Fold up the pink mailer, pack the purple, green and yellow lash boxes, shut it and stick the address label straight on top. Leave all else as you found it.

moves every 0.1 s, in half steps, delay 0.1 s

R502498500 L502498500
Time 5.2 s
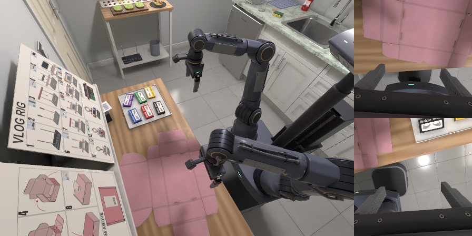C554 R523651413500600500473500596110e599609423 L534666304500600500473500596110e609609283

R502494500 L502494500
R502484500e500486500 L502486500e500486500
R504472497e500470500 L504472499e500470500
R504460499e500460500 L504460499e500460500
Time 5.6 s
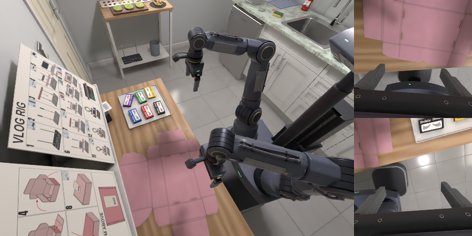C554 R523649413500600500473500596110e599608423 L534664305500600500473500596110e609608283

R504450499e498460498 L502450500e500460500
R502446500e498458498 L502446500e498458500
R502452500e498456498 L502452500e500458500
R502458500e500458500 L502458498e500458500
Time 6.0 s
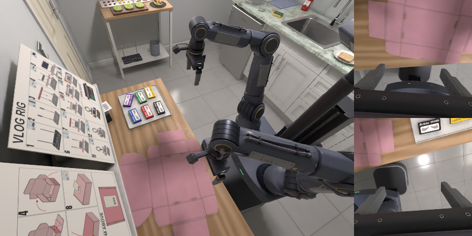C554 R523638413500600500473500596110e598599423 L534653305500600500473500596110e609599283

R502460498e500460500 L502460500e500460500
R502458500e500460500 L502460500e500460500
R504458499e500458500 L502460500e500458500
R504458499e500458500 L504458499e500458500
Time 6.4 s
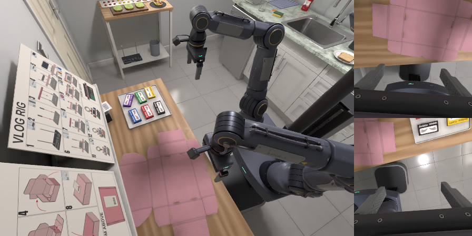C554 R523630413500600500473500596110e598590423 L534645304500600500473500596110e609590283

R502456498e500458498 L504456499e500458500
R502456500e498458498 L502456500e500458500
R502458500e500458500 L502460500e500460500
R502462500e500458500 L502462500e500458500
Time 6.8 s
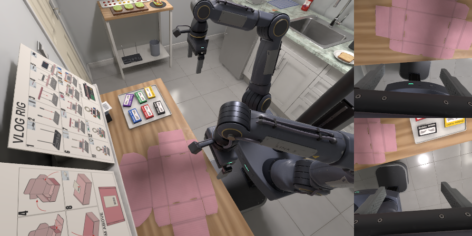C554 R523621413500600500473500596110e598581423 L534636305500600500473500596110e609581283

R504472499e502460502 L504470497e500460498
R504484499e502476502 L504484497e500476498
hold
hold
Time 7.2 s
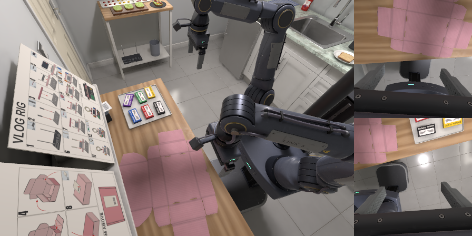C554 R523616413500600500473500596110e599573423 L534631304500600500473500596110e609574282

hold
hold
B498499502
B490493509
B478484521
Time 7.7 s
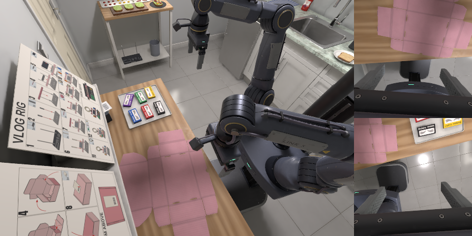C554 R523616413500600500473500596110e599573423 L534631304500600500473500596110e610574283

B466476533
B459471539
L503498504 B458469540
B464473535
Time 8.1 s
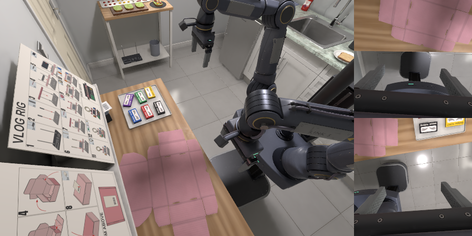C554 R529616416500600500463500593110e603574432 L552631309500600500463500593110e626574293

B474481525
B487491513
hold
hold
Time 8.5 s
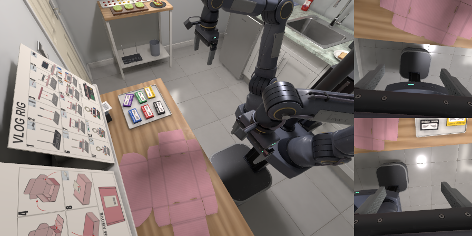C554 R532616419500600500458500591110e605573441 L561630314500600500457500591110e638574304

hold
hold
hold
hold
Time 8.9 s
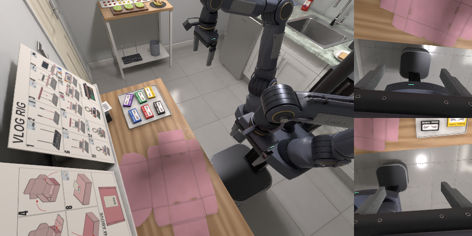C554 R532616418500600500458500591110e605573440 L560631313500600500458500591110e638574304

hold
R482532477499502504460 L478528477499502504460
R462566455497506509460 L456556456498504511460
R453582445497506509460 L447568448496506513460
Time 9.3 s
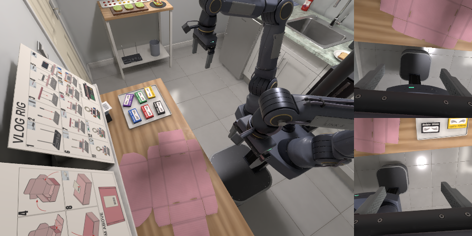C554 R529621415498600499459500591110e604573440 L557635310498600499459500591110e637574303

R453582445497506509500 L447568448496506513500
R453580445496506511460 L447566448494506513460
R455578447496506511460 L447564450494506513460
R455580445496506511460 L447566450496506513460
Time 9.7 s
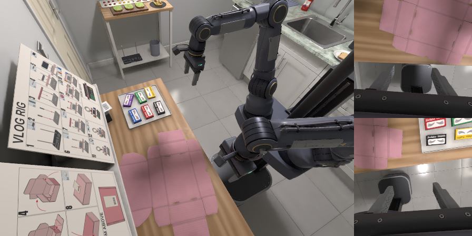C554 R518639404492600498463499593071e597573434 L545650299489599496463499593067e630577301

R453578445498506511460 L447566450496506513460
R453580445498506511460 L447566448496506515460
R453580447496506511465 L447564450496506515469
R453580447496506511500 L447564450496506513500
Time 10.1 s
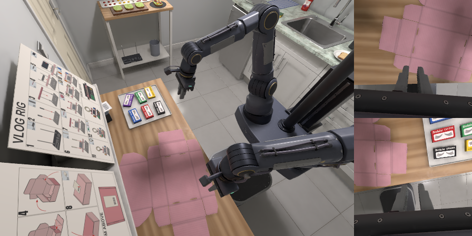C554 R509654393486599497467499594020e586575426 L534663290481598495466499594016e621583297

R453580445495506509500 L445566450496506513500
R453580445495506509500 L445566448496506513500
R453578447498506511500 L445564450494506513500
R453576447498506511500 L448564452494506513500
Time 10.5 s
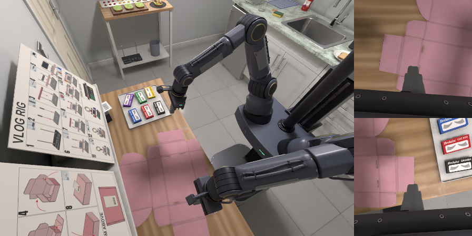C554 R497674380479598495472499596000e574581415 L521679277471596493471499596000e611592292

R453578445496506511500 L448566452496506513500
R453578447496506511500 L447564450496506513500
R453580447496506511500 L445564450496506515500
R453580447498506511500 L447564450496506515500
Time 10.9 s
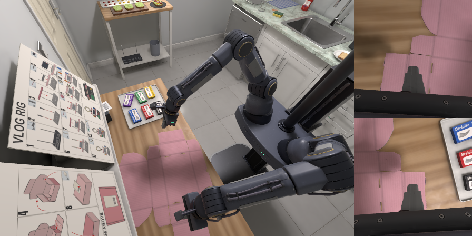C554 R486692369472596494476499597000e563590403 L509694266462592491476499597000e602604287

R456574450497506509500 L450560453496506513500
R473546468 L469538471
R492514491499500504500
R502496502 L502494502498500502500
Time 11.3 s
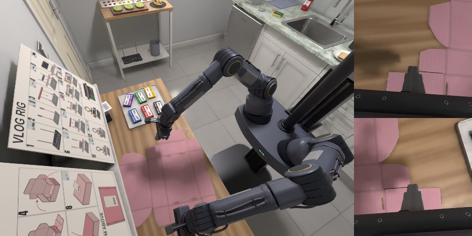C554 R478705360467594493479500598000e554602393 L500705258456589491479500598000e596619282

hold
hold
R494526501 L494526501
R488550502500502500500 L488550502502500498500
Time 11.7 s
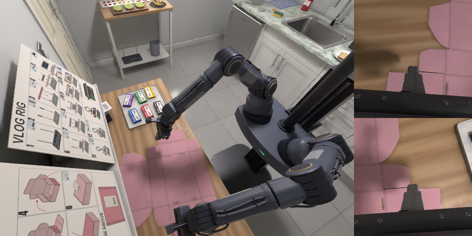C554 R478705360466594493479500598000e554601393 L500704258455589491479500598000e596619282

R488560502 L486562502
R492552501 L488552502500500498500
R498534500 L496536501
R504518499 L508518501
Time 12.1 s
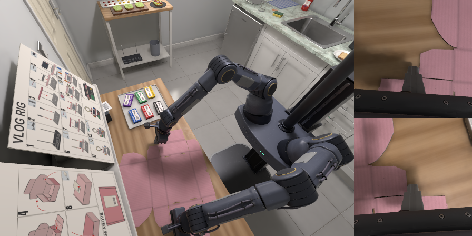C554 R476717361467594493480500598000e550609390 L497717259457590491479500598000e591629282

R514508500500494500500 L535508504502496498500
R526502498500490498500 L558500507503490493500
R532500495500488498500 L573500511503488491500
R531500493502488498500 L573500511501488492500
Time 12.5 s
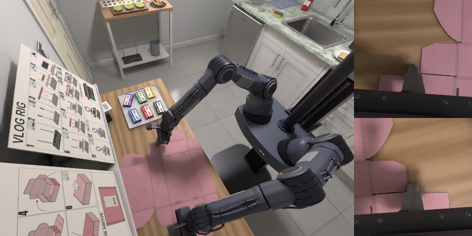C554 R479719360467594492475500597000e549610391 L505718259460591490475499597000e593625282

R533500493502488498500 L575500510503488491500
R534500495500486498500 L572500509503488493500
R532500495500486498500 L572500509503488493500
R530500495501488496500 L573500511503488491500
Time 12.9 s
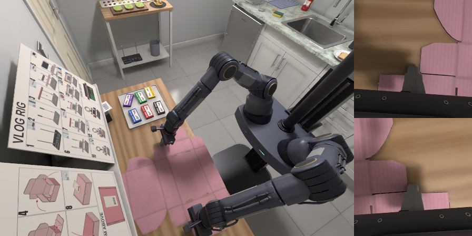C554 R485719359469594489466500594000e551607392 L520718261465593488466499594000e598613283

R531500493501488496500 L575502510503486491500
R532500495500488498500 L568500509503488491500
R522498496 L545500505
L516500501
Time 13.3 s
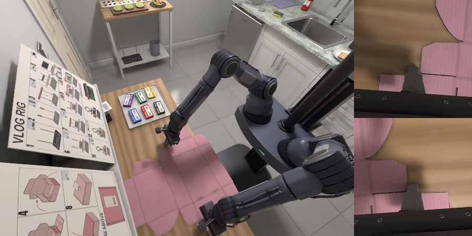C554 R491719358472595487458500591000e552604394 L534718263471595487458500591000e602605286

hold
hold
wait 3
R500498502
hold
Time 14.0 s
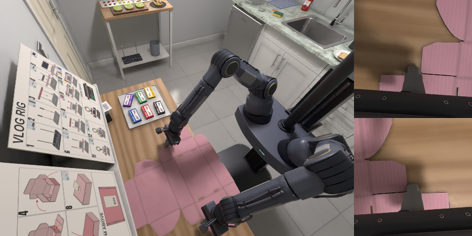C554 R491719357472595487458500591000e552604394 L535718263472595487458500591000e602605286

R502498502
hold
hold
B496500500
B483500500
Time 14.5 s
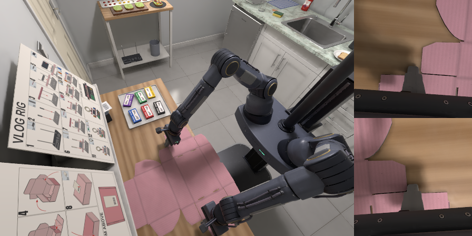C554 R491719358472595487458500591000e552604394 L535718263472595487458500591000e602605286

B469500499
B463500499
B467500499
B481500500
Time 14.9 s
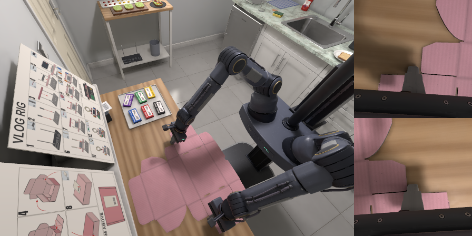C554 R501718363472595487458500591000e562604399 L545718268471595487458500591000e612604291

hold
hold
hold
hold
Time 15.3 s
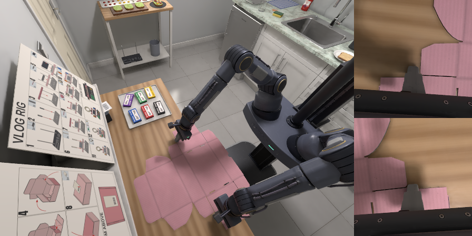C554 R505718365472595487458500591000e566604401 L549718270472595487458500591000e616605292

hold
R500468500 L502476502
R498442498498500498500 L503454508502498500500
R491444495487502492500 L514454538511492502500
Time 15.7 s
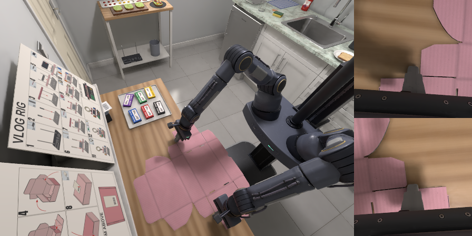C554 R505716365472595487458500591000e567603401 L549717270472595487458500591000e617604293

R485466496475504484500 L530470570519486505500
R479482497469504481500 L541486589525482504500
R481490493467504481500 L544494596527480504500
R483496493466506479500 L547498600527478506500
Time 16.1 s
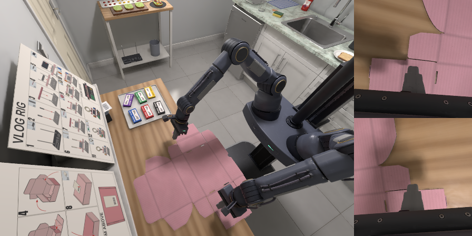C554 R502708363481594473461518590000e564603414 L554710282471595496450488586000e623596294

R483496493466506479500 L547498600527478506500
R483494493469504481500 L544498598527480504500
R481492493469504481500 L544498596527480504500
R481494495467504481500 L544496596527480506500
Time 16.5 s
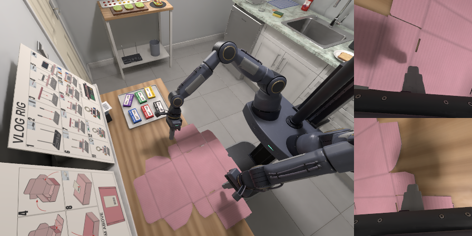C554 R497707362493587451469544584000e558613426 L563710304467594510438470573000e628591296

R483494495467504481500 L546496596527480506500
R483492493466504479500 L546500596527480506500
R482492491469504481500 L541506589525484504500
R482500491467504483500 L532520570516490501500
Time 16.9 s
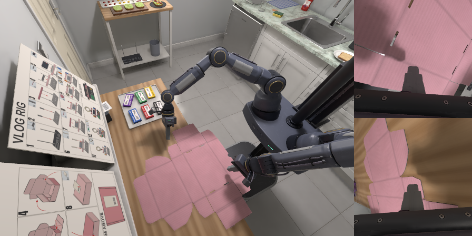C554 R493705360503573432480568571000e553626433 L573710324460589523430455555000e631589295

R482504487465504485500 L524532551508496501500
R483510484464502488500 L516540534502498502500
R485512480462500490500 L509540517
R485512480464500490500 L503536506
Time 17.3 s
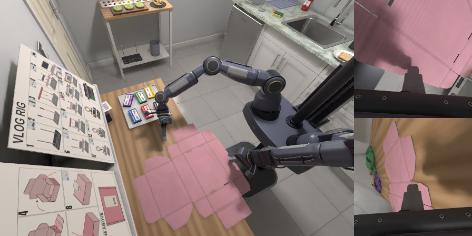C554 R489706358509553415490585552000e549643435 L578716336458587527428450548000e625595294

R487512482466502491500 L500534500
R494506489479502493500 L495534497
R501502492 L495530495
R508498464498500500500 L497518496
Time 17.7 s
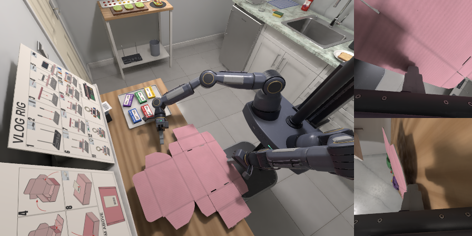C554 R485709355511531406497595531000e548660431 L577724337458587527428450548000e619602293

R515500431
R520500414
R520500412
R517502416
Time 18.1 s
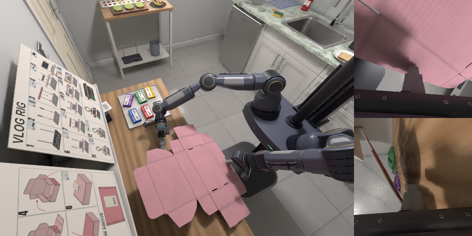C554 R488709342511530405496595530000e548660425 L577726337458587527428450548000e617604292

R516500422 L502496498
R512500449 L504478499503500504500
R506498485 L506460501506500509500
L502444502508500515500
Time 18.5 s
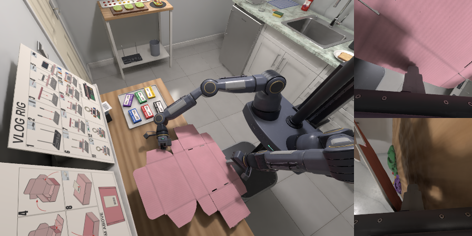C554 R490710327511531405497595530000e548662416 L577725336457586528428449547000e619603291

L487440496511500518500
L455452483516502522500
L422466470518504525500
L401476461519504527500
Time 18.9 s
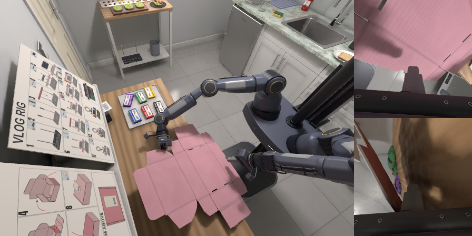C554 R490710327511531405496595530000e548662416 L573713335447577535436437543000e629602280

L401484461519504527500
L415498465516504524500
L435512472511502516500
L463524486506500509500
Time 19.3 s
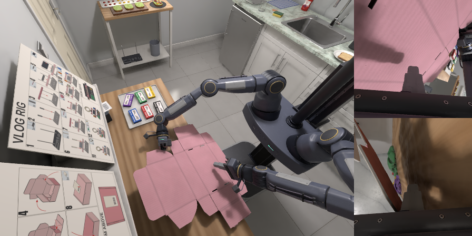C554 R490710327511531405496595530000e548662416 L553710327435561546450421535000e636623261

L485530496
L498530500
L502528502
L504526501
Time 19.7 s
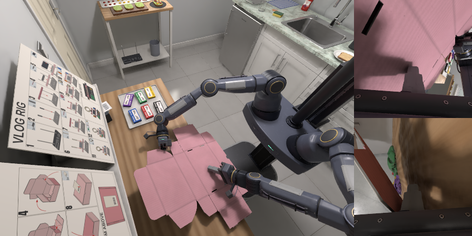C554 R490710327511531405496595530000e548662416 L547715325432557547454418533000e635635257

hold
hold
hold
R509462505496494501500
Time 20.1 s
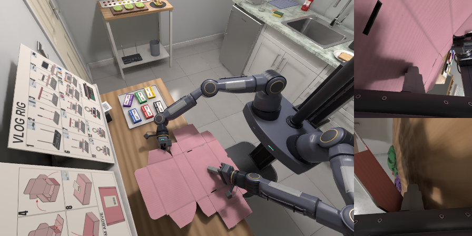C554 R490710327511530405496595530000e548662416 L547716325432556547455417533000e636637257

R518432509492488499500
R527424516487482496500
R539436518483476495500
R546446523479474495500
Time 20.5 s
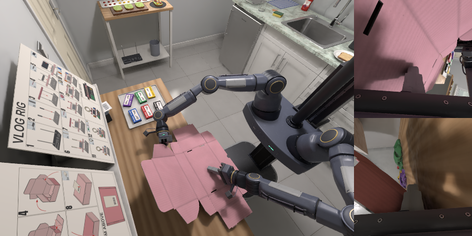C554 R494700329519525405495597524000e548658418 L547716325431556547455417533000e636637257

R555448528479474493500
R566456532485478494500
R573462535489484496500
R575474538493492497500
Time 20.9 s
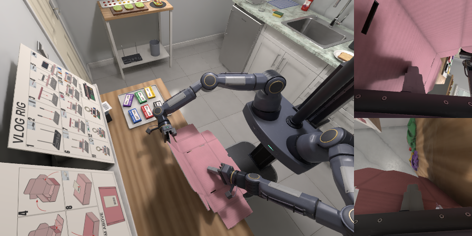C554 R505689334536511407496599510000e548655424 L547717325432556547455417533000e636638257

R575486538496496499500
R575500538
R575510537
R575520537
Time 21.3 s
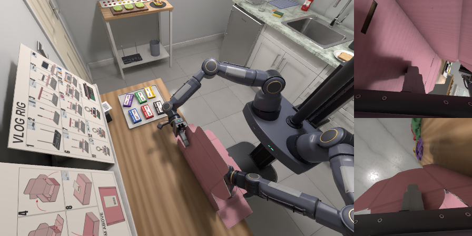C554 R520686342540507409497600506000e550646441 L547717325432556547455417533000e636638257

R568524534
R544516521
R511502504
R482492489
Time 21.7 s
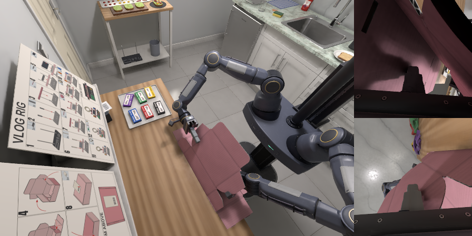C554 R533690348540506408497600506000e554644452 L547717325432556547455417533000e636638257

R456482477
R445478470
R445482470
R443490471
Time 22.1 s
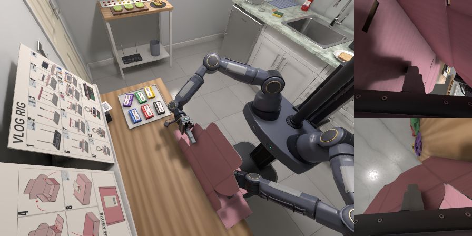C554 R525687345540507409497600506000e552645445 L547717325432556547455417533000e636638257

R442498469
R442506469502502500500
R442510469502504502500
R443518471505508503500
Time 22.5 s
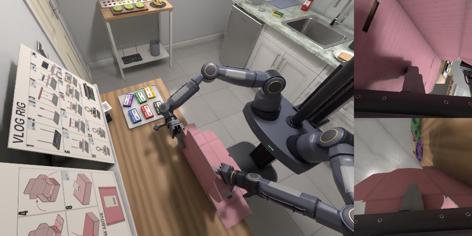C554 R512686338540507409497600507000e548651432 L547717325432556547454417533000e636638257

R443526473509510503500
R444534495515514506500
R446544519524518508500
R457546535528516510500
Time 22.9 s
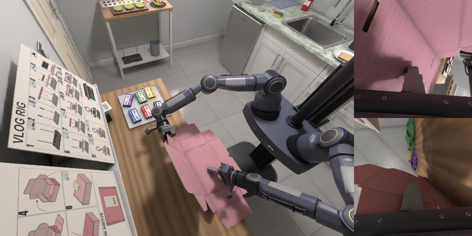C554 R500692334534514407495599514000e548658419 L547717325432556548454417533000e636638257

R470548541530512509500
R485548545532506509500
R498548549532502511500
R506548550532502511500
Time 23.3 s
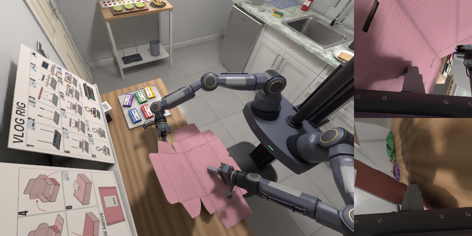C554 R493703342524537410491593535000e548655422 L547717325432556547454417533000e636638257

R506542548532500509500
R505526532521500505500
hold
hold
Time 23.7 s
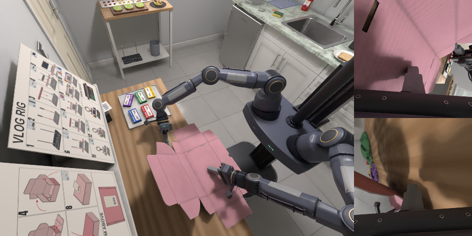C554 R493711351521556420486583554000e548648426 L547717325432556547454417533000e636638257

hold
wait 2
R504498497
hold
hold
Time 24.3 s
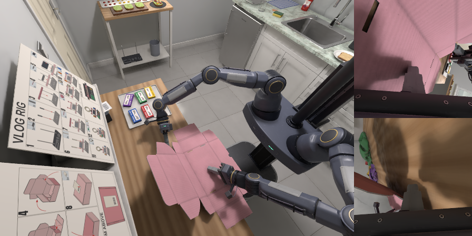C554 R494711351521556420486583554000e548647426 L547717325432556547454417533000e636638257

hold
R527508506507502495500
R551512512512506488500
R558496519513508482500
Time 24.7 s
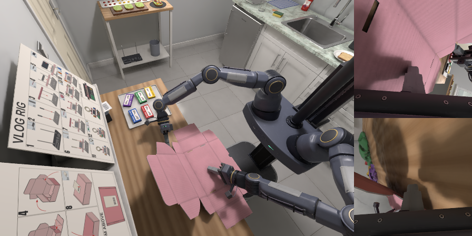C554 R496712351521557421487582556000e548645427 L547717325432556547454417533000e636638257

R556478521513508478500
R555464513510508476500
R553462504508510474500
R553464487510510474500
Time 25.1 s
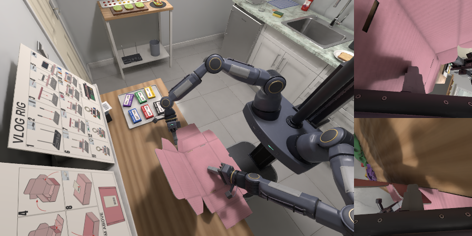C554 R507709355525560424503578563000e551633433 L547717325432556547454417533000e636638257

R550470472510510474500e509468492
R542478457510510474500
R532488448510510476500
R521498440510510476500
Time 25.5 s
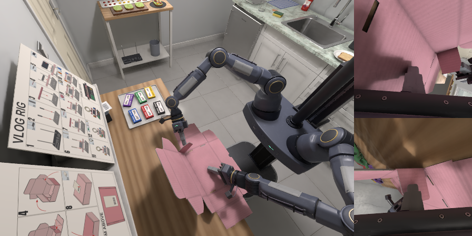C554 R517703350531561427523570567000e553625432 L547717325432556547454417533000e636638257

R511506445510510476500
R503502483511514478500
R494494525513518478500
R486492549513520478500
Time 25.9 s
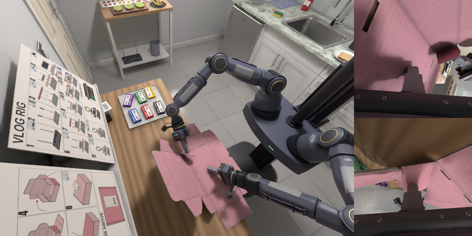C554 R520703340535561429540559570000e552626423 L547717325432556548454417533000e636638257

R481496548513520478500
R477502544513520478500
R474506541511520478500
R473506545511520478500
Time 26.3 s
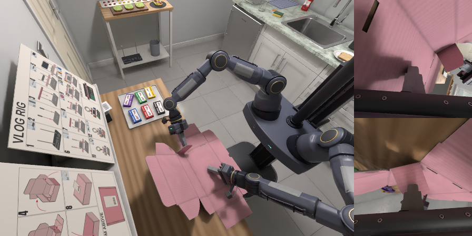C554 R516702350535562429559544567000e553625426 L547717325432556547454417533000e636638257

R475504547511518478540
R481506535509516480540
R487510522508514485540
R493514517508512487540
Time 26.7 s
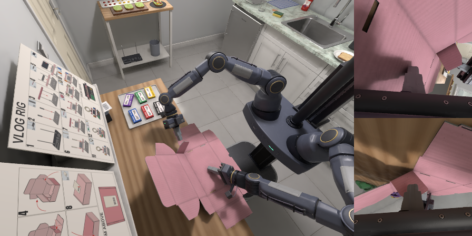C554 R510704359535561429574528561000e552628428 L547717325432556547454417533000e636638257

R492514515508512487540
R492514515508514485540
R492514515508514485540
R493514517508512487540
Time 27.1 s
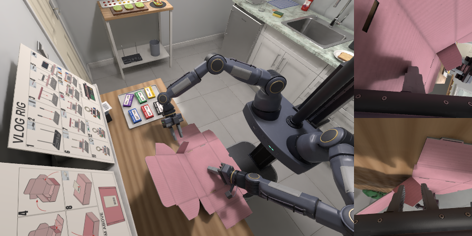C554 R508707362535561429582516555039e551630428 L547717325432556547454417533000e636638257

R492512515506512487540
R492512515506512487540
R497514509506512487528
R516518471505508491500
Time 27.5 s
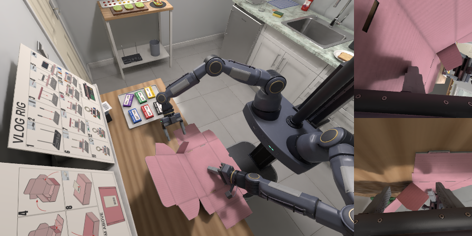C554 R506710366535561429588505547096e550633428 L547717325432556547454417533000e636638257

R534522434
R538516425
R531506442
R528500451
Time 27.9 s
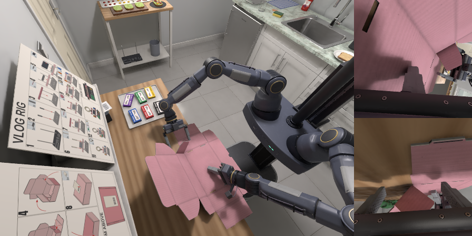C554 R511714356535561429590500544110e550633423 L547717325432556547454417533000e636638257

R529498453500500500492
R529500457500500502500
R530498463
R533498480499500504500
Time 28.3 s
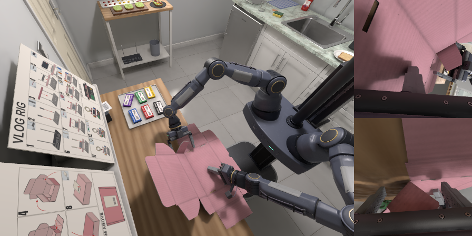C554 R517715345535562429590500544104e551631419 L547717325432556547454417533000e636638257

R534500497497500505500
R529508503497498505500 L502510502
R521516505498498502500
R512524502
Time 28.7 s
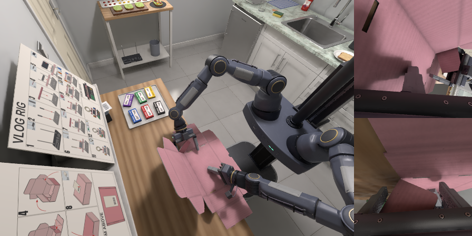C554 R523715343532562428590504544102e552627421 L547717325432556547454417533000e636637257

R506526501
R502526502
hold
R501524504501500508500
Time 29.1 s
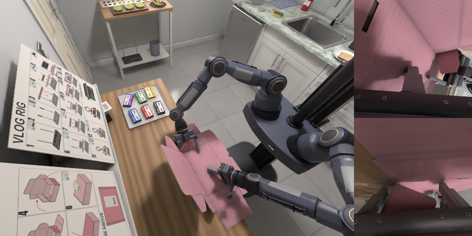C554 R525716343534560428590502544102e551629421 L547717325432556547454417533000e635638257

hold
hold
L505486503
L512464510499498494500
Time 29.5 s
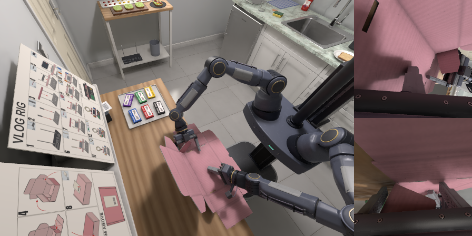C554 R525717343535560428590501544102e551629421 L547717325432556547454417533000e635638257

L534462533497494492500
L558478555494490491500
L569492564492488489500
L571498565492486487500
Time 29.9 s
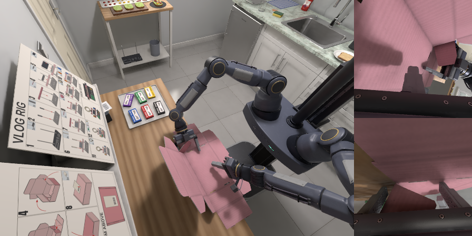C554 R525717343535559428590501544102e551629421 L554711331433560543449420532000e632622264

L572500567494486487500e450432589
L571500565494486489500e451448587
L571500565494486489500e455462586
L569504562494486487500e455476586
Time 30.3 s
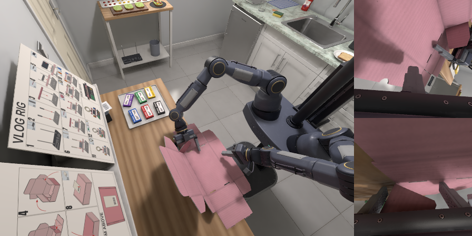C554 R525717343535560428590501544102e551629421 L570711346435568533439427530000e622608282

L553526554494490489500
L534550545495494495500
L514568536497496496500
L496568525
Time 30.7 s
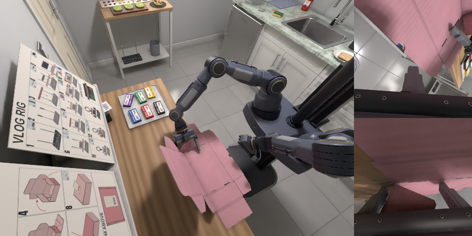C554 R525717343535560428590501544102e551629421 L581717357437574525432433528000e610610297

L472544504
L457508483
L464470479
L478446487
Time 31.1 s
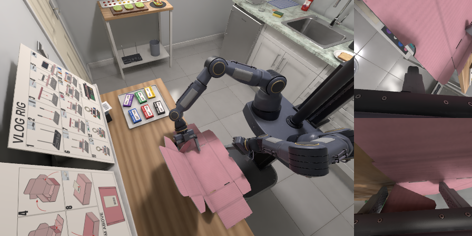C554 R525717343535559428590501544102e551629421 L576726359438574524431433528000e604619299

L474438488500500502500
L463438484
L452444477
L447452474
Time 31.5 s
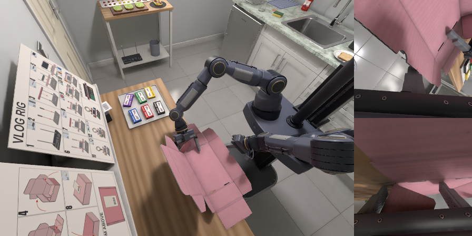C554 R525717343535560428590501544102e551630421 L572714356439575525431434528000e612605298

L443466473
L441478471
L436492470
L447500472
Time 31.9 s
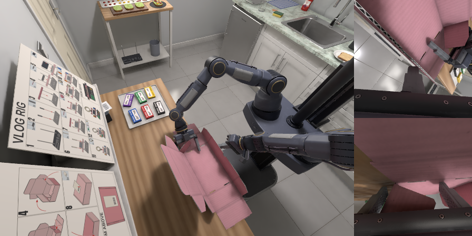C554 R525717343535560428590501544102e551629421 L561707351438575525431433528000e618599298

L485496492
L524490510
L548496523
L554508522
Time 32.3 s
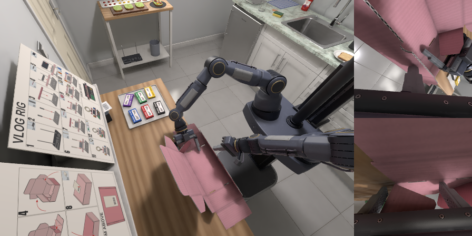C554 R525717343535559428590500544102e551629421 L557706349438574525431433528000e619598298

L558514505
L558516481
L562510456
L560504436500504500500
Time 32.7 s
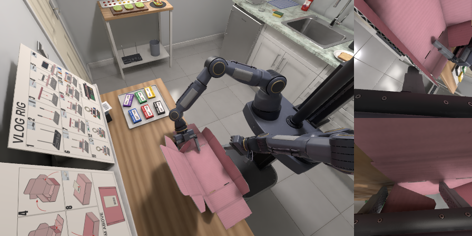C554 R525717343535559428590501544102e551629421 L568709350438574525431433528000e619600294

L556498420500512500500
L553498414500520500500
L554500408500526500500
L552502410500528500500
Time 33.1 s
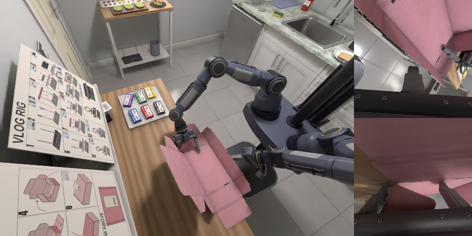C554 R525717343535559428590501544102e551629421 L580709334440574530434433533000e635601277

L547508415500528500500
L542514420500530500500
L534520424502532500500
L534524422502534502500
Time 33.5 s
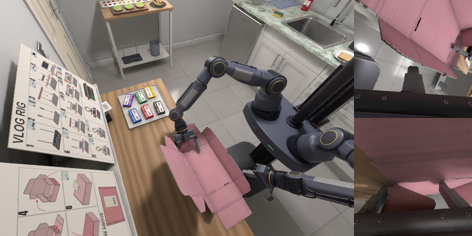C554 R525717343535560428590501544102e551629421 L590710316447574542443433547000e663609259

L527518443502524502500
L513508478
L502502502
hold
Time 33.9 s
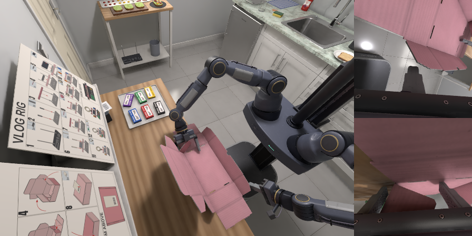C554 R525717343535560428590501544102e551629421 L595714304455573551452431555000e679623251

hold
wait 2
L498498502
hold
L500500502
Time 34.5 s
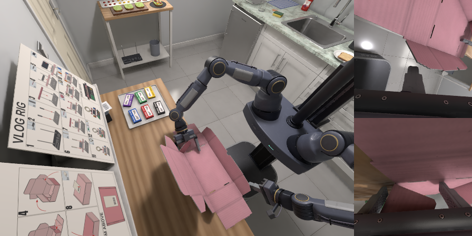C554 R525717343535560428590501544102e551629421 L595714304455573551452432555000e679623251

hold
L500500502500502500500
L496496499500504500500
L480488487502512502500e504528489
L466480477505518503500e502542486
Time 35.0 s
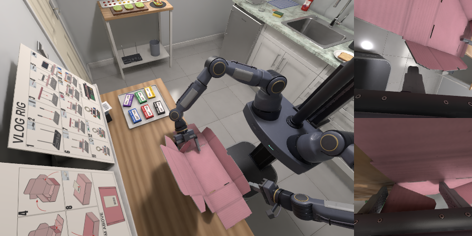C554 R525717343535560428590501544102e551629421 L595714304455573552453432555000e678623251

L459474474505512503500e489526492
L454470481e477502498
L450470492e466494501
L448472502e458492503
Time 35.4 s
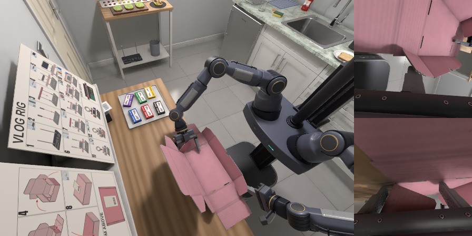C554 R525717343535560428590501544102e551629421 L586709299459571558459429557000e676628249

L448476519e452490506
L453480532e452492506
L465486544
L476492552
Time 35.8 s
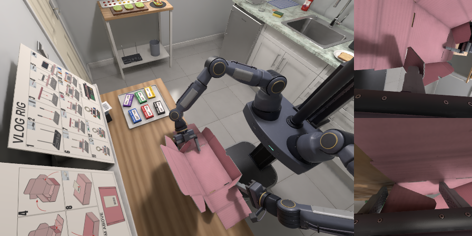C554 R525717343535560428590501544102e551629421 L575704303459571558458429557000e666626250

L487500559
L494504550
L503500508
L511494466
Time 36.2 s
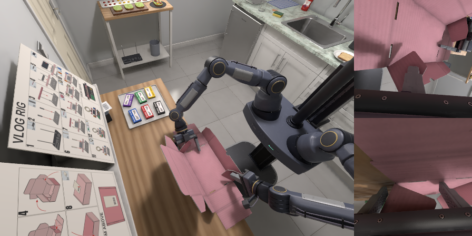C554 R525717343535560428590501544102e551629421 L572704313459571557459429557000e658624252

L518494450
L522496450500504502500
L524498446502512502500
L515496443505518503500
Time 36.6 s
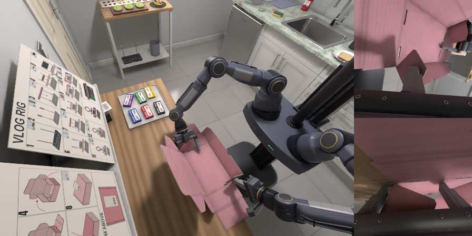C554 R525717343535560428590501544102e551629421 L575703305459570558460429558000e666625251

L498496436507516505500e514556484
L478500429507508505500
L456510426507492505500
L436516427507478505500
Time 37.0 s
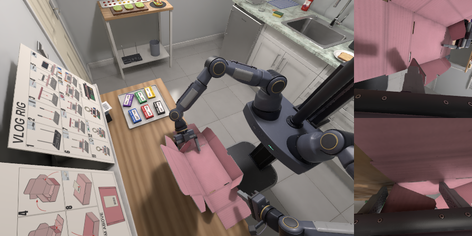C554 R525717343535560428590501544102e551629421 L575702290463567565468425558000e669635248

L432520430505470503500
L426520431505470503500
L422520442502478502500e452540504
L416522457500486502500
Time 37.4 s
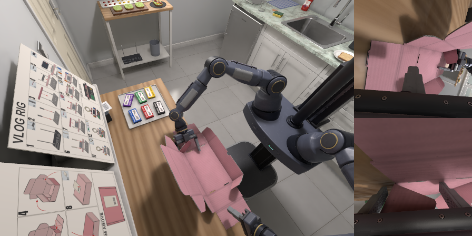C554 R525717343535560428590501544102e551629421 L560706275450562560460422548000e663643247

L413522476
L418520497
L434516529
L463510548
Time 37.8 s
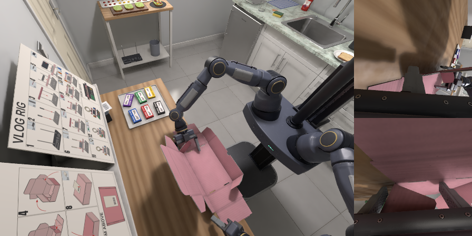C554 R525717343535560428590501544102e551629421 L542711269446561557458421545000e648652250

L503494546
L534478533
L547474527
L548476531e547474488
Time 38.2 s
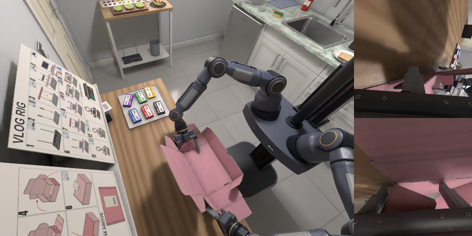C554 R525717343535560428590501544102e551629421 L541710277445562557458421545000e647649250

L543478538
L532480546
L519482554
L505486558
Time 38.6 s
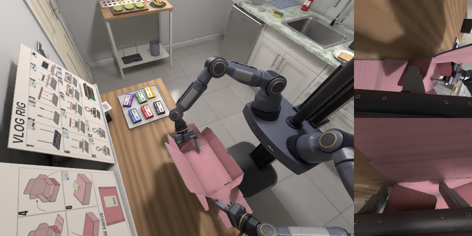C554 R525717343535560428590501544102e551630421 L550706285445562556458421545000e655643249

L489490558
L474494555
L465498546
L469500533
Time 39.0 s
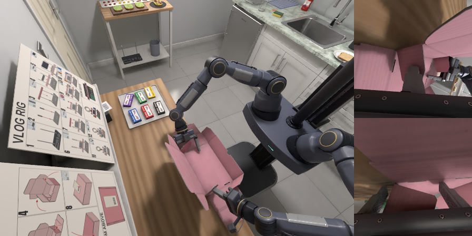C554 R525717343535560428590501544102e551629421 L548704297445562557458421545000e651638250

L496498503
L520496474
L530496459
L527496457500502500500e534516486
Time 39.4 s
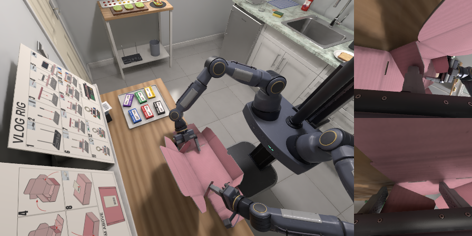C554 R525717343535560428590501544102e551629421 L546704298445562557458421545000e650638251

L525498455500510498500e523516490
L524498462497518496500e509516494
L524496474495526497500e494512499
L526492484493530497500
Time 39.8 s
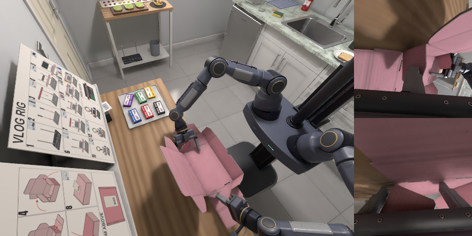C554 R525717343535560428590501544102e551629421 L552703288450563560460422549000e655641249

L526490488493532497500
L533492480493528495540
L557500464488508490540
L583504448482492487540
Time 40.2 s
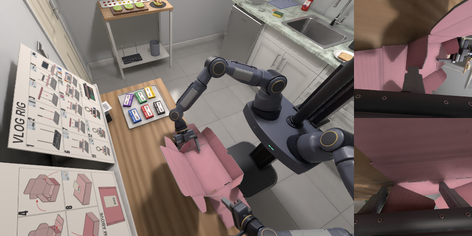C554 R525717343535560428590501544102e551629421 L558702284466567566470425560000e653641249

L594504442480486487540
L594506440480486487540e574450504
L595506438480486487540
L594506440480488489540
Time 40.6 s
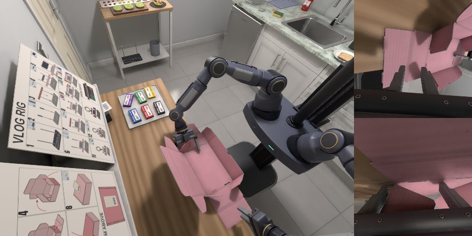C554 R525717343535560428590501544102e551629421 L576703272468578553458438566037e668629249

L592506443480488487540
L581504450484488488540
L546502472491492493529
hold
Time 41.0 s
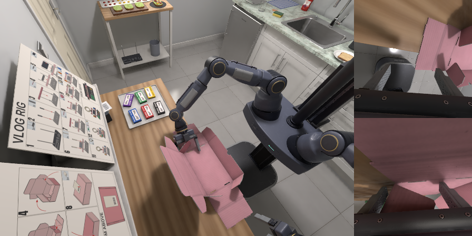C554 R525717343535560428590501544102e551629421 L595704260470587539447451570095e681618253

hold
hold
L502536498
L505572491e493550479
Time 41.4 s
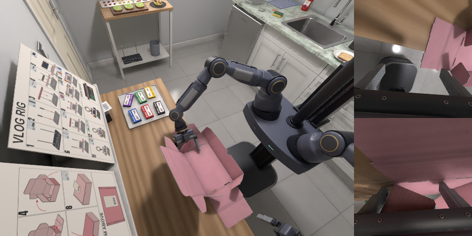C554 R525717343535560428590501544102e551629421 L597704258471588537446453570110e682617254

L505588491e490560475
L503584493500498500500e489556480
L500580502e483554482
L497572509e484548486
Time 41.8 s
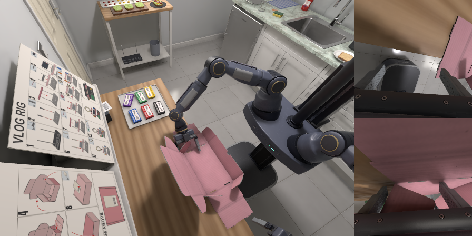C554 R525717343535560428590501544102e551629421 L598722256471588537446453569110e679628249

L490552524e480534491
L483526535
L485496535
L488472526
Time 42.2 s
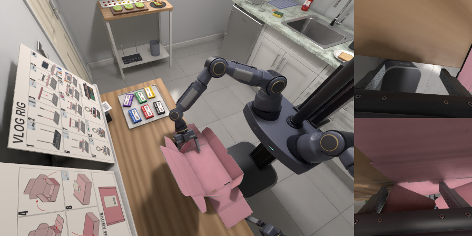C554 R525717343535560428590501544102e551629421 L596733261471588537446453569110e676635247

L488456524
L487448522
L488444524
L490448526500498498500
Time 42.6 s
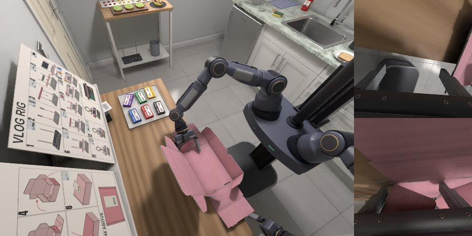C554 R525717343535560428590501544102e551629421 L595726263470588537445452569108e676629249

L499454529501486492500
L511458533504474485500
L520462533505468483500e500444526
L520464533505466483500e501444528
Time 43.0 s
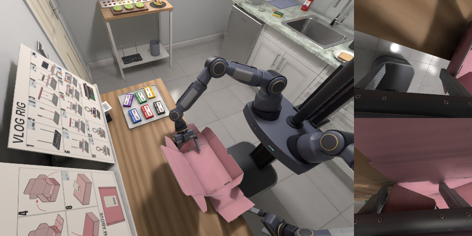C554 R525717343535560428590501544102e551629421 L595716268471589536437454562109e675619253

L516466534505466483500e497448529
L509470533506466485500
L501476532504466489500
L497478533504464489500
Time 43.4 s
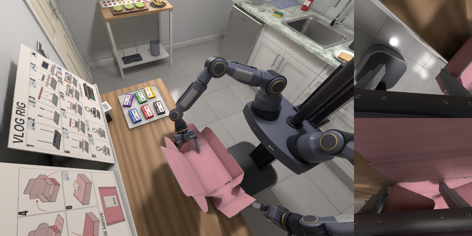C554 R525717343535560428590501544102e551630421 L598709275473591533418461542109e675608259

L494478535505464491500
L493480534505464491500
L491482534505464491500
L491480534504464489500
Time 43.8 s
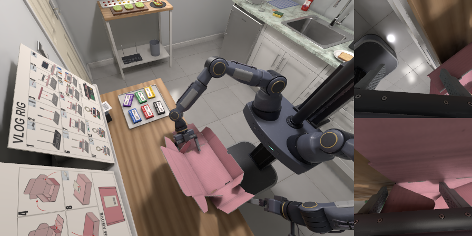C554 R525717343535560428590501544102e551630421 L597705282471592528407466516109e672599265

L491480534504464489500
L493482534504464489500
L493482534505464491500
L494480535505464491500
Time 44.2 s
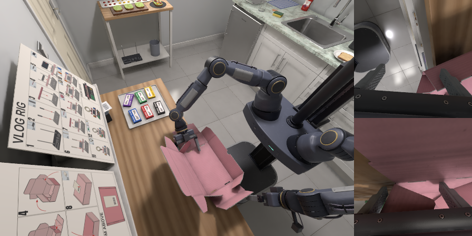C554 R525717343535560428590501544102e551630421 L596701288471593523404473489109e668591273

L492482536503466493500
L489484534501464496500
L485492533497466507500
R499522506502500510492 L480496530492470515500
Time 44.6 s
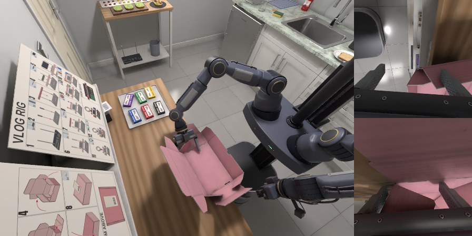C554 R525717343535560428590501544102e551630421 L594697295470594517410478463109e665585281

R501524506 L484498525492480515500e476478538
R503524506 L487498518494486511500e477484532
L490500514496488511500e472482541
R505526507 L492502515496490511500
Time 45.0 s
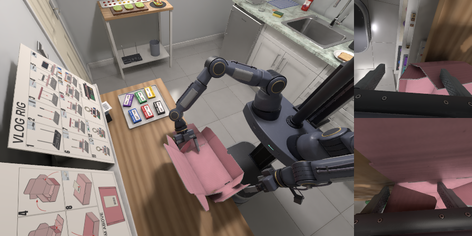C554 R525717343535560428590500544095e551629421 L590697300458591506420467450110e660580289

R505526507500498512491 L492500515495490509500
R505526507 L490498516495488509500
R505526507502500510500 L488498514496488511500
R505528507 L488498514494488511500e459492586
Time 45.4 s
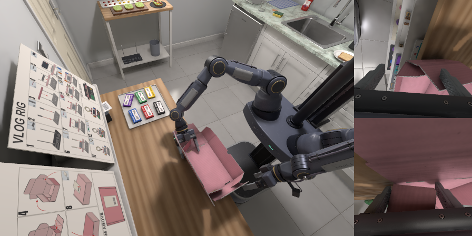C554 R526717343535559427590501544086e551629421 L589697303452588500427460444110e652575305

R507528507502500510492 L490498512494486511500
R508528509 L486498516492482513500
R509528509 L481498523489478518500
L477498518490482516500
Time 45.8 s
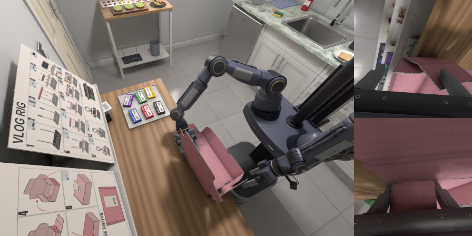C554 R526717344535559427590501544079e551629422 L586697306444583490438451438110e643575324

R505528507 L474498504
L473500496
L473502496
L474502500
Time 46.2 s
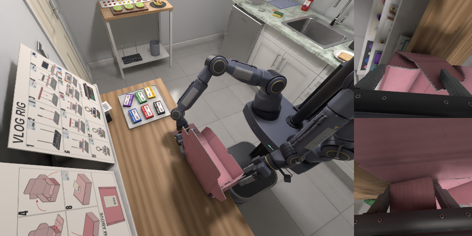C554 R527717344535559427590501544079e551628422 L580696308440578482447445436109e637578337

L465502500
R505528503 L460502500
R505528503504498510500 L456504501
L452506502
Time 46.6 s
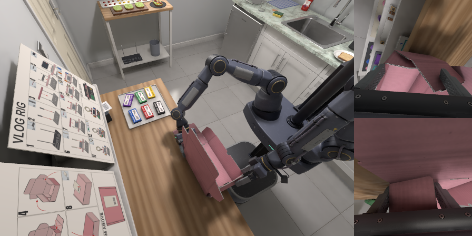C554 R527717344534559427590502543080e551628423 L577696307443580483445447436109e636578334

L448508502
L452512506
L461514508
hold
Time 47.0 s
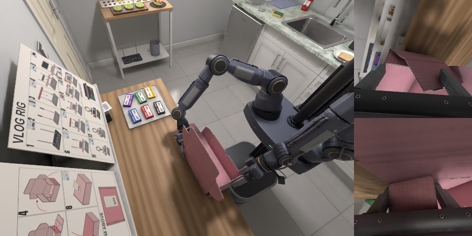C554 R527716344533560427590503543080e551628423 L573695305445582483443448437107e636578332

hold
L481510509
L493504509501498516500
L506498509
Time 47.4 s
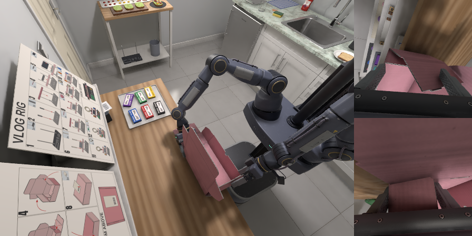C554 R527716344534559427590502543080e551628423 L573695306444581483443448437108e637577331

L515494508502498512500
L526498508e505498517
L536502508
L536506512498500502500
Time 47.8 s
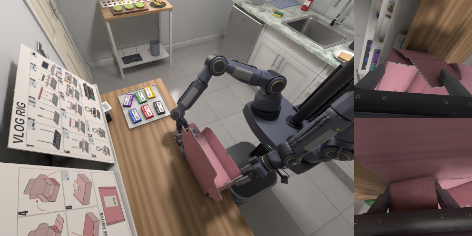C554 R527717344535559427590501544079e551628422 L577694307440579484445445437110e639577334

L532514511
L519522507
L507528503
L500520502
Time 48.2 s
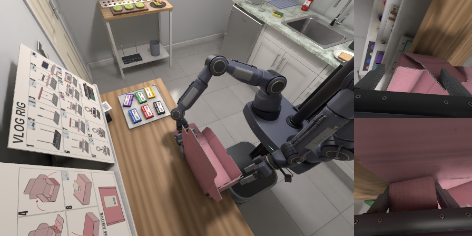C554 R527717344535559427590501544079e551628422 L583698309440578483446444437110e637578338

hold
hold
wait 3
L502498500
hold
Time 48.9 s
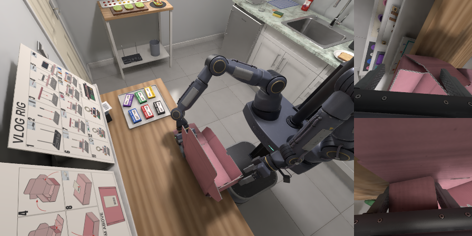C554 R527717344534559427590501544079e551628422 L583700309440578483446444437110e633580338

L502500500
hold
L502500500
L498500498
L483500497
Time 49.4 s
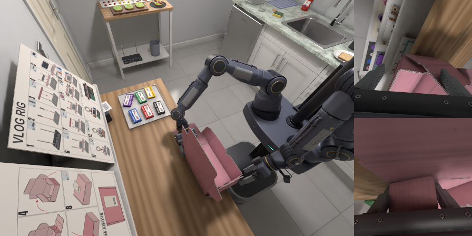C554 R527717344534559427590501544079e551628422 L583700309440578483446444437110e634580338

L466498493
L460496492
L460496492
L465494494e492504491
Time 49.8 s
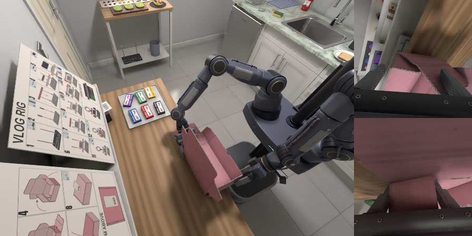C554 R527717344534559427590501544079e551628422 L577699307440578483446445437110e632580336

L467490497e495502493
L469488499500502502500e499500494
L471490499e499500492
L482492499e499500494
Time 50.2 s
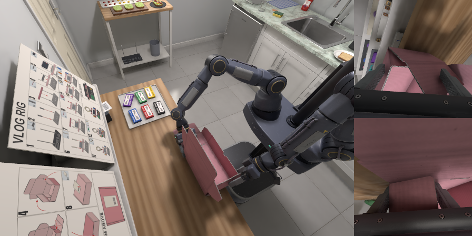C554 R527717344534559427590501544079e551628422 L570698307440578483445445437110e631580334

Le500500498
hold
hold
L490502514500502498500
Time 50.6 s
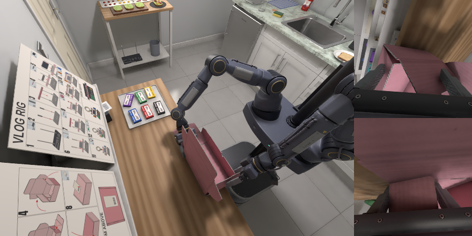C554 R527717344534559427590501544079e551628422 L568697306440578484445445437110e631580333

L482504527501506494500
L479508534502510489500
L478512530503510483500
L480516526504512477500
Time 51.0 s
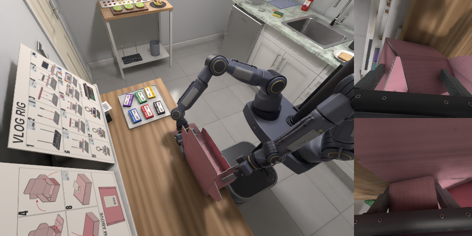C554 R527717344534559427590501543079e551628422 L564698311444582487439449440110e631581333

L481520521506514473500
L484522515507514470500
L487520508509514470500e481528410
L489520506507512468500e476534425
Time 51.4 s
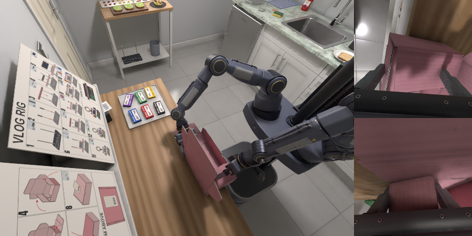C554 R527717344534559427590501543079e551628422 L561702315462592495424466445110e628583320

L491520506505512469500
L492520503505512469500
L498520500503514469500
L503520491501514471500
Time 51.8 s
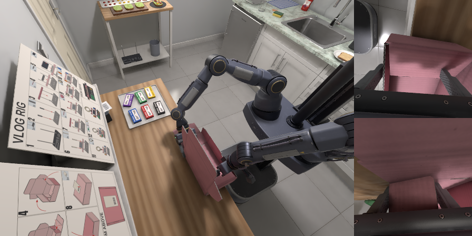C554 R527717344534559427590501543079e551628422 L559706316485599501414487451110e622590308

L508522485500514476500
L512526476497508484500
L516528473495506493500
L527522479498516498500
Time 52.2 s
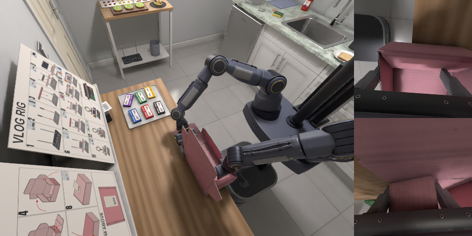C554 R527717344534559427590501544079e551628422 L560710313499600501409500458110e617596305

L541512489500528500500
L546506495500534498500
L542504495498536498500
L525502490500536500500
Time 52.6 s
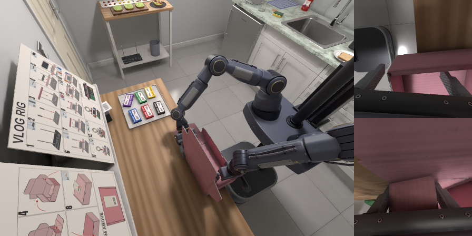C554 R527717344534559427590501544079e551628422 L567712311500600500402500478110e619596302

L512502484500536500500
L505502479500536498500
L501500480500536498500
L499500480500536500500
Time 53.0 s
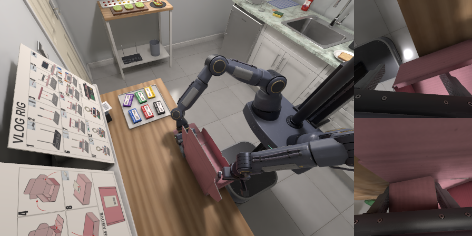C554 R527717344534559427590501543079e551628422 L570712307500600500400500506110e621596298

L499500480500536500500
L497500480498536500500
L495500481498534500500e502514477
L495500481500534500500
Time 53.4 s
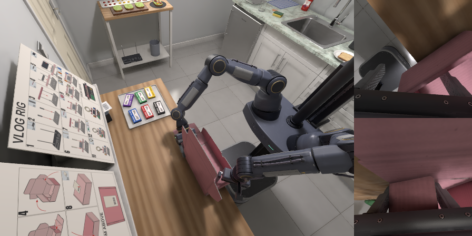C554 R527717344534559427590501543079e551628422 L569712304500600500406500533110e623597294

L493500481500534500500
L489504482495532507500
L485506482490528516490
L482506487487526520500
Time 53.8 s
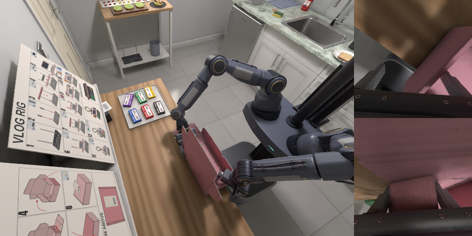C554 R527717344534559427590501543079e551628422 L567713300496600498417498556110e623599289

L476506490487524520475
L472506492487524518500
L471504495484526517467
L471502499482526517500
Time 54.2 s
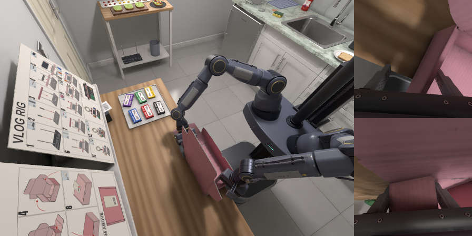C554 R527717344534559427590501543079e551628422 L561714298480598492431492572080e623598291

L473502496482524517477
L472502501482522517500
L474502500481522517478
L474502504478522516500e469492584
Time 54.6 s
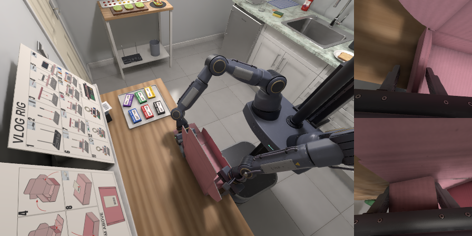C554 R527717344534559427590501543079e551628422 L555714299466593485447494585045e620596299

L480502499478520514462
L489498498487514508500
L498496490
L502494489
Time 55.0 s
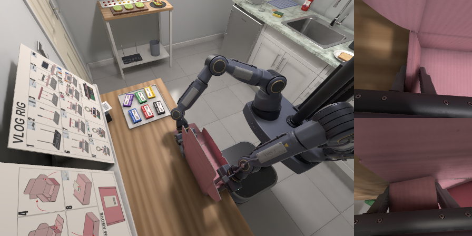C554 R527717344534559427590501543079e551628422 L552714299456588481459499591022e615594316

L503492491
L500494498
R507528503
hold
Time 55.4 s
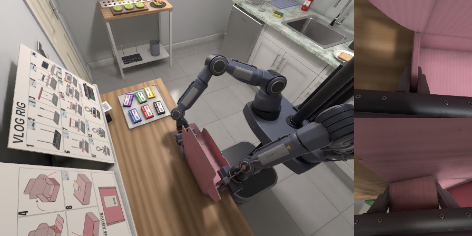C554 R527717344534559427590501543079e551628422 L552713298456588480459500591009e616594314

hold
L498496500500498502507
hold
L498504500499498504500e491504518
L500514500497498505500e485510521
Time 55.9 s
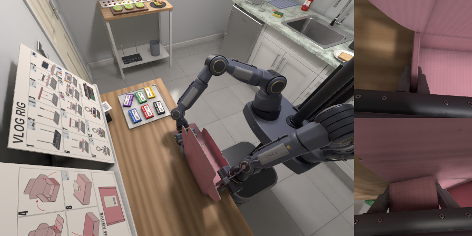C554 R527717344534559427590501543079e551628422 L552714298456588480459500591009e616594315

L502524500e486518490
L500526500499498504500e495524444
L500528500499498506500
L500530500497498507500
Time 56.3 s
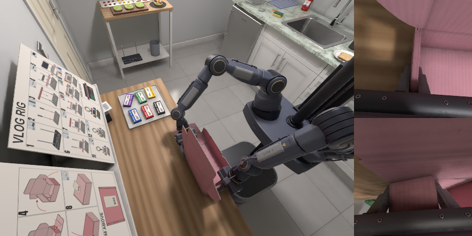C554 R527717344534559427590501543079e551628422 L552716298454586479459500591010e615596313

L498530500
hold
hold
hold
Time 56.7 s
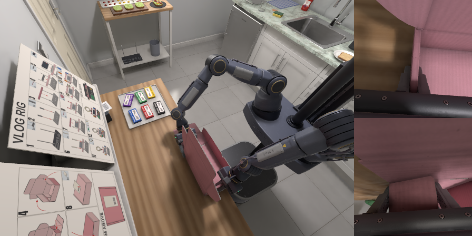C554 R527717344534560427590501543080e551628422 L552716298453586479459500591010e615596311

L500530500
L500530500496498503525
L502528502498498500500
L500522502500500498500
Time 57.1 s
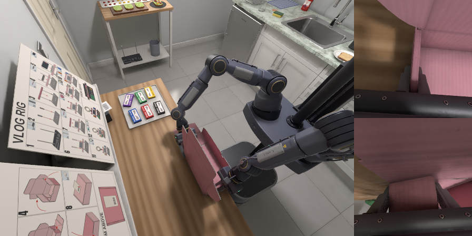C554 R527717344534559427590501543079e551628422 L552716298453586479459500591010e615596311

L499520504501500496500
L509532507501500492500e468520568
L507526505500498490500e461530624
L490500504497500496500e473538636
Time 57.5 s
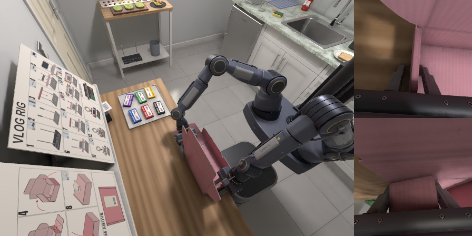C554 R527717344534559427590501543079e551628422 L553717298459589482459499591035e612596325

L478484504e492522566
L472476504499502508500e504502524
L485480505500500502522e503502520
L496490515503500495500
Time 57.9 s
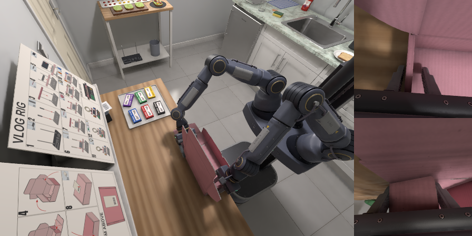C554 R527717344534559427590501543079e551628422 L550715299460590483460500592035e609603347

L500500524505500491540
L503506528504500489540
L503506528504500489540
L502506526504500489539
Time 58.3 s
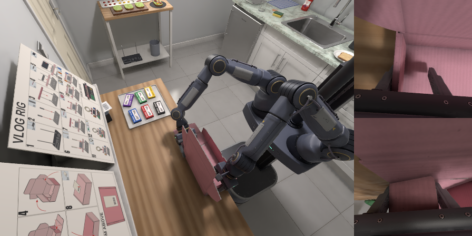C554 R527717344534559427590501543079e551628422 L550715304466593485460500592068e609606354

L502506524504500487535
L504506522504500487500
L505506515504500489500
L505512507
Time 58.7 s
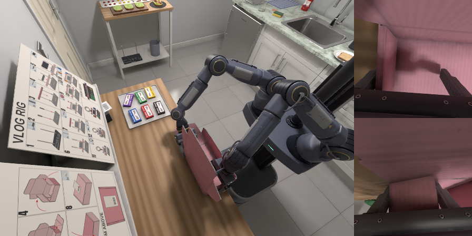C554 R527717344534559427590501543079e551628422 L550716309474596488460501592110e608610360

L504518501502500498500
L504520499
R505524505504498510509 L502516500
R499512508505500507500 L502516500
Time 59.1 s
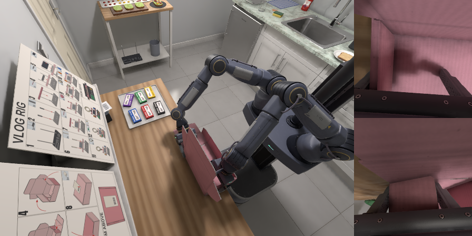C554 R527717344534559427590501543079e551628422 L551718310476597490460499592110e607612359

R492498515507502507500
R486484527509504505500
R477470534507504503500
R472470553
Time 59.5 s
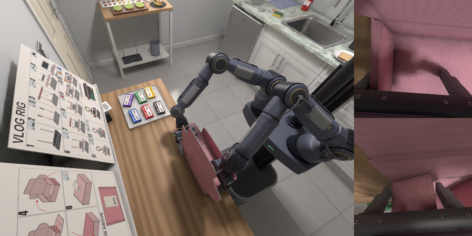C554 R525715348532563430591500542088e552625423 L551718310475597492460498592109e607611358

R468478568
R467482574
R475484573500504500500
R496484578502514502500
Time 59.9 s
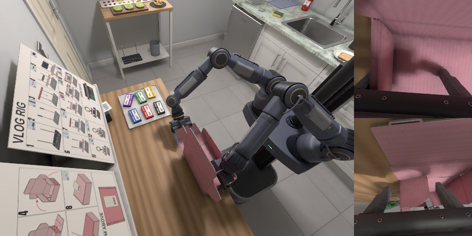C554 R518710363531564430591500541088e554622429 L551718310476597492460498592109e607611358

R527484579504522501500
R558486572504522501500
R578492554504518501500
R588498528
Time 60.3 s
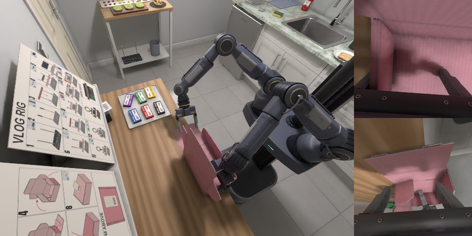C554 R525707378520566428596500527088e561612440 L551718310475597491460498592109e607611358

R581502501
R547502468
R507502446500500500500
R476502449
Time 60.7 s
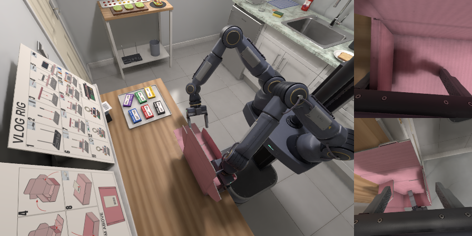C554 R538707377518567428597500524088e567605445 L551718310475597491460498592109e607611358

R459500462502498500500
R464498463502492500500
R475498457504484501500
R494496450507478503500
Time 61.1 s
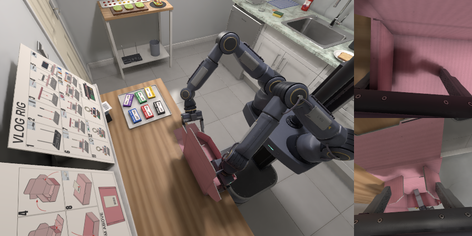C554 R531707368521568429596500529088e562608438 L551718310475597492460498592109e607611358

R512496447507478503500
R524498446504486501500
R525498443
R529498441
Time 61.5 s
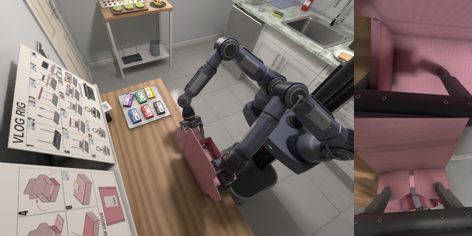C554 R533707357529571436591500541088e560609428 L551718310475597492460498592109e607611358

R531498438
R532498432
R527500443
R505500493
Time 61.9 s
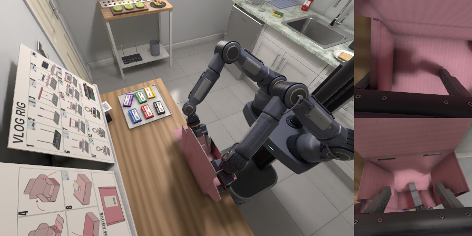C554 R538707344529571436591500541088e560609421 L551718310475597492460498592109e607611358

R482500541
R470500566e497504543
R470498568
R472498567
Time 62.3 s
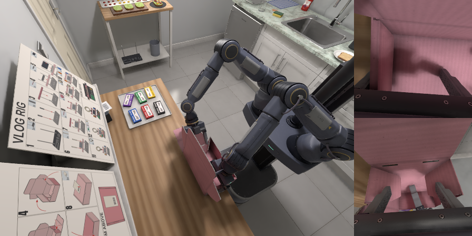C554 R535707352529571435591500541088e560609424 L551718310475597492460498592109e607611358

R476500563501496504500
R486498553500486512500
R495496543497476521468
R498494541498472525500
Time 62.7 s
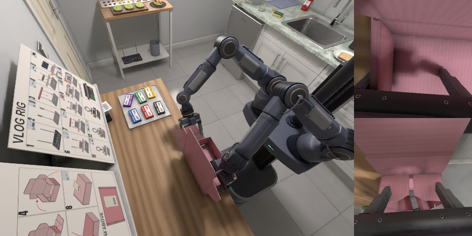C554 R530707365529572437588505547088e560609431 L551718310475597492460498592109e607611358

R500494538498472525500
R500494538498472525500
R500494538500472524500
R500494540500472526500
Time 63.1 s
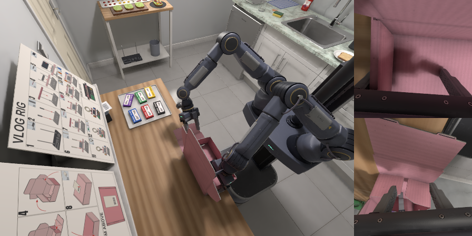C554 R530705373528576442574522564058e562607435 L551718310475597492460498592109e607611358

R498494539498472527500
R500494538498472525500
R498494539498472525500
R498494539500472524500
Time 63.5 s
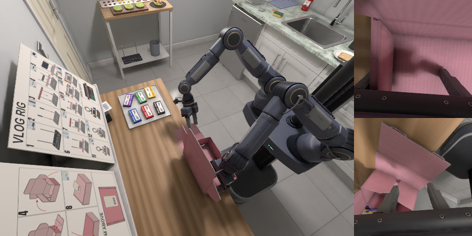C554 R530704382525581446554535577056e566604440 L551718310475597492460498592109e607611358

R498494541500470524500
R500494538498470525500
R498494539498472525500
R498494537498472525500
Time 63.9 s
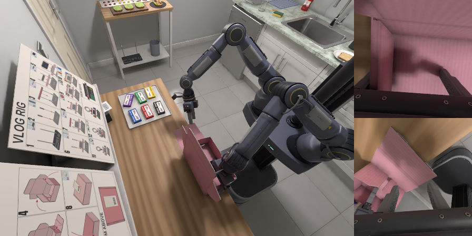C554 R529703391520584450528544586056e569601444 L551718310475597492460498592109e607611358

R498494539500472524500
R498494539498472525500
R498492537498472525500
R498492539498472527500
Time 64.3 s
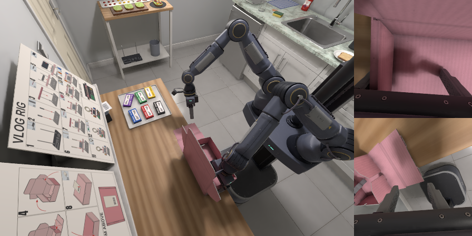C554 R528702399515587453501548588056e573599449 L551718310475597492460498592109e607611358

R498494535500474522500
R499496520500486514500
hold
R504498499500500500500
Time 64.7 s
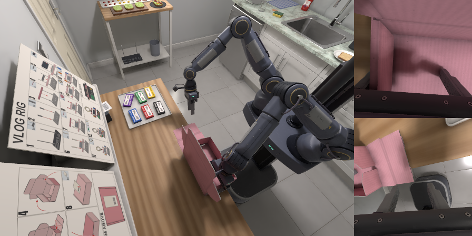C554 R527701405509588454482547586056e577598453 L551718310475597492460498592109e607611358

R502498500
hold
R502508500
R499540506
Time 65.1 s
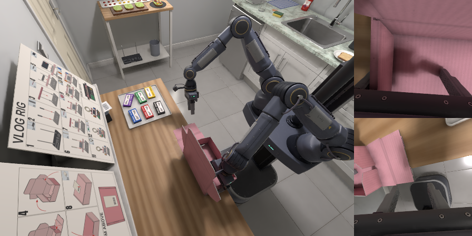C554 R527701405510588454482547586056e577598453 L551718310475597492460498592109e607611358

R498572511
R498586511500498500500
R499582506
R502578500
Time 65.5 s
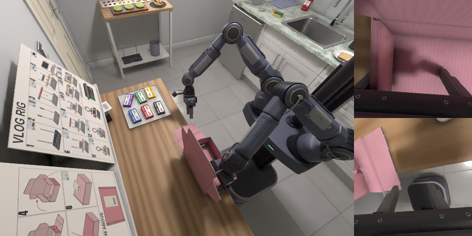C554 R527717407511588454481547586056e570606455 L551718310475597492460498592109e607611358

R507572491
R513550478
R517524467
R515492467
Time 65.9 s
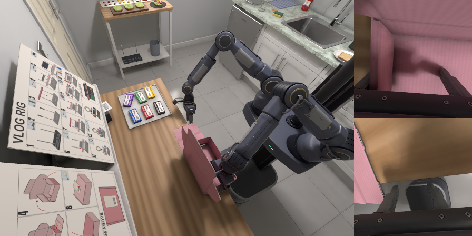C554 R528730404510588454481547586056e564615455 L551718310475597492460498592109e607611357

R514472473
R511456478
R511448478
R512446474
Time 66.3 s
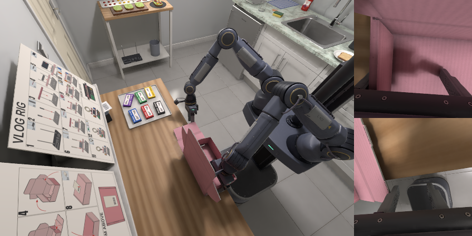C554 R530724401510588454481547586054e565611453 L551718310475597491460498592109e607611358

R514446473498498500500
R514442471489496498500
R515442469481494495500
R514448461476492492500
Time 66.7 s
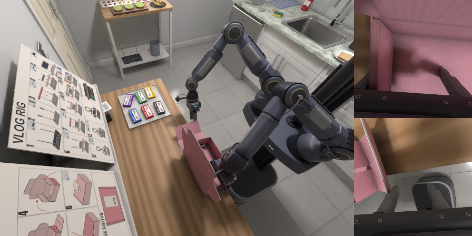C554 R532713397511587451480550584056e570604452 L551718310475597492460498592109e607611357

R515452453474490492500
R511456445475490494500
R511462443475492494500e490524516
R510470438472492490500
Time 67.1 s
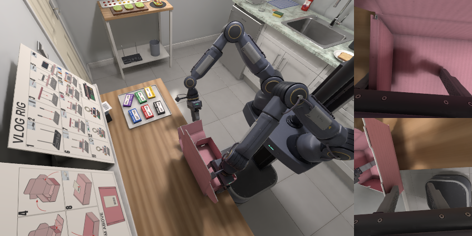C554 R534702386520575436478567571056e571605455 L551718310475597492460498592109e607611357

R506478438472492490500
R504486435472490490500
R506490436474490490500
R508500438476492492500
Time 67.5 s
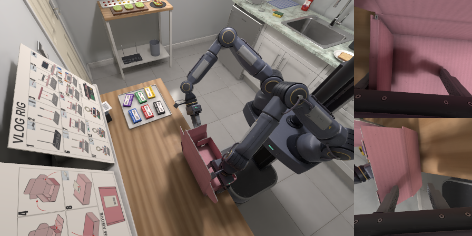C554 R535698373530558424479581554056e566614457 L551718310475597492460498592109e606611357

R509508442481494493500
R507512444485496494500
R506514446491498495500
R501512453502500502500
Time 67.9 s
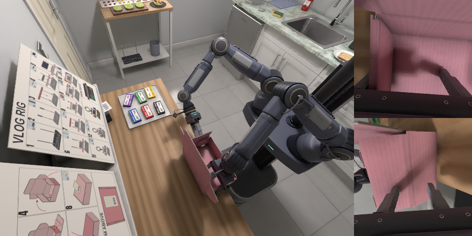C554 R537700361536546419481589541056e559625454 L551718310475597492460498592109e607611357

R496508460516502510500
R493506471527504514500 L504514499
R496508478533504517500
R495508485536504521500
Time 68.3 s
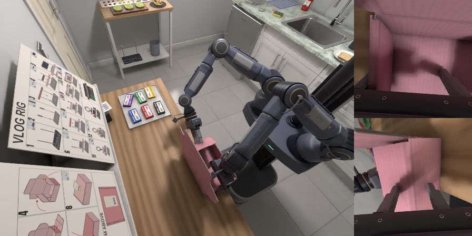C554 R536702354533557425476582552056e557623446 L551718310475596491460498592109e606611358

R496508487534506523500
R496510488532508525500
R496514490530510525500
R497514492531510527500
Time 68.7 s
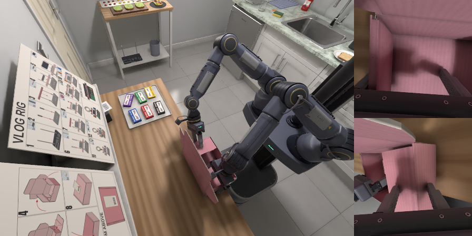C554 R535704351519578440467563570056e560610435 L551718310475597491460498592109e606611358

R497512492529508528500
R497510492529508528500
R495510495528508526492
R491512495527508528500
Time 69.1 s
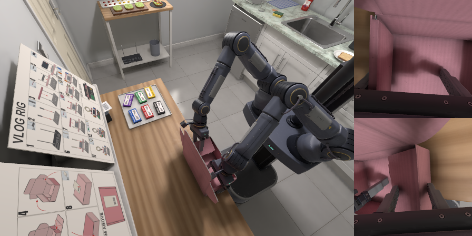C554 R534707349499590457462540583056e567599421 L551718310475597491460498592109e607611358

R488514498523506529482
R488514502518504525500
R490512504513502520500
R492510503511502518500
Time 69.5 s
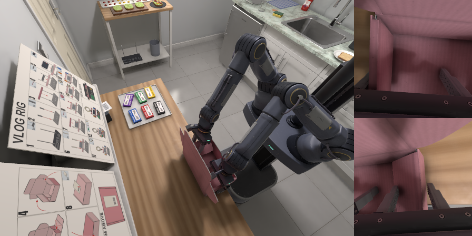C554 R531709349480594471459519589057e575593403 L551718310475597491460498592109e607611358

R492510503511502518500
R489510506510502527478
R489508506509502529490
R492500501505502521490
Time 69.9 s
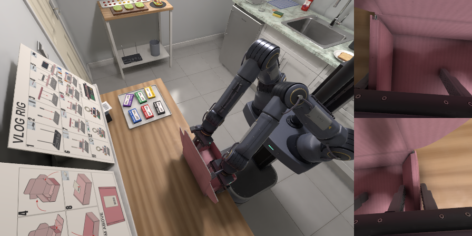C554 R529711350464591478458506591029e583592390 L551718310475596491460498592109e607611358

R493496507502502512490
R494492511501500506490
R494492511501500504500
R497496507501500504472
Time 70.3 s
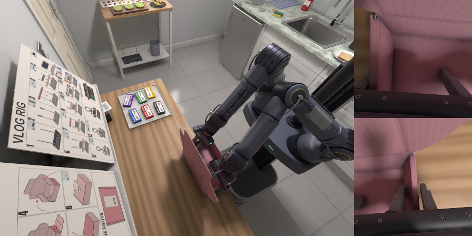C554 R528710351457588479458501591023e589592382 L550718310475597492460498592110e607611358

hold
hold
hold
hold
hold
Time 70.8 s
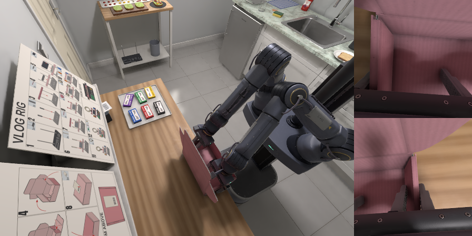C554 R527710351456587479458501591022e589591382 L550718310475597491460498592110e607611358

hold
hold
R499496504
R499494504
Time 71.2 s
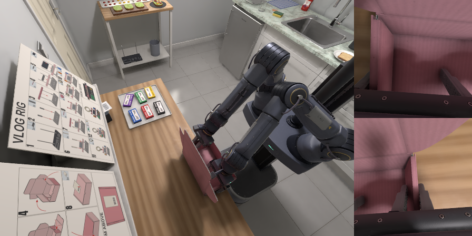C554 R527710351456587478458502591020e589591383 L550718310475597491460498592110e607611358

R499490504
R501490504
hold
R502494500
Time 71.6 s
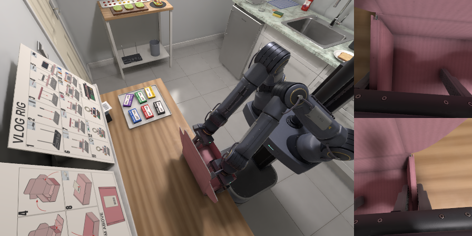C554 R527709352456587479459501591014e589591383 L550718310475597492460497592110e607611358

hold
hold
R503494495500500500497
hold
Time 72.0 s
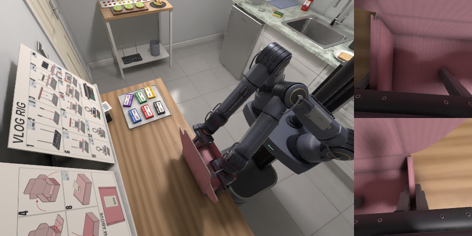C554 R527709352456587480459500591009e590591382 L550718310475597492460498592110e607611358

hold
hold
R503494495500500500507
hold
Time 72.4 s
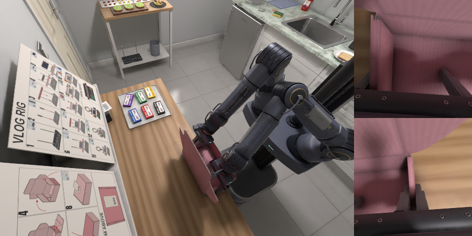C554 R527709352456587480459499591009e590591382 L550718310475597492460498592110e607611358

R503500495498500500500
R503508495496500503500
R504516497
R506524497498500502500
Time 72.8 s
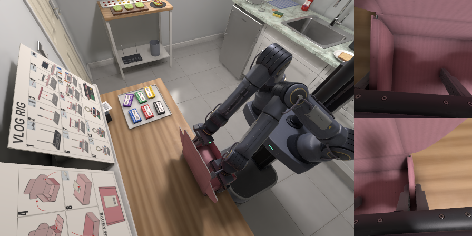C554 R527709352454586480459500591010e590591381 L550718310475596491460498591110e607611358

R506530497
R506534497498500500500e484522488
R506534497498500502500e484522488
R506532497498500502500
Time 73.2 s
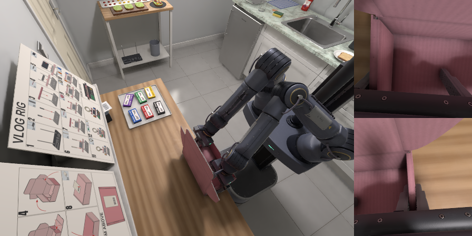C554 R527714352452585479458499591010e589594378 L550718310475596491460498591110e606611358

R506524497
hold
R506514497498500500500
hold
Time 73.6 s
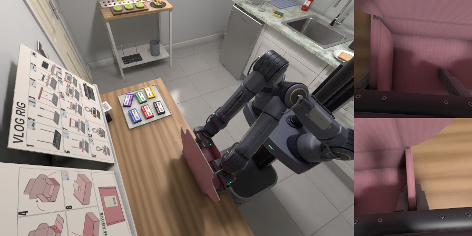C554 R527715352452585479459499591010e588596378 L550718310475596491460498591110e606611358

hold
R506502497500500500490 L506494499495498497500e505498505
R506492499 L506478499e512488510
R516490501 L514476500496498499500e514484512
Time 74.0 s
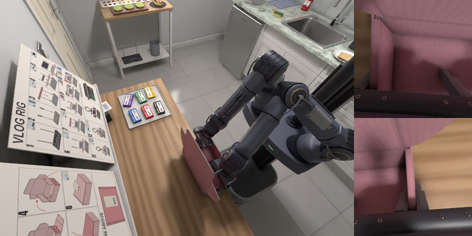C554 R527715352452585479459499591010e588596378 L551717310476597491459499591110e607611358

R527492506 L527486504e514478500
R533496505 L531496505e514472486
R529496503 L531498503e510476486
R516498501 L518498501
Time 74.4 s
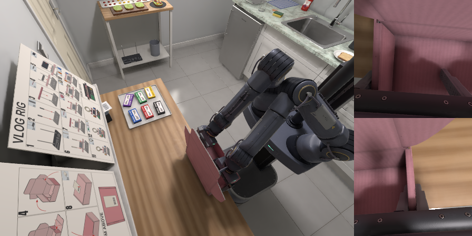C554 R532714353452585479459499591009e592594377 L556715310476597489458500591110e610605357

R508500501
hold
L502500500
hold
R502498500498500500500
hold
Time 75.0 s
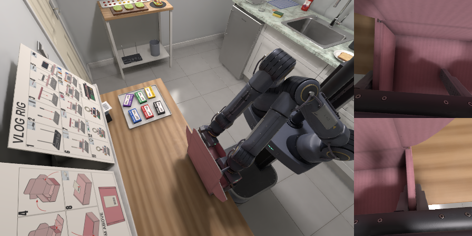C554 R533714353452585479459499591009e593593377 L557715311477597489458500591110e611604357

hold
hold
Le500496490
Le500488478
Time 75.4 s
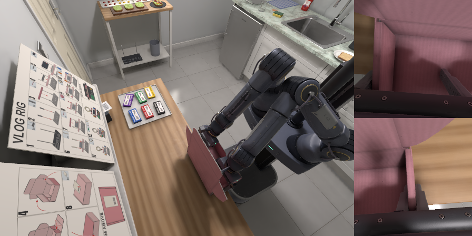C554 R533714353452585478459500591009e592593377 L557715311477597489458500591110e611604357

L504498499e501486471
Le501490480
hold
hold
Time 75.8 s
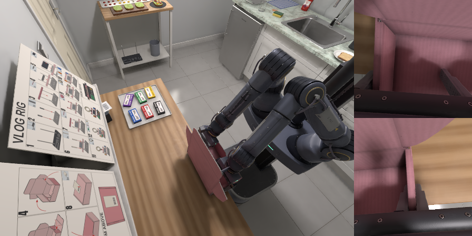C554 R533714353452585478459500591009e592593377 L557715310477597489458500591110e612601352

hold
B503498500
B510492500
B519484500
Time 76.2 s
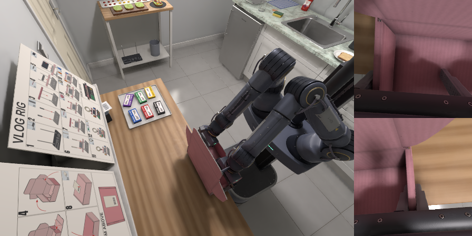C554 R533714353452585478459500591009e592593377 L557715311476597489458500591110e611601352

B529476500
B537469500
B543463501
B547460501
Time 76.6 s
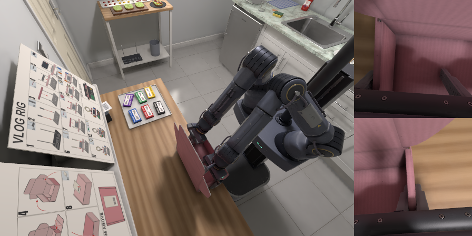C554 R515714357452585479459500591009e577593381 L539715315477597489458500591110e597601356

B548460500
B547461500
B542464501
B538468501
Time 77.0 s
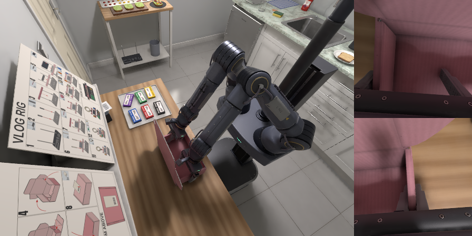C554 R489714364452585478459500591009e552593388 L514715322477597489458500591110e571601363

B529476500
B521483500
B510491500
hold
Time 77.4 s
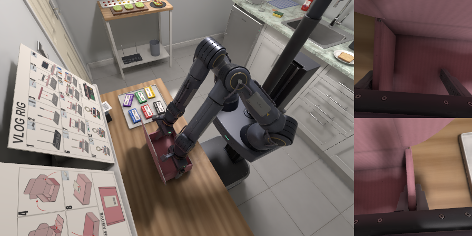C554 R475714368452585478458500591009e535593392 L499715326477597489458500591110e555601367

hold
hold
hold
hold
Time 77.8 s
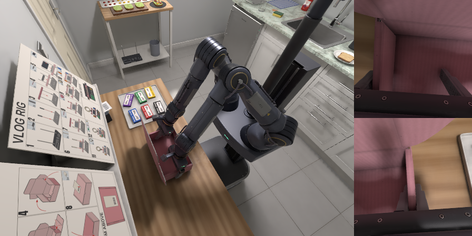C554 R476714368452585478458500591009e535593392 L500715326477597489458500591110e554601368

hold
hold
R500500500 L500508500
R498502500 L500518498
R498504498 L498524498
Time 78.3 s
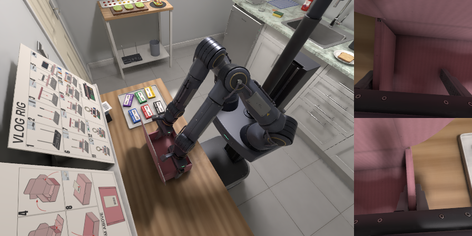C554 R475714368452585478458500591009e534593392 L499716326477597489458500591110e553601367

R500504498 L500522500
L500516500500498500500
hold
hold
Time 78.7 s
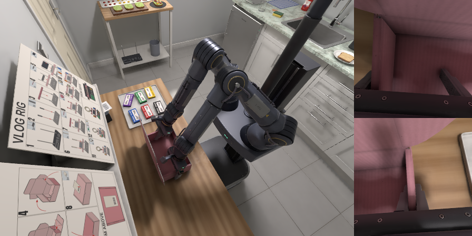C554 R475715368452585478458500591009e533594392 L499718325476597490458498591109e552602365

hold
R502492498502500500531
R500488498501500496500
R499482496501500494500
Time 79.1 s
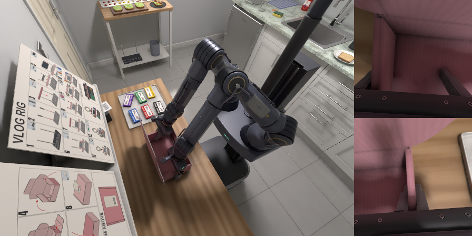C554 R474715368453585479458499591009e533594392 L499718326476597491458498591109e552602364

R501474496501500494500
R504448499501500494500
R501424504497504494500
R501426506490510487500
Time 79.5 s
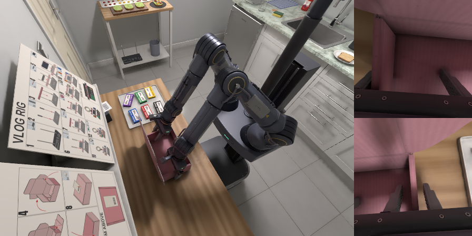C554 R474709367456587479458501591040e535590396 L499718326476597491458498591110e552602364

R503442508484514476500
R502456510481516473500
R502462510479516473500
R504466510479518473500
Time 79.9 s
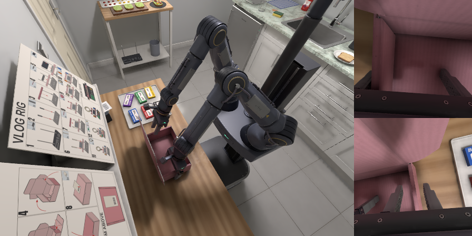C554 R474696369467590474468515593040e535582412 L499718326476597491458498591110e552602364

R502468510481518473500
R502472510483516470500
R499474508485514468500
R497476509485512468500
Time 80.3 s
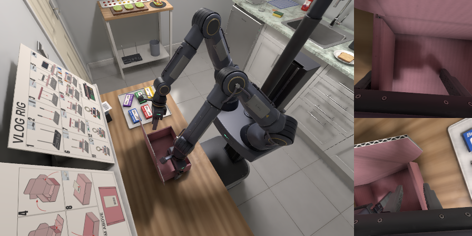C554 R475690371480591465483532593040e531581425 L499718326476597491458498591109e552602364

R497476507485514468500
R497476507485514468500
R497476507485512468500
R497476509484512466500
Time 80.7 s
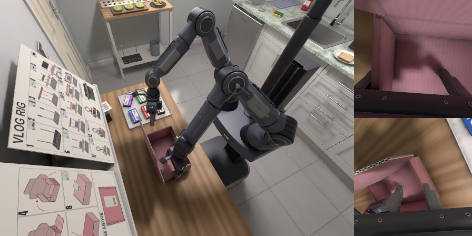C554 R474684373499589455504545589040e527583431 L499718326476597491458498591109e552602364

R497476509487514468500
R497476507487514468500
R497474507485514468500
R495474507485512468500
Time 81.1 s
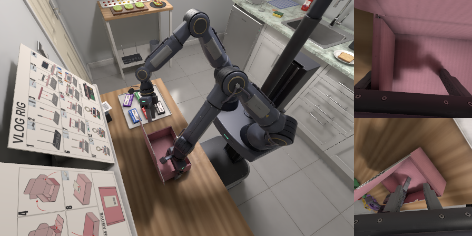C554 R473679374516582445525551582040e522586435 L499718326476597491458498591109e552602364

R495474507485512468500
R495474507485514468500
R495474507486514466500
R495474507487514468500
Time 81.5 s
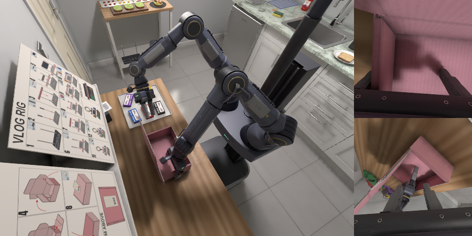C554 R471674376528570434545552573040e517590438 L499718326476597491458498591109e552602364

R495472507485514468500
R495472507485512468500
R493472505484512466500
R490472502487512468500
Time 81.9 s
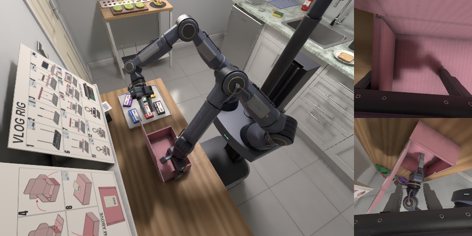C554 R470668378536554424564545562040e513595440 L499718326476597491458498591109e552602364

R489472498487512468500
R486472490486510466500
R485474482486508464500
R482472477488506463500
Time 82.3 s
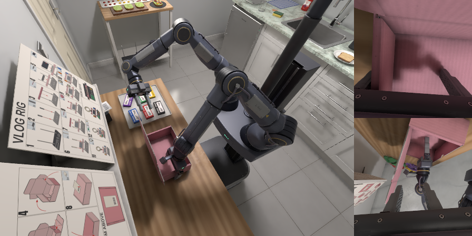C554 R467662377540536416579533552040e509600442 L499718326476597491458498591109e552602364

R480472477488506463500
R480472477488506465500
R480474477488506465500
R480472475486506464500
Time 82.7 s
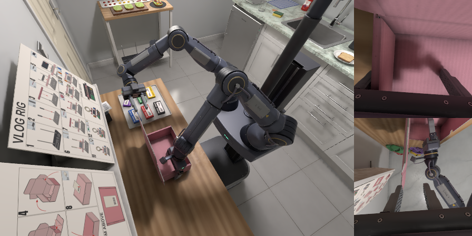C554 R462656373544517412588515546040e503607441 L499718326476597491458498591109e552602364

R480474479489506467500
R488484488493504481500
hold
hold
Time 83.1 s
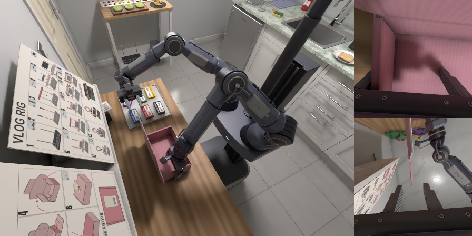C554 R458652369543501409591498542040e499613440 L499718326476597491458498591109e552602364

hold
hold
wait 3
R517500467
R530500436500502500460e509484470
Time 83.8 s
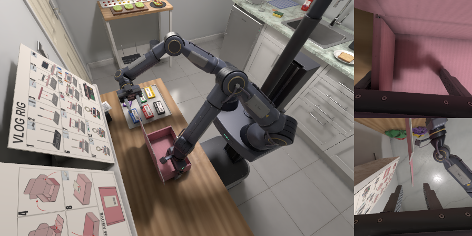C554 R458652369542500409591498542040e499613440 L499718326476597491458498591109e552602364

R532498436
R523498454
R513498478
hold
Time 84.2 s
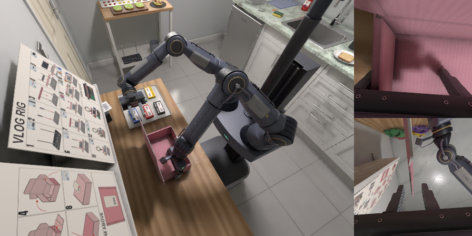C554 R463652357541500409591498541027e501610435 L499718326476597491458498591109e552603365

hold
R502500502498500502500
R505500503494500513500
R509500505488500524500
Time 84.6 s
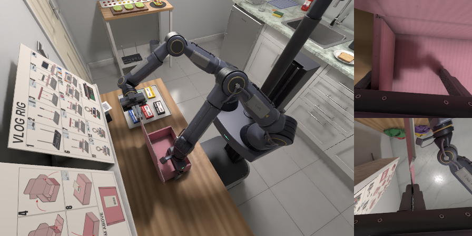C554 R464652356541500409591499541002e501610435 L499718326476597491458498591109e552602364

R511502504485500531500
R511502506485500533500
R511504504485500535500
R509504505485500535500
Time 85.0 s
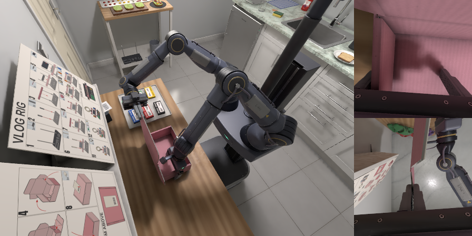C554 R466652357542500409589521541002e502609437 L499718326476597491458498591109e552603364

R509506505485500535500
R509506505483500535500
R509506505483500535500
R509508505485500535500
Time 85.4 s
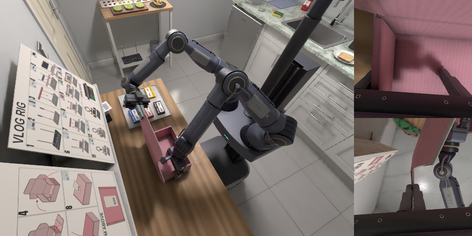C554 R468653358542500409581546537002e502608438 L499718326476597491458498591109e552603364

R509508505485500535500
R509510503483500535500
R509510503484500537500
R509510503485500535500
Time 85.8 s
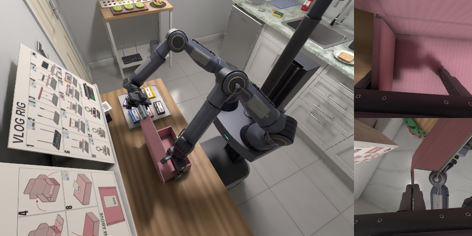C554 R470654359542500409567568530002e502608440 L499718326476597491458498591109e552603364

R507510503485500535500e500500500
R507510503485500535500
R506510501485502535500
R504512501485502535500
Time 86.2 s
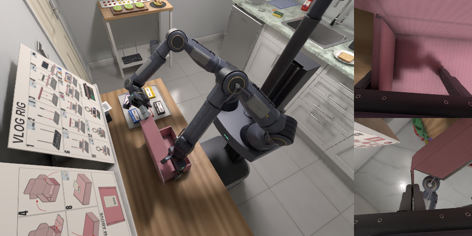C554 R472657360542500409548585522002e502609441 L499718326476597491458498591109e552603364

R504512501485500535500
R504512501485500535500
R504512501485500533500
R502510502485500533500
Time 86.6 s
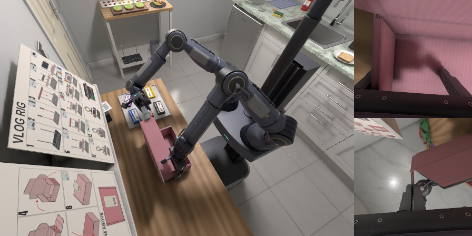C554 R472659360542500409525596511002e501610442 L499718326476597491458498591109e552602364

R502512500485500535500
R502510500485502535500
R502510500485502535500
R500510500487500531538
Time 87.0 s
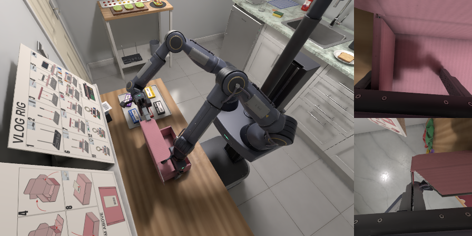C554 R473662360542500409501600501002e500612443 L498718326476597491458498591109e552602364

R500500498497500507500
R502492500507502483500
R502486500514502473500
R502488500516500471500
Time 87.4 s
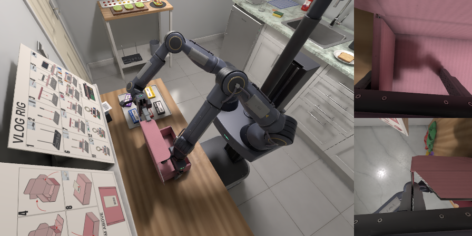C554 R473662360542500409496600498006e500612444 L498718326476597491458498591109e552602365

R502488498515500469500
R500488500513500469500
R494488511513500469500
R488488524515500469500e502494498
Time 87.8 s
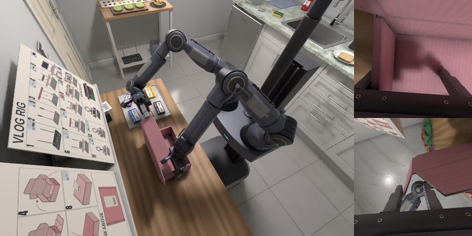C554 R472660360542500409519598509040e501610443 L498718326476597491458498591109e552602365

R482488529515500469500
R482486529515500469500
R483488531515500467500
R481488531515500467500
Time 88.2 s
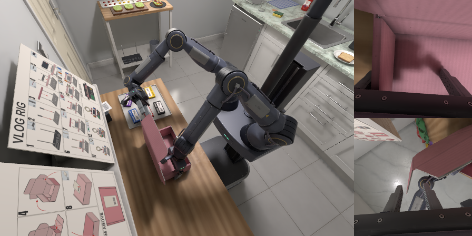C554 R469657366542500409541589519040e502609444 L498718326476597491458498591109e552602364

R480490530513500469500
R478490530515500469500
R478492530515502467500
R480494530515502469500
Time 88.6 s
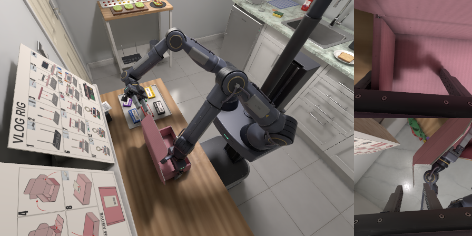C554 R464655373542500409561574528040e501610445 L498718326476597491458498591109e552602364

R483504523518504471500
R486516514520506472500
R491524509522508474500
R495530505522510476500
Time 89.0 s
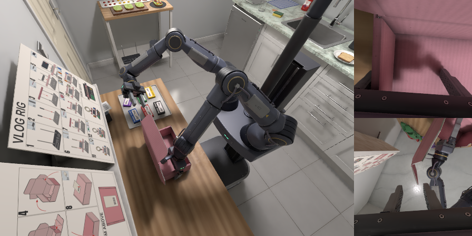C554 R460656378540503408576554535040e501612446 L498718326476597491458498591109e552602364

R496532503525512478500
R496534503525512478500
R497534505525512478500
R495534505525510478500
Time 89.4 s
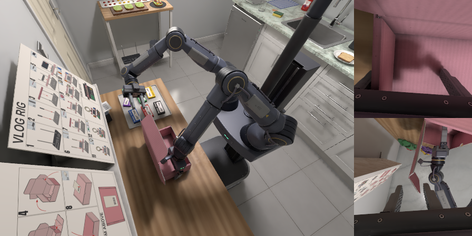C554 R458663379533513407587533536040e502610446 L498718326476597491458498591109e552602364

R495534505525510478500
R497534505525510478500
R497534505525512478500
R497532505523510478500
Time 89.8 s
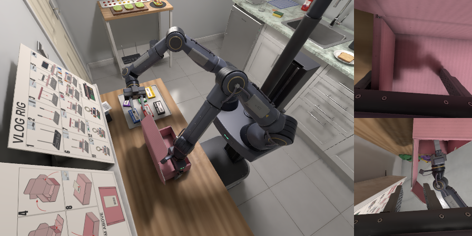C554 R457671381529524408594512533040e502609444 L498718326476597491458498591109e552602364

R499518504514506486500
hold
hold
hold
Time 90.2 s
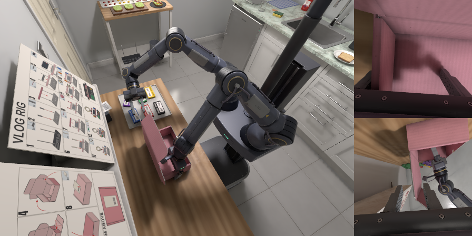C554 R456676382528531409596497529040e502609442 L498718326476597491458498591109e552602364

R511498468499500504500e503496479
R520500438497498507500
R523498429
R519498444498500502460
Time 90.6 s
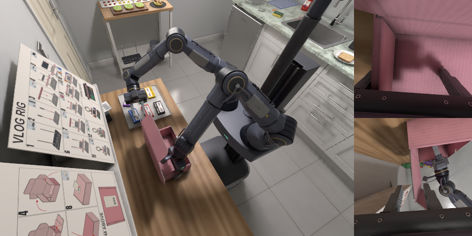C554 R458676375528531409596500529040e502608439 L498718326476597491458498591109e552603365

R515498457
R511500468
R507500481
hold
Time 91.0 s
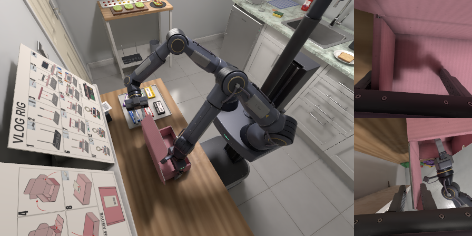C554 R461676365528531409596501529021e503607435 L498718326476597491458498591109e552603365

R502498500
R502498500500502500500
R504498499500514500500
R506498499500530500500
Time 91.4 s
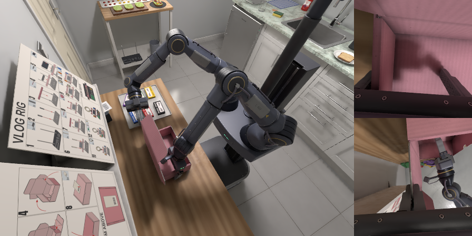C554 R461676365527531409596501529003e503607435 L498718326476597491458498591109e552603365

R508496499500538500500
R508496499500538500500
R508496499500536500500
R508496499500536500500
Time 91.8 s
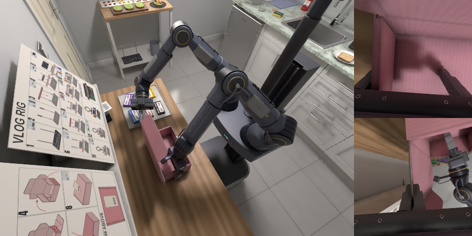C554 R462676365503530405600501504002e509599439 L498718326476597491458498591109e552603365

R508496499500538500500
R508496497500536500500
R510496496500536500500
R510496496500538500500e521478491
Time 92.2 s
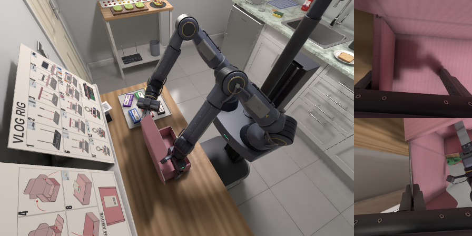C554 R463676365477530407597501476002e514594443 L498718326476597491458498591110e552603365

R509496494500538500500
R507496495500536500500
R507496495498534498500
R507498495498532498528
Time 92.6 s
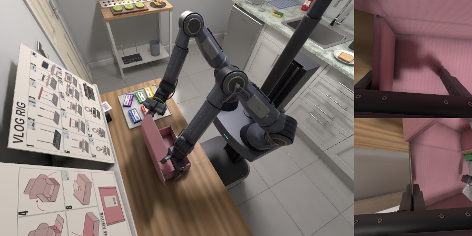C554 R464676365451530418586501449002e518589440 L498718326475597491458497591110e552602364

R506496497500512500500
R505496503500486500500
R513496528500472500500
R525496553500466500500
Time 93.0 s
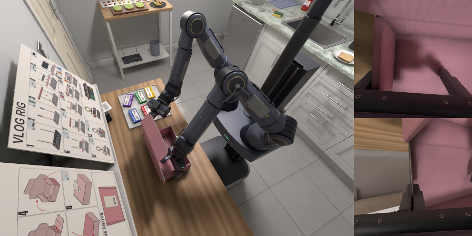C554 R465676365444530423581501442002e520588438 L498718326476597491458498591110e552602365

R529496564500464502500
R522496561500466502500
R499500545500466500500
R476500526500464500500
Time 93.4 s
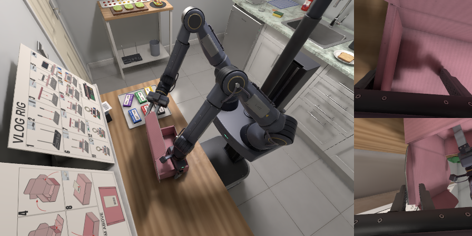C554 R470675377465530411593502464030e520589449 L498718326476597491458498591110e552602365

R462502514502464500500
R460500513502464500500
R462498506502464500500
R467500499500466500500
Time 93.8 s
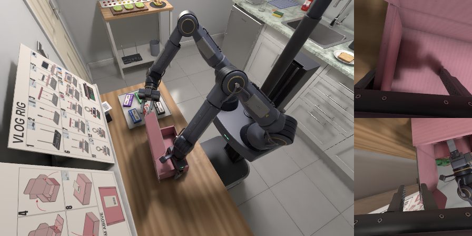C554 R463676381490530405599501490031e514595449 L498718326476597491458498591110e552603365

R472500488500466500500
R474498480500466502500
R474496476500466502500
R477498473500466502500
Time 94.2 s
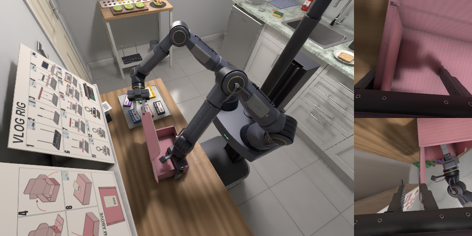C554 R456676380515531406599501516031e505605445 L498718326476597491458498591110e552603365

R492498463500466500500
R508498452500468500500
R527498453500480502500
R536498462
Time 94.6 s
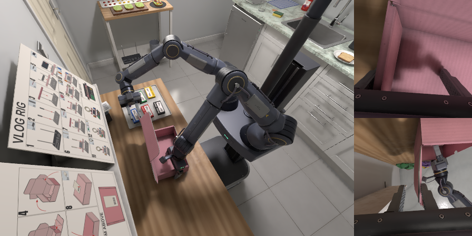C554 R454676373539531413591501541031e497617437 L498718326476597491458498591110e552602365

R541498465
R537498466
R534498460
R529498457
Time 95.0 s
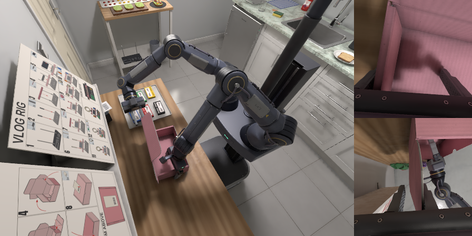C554 R461676365541531414590502543030e499613434 L498718326476597491458498591110e552603365

R525498455e508490474
R521498456500500500470
R516500463
hold
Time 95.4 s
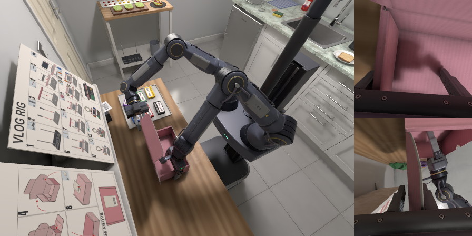C554 R466675357540531414590502543031e501610430 L498718325475596490457498590109e552603364

hold
R507500491
hold
R510502488
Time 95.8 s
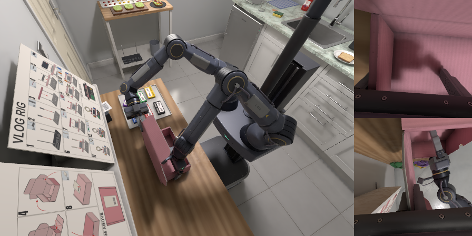C554 R465675355539531414591503542003e501611430 L498718325475596490457498590109e552602364

R511504490
R513506490
R513506490
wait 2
L504490499496500499500
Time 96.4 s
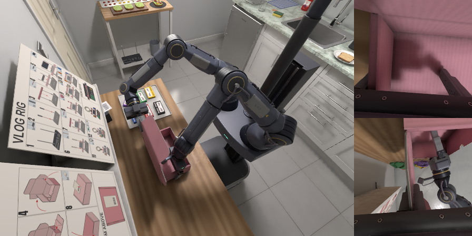C554 R465675355539531414590504542003e501611429 L498718325475596490457498590109e552602364

L504466499494500501500
L509440503491500509500
L518424511489500520500e561438516
L531416513484500529500e582422503
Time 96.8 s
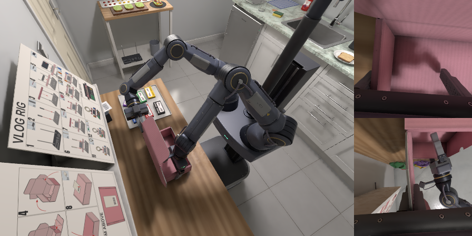C554 R466675354540531414590503543003e501611429 L499712325473596488457500590110e556599368

L536410512483500533460e593422497
L540404508483502533460e603422483
L538408500485500531460
L524444496491500518460
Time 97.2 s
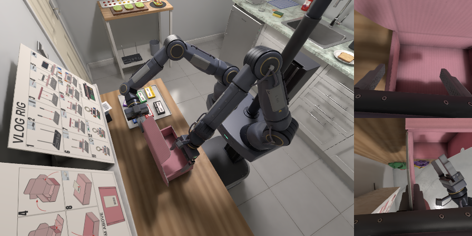C554 R466675354541531414590501544003e501611429 L505696327455587479457500590110e576582366

L510482496497500507460
L500498500498500500462
hold
hold
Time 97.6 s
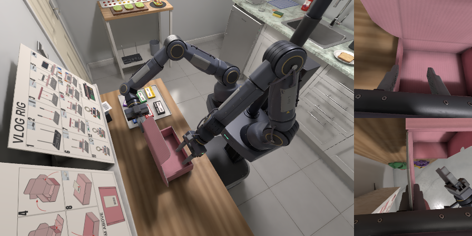C554 R466675354541531414590501543003e501611429 L509686327446580474457500590049e584577362

hold
hold
L504500497
L503500495502500500500
L505500493504498501500
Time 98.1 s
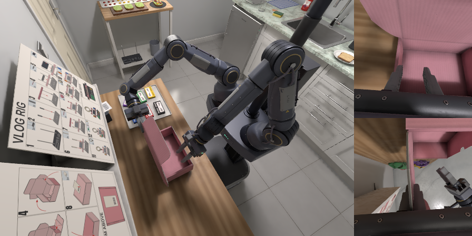C554 R466675354541531414590501543003e501611429 L509686327446580474457500590040e584577363

L504500489504498501500
L505502483504498501500
L507502479506498501500
L512498472508496501500
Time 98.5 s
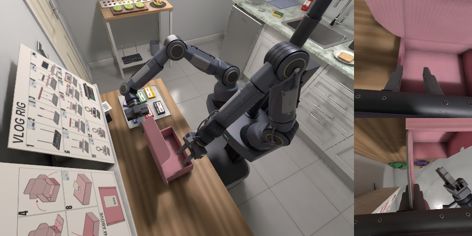C554 R466675354541531414590501543003e501611429 L509687325446580475456497590040e584576357

L513496466508496501500e511494443
L514496463508494501500e516494435
L518494461508494501500e521494432
L522490458508494501500e528494435
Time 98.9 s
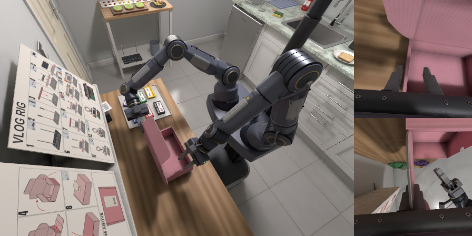C554 R466675354541531414590501543003e501611429 L511686318446581478453492588040e586574344

L523488456506494501500e534496436
L524488460506496501500e537498441
L524486462506496501500
L524486464504496501500e541500455
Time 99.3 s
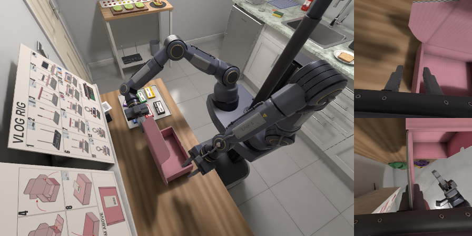C554 R466675354541531414590501543003e501611429 L516684309446582481449487585040e593573331

L525484466504496501500e539500467
L524484472505498503500
L520484476
L518488483e524500486
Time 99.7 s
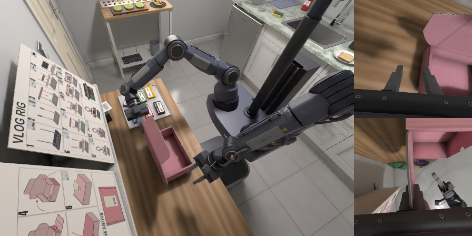C554 R466675354541531414590501543003e501611429 L520681302446582482447483583040e603573322

L510490488500498502500e513498496
L507494493e508500497
Le504502497
hold
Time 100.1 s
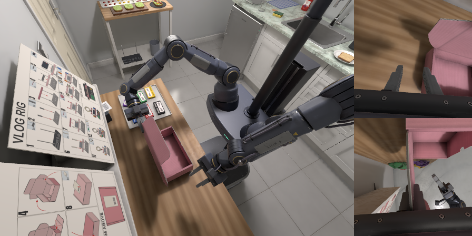C554 R466675354541531414590501543003e501611429 L523679299445581482447482583040e607573320

hold
L497500496512496496500e504508475
L495502493523490492500
L495502493531488491500
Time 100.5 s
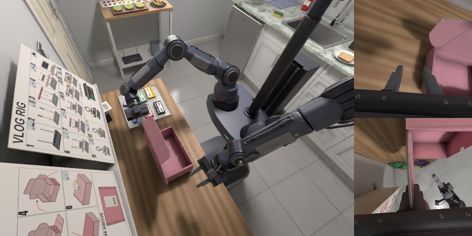C554 R466675354541531414590501543003e501611429 L523679299446583484445480581040e608574318

L493502497531488491500
L493502495533486491500
L491502495533486491500
L491500495533488491500
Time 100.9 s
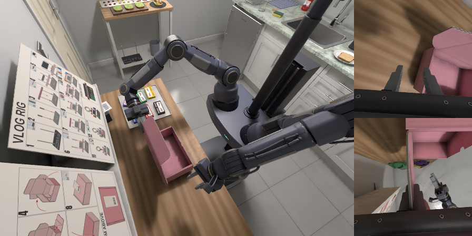C554 R466675354541531414590501543003e501611429 L521680297453588499436467569040e607577309

L493500495531488491500
L493500493531486491500
L491500495533486491500
L491500495533488491500
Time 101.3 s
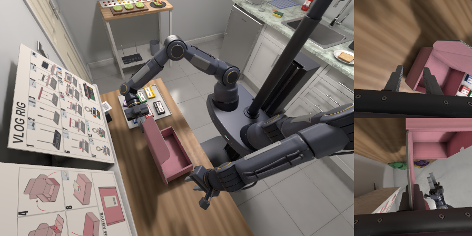C554 R466675354541531414590501543003e501611429 L519680296459590516427457553040e604581303

L491498493533488491500
L491498493531486491500
L491498493531486489500
L491498495531486489500
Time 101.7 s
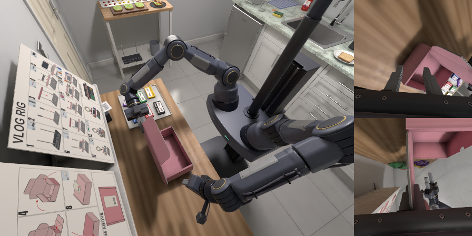C554 R466675354541531414590501543003e501611429 L516680294463586534419452534040e600586298

L491498493533486491500
L491498493533486491500
L491498493531488491500
L491496493531488491500
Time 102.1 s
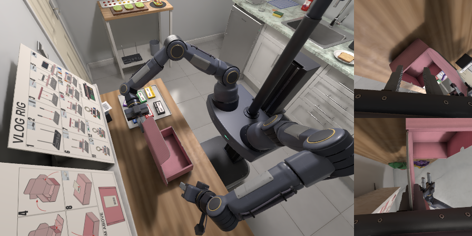C554 R466675354541531414590501543003e501611429 L514679293465579550413453514040e595591292

L491496493531486491500
L489496494533486491500
L489496494531486491500
L489496494531486491500
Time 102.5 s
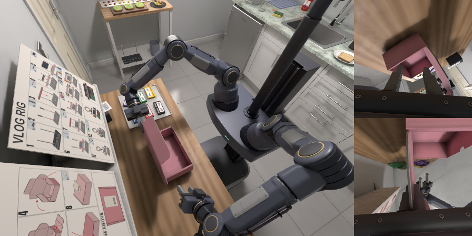C554 R466675354541531414590501543003e501611429 L512679291465568564409458495040e591598287

L487494494531486491500
L483494495531484489500
L481494495530484487500
L479494495530482487500
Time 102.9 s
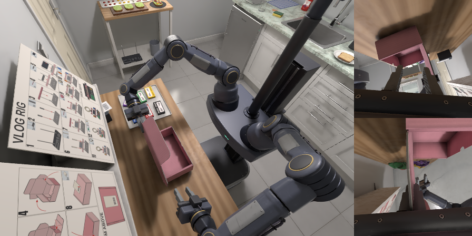C554 R466675354541531414590501543003e501611429 L508678290462555574408469476040e588605282

L475492496528482487500
L475492496528482487500
L475492496528482487500
L475492496526480488500
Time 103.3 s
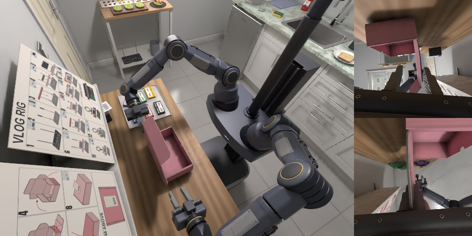C554 R466675354541531414590501543003e501611429 L503677288457542580410485459040e585612279

L475492496527480490500
L483496497521486493500
L493498497
hold
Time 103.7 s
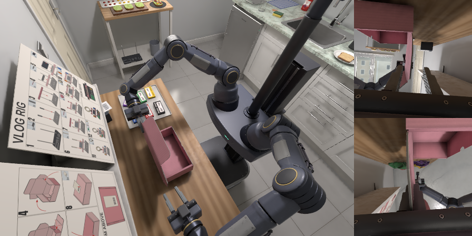C554 R466675354541531414590501543003e501611429 L498675287450531581415501447040e583616277

hold
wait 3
L501498504
hold
hold
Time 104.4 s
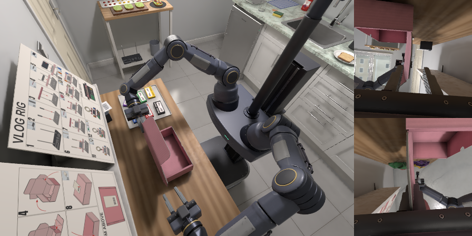C554 R466675354541531414590501543003e501611429 L498675287449531581416502446040e583616277

hold
L489498530500508500500
L475498557500516500500
L470498566498518502500
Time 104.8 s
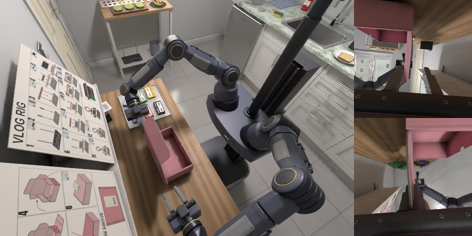C554 R466675354541531414590502543003e501611429 L497675289451531582415502448040e582616278

L476498552498512502460
L483498543
L487500531
L495498517500500500500
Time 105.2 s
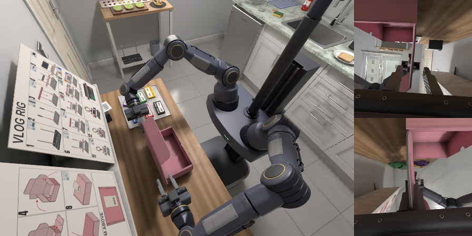C554 R466675354541531414590501543003e501611429 L491675301459531586410501456036e576617281

L499498506
hold
L500498500500498500500
L503498504500484500500
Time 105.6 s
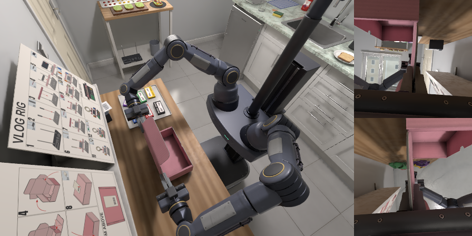C554 R466675354541531414590501543003e501611429 L490675303459531586410501456003e576617281

L503498506500470500500
L505498507500464500500
L505498507500462498500
L505498507502462498500
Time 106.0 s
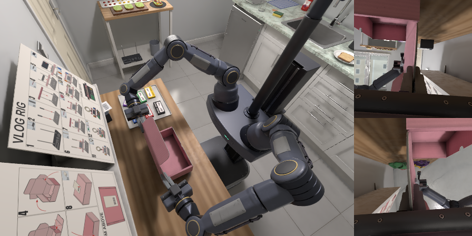C554 R466675354541531414590501543003e501611429 L490675304444531577419500441002e582610281

L503498508502462500500
L503498508500462500500
L505498507500462500500
L503498508502462500500
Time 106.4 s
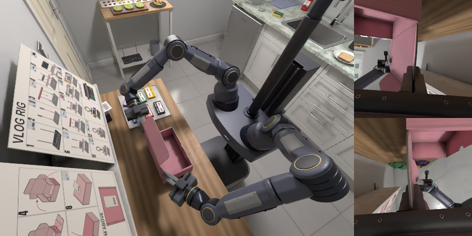C554 R466675354541531414590501543003e501611429 L491675304425531558439500421002e592603282

L503498506502464500500
L501496506500464500500
L501496508500464500500
L504498510502466500500
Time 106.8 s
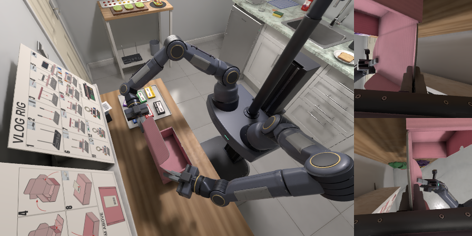C554 R466675354541531414590501543003e501611429 L492675305412531535463500407002e599601282

L502498510502468500500e471472533
L498498511502466500500
L497498509500466500528
L501500506500484500500
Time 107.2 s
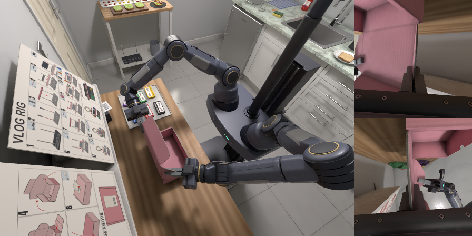C554 R466675354541530414590501543003e501611429 L493675307406531511489500401003e595595288

L502498500502508500500
L523498494502524500500
L551496488500528500500
L568498485500530500500
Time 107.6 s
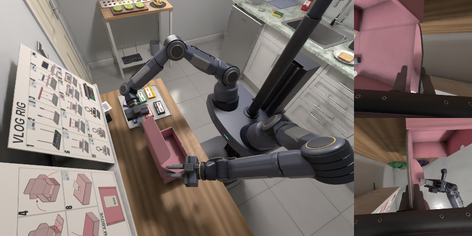C554 R467675354541531414590501544003e501611429 L495675307406531511489501401029e596594288

L568498485500530500500
L543498479500532502500
L512498474500534502500
L495502466500536500500
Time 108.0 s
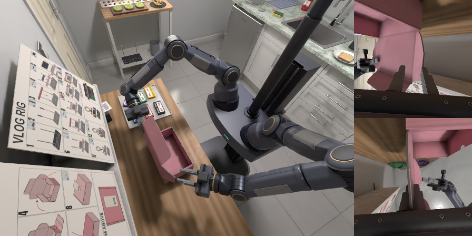C554 R467675354541531414590502544003e501611429 L507675302410531531468500405031e609595284

L488500465500536498500
L486500466500534498500
L488500463500532500500
L494502477500522500500
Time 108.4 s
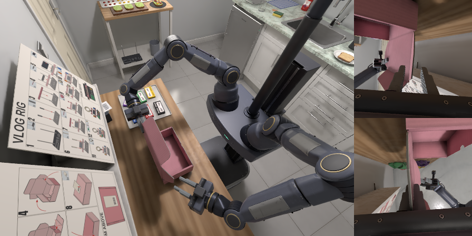C554 R467675353541531414590501543003e501611429 L505675294421531553445501417031e603600281

L499500494
hold
hold
L488498498500512500500
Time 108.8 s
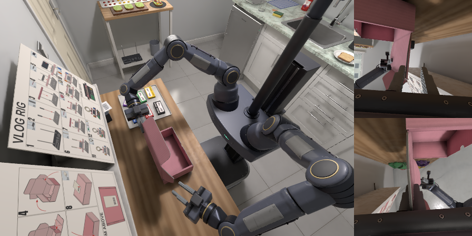C554 R467675353541531414590502543003e501611429 L504675291426531560437501422031e600604279

L475498496500524502500
L469500495500530502500
L471500495500530502500
L473498496498530500500
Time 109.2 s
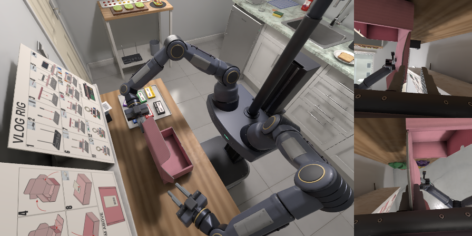C554 R467675353541531414590501543003e501611429 L499675290436530570426500432031e593609277

L474498500498530500500
L474498516500528500500
L476500536500526500500
L486498549500518502500
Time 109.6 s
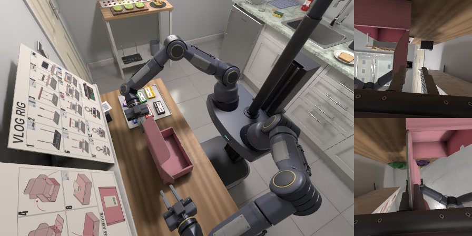C554 R467675353541531414590501543003e501611429 L494675290451531581415500448031e581619277

L496498551
L500496551
L496498551
L490498550
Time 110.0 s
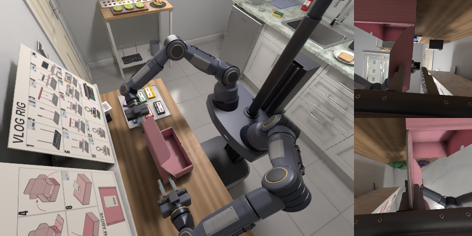C554 R467675354541531414590502544003e501611429 L492675301459530586410499457030e578619279

L484500551
L478500554
L477498548500498500469
L483496531
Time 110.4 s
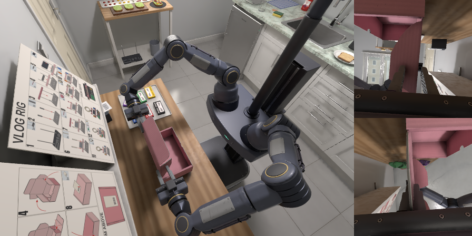C554 R466675354540530414590501543003e501611429 L489675311459530586409499458031e576616281

L492498511
hold
L500500500
L500498500
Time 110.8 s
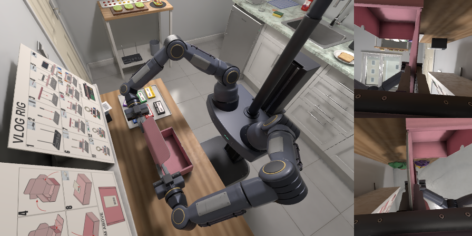C554 R466675354541531414590501544003e501611429 L486675314459531586410499457007e575616282

L498498500
L498500500
L500502500
hold
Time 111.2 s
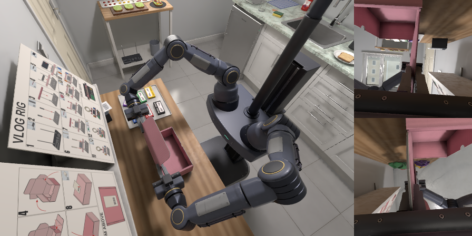C554 R466675354541531414590501543003e501611429 L486675314459531586409499458006e574616282

L500502502
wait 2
R500506502500500500517
R500504502
R500502502
R499502504
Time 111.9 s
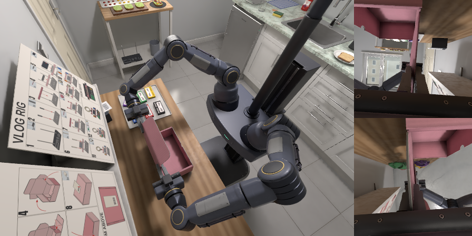C554 R466675353541531414590501543003e501611429 L486675314459530586409499458006e574617282

R492500515498502502500
R487498531498504502480
R484498541500506500500
R488498536500506500500
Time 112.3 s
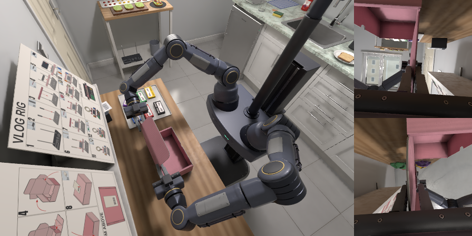C554 R464676358539531413591502542019e501611430 L486675314459530586410499457006e574616282

R492500524
R498500511500502500500
hold
R499500506500504500500
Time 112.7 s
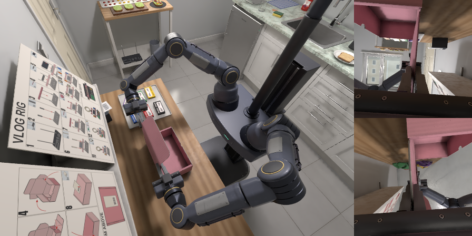C554 R463675361537531412592501539003e501610433 L486675315459530586409499458006e574616282

R501500506498516500500
R503500506498530502500
R505500505498536500500
R505500505498536500500
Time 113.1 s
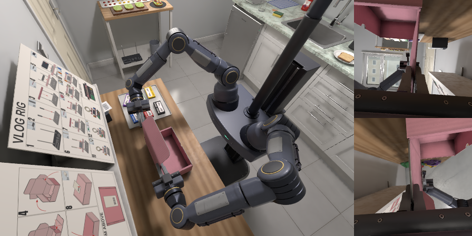C554 R463675361524531408597502525003e504606435 L486675315459530586409499458006e574616282

R507498505500536500500
R507498505500538500500
R507500505498538500500
R505500505498538500500
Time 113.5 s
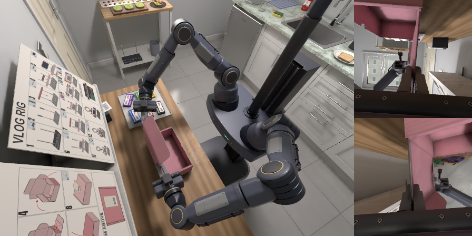C554 R464675361498530405600502498003e510598441 L486675315460530587409499458006e574617282

R505498503498538500500
R507498503498538500500
R507498503498536500500e520482497
R506498501498536500500
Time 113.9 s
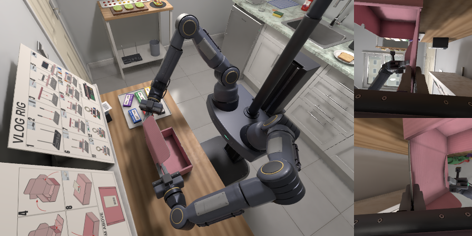C554 R466676361472530409596502471003e514593444 L486675315460530587409499458006e574617282

R506498499498538500500
R508498499498536500500
R508498499498536500500
R506498499500532500528
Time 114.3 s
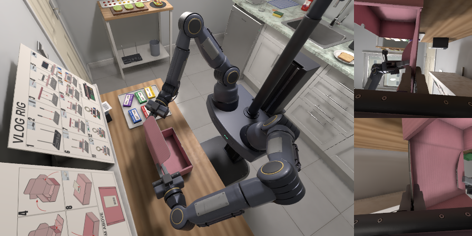C554 R467676361448529420584501446003e518590440 L486675315460530587409499459006e574617282

R505498503500512500500
R506500509500488500500
R513500532500474500500
R525498557500470500500
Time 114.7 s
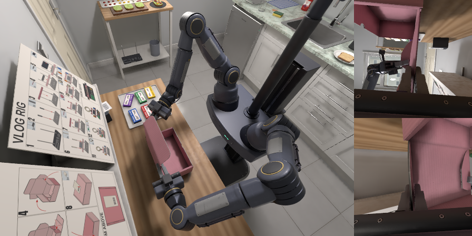C554 R468676362445530422582501443013e519589437 L486675315460530587409499458006e574617282

R533500566500468500500
R530500562500468500500
R505500542500468500500
R482498527500466500500
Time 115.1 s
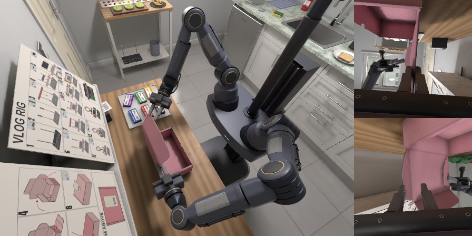C554 R473676375465530411593501463031e521589450 L486675314459530586410499457006e574617282

R468500515500466500500
R464500514500466502500
R462500514502466502500
R466498514502468500500
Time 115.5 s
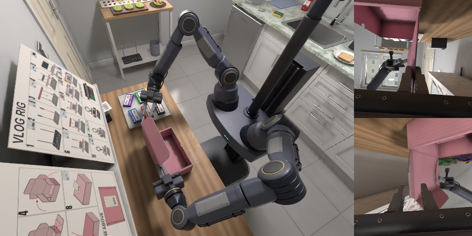C554 R465676378488530405599502488031e516593452 L486675314459530586410499457006e574617282

R481498507500480500500
hold
hold
hold
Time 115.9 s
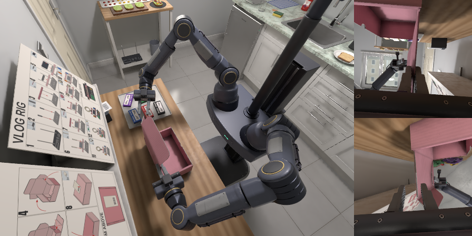C554 R462676380500530405600502500031e511598450 L486675314459530586410499457006e575617282

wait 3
R500498502
hold
R502498502
hold
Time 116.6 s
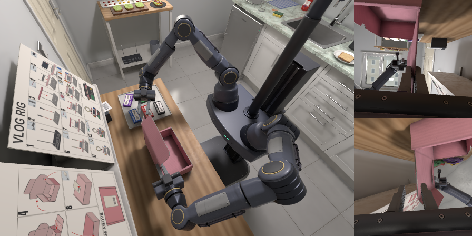C554 R462676380499530405600502500031e511598450 L486675314459530586410499457006e575617282

hold
R491498491500486500500
R479498481502474500500
R472500476502468500500
R474498478500468500500
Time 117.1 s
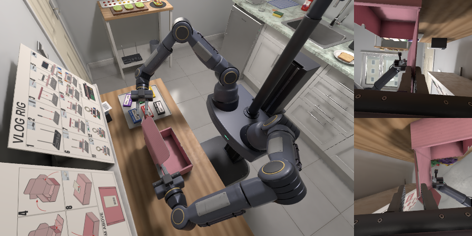C554 R460675379506530405600502506031e508602448 L486675314459530586410499457006e575617282

R474498480500470498500
R478498479502470500500
R495500468502470500500
R511500456500470500500
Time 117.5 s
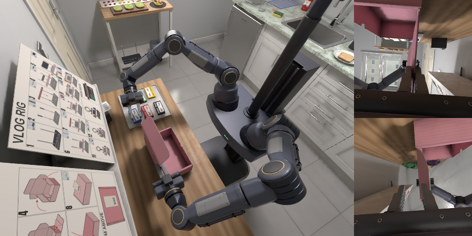C554 R453675373530531410595501532031e499613441 L486675314459530586410499457006e575616282

R528498459500482500500
R537498466
R542496469
R539498467
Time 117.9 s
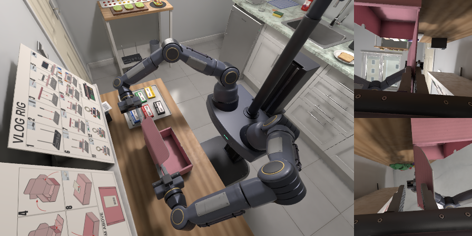C554 R458676365543532415589500545030e498617434 L486675314459530586410499457006e575616282

R536498462
R533498456
R527498453
R523498454498500500469
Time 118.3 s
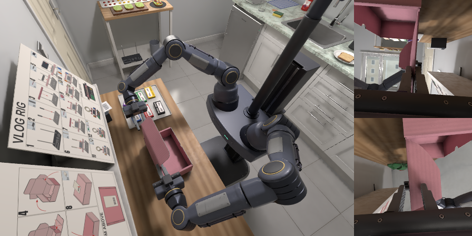C554 R465676357543532415589500545031e500613432 L486675314458530586410499457006e575616282

R513498469
R504500489
R500500498
R500498498
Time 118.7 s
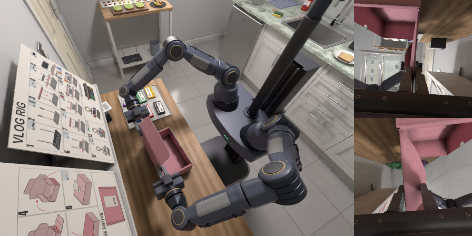C554 R468676351543531415589501546030e500612430 L486675314458530586410499456006e575616282

hold
R500498500
R500500498
R500502500
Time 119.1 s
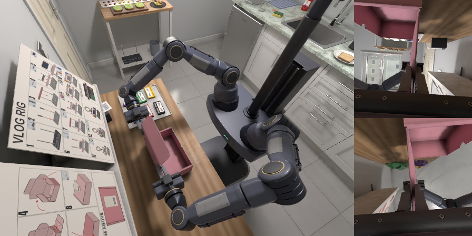C554 R467676351544531416589501546006e500613429 L486675314459530586410499457006e575617282

hold
hold
R502500502500502500519 L504498501498498498519
R505498505500504500540 L506496501500496498540
R512496512500504500540 L515496504500496500540
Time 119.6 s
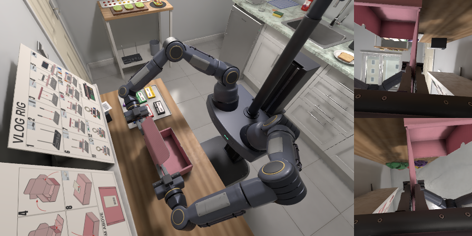C554 R467676351544531416589501546006e500613429 L486675314458530586410499456006e575616282

R517496518500502500540 L523496506500498500540
R520498521500502500540 L528496508500498500540
R521500519500502500540e509484505 L526498508500498500540
R521498515500500500540 L524498508500500500540
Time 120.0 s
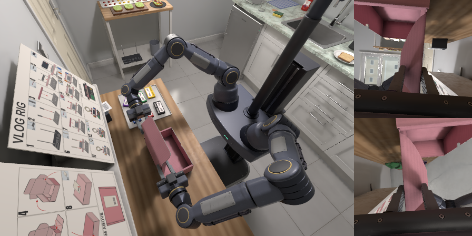C554 R470675354543531415589501545040e502610432 L490675315457530585411500455037e578613282

R518498513500500500540 L523498504500500500537
R505498519500500500531 L521498493
R492496526 L519498477
R480496538 L520498460
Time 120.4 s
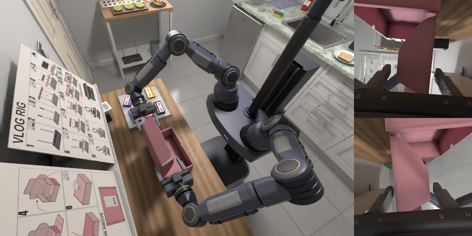C554 R473675357543531415589501545086e503607433 L494675315457530585411500455088e582611281

R473496549 L526496447
R471496557 L531496440
R473496557 L534496434
R482496537 L537498431
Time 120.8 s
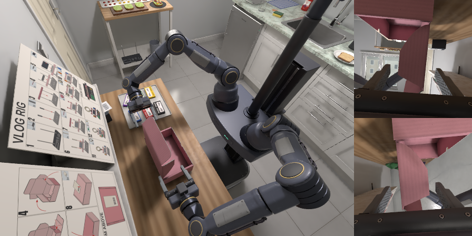C554 R468675367543531415589501545088e502609437 L499674304457531585411500455088e585612279

L534498436
L522498462
L510498486
hold
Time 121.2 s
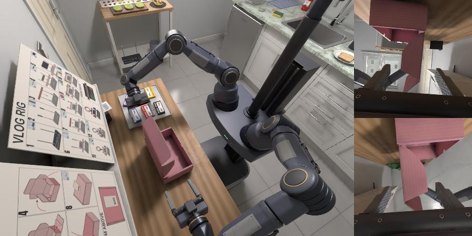C554 R465674371543531415589500545088e501610439 L506674291457530585411500455088e588614276

hold
hold
R489508520515504504500
R476518538528508508500
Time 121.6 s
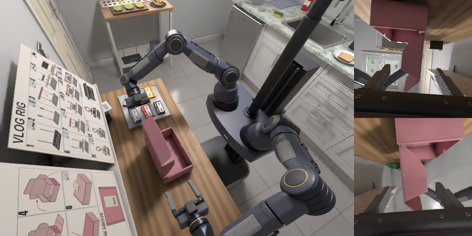C554 R465675372543532415589500545088e501610439 L506674291457530585411500455088e588614276

R471522543534508509500
R473522543534508509500
R471520543534508509500
R471522545534508507500
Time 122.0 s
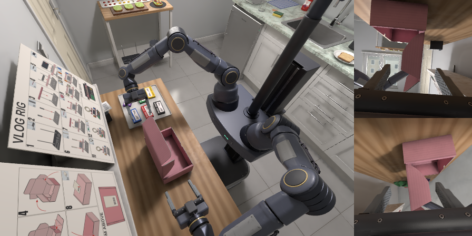C554 R458680381535555424592495539088e504606438 L506674291457530585411500455088e588614276

R473522545534508507500
R471522545536510508500
R471520545534508509500
R471520547534508509474
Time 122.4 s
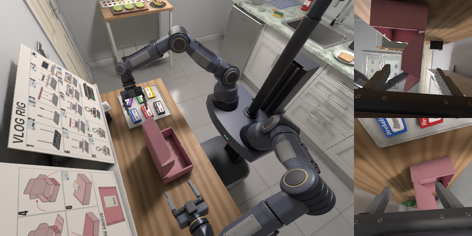C554 R452684391527574438595491531088e505604435 L506674291457530585411500455088e588614276

R471520547534508509500
R471518545534508509500
R473518547534508507500
R472518549534510509500
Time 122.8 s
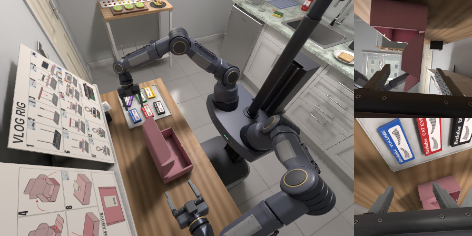C554 R445689401519588458597490523070e505604430 L506674291457530585411500455088e588614276

R472518549534508509500
R471516547534508509500
R471516547536508508500
R473516549534508507500
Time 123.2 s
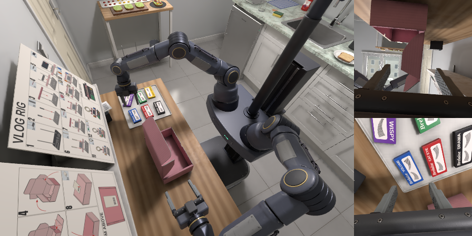C554 R438693411512597480599491514062e505606425 L506674291457531585411500455088e588614276

R472516551534508507500
R472514551534510509500
R472514549536510508500
R472514549536508508500
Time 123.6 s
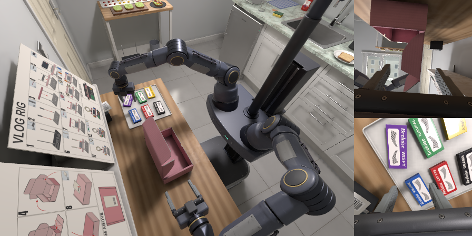C554 R432696422506600505600494505062e503610419 L506674291457531585411500455088e588614276

R473514549534508509500
R473516549532508509500
R481530546525506506500
R488542538519504503500
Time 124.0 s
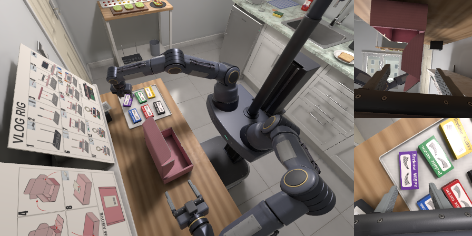C554 R426700432502596529600499499062e501618414 L506674291457530585411500455088e588614276

R496528523
R500508510502500502500
R503498504
hold
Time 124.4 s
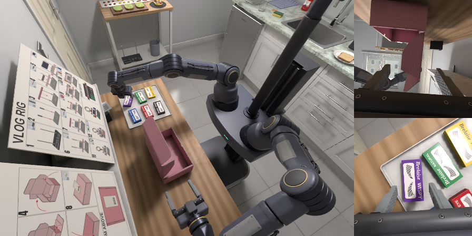C554 R425705436501594534600500497062e498624413 L506674291457530585411500455088e588614276

R502502500
R501516506500502500500
R500530512500504500500
R501536516
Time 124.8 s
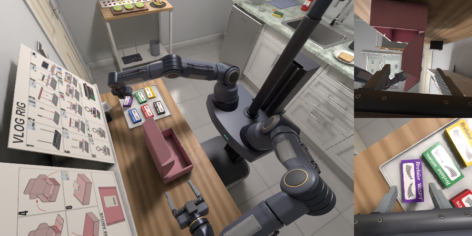C554 R425707436501594535600500496062e498625413 L506674291457530585411500455088e588614276

R502532514500502500500
R504528513
R504524510
R503514506
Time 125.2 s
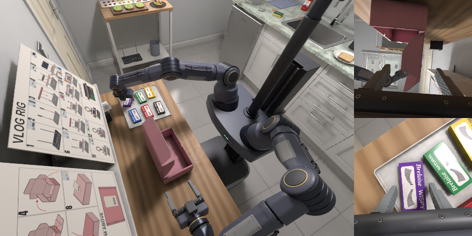C554 R425714439502594535600500495062e496629414 L506674291457530585411500455088e588614276

hold
hold
R502498502500500502497
hold
R500498502
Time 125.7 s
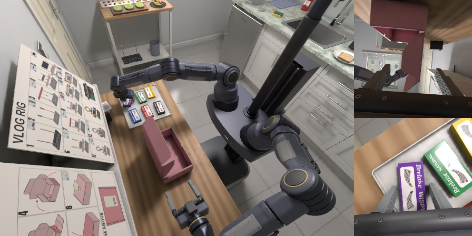C554 R425716439502594535600500495062e496629414 L506674291457530585411500455088e588614276

hold
hold
R502498502498500500497
hold
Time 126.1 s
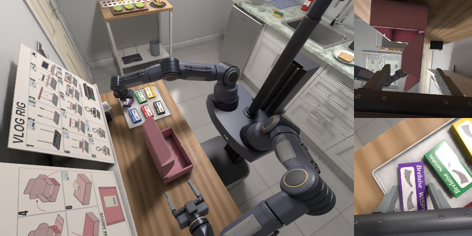C554 R425716440501594535600501495059e496629414 L506674291457530585411500455088e588614276

R502498502500500500497
R502500500
R502500500500500500497
hold
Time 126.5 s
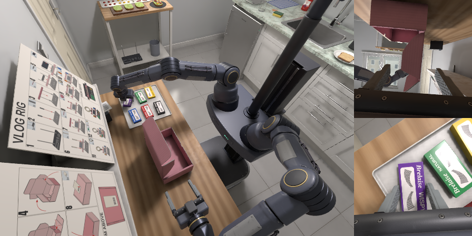C554 R425716440501594534600500495053e496629414 L506674291457530585411500455088e588614276

R502498502500500500497
hold
R502498502500500500497
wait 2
R501474494500500500497
R501448484
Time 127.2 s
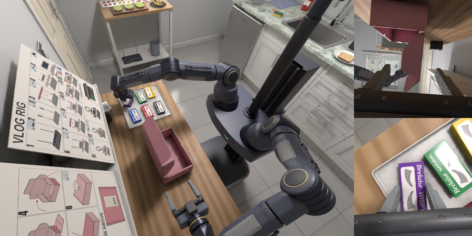C554 R425716439502594534600500495049e496629414 L506674291457530585411500455088e588614276

R510434472500490500500e520462476
R523438464500480500500
R532458462500472500500
R537476466500466500500
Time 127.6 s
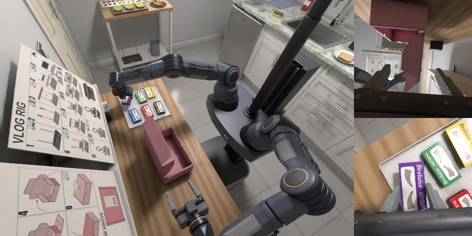C554 R427704434499594534600500502049e501621410 L506674291457530585411500455088e588614276

R540488469500462500500
R540490471500462500500
R540490469500464500500
R540488469500464500500
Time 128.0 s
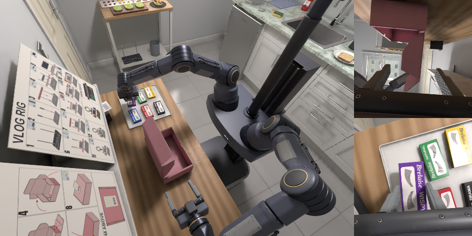C554 R435700427490594533596500529049e510608405 L506674291457530585411500455088e588614276

R540488469500462498500
R540490469500462498500
R540490469500464500500
R542488469500462500500
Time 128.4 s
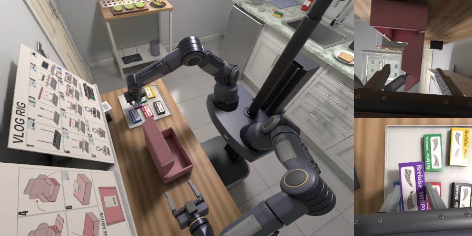C554 R443698420482594529584500554049e518598404 L506674291457530585411500455088e588614276

R542488469500462500500
R540490469500464500500
R539490467500462500500
R542490469500462500500
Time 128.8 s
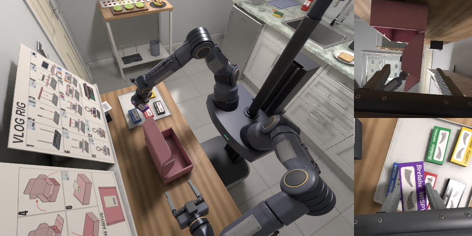C554 R451696412474594523566500575049e526590406 L506674291457530585411500455088e588614276

R542490469500464500500
R541488467500462498500
R540488469500462498500
R542490469500462500500
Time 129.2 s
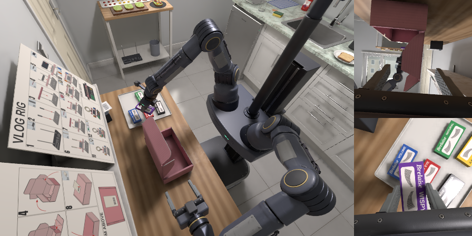C554 R460694405469594515542500591049e533584410 L506674291457530585411500455088e588614276

R543490467500462500500
R543490467500464500500
R544490469500462500500
R542490469500462500500
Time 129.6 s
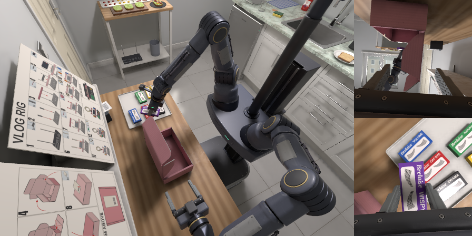C554 R468692398466594506515500599049e538580414 L506674291457530585411500455088e588614276

R542488469500462500500
R544488469500462500500
R545490466500462498500
R543490467500464498500
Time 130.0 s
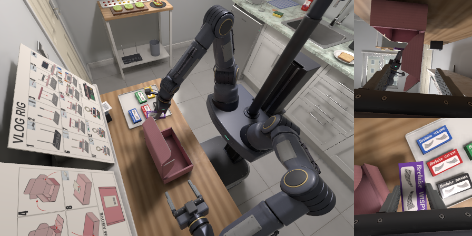C554 R477690390466594496486499599049e543576420 L506674291457530585411500455088e588614276

R546492456500464500500
R548494444498466500500
R547500428498474500500
R540504421500486500500
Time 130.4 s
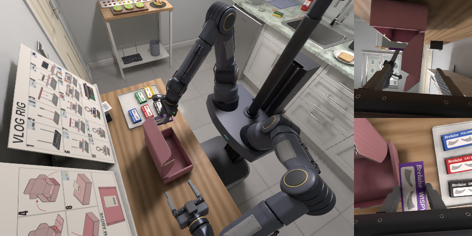C554 R487689380468594487460500592049e545575423 L506674291457530585411500455088e588614276

R535508415
R531510414
R529510416
R529510416
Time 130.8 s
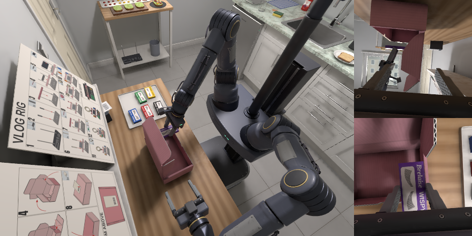C554 R494690362469594485455499589049e547577411 L506674291457530585411500455088e588614276

R527508417
R527508417
R529510416 L501498504
R528510425
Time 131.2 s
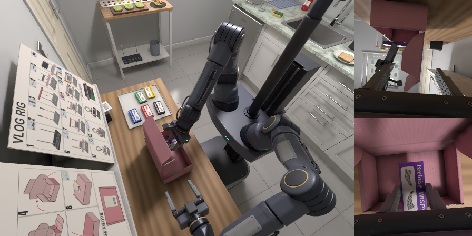C554 R500693343469594485455499589049e550582398 L506674291457530585411500455088e588614276

R517504455
R506500485
hold
hold
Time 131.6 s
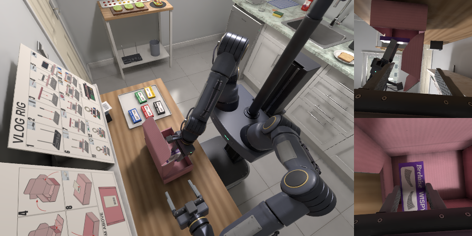C554 R504694332469594485455499589049e553586390 L506674291457530585411500455088e588614276

hold
R502498502
hold
R501498504
hold
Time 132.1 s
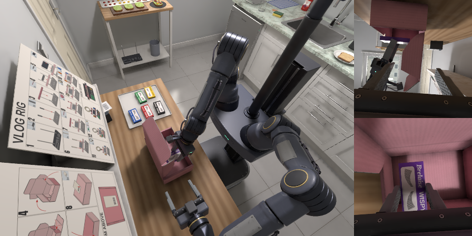C554 R504694332469594485455499589049e553586390 L506674291457530585411500455088e588614276

hold
hold
R500528490
R498556476
R496566476
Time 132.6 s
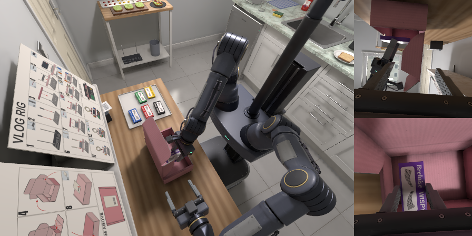C554 R504696332469594485455499589049e552587389 L506674291457530585411500455088e588614276

R497560482
R498554490
R499546494
R499536496
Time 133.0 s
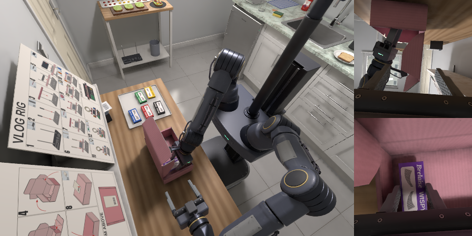C554 R503710327469594485455499589049e550596379 L506674291457530585411500455088e588614276

R500526500500500500509
R500512502
hold
hold
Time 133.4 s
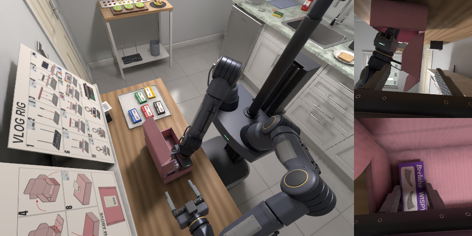C554 R503716326469594485455499589049e549600376 L506674291457530585411500455088e588614276

hold
hold
hold
hold
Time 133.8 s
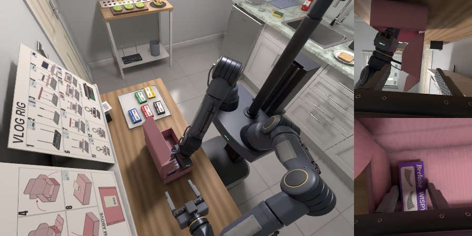C554 R503716326469594485455499589058e549600376 L506674291457530585411500455088e588614276

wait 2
R501482504
R503460506
R509430517
R514410534
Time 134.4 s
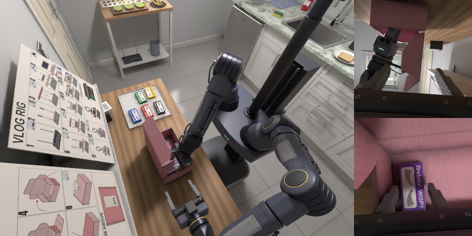C554 R503711327469594485455499589058e550597378 L506674291457530585411500455088e588614276

R505414558
R490436579
R477458595
R470474602
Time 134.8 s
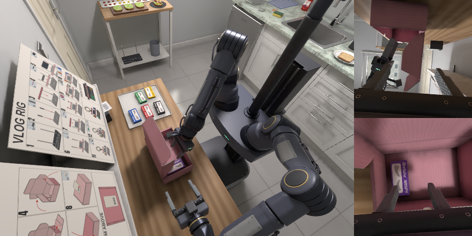C554 R503694340469594485455499589058e552584392 L506674291457530585411500455088e588614276

R466482605
R466484605
R465484607
R466484603500502500500
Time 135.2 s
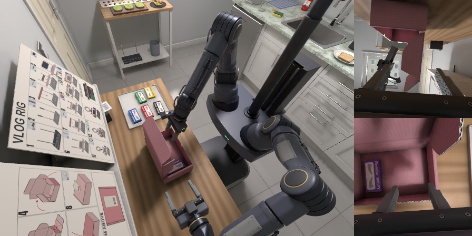C554 R495691362469594485455500589058e548577409 L506674291457530585411500455088e588614276

R460486606500508500500
R458492602500516500504
R458500588500526500500
R462506567500534500500
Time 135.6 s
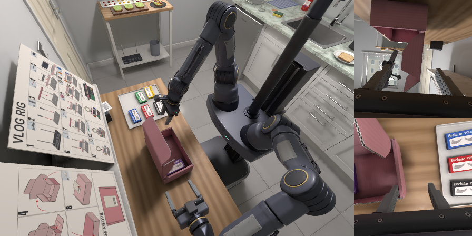C554 R487689384468594487462500593058e545574424 L506674291457530585411500455088e588614276

R463506557500538502500
R462508555500540502500
R464510552500538500500
R464510554500538500500
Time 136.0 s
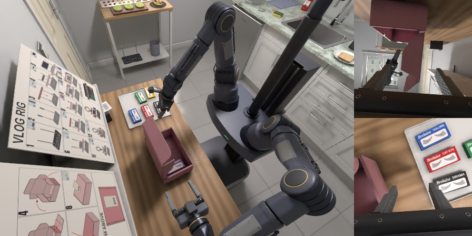C554 R479690396466594496489500599062e544575423 L506674291457530585411500455088e588614276

R462508555500538500500
R464508554500538500500
R464510552500538500500
R466510552500538502500
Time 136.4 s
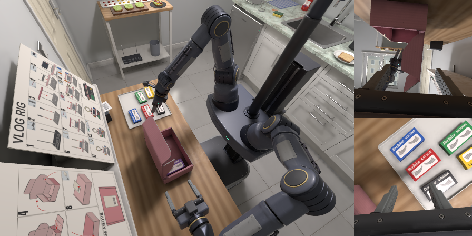C554 R471693407466594506517500599062e540577420 L506674291457530585411500455088e588614276

R466508554500538502500
R468508552500538500500
R468510552500538500500
R468510552500536500500
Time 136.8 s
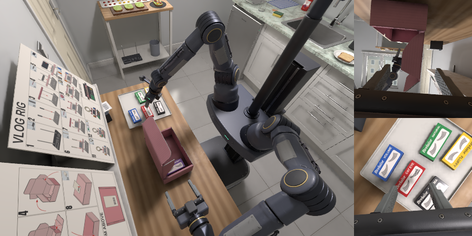C554 R463695418469594515545500589062e535581416 L506674291457530585411500455088e588614276

R468508552500536500500
R466508554500538500500
R466510552500538500500
R468510552500536500500
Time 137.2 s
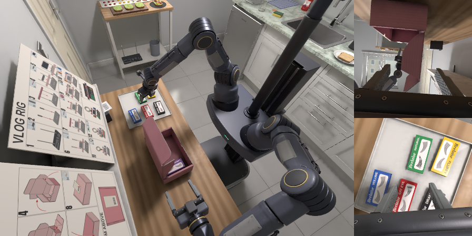C554 R456697429475594523568500574062e527586414 L506674291457530585411500455088e588614276

R468510552500538502500
R468514552500536502500
R471528547500528500500
R478540540500520500500
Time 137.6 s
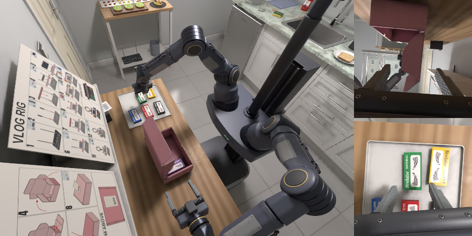C554 R448700440482594529585500553062e519593413 L506674291457530585411500455088e588614276

R487528522500510500500
hold
R502498502
hold
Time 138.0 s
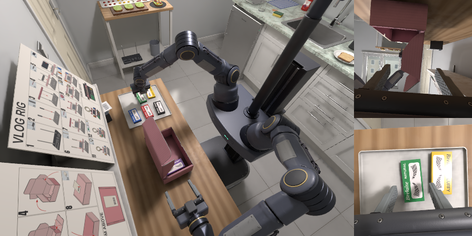C554 R446705444484594530588500547062e513599413 L506674291457530585411500455088e588614276

R500502502
R499516506
R496530511500498500500
R496534513
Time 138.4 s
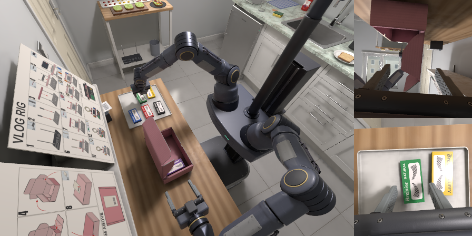C554 R446708445484594530588500547062e513600413 L506674291457530585411500455088e588614276

R496532511
R495528509
R497524509
R499514506
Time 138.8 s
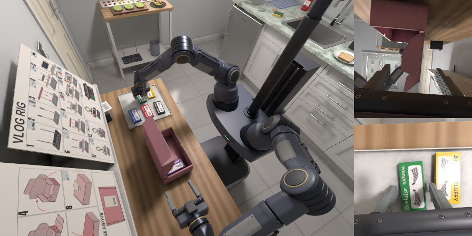C554 R444714447484594530588499548062e509604414 L506674291457530585411500455088e588614276

hold
hold
R502498502500498502497
hold
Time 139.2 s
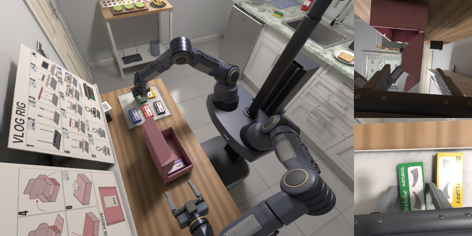C554 R444716447484594530588500548062e508605414 L506674291457530585411500455088e588614276

R502498500500500500500
hold
hold
R502500502500500500497
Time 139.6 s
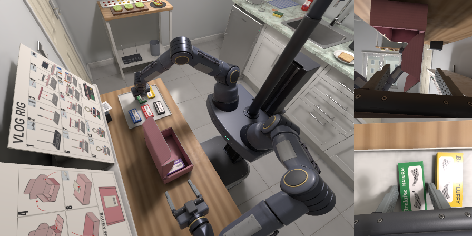C554 R444716447483594531588500548059e508605414 L506674291457530585411500455088e588614276

hold
R502500502500500500497
hold
R500498502500500500497
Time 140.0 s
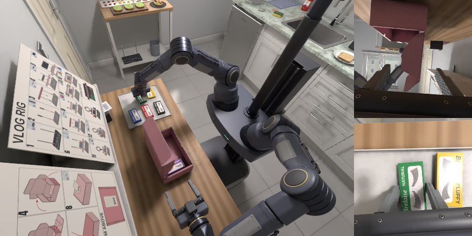C554 R444716447483594531587500548053e508605414 L506674291457530585411500455088e588614276

hold
R502498502500500500497
hold
R502500502498500500497
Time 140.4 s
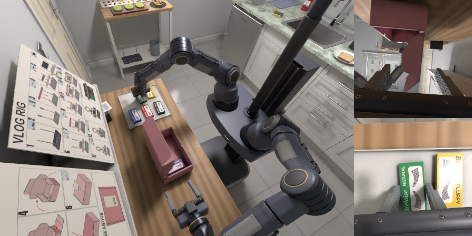C554 R444716447483594531587500548049e508605414 L506674291457530585411500455088e588614276

hold
hold
R500500502500500500497
hold
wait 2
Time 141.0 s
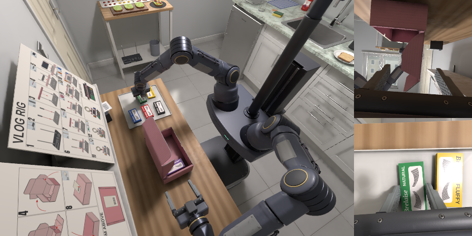C554 R444716447484594530588500548049e508605415 L506674291457530585411500455088e588614276

R505474493
R512450484
R522434470500492500500
R528436459500482500500
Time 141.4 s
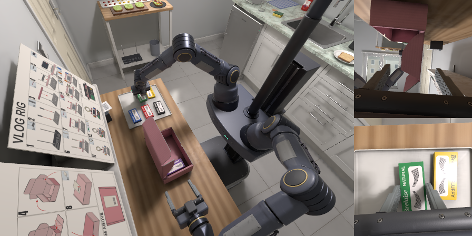C554 R446709445483594530587500549049e511602414 L506674291457530585411500455088e588614276

R534452450500470500500
R536474450500464500500
R536484450500462500500
R535486452500464500500
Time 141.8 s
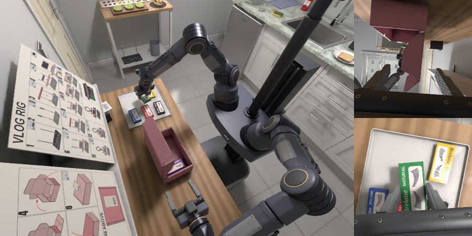C554 R453700434477594525574500567049e521591413 L506674291457530585411500455088e588614276

R536486450500464500500
R536488450500462500500
R536486448500462500500
R536486450500462500500
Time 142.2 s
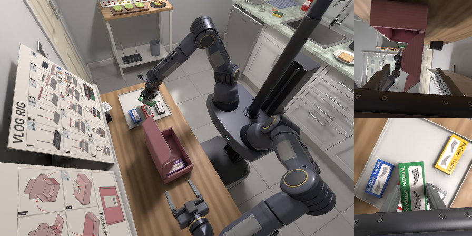C554 R460698423470594518552500585049e529585414 L506674291457530585411500455088e588614276

R537486452500464498500
R536486450500464498500
R538486449500462500500
R537488452500462500500
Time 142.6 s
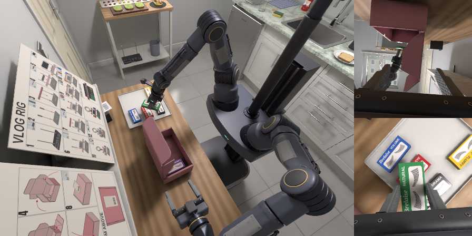C554 R468695411467594510527500596049e536580416 L506674291457530585411500455088e588614276

R537488452500464500500
R539486451500464500500
R538486449500462500500
R536486450500464500500
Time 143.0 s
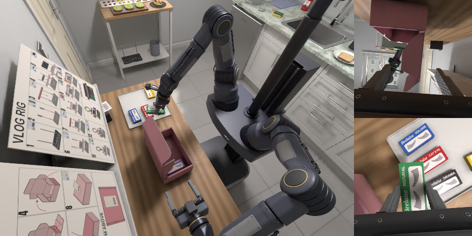C554 R476692400465594500499499600049e541577419 L506674291457530585411500455088e588614276

R538486449498462498500
R540486447500462498500
R541488441500464500500
R544492432500466500500
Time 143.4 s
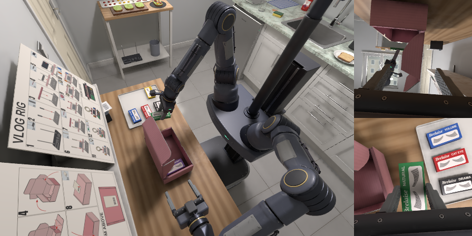C554 R483689389467594491471499596049e544575423 L506674291457530585411500455088e588614276

R540496421498472500500
R533504418498484500500
R529510414500492500500e499514443
R527512415
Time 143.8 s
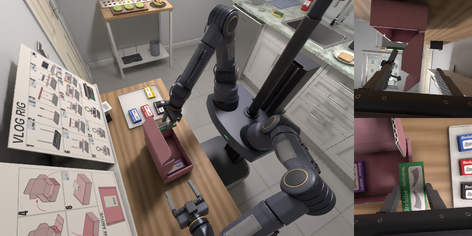C554 R491690371469594485455499589049e546575418 L506674291457530585411500455088e588614276

R525512415
R524512413
R523512415
R520512424
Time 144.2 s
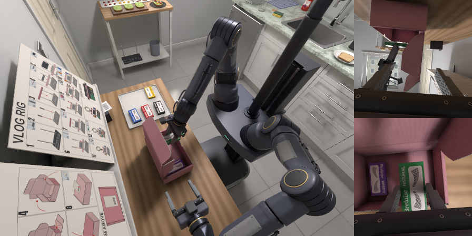C554 R496693352469594486455499589049e547579404 L506674291457530585411500455088e588614276

R514508451
hold
hold
hold
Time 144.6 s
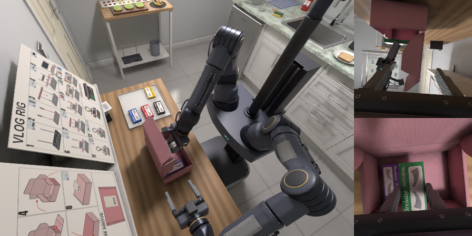C554 R498694343469594485455499589049e549583396 L506674291457530585411500455088e588614276

hold
hold
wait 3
R492528499
R485556494498500500500
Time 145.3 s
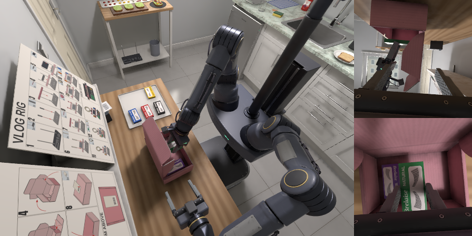C554 R498694343469594485455499589049e549583397 L506674291457530585411500455088e588614276

R485564494
R489558498
R494552499
R496544501
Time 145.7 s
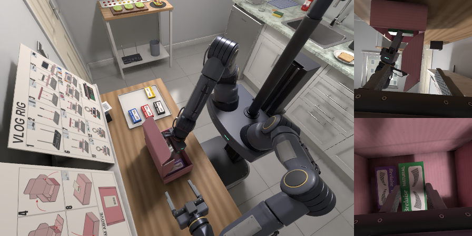C554 R495707342469594485455500589049e544590389 L506674291457530585411500455088e588614276

R498534500
R500524502500500498509
R501512504
hold
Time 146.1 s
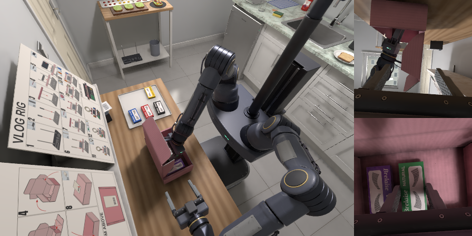C554 R495715341470594485455500589049e542595384 L506674291457530585411500455088e588614276

hold
hold
hold
R502482502
R505460503
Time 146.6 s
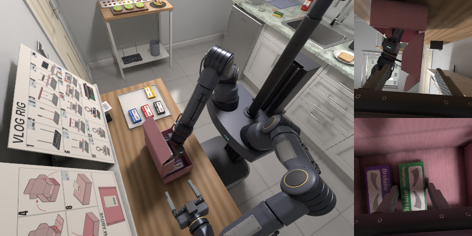C554 R495715342470594485455500589058e542595384 L506674291457530585411500455088e588614276

R514432510
R520412523
R512416547
R499430571
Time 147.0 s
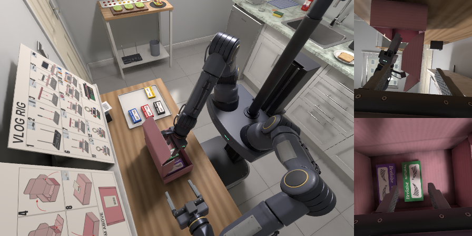C554 R497700345470594484455500589058e546587392 L506674291457530585411500455088e588614276

R486454587
R476470599
R472480604
R472482602
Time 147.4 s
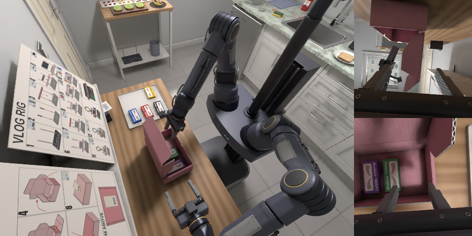C554 R494691363470594484455501589058e546578410 L506674291457530585411500455088e588614276

R470484602500494502500
R470490600500486502500
R468498592500476500500
R469504582500468500504
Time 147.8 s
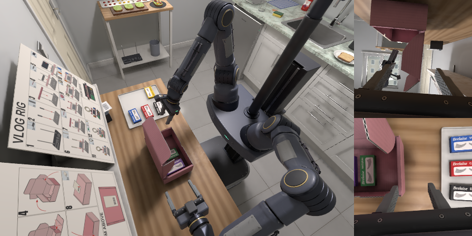C554 R487688385471594482448500586058e543574428 L506674291457530585411500455088e588614276

R470508576500464500500
R473510571500462500500
R473510571500462500500
R473510571500464502500
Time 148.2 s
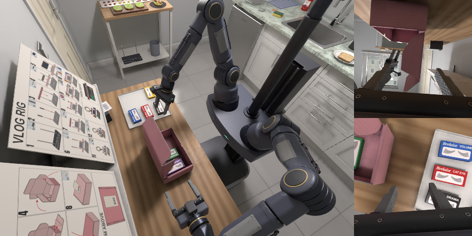C554 R481690400477594475427501569062e537577446 L506674291457530585411500455088e588614276

R473510571500464502500
R475510571500464500500
R473510571500464500500
R473510571500462500500
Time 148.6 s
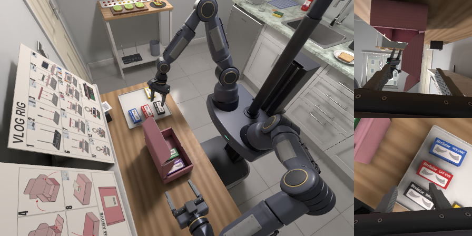C554 R475693415484594469412501547062e534581458 L506674291457530585411500455088e588614276

R475512571502462500500
R475512573502462502500
R475510571500464502500
R475510569500464500500
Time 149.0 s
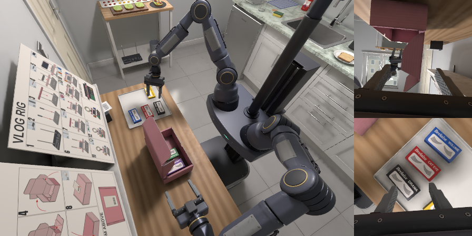C554 R469695430493594466402500521062e530587466 L506674292457531585411500455088e588614276

R475510571500464500500
R475510571500464500500
R475510573500462502500
R475510571500462502500
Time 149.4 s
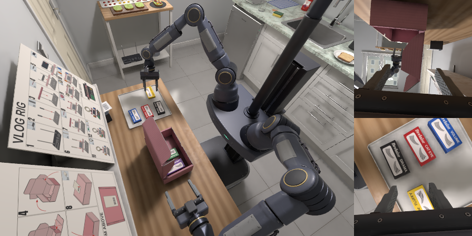C554 R463697446503594465400501494062e525594472 L506674292457531585411500455088e588614276

R475510571500464500500
R476514567500466500500
R483530547500472500500
R492540528500480502500
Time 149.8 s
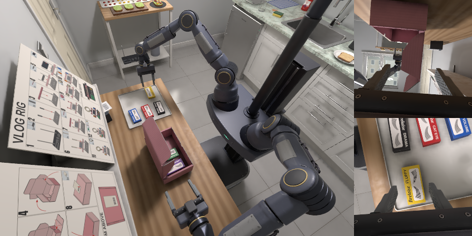C554 R458701460511594467405500468062e519603477 L506674292457531585411500455088e588614276

R498528511502490502500
R502508502
R502498500500500500500
hold
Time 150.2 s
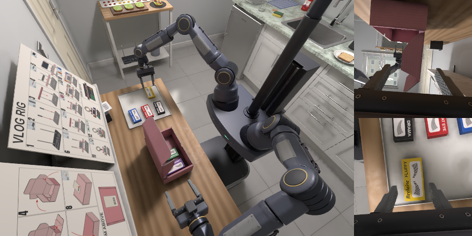C554 R457706462513594468408500461062e516608479 L506674292457531585411500455088e588614276

hold
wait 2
R504498497
hold
hold
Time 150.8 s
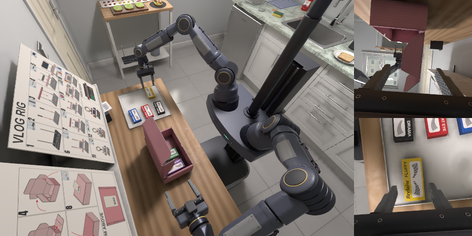C554 R457706462514594468408500461062e516608479 L506674292457531585411500455088e588614276

hold
R505514493
R506530487
R508536485
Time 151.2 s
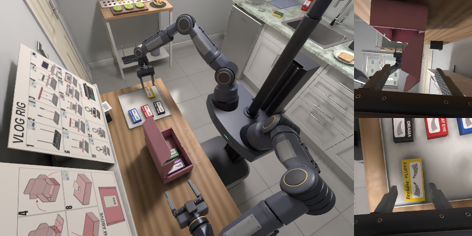C554 R457707462514594468408500461062e515609479 L506674292457531585411500455088e588614276

R508534487
R507528491
R505524491
R505514495
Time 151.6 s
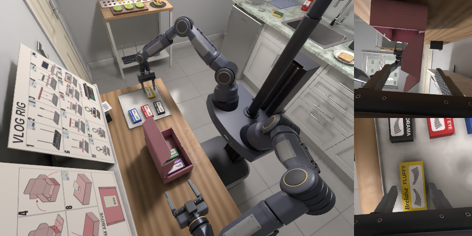C554 R458714459514594468408500461062e513612479 L506674292457531585411500455088e588614276

hold
hold
R502498500500500500497
hold
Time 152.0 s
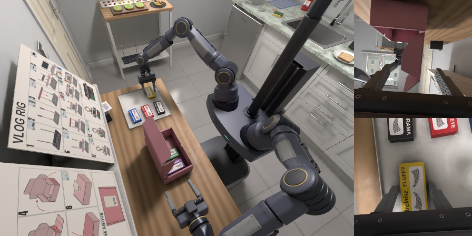C554 R459716458514594468408500461062e513612479 L506674292457531585411500455088e588614276

hold
R500498500500500502497
hold
R502498500500500500497
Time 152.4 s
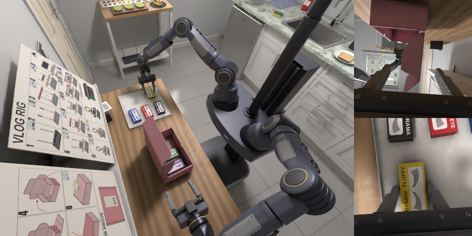C554 R459716458513594468408500461056e513612479 L506674292457531585411500455088e588614276

hold
R502498502500500500497
hold
R502498500500500500497
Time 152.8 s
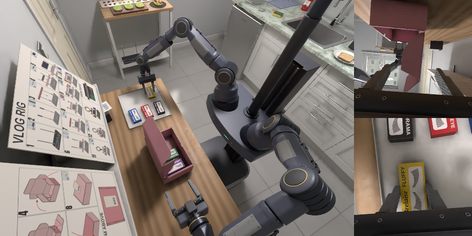C554 R459716458513594468408500461050e513612479 L506674292457531585411500455088e588614276

hold
R502498500500500500497
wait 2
R499474508500500500497
R498450512500502500500
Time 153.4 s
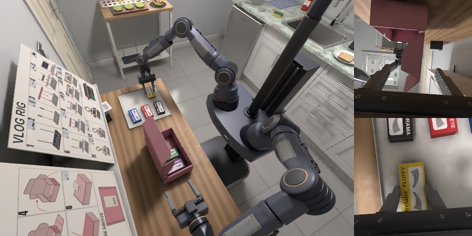C554 R459716458514594468408500461049e513612479 L506674292457531585411500455088e588614276

R500434502500510500500
R508436485500518500500
R516452459500526500500
R525472439500534500500
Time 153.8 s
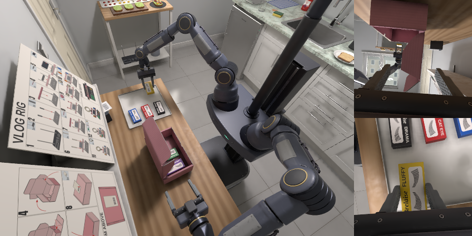C554 R459704458511594467405500468049e517605478 L506674292457531585411500455088e588614276

R529482430500536500500
R529484430500536500500
R529486430500538500500
R528486433500538500500
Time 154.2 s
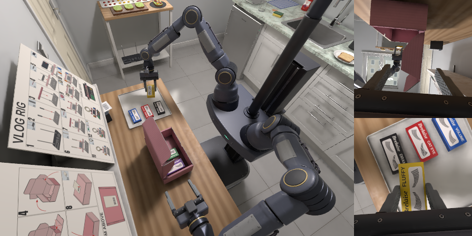C554 R464700444503594466400500493049e523595473 L506674292457531585411500455088e588614276

R529484430498536500500
R529484430498536500500
R530484432500536500500
R528484435500536500500
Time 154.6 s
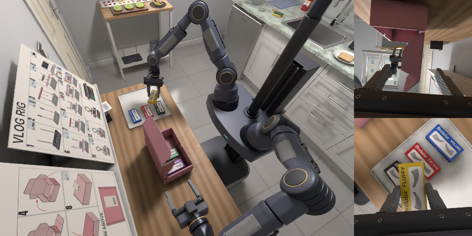C554 R470697429493594466402500521049e529588467 L506674292457531585411500455088e588614276

R528484433500536500500
R528486433500538500500
R529486430500538498500
R530484432498536498500
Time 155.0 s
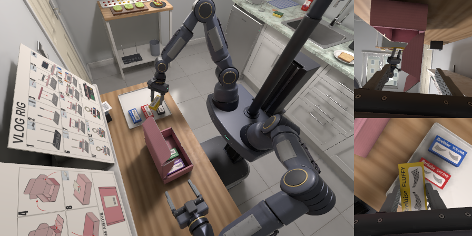C554 R475694414484594470411500546049e533582459 L506674292457531585411500455088e588614276

R530484434498536500500
R530486434500538500500
R530486434500538500500
R530486432500536500500
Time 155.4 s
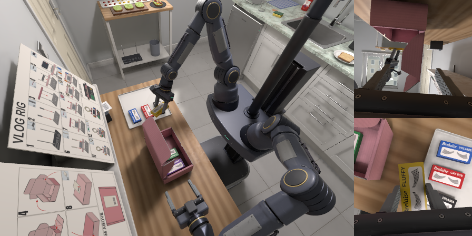C554 R481691400477594475428500569049e537578447 L506674292457530585411500455088e588614276

R532488424500536500500
R529490418500534500500
R527496415498526500500
R524504411498516500500
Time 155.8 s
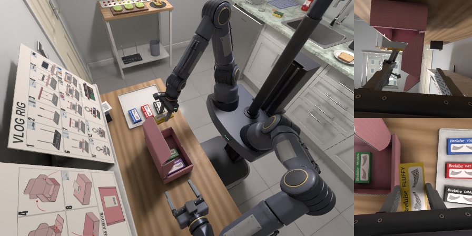C554 R487689384471594482448500585049e542575430 L506674291457530585411500455088e588614276

R520512412500508498500
R518516412
R517518416
R514516425498500500500
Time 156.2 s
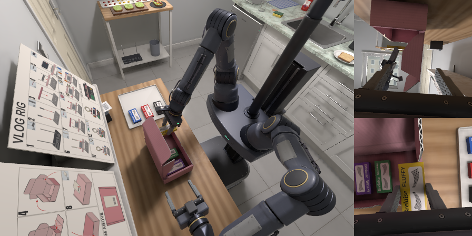C554 R491691365470594485455500589049e544578412 L506674291457530585411500455088e588614276

R510510452
hold
R500498502
hold
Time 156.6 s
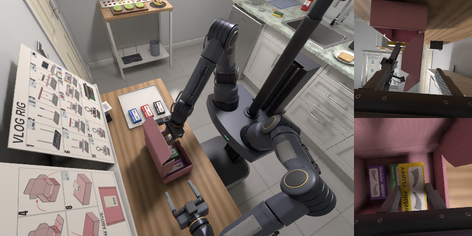C554 R493694353470594485455500589049e545581404 L506674291457530585411500455088e588614276

R499504504
R487528508
R476554514
R476566514
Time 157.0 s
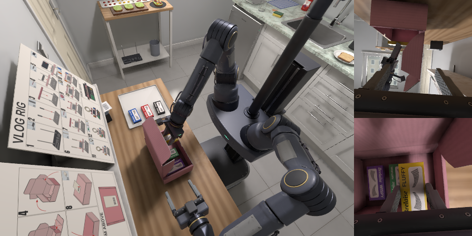C554 R492696354470594484455500589049e543582403 L506674291457530585411500455088e588614276

R482564511
R487556508
R493546507
R497536505
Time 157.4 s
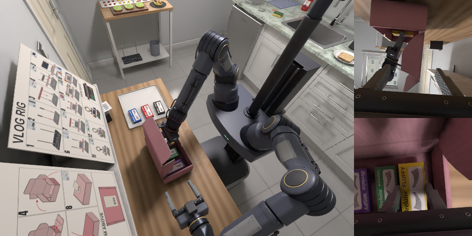C554 R487710356470594484455500589049e536589396 L506674291457530585411500455088e588614276

R499526504500502500509
R500514502
hold
hold
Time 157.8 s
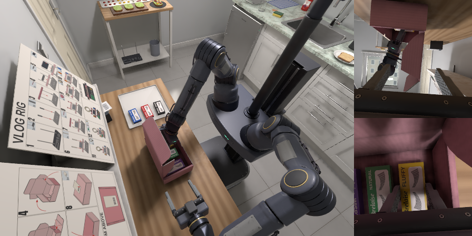C554 R487716356470594485456500590051e534593392 L506674291457530585411500455088e588614276

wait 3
R501498504
hold
hold
R501500504
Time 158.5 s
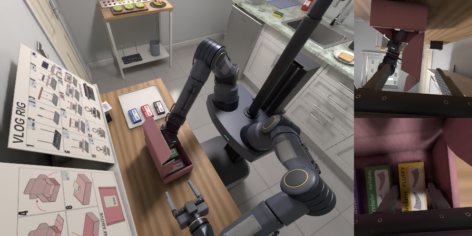C554 R487716356470594485456500590058e534593392 L506674291457530585411500455088e588614276

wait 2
R503478504500498502500
R505454503
R519428503
R529412505498500500500
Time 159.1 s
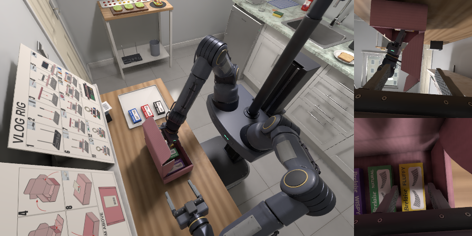C554 R487712357469594485455500589058e536590394 L506674291457530585411500455088e588614276

R527412526493508493500
R511426553490516485500
R494450574487522482500
R485470581487526480500
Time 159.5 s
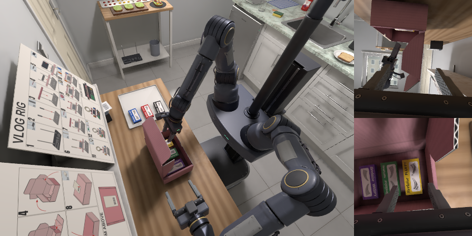C554 R492694362473595482460506591058e542579411 L506674291457530585411500455088e588614276

R481476580484526478500
R480480574484526476500
R475486557484526476500
R473492533486524476500
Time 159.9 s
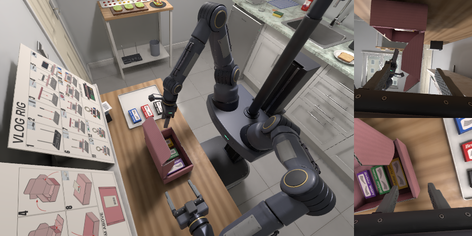C554 R488689379484596475481521596058e537577432 L506674291457530585411500455088e588614276

R472498515488522474500
R471502507487522472500
R470504503488522474500
R470504501488522474530
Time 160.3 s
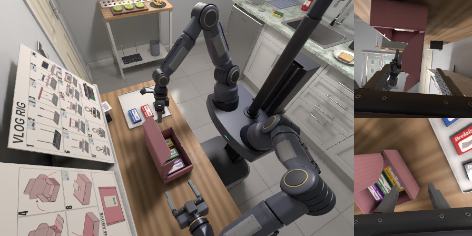C554 R482688383498595467502533595058e530581437 L506674291457530585411500455088e588614276

R472504501488522474500
R470502501487522472500
R470502501487522472500
R470502501488522474500
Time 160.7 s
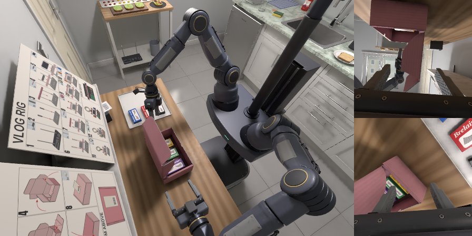C554 R475689383510590458525538589074e522586438 L506674291457530585411500455088e588614276

R470502501488522474500
R468500501488522474500
R468502501486522474500
R467502499488524474500 L500494502498500498500
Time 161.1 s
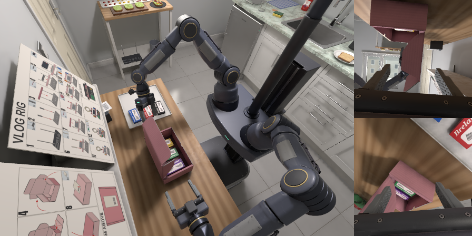C554 R468690383520583448547538580088e514594439 L506674291457530585411500455088e588614276

R466504489489522471500 L495476507487500492500
R462508478491522471500 L490456512474500488500
R456516467495522468500 L486444516467500485500
R453518459497520470500 L488444514467500483500
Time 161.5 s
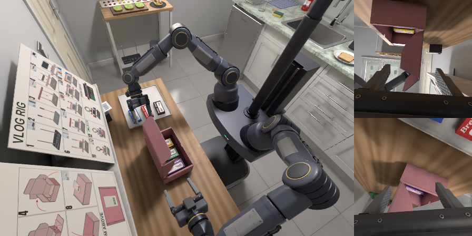C554 R460691380527573438567532567088e505603438 L504669292459541581411500455088e588608280

R450520451497520470500 L488442512467500483500
R449518449497520470500 L488444512467500483500
R451520447497520468500 L487446518467500483500
R457520446497518470500 L482450525469500483477
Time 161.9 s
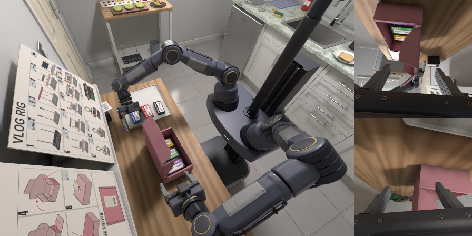C554 R449695370534565432582516555088e496621431 L501658295465564568411500455088e587595291

R480520436498514478500 L474458537469500483500
R504518424500510486500 L467464548467500483500
R524514425499506494500 L463472561467502485500
R537514427 L457476570467502485500
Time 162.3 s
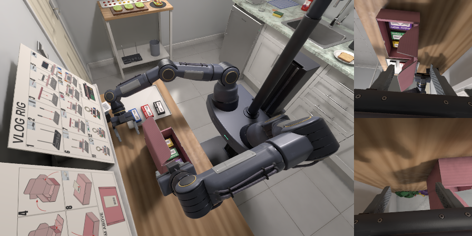C554 R444700356538558428588500547088e492639422 L495649302475582551411500455065e583589302

R538514433 L455480572469500485500
R537514431 L453482574469500487500
R539514431 L450490579472500492500
R541514430 L447500586478498500500
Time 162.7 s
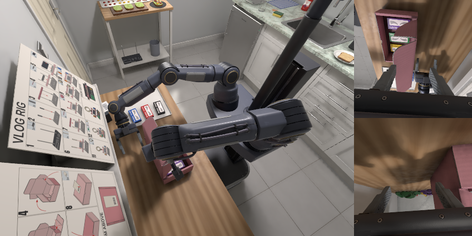C554 R451703341537557427589500546088e494637415 L485644317485594530411500455065e572588315

R540514433 L447512586485498507500
R538514435 L450518581492500511500
R524508460 L472512549495502509500
L493504519499500504500
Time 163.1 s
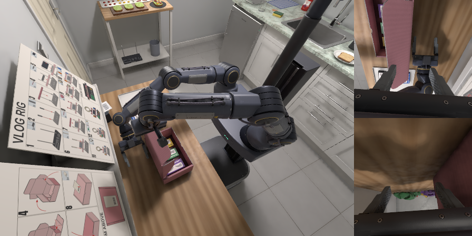C554 R459707326537557427589500546088e496638407 L474646335482597518411492455065e563590327

R502496500
hold
hold
hold
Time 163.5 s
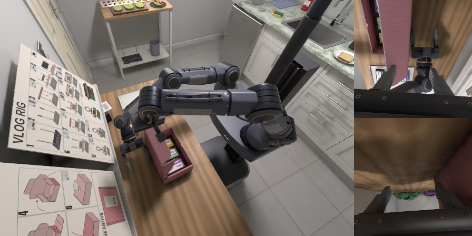C554 R460707324537557427589500546088e497638406 L473647338480597517411490455065e563590329

hold
L504498497
hold
hold
L502500502
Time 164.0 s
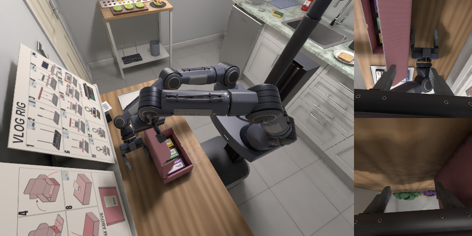C554 R460707324537557427589500546088e497638406 L473647337480597517411490455065e563590328

hold
R508502499 L504512501
R519508493 L510534500
R526510486 L521546505e512494486
R528510485500498502500 L532542513500498502500e522486488
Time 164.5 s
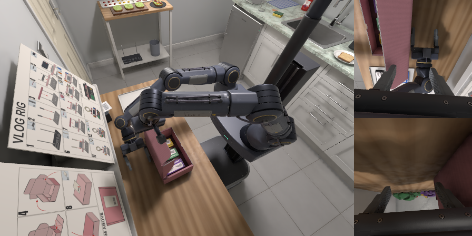C554 R461708324537557427589500546088e497637406 L473650338480597517411490455065e564589328

R523508490 L539540518e525482494
R512504496 L540544520498500502500
R504500499 L537546518496500503493
L535544517495500507500
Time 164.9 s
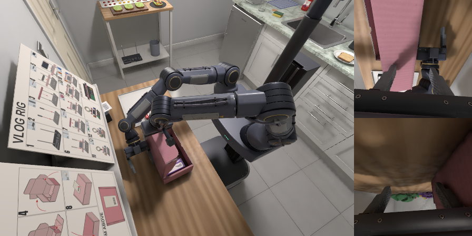C554 R465710321538558427589501546088e498636405 L480659341479596517412489454065e569586326

L537542518495500509482
L540538520495500509500
L542538520494500511491
L542538520491502518500
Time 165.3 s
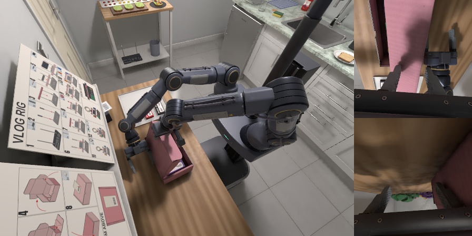C554 R465710321538558427589501546088e498637405 L488668345474595514413483454048e575582327

L537538518487500522500
L529536514486500525500
L524538512484500527500
L522538511484500529500
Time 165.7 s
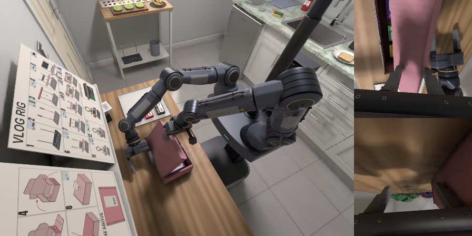C554 R465710321538558427589501546088e498637405 L496676349460591507416467457043e582577332

L520540511484500529500
L518540511484500529500
L516538512485500531500
L513536508483500533500
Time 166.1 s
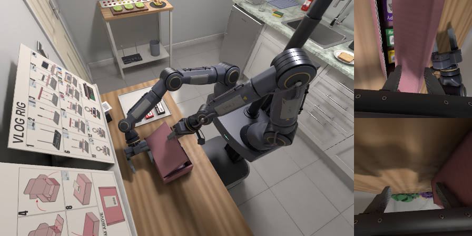C554 R465710321538558427589501546088e498637405 L500684351442581498425446462044e584575352

L513530506483500533500
L515526508481498533500
L517520507487498520508
L520518509500500498500
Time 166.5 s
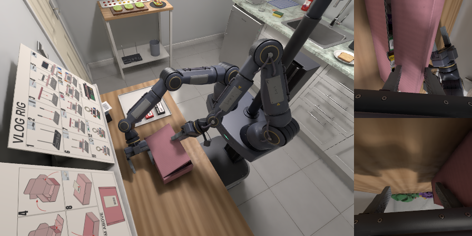C554 R465710321538558427589501546088e498637405 L503691353425565489441426469044e582589389

L522520509509500482517
L524520510513500478500
L526518512512500476510
L526516512512500476500
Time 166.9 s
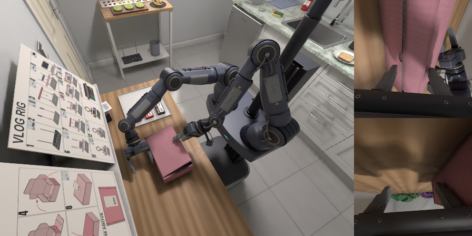C554 R465710321538558427589501546088e498637405 L508696355430570491436431466061e581588386

L520518509509500480500
L511526504
L506530501
L504526501
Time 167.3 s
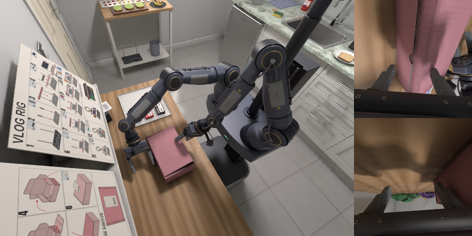C554 R465710321538558427589501546088e498637405 L511700357439579496427443462070e579583376

L502520502
L502518500
L500512500
hold
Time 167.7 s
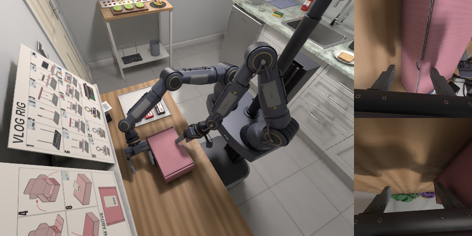C554 R465710321538558427589501546088e498637405 L512705357439579496427443463070e575587379

L502500500
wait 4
R504498497
hold
hold
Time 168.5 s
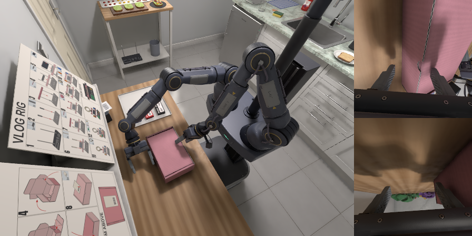C554 R465710321538558427589501546088e498637405 L511706357439580496427443463070e574588379

hold
R491488520 L506478501502500498500
R476476542 L506456499501502496500
R467472562500502500500 L495448485502500486500
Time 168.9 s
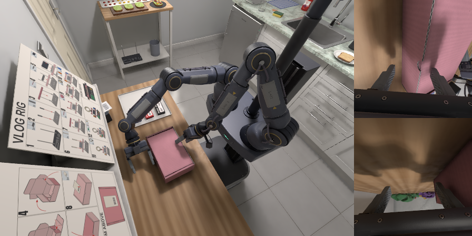C554 R465710322538558427589501546088e497636405 L512704357440580496427443462070e575586377

R462474577 L480450463504498473460
R457476586 L467452445503496467460
R456474588 L466454439503496467460
R457470596502498502500 L468452440502496465500
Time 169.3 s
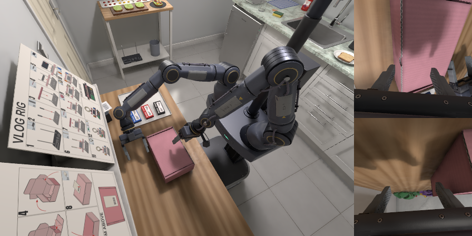C554 R456704338537558427589501545088e495633415 L508694350454589497419457461070e579577349

R465468597507500503500e494484535 L470454442502496465500
R483466594515500508500e511450529 L471458444504496465460
R504460586524500512500 L469458444504496465472
R524458573531500515500 L470456442504496465500
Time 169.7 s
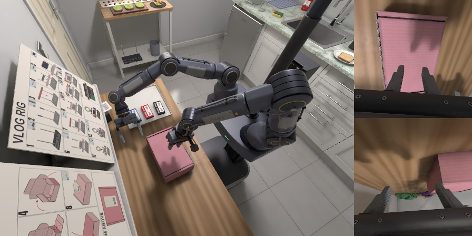C554 R449698358535562430589501545088e495627423 L500684338478598498412479457030e576580330

R534460561533500517500 L473458448503496467500
R537462553535498517500 L485474468501498480500
R535462553535498519460
R537460555535500519460
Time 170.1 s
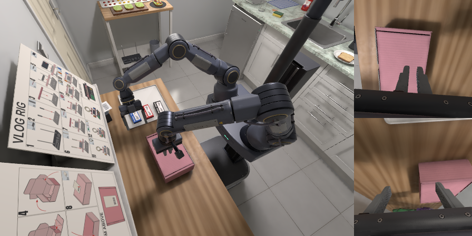C554 R454690372527580447589500546088e505605425 L494676328500600500411500455014e567587326

R537462553533500517460
R532464549531502519460
R530470546528502524460
R524476537523504529500
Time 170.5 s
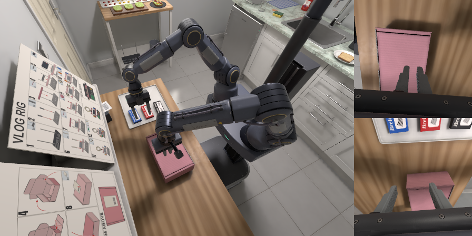C554 R461682384514594468589502545056e519590425 L494676328500600500411500455014e567587327

R519484529518504534500
R516490522514506534500
R513492518512506535500
R511492516510506535500
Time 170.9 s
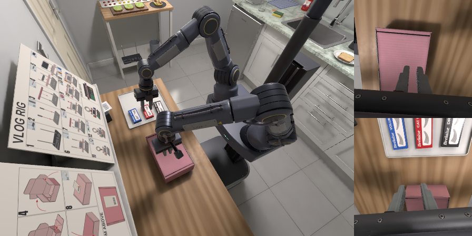C554 R465678391490598482589517543030e533580427 L494676328500600500411500455014e567587327

R507494519510506537500 L502498500
R496498523506504538500
R480502526500500536500
R457510533491494532500
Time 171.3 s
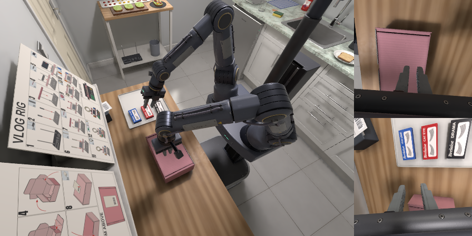C554 R466677395464592489583538542030e544575426 L494676327500600500411500455014e567587327

R439514536484490529500
R437514537484490525500
R448512529487492518500
R453510524486492516500
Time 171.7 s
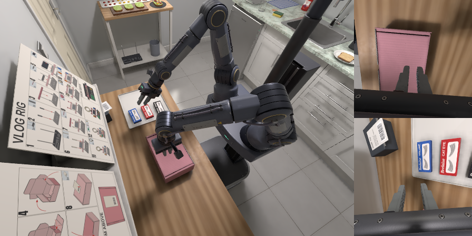C554 R454680402446581478570558541030e538577435 L494676327500600500411500455014e567587327

R453508522486492516500
R455508523488492514500
R459510523488492512500
R457510523488492514500
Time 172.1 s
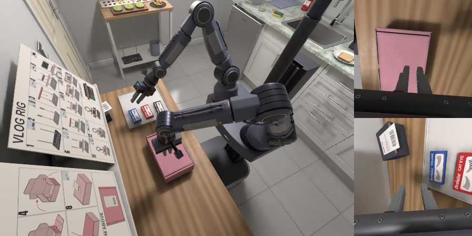C554 R444683407439572468561569540030e528583451 L494676328500600500411500455014e567587327

R453512524486490516500
R448512527484490517500
R444512531482490517500
R434514533479488522500
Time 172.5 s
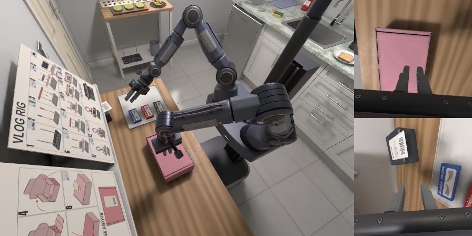C554 R434686412434562457550578537030e520597471 L494676328500600500411500455014e567587327

R429514536478486524500
R422516543478486526500e495716608
R424514545478488526500e503724566
R445510533483490519500e504674528
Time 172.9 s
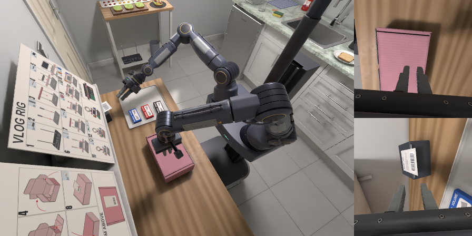C554 R418689420431543442533590528030e517633496 L494676328500600500411500455014e567587327

R476504516491496509500e501580504
hold
hold
R504496497
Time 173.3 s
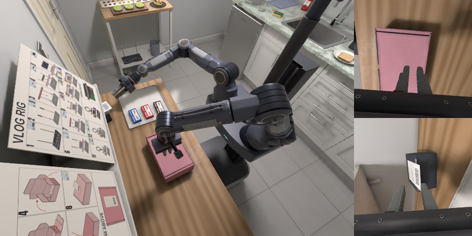C554 R410691425430532436524595522030e518656500 L494676328500600500411500455014e567588326

hold
hold
R504498497
hold
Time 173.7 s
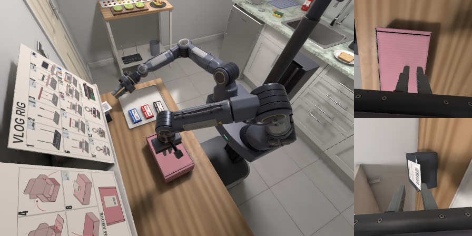C554 R410691424430532436524595522030e518656500 L494676328500600500411500455014e567588327

R504498497
hold
hold
R492516487493500509500
R482536477486500516500
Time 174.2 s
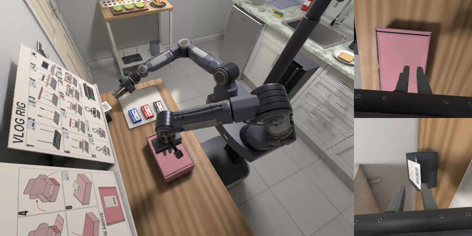C554 R410691424430532436524595522030e518655500 L494676328500600500411500455014e567588327

R477542473484500517500
R477530473488500512500
R477516473493500507500
R478504475
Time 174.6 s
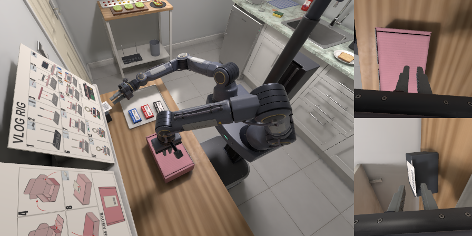C554 R405699419427519434514598512030e517679494 L494676328500600500411500455014e567588327

R478498477
R480498479
R490498485
hold
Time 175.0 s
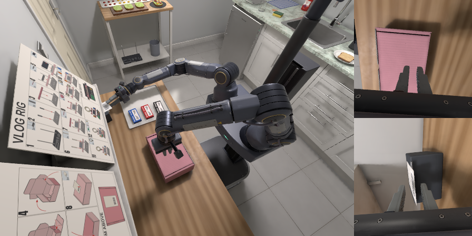C554 R400700414427517434513599511030e513682488 L494676328500600500411500455014e567588327

R502498500
R502498500500500500470
hold
hold
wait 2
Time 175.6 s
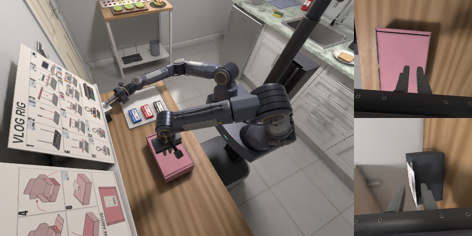C554 R399700413427517434513599511030e512682487 L494676328500600500411500455014e567588327

hold
hold
hold
hold
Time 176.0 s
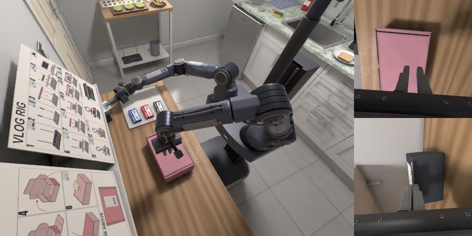C554 R399700413427517434512599511000e512682487 L494676328500600500411500455014e567588327

hold
R504486499
R504470501
R504452501
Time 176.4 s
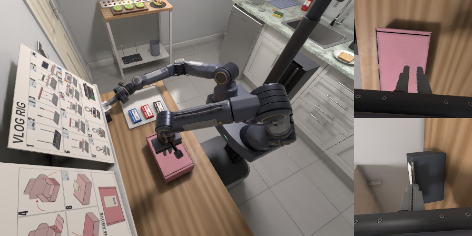C554 R399699413427517434513599511000e512681488 L494676328500600500411500455014e567588327

R506442501
R517434493504502497500
R530432483505502491500
R555442465509502482500
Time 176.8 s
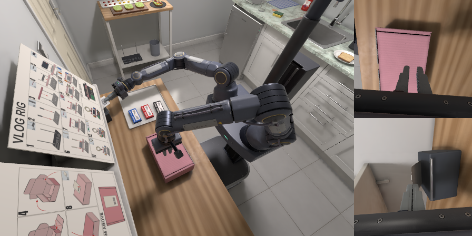C554 R401688413427518434514598512000e511669491 L494676328500600500411500455014e567588327

R575460447514504475500
R584472444518506473500
R586472445518506473500
R590472445516506473500
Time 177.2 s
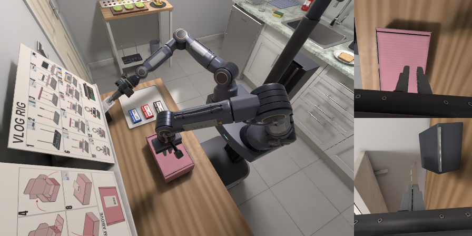C554 R412680405429533438527594519000e511629488 L494676328500600500411500455014e567588327

R587476447514506475500
R583486450508506487500
R579498451502506500500
R579508451499506506500e506462450
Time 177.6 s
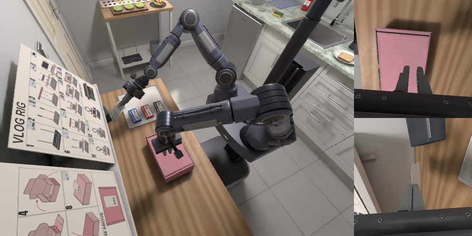C554 R433674392434552446545585526000e518599468 L494676327500600500411500455014e567588327

R577510449498506511500e497476456
R577510449496504513500e490490461
R577512449496504511500
R573510452496506511500
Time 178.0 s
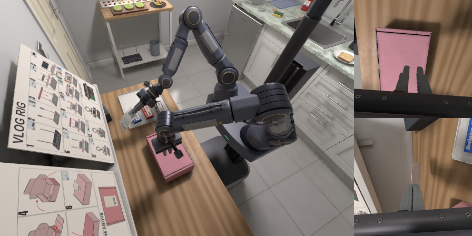C554 R449677381428546448540589523000e519593459 L494676328500600500411500455014e567587327

R577512449496506511500
R575510451496504513500
R575510451494504513500
R575510451494506511500
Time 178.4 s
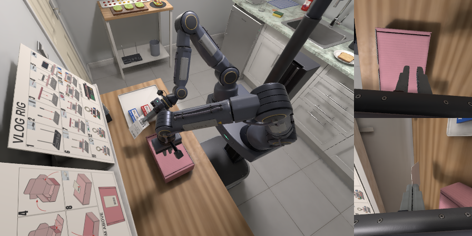C554 R465679371423538449533592519000e513595449 L494676327500600500411500455014e567587327

R577510449496506511500
R575510451496506513500
R575510451494506513500
R577510451494504513500
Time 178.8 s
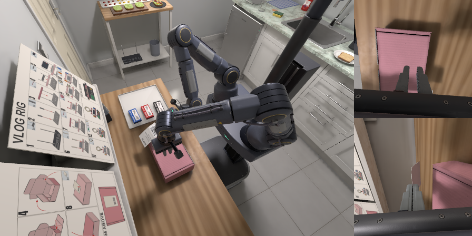C554 R481682360418530451526595514000e506603431 L494676327500600500411500455014e567587327

R577510451494504511500
R573508452496506511500
R574508454496506511500
R548506470497504509500
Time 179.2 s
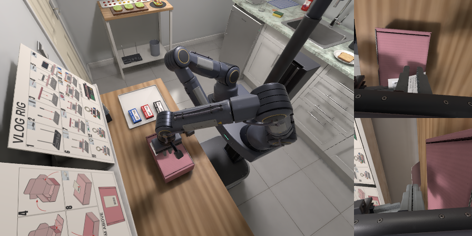C554 R497684350414521453519598509000e505614408 L494676327500600500411500455014e567587327

R519502491
hold
hold
hold
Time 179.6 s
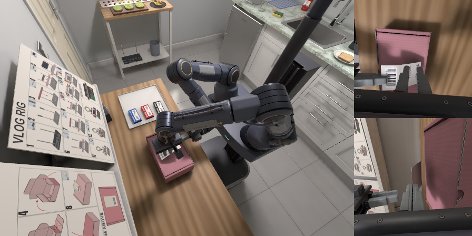C554 R503685346412517455515599508000e507619398 L494676327500600500411500455014e567587327

hold
R500498502
R498496502
hold
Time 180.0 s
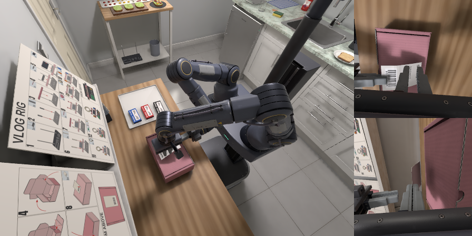C554 R503685346413517455515599508000e507619399 L494676327500600500411500455014e567587327

hold
R502500502
hold
R501506506
R498518514501500496500
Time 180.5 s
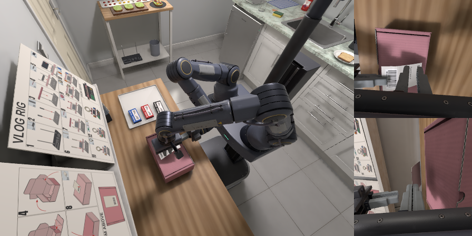C554 R502685346413517455515599508000e507619399 L494676327500600500411500455014e567587327

R495528521503500493500 L497506509
R495530521505500491500 L488522524
R501528516505500491500 L478534538
R506524511503500493500 L476538542
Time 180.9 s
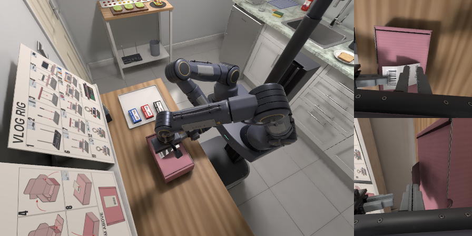C554 R502690350413522455519598510000e505621401 L493678329500600500411500455014e565589328

R509524507503500493500 L476538542
R511522504503500493500 L478538538
R509518505503500495500 L481538533
R505508503502500498500 L487540522
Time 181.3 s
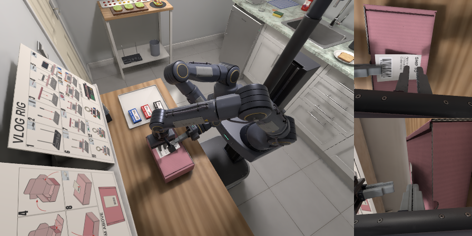C554 R503696351415528456525596512000e503624400 L487687338500600500411500455014e558594332

L494540513
L501538506
L502530500
L502526500
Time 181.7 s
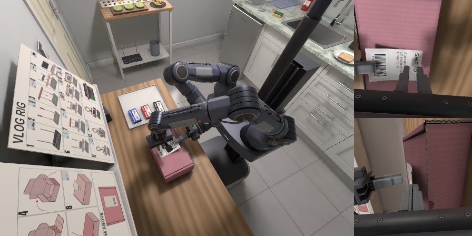C554 R503697352415529456526596513000e503625400 L485696342500600500411500455014e553598335

L502520500
L502516502
L502512500
hold
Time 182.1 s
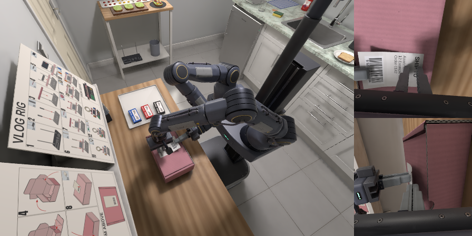C554 R503697352415529456526596513000e503625400 L485700341500600500411500455014e552600335

L502508502
hold
hold
R504496501500500500514
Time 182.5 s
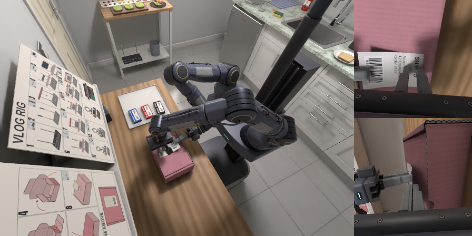C554 R503697352415529456525596513000e503625400 L485700341500600500411500455014e552600335

R504494501
R504492501
R507490503500500498500
R513490516505500491500
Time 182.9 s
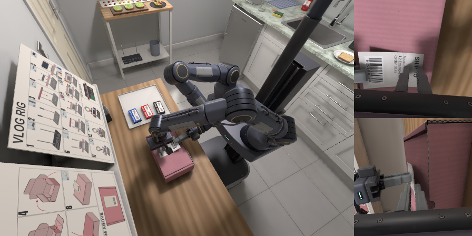C554 R503696352415529456526596513014e503624400 L485700341500600500411500455014e552600335

R519492531508500485500
R514488550511500480500e490464562
R503480568513500478500 L504504501
R491474581512500476500 L505492503
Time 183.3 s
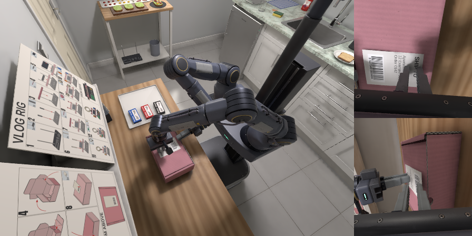C554 R506694358418539458535592518014e502619408 L485700341500600500411500455014e552600335

R483470586513500478500 L511478504
R475466585509500482500 L529476514e521478495
R469466582506500487500 L546488523
R464466581506500489500 L542504520
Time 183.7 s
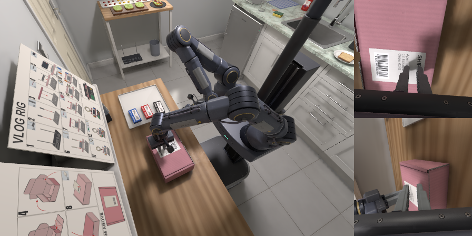C554 R502688375426555461549583525014e508600437 L488698343500600500411500455014e554597334

R461466581507500491500 L528514512
R460466579505500491500 L513518504
R463468573505500491500 L504516501
R479478546 L504496501
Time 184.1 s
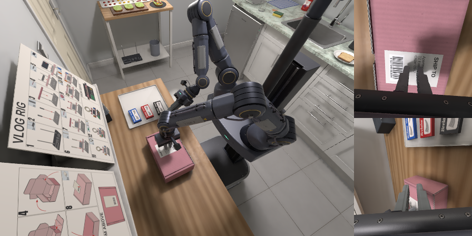C554 R494682393430562464555578528014e533584462 L494700346500600500411500455014e556595335

L511476502
R500500500 L528476512
L546488521
L544504521
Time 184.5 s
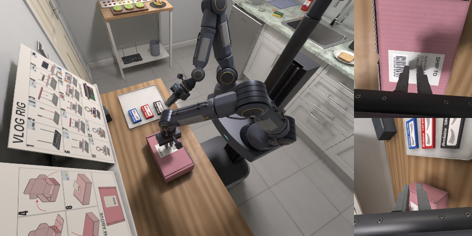C554 R491679399432564465557577530014e544579465 L496697347500600500411500455014e559592335

L527514514
L511520504
R502498500 L504518501
L504512499
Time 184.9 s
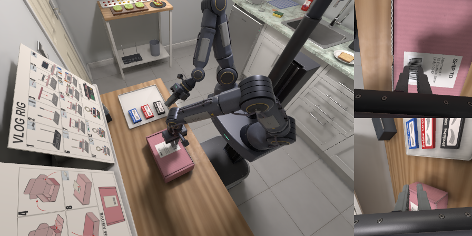C554 R491679399432564465557577529014e544579465 L502700350500600500411500455014e561590337

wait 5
R504498499
hold
hold
hold
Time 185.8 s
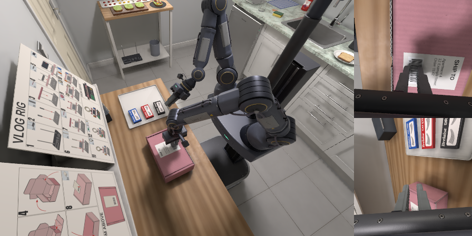C554 R491679399432564465557577529014e545579465 L502701350500600500411500455014e560591337

R502500498500500500540 L504478499
R502500498500500500540 L508454497502500500500
R504498499500500500540 L512444486511500506500
R504496501500500500540 L520454472520500511540
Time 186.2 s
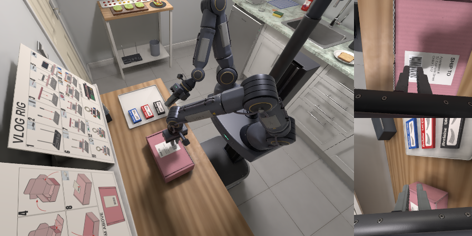C554 R491679399432564465557577529014e544579465 L502696350500600500411500455014e563589336

R504498499500500500540 L522470460527500514540
R502498498500500502540 L525482453531500515540
R502500498500500502540 L525488453533500515540
R502498500500500500540 L527488453533500515540
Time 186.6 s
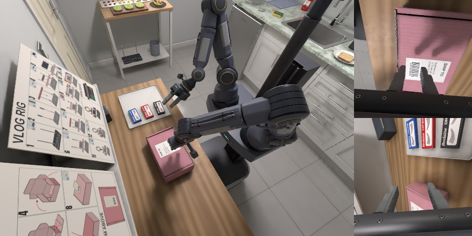C554 R491679399432564465557577529065e544579465 L507689341489597521411500455036e574584322

R502498502500500500538 L527488453533500517540
L527488453533500517540
L525486451531500515540
L525486453531500515540e548526431
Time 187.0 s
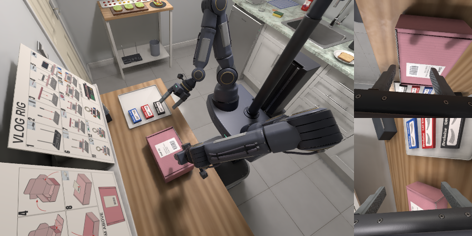C554 R491679399432564465557577530110e544579465 L513687331478587544411500455075e585586305

L527486453533500517528
L528486451533500517500
L527486451533500517500
L523486456531500515500
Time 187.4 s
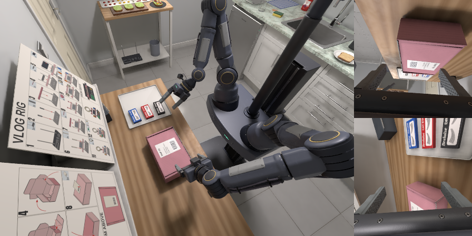C554 R491679399432564465557577530110e544579465 L518684321468571563411500455110e596591292

L516490473518500509500
L507496491507500503500
hold
hold
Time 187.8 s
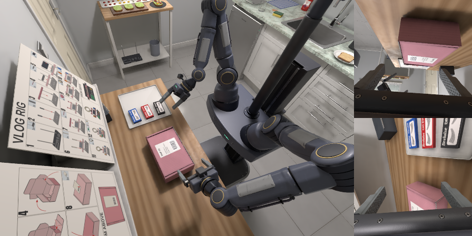C554 R491679399432564465557577530110e544579465 L520682316464561571411500455110e600596286

L502500502
hold
hold
L503500504
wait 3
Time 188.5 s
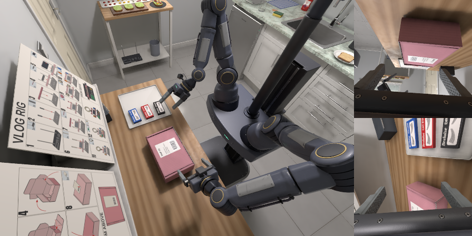C554 R491679399432564465557577530110e544579465 L520683316464561571411500455110e600596286

hold
hold
hold
hold
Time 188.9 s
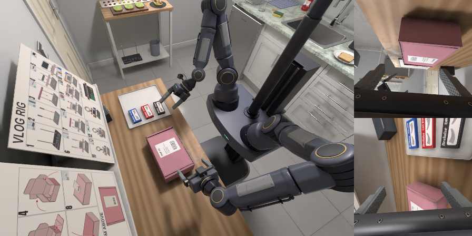C554 R491679399432564465557577530110e544579465 L520682316464561571411500455110e600596286

hold
hold
hold
hold
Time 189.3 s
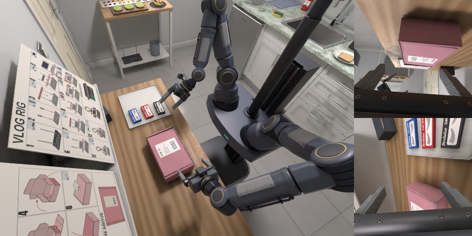C554 R491679399432564465557577530110e544579465 L520682316464561571411500455110e600596286

done
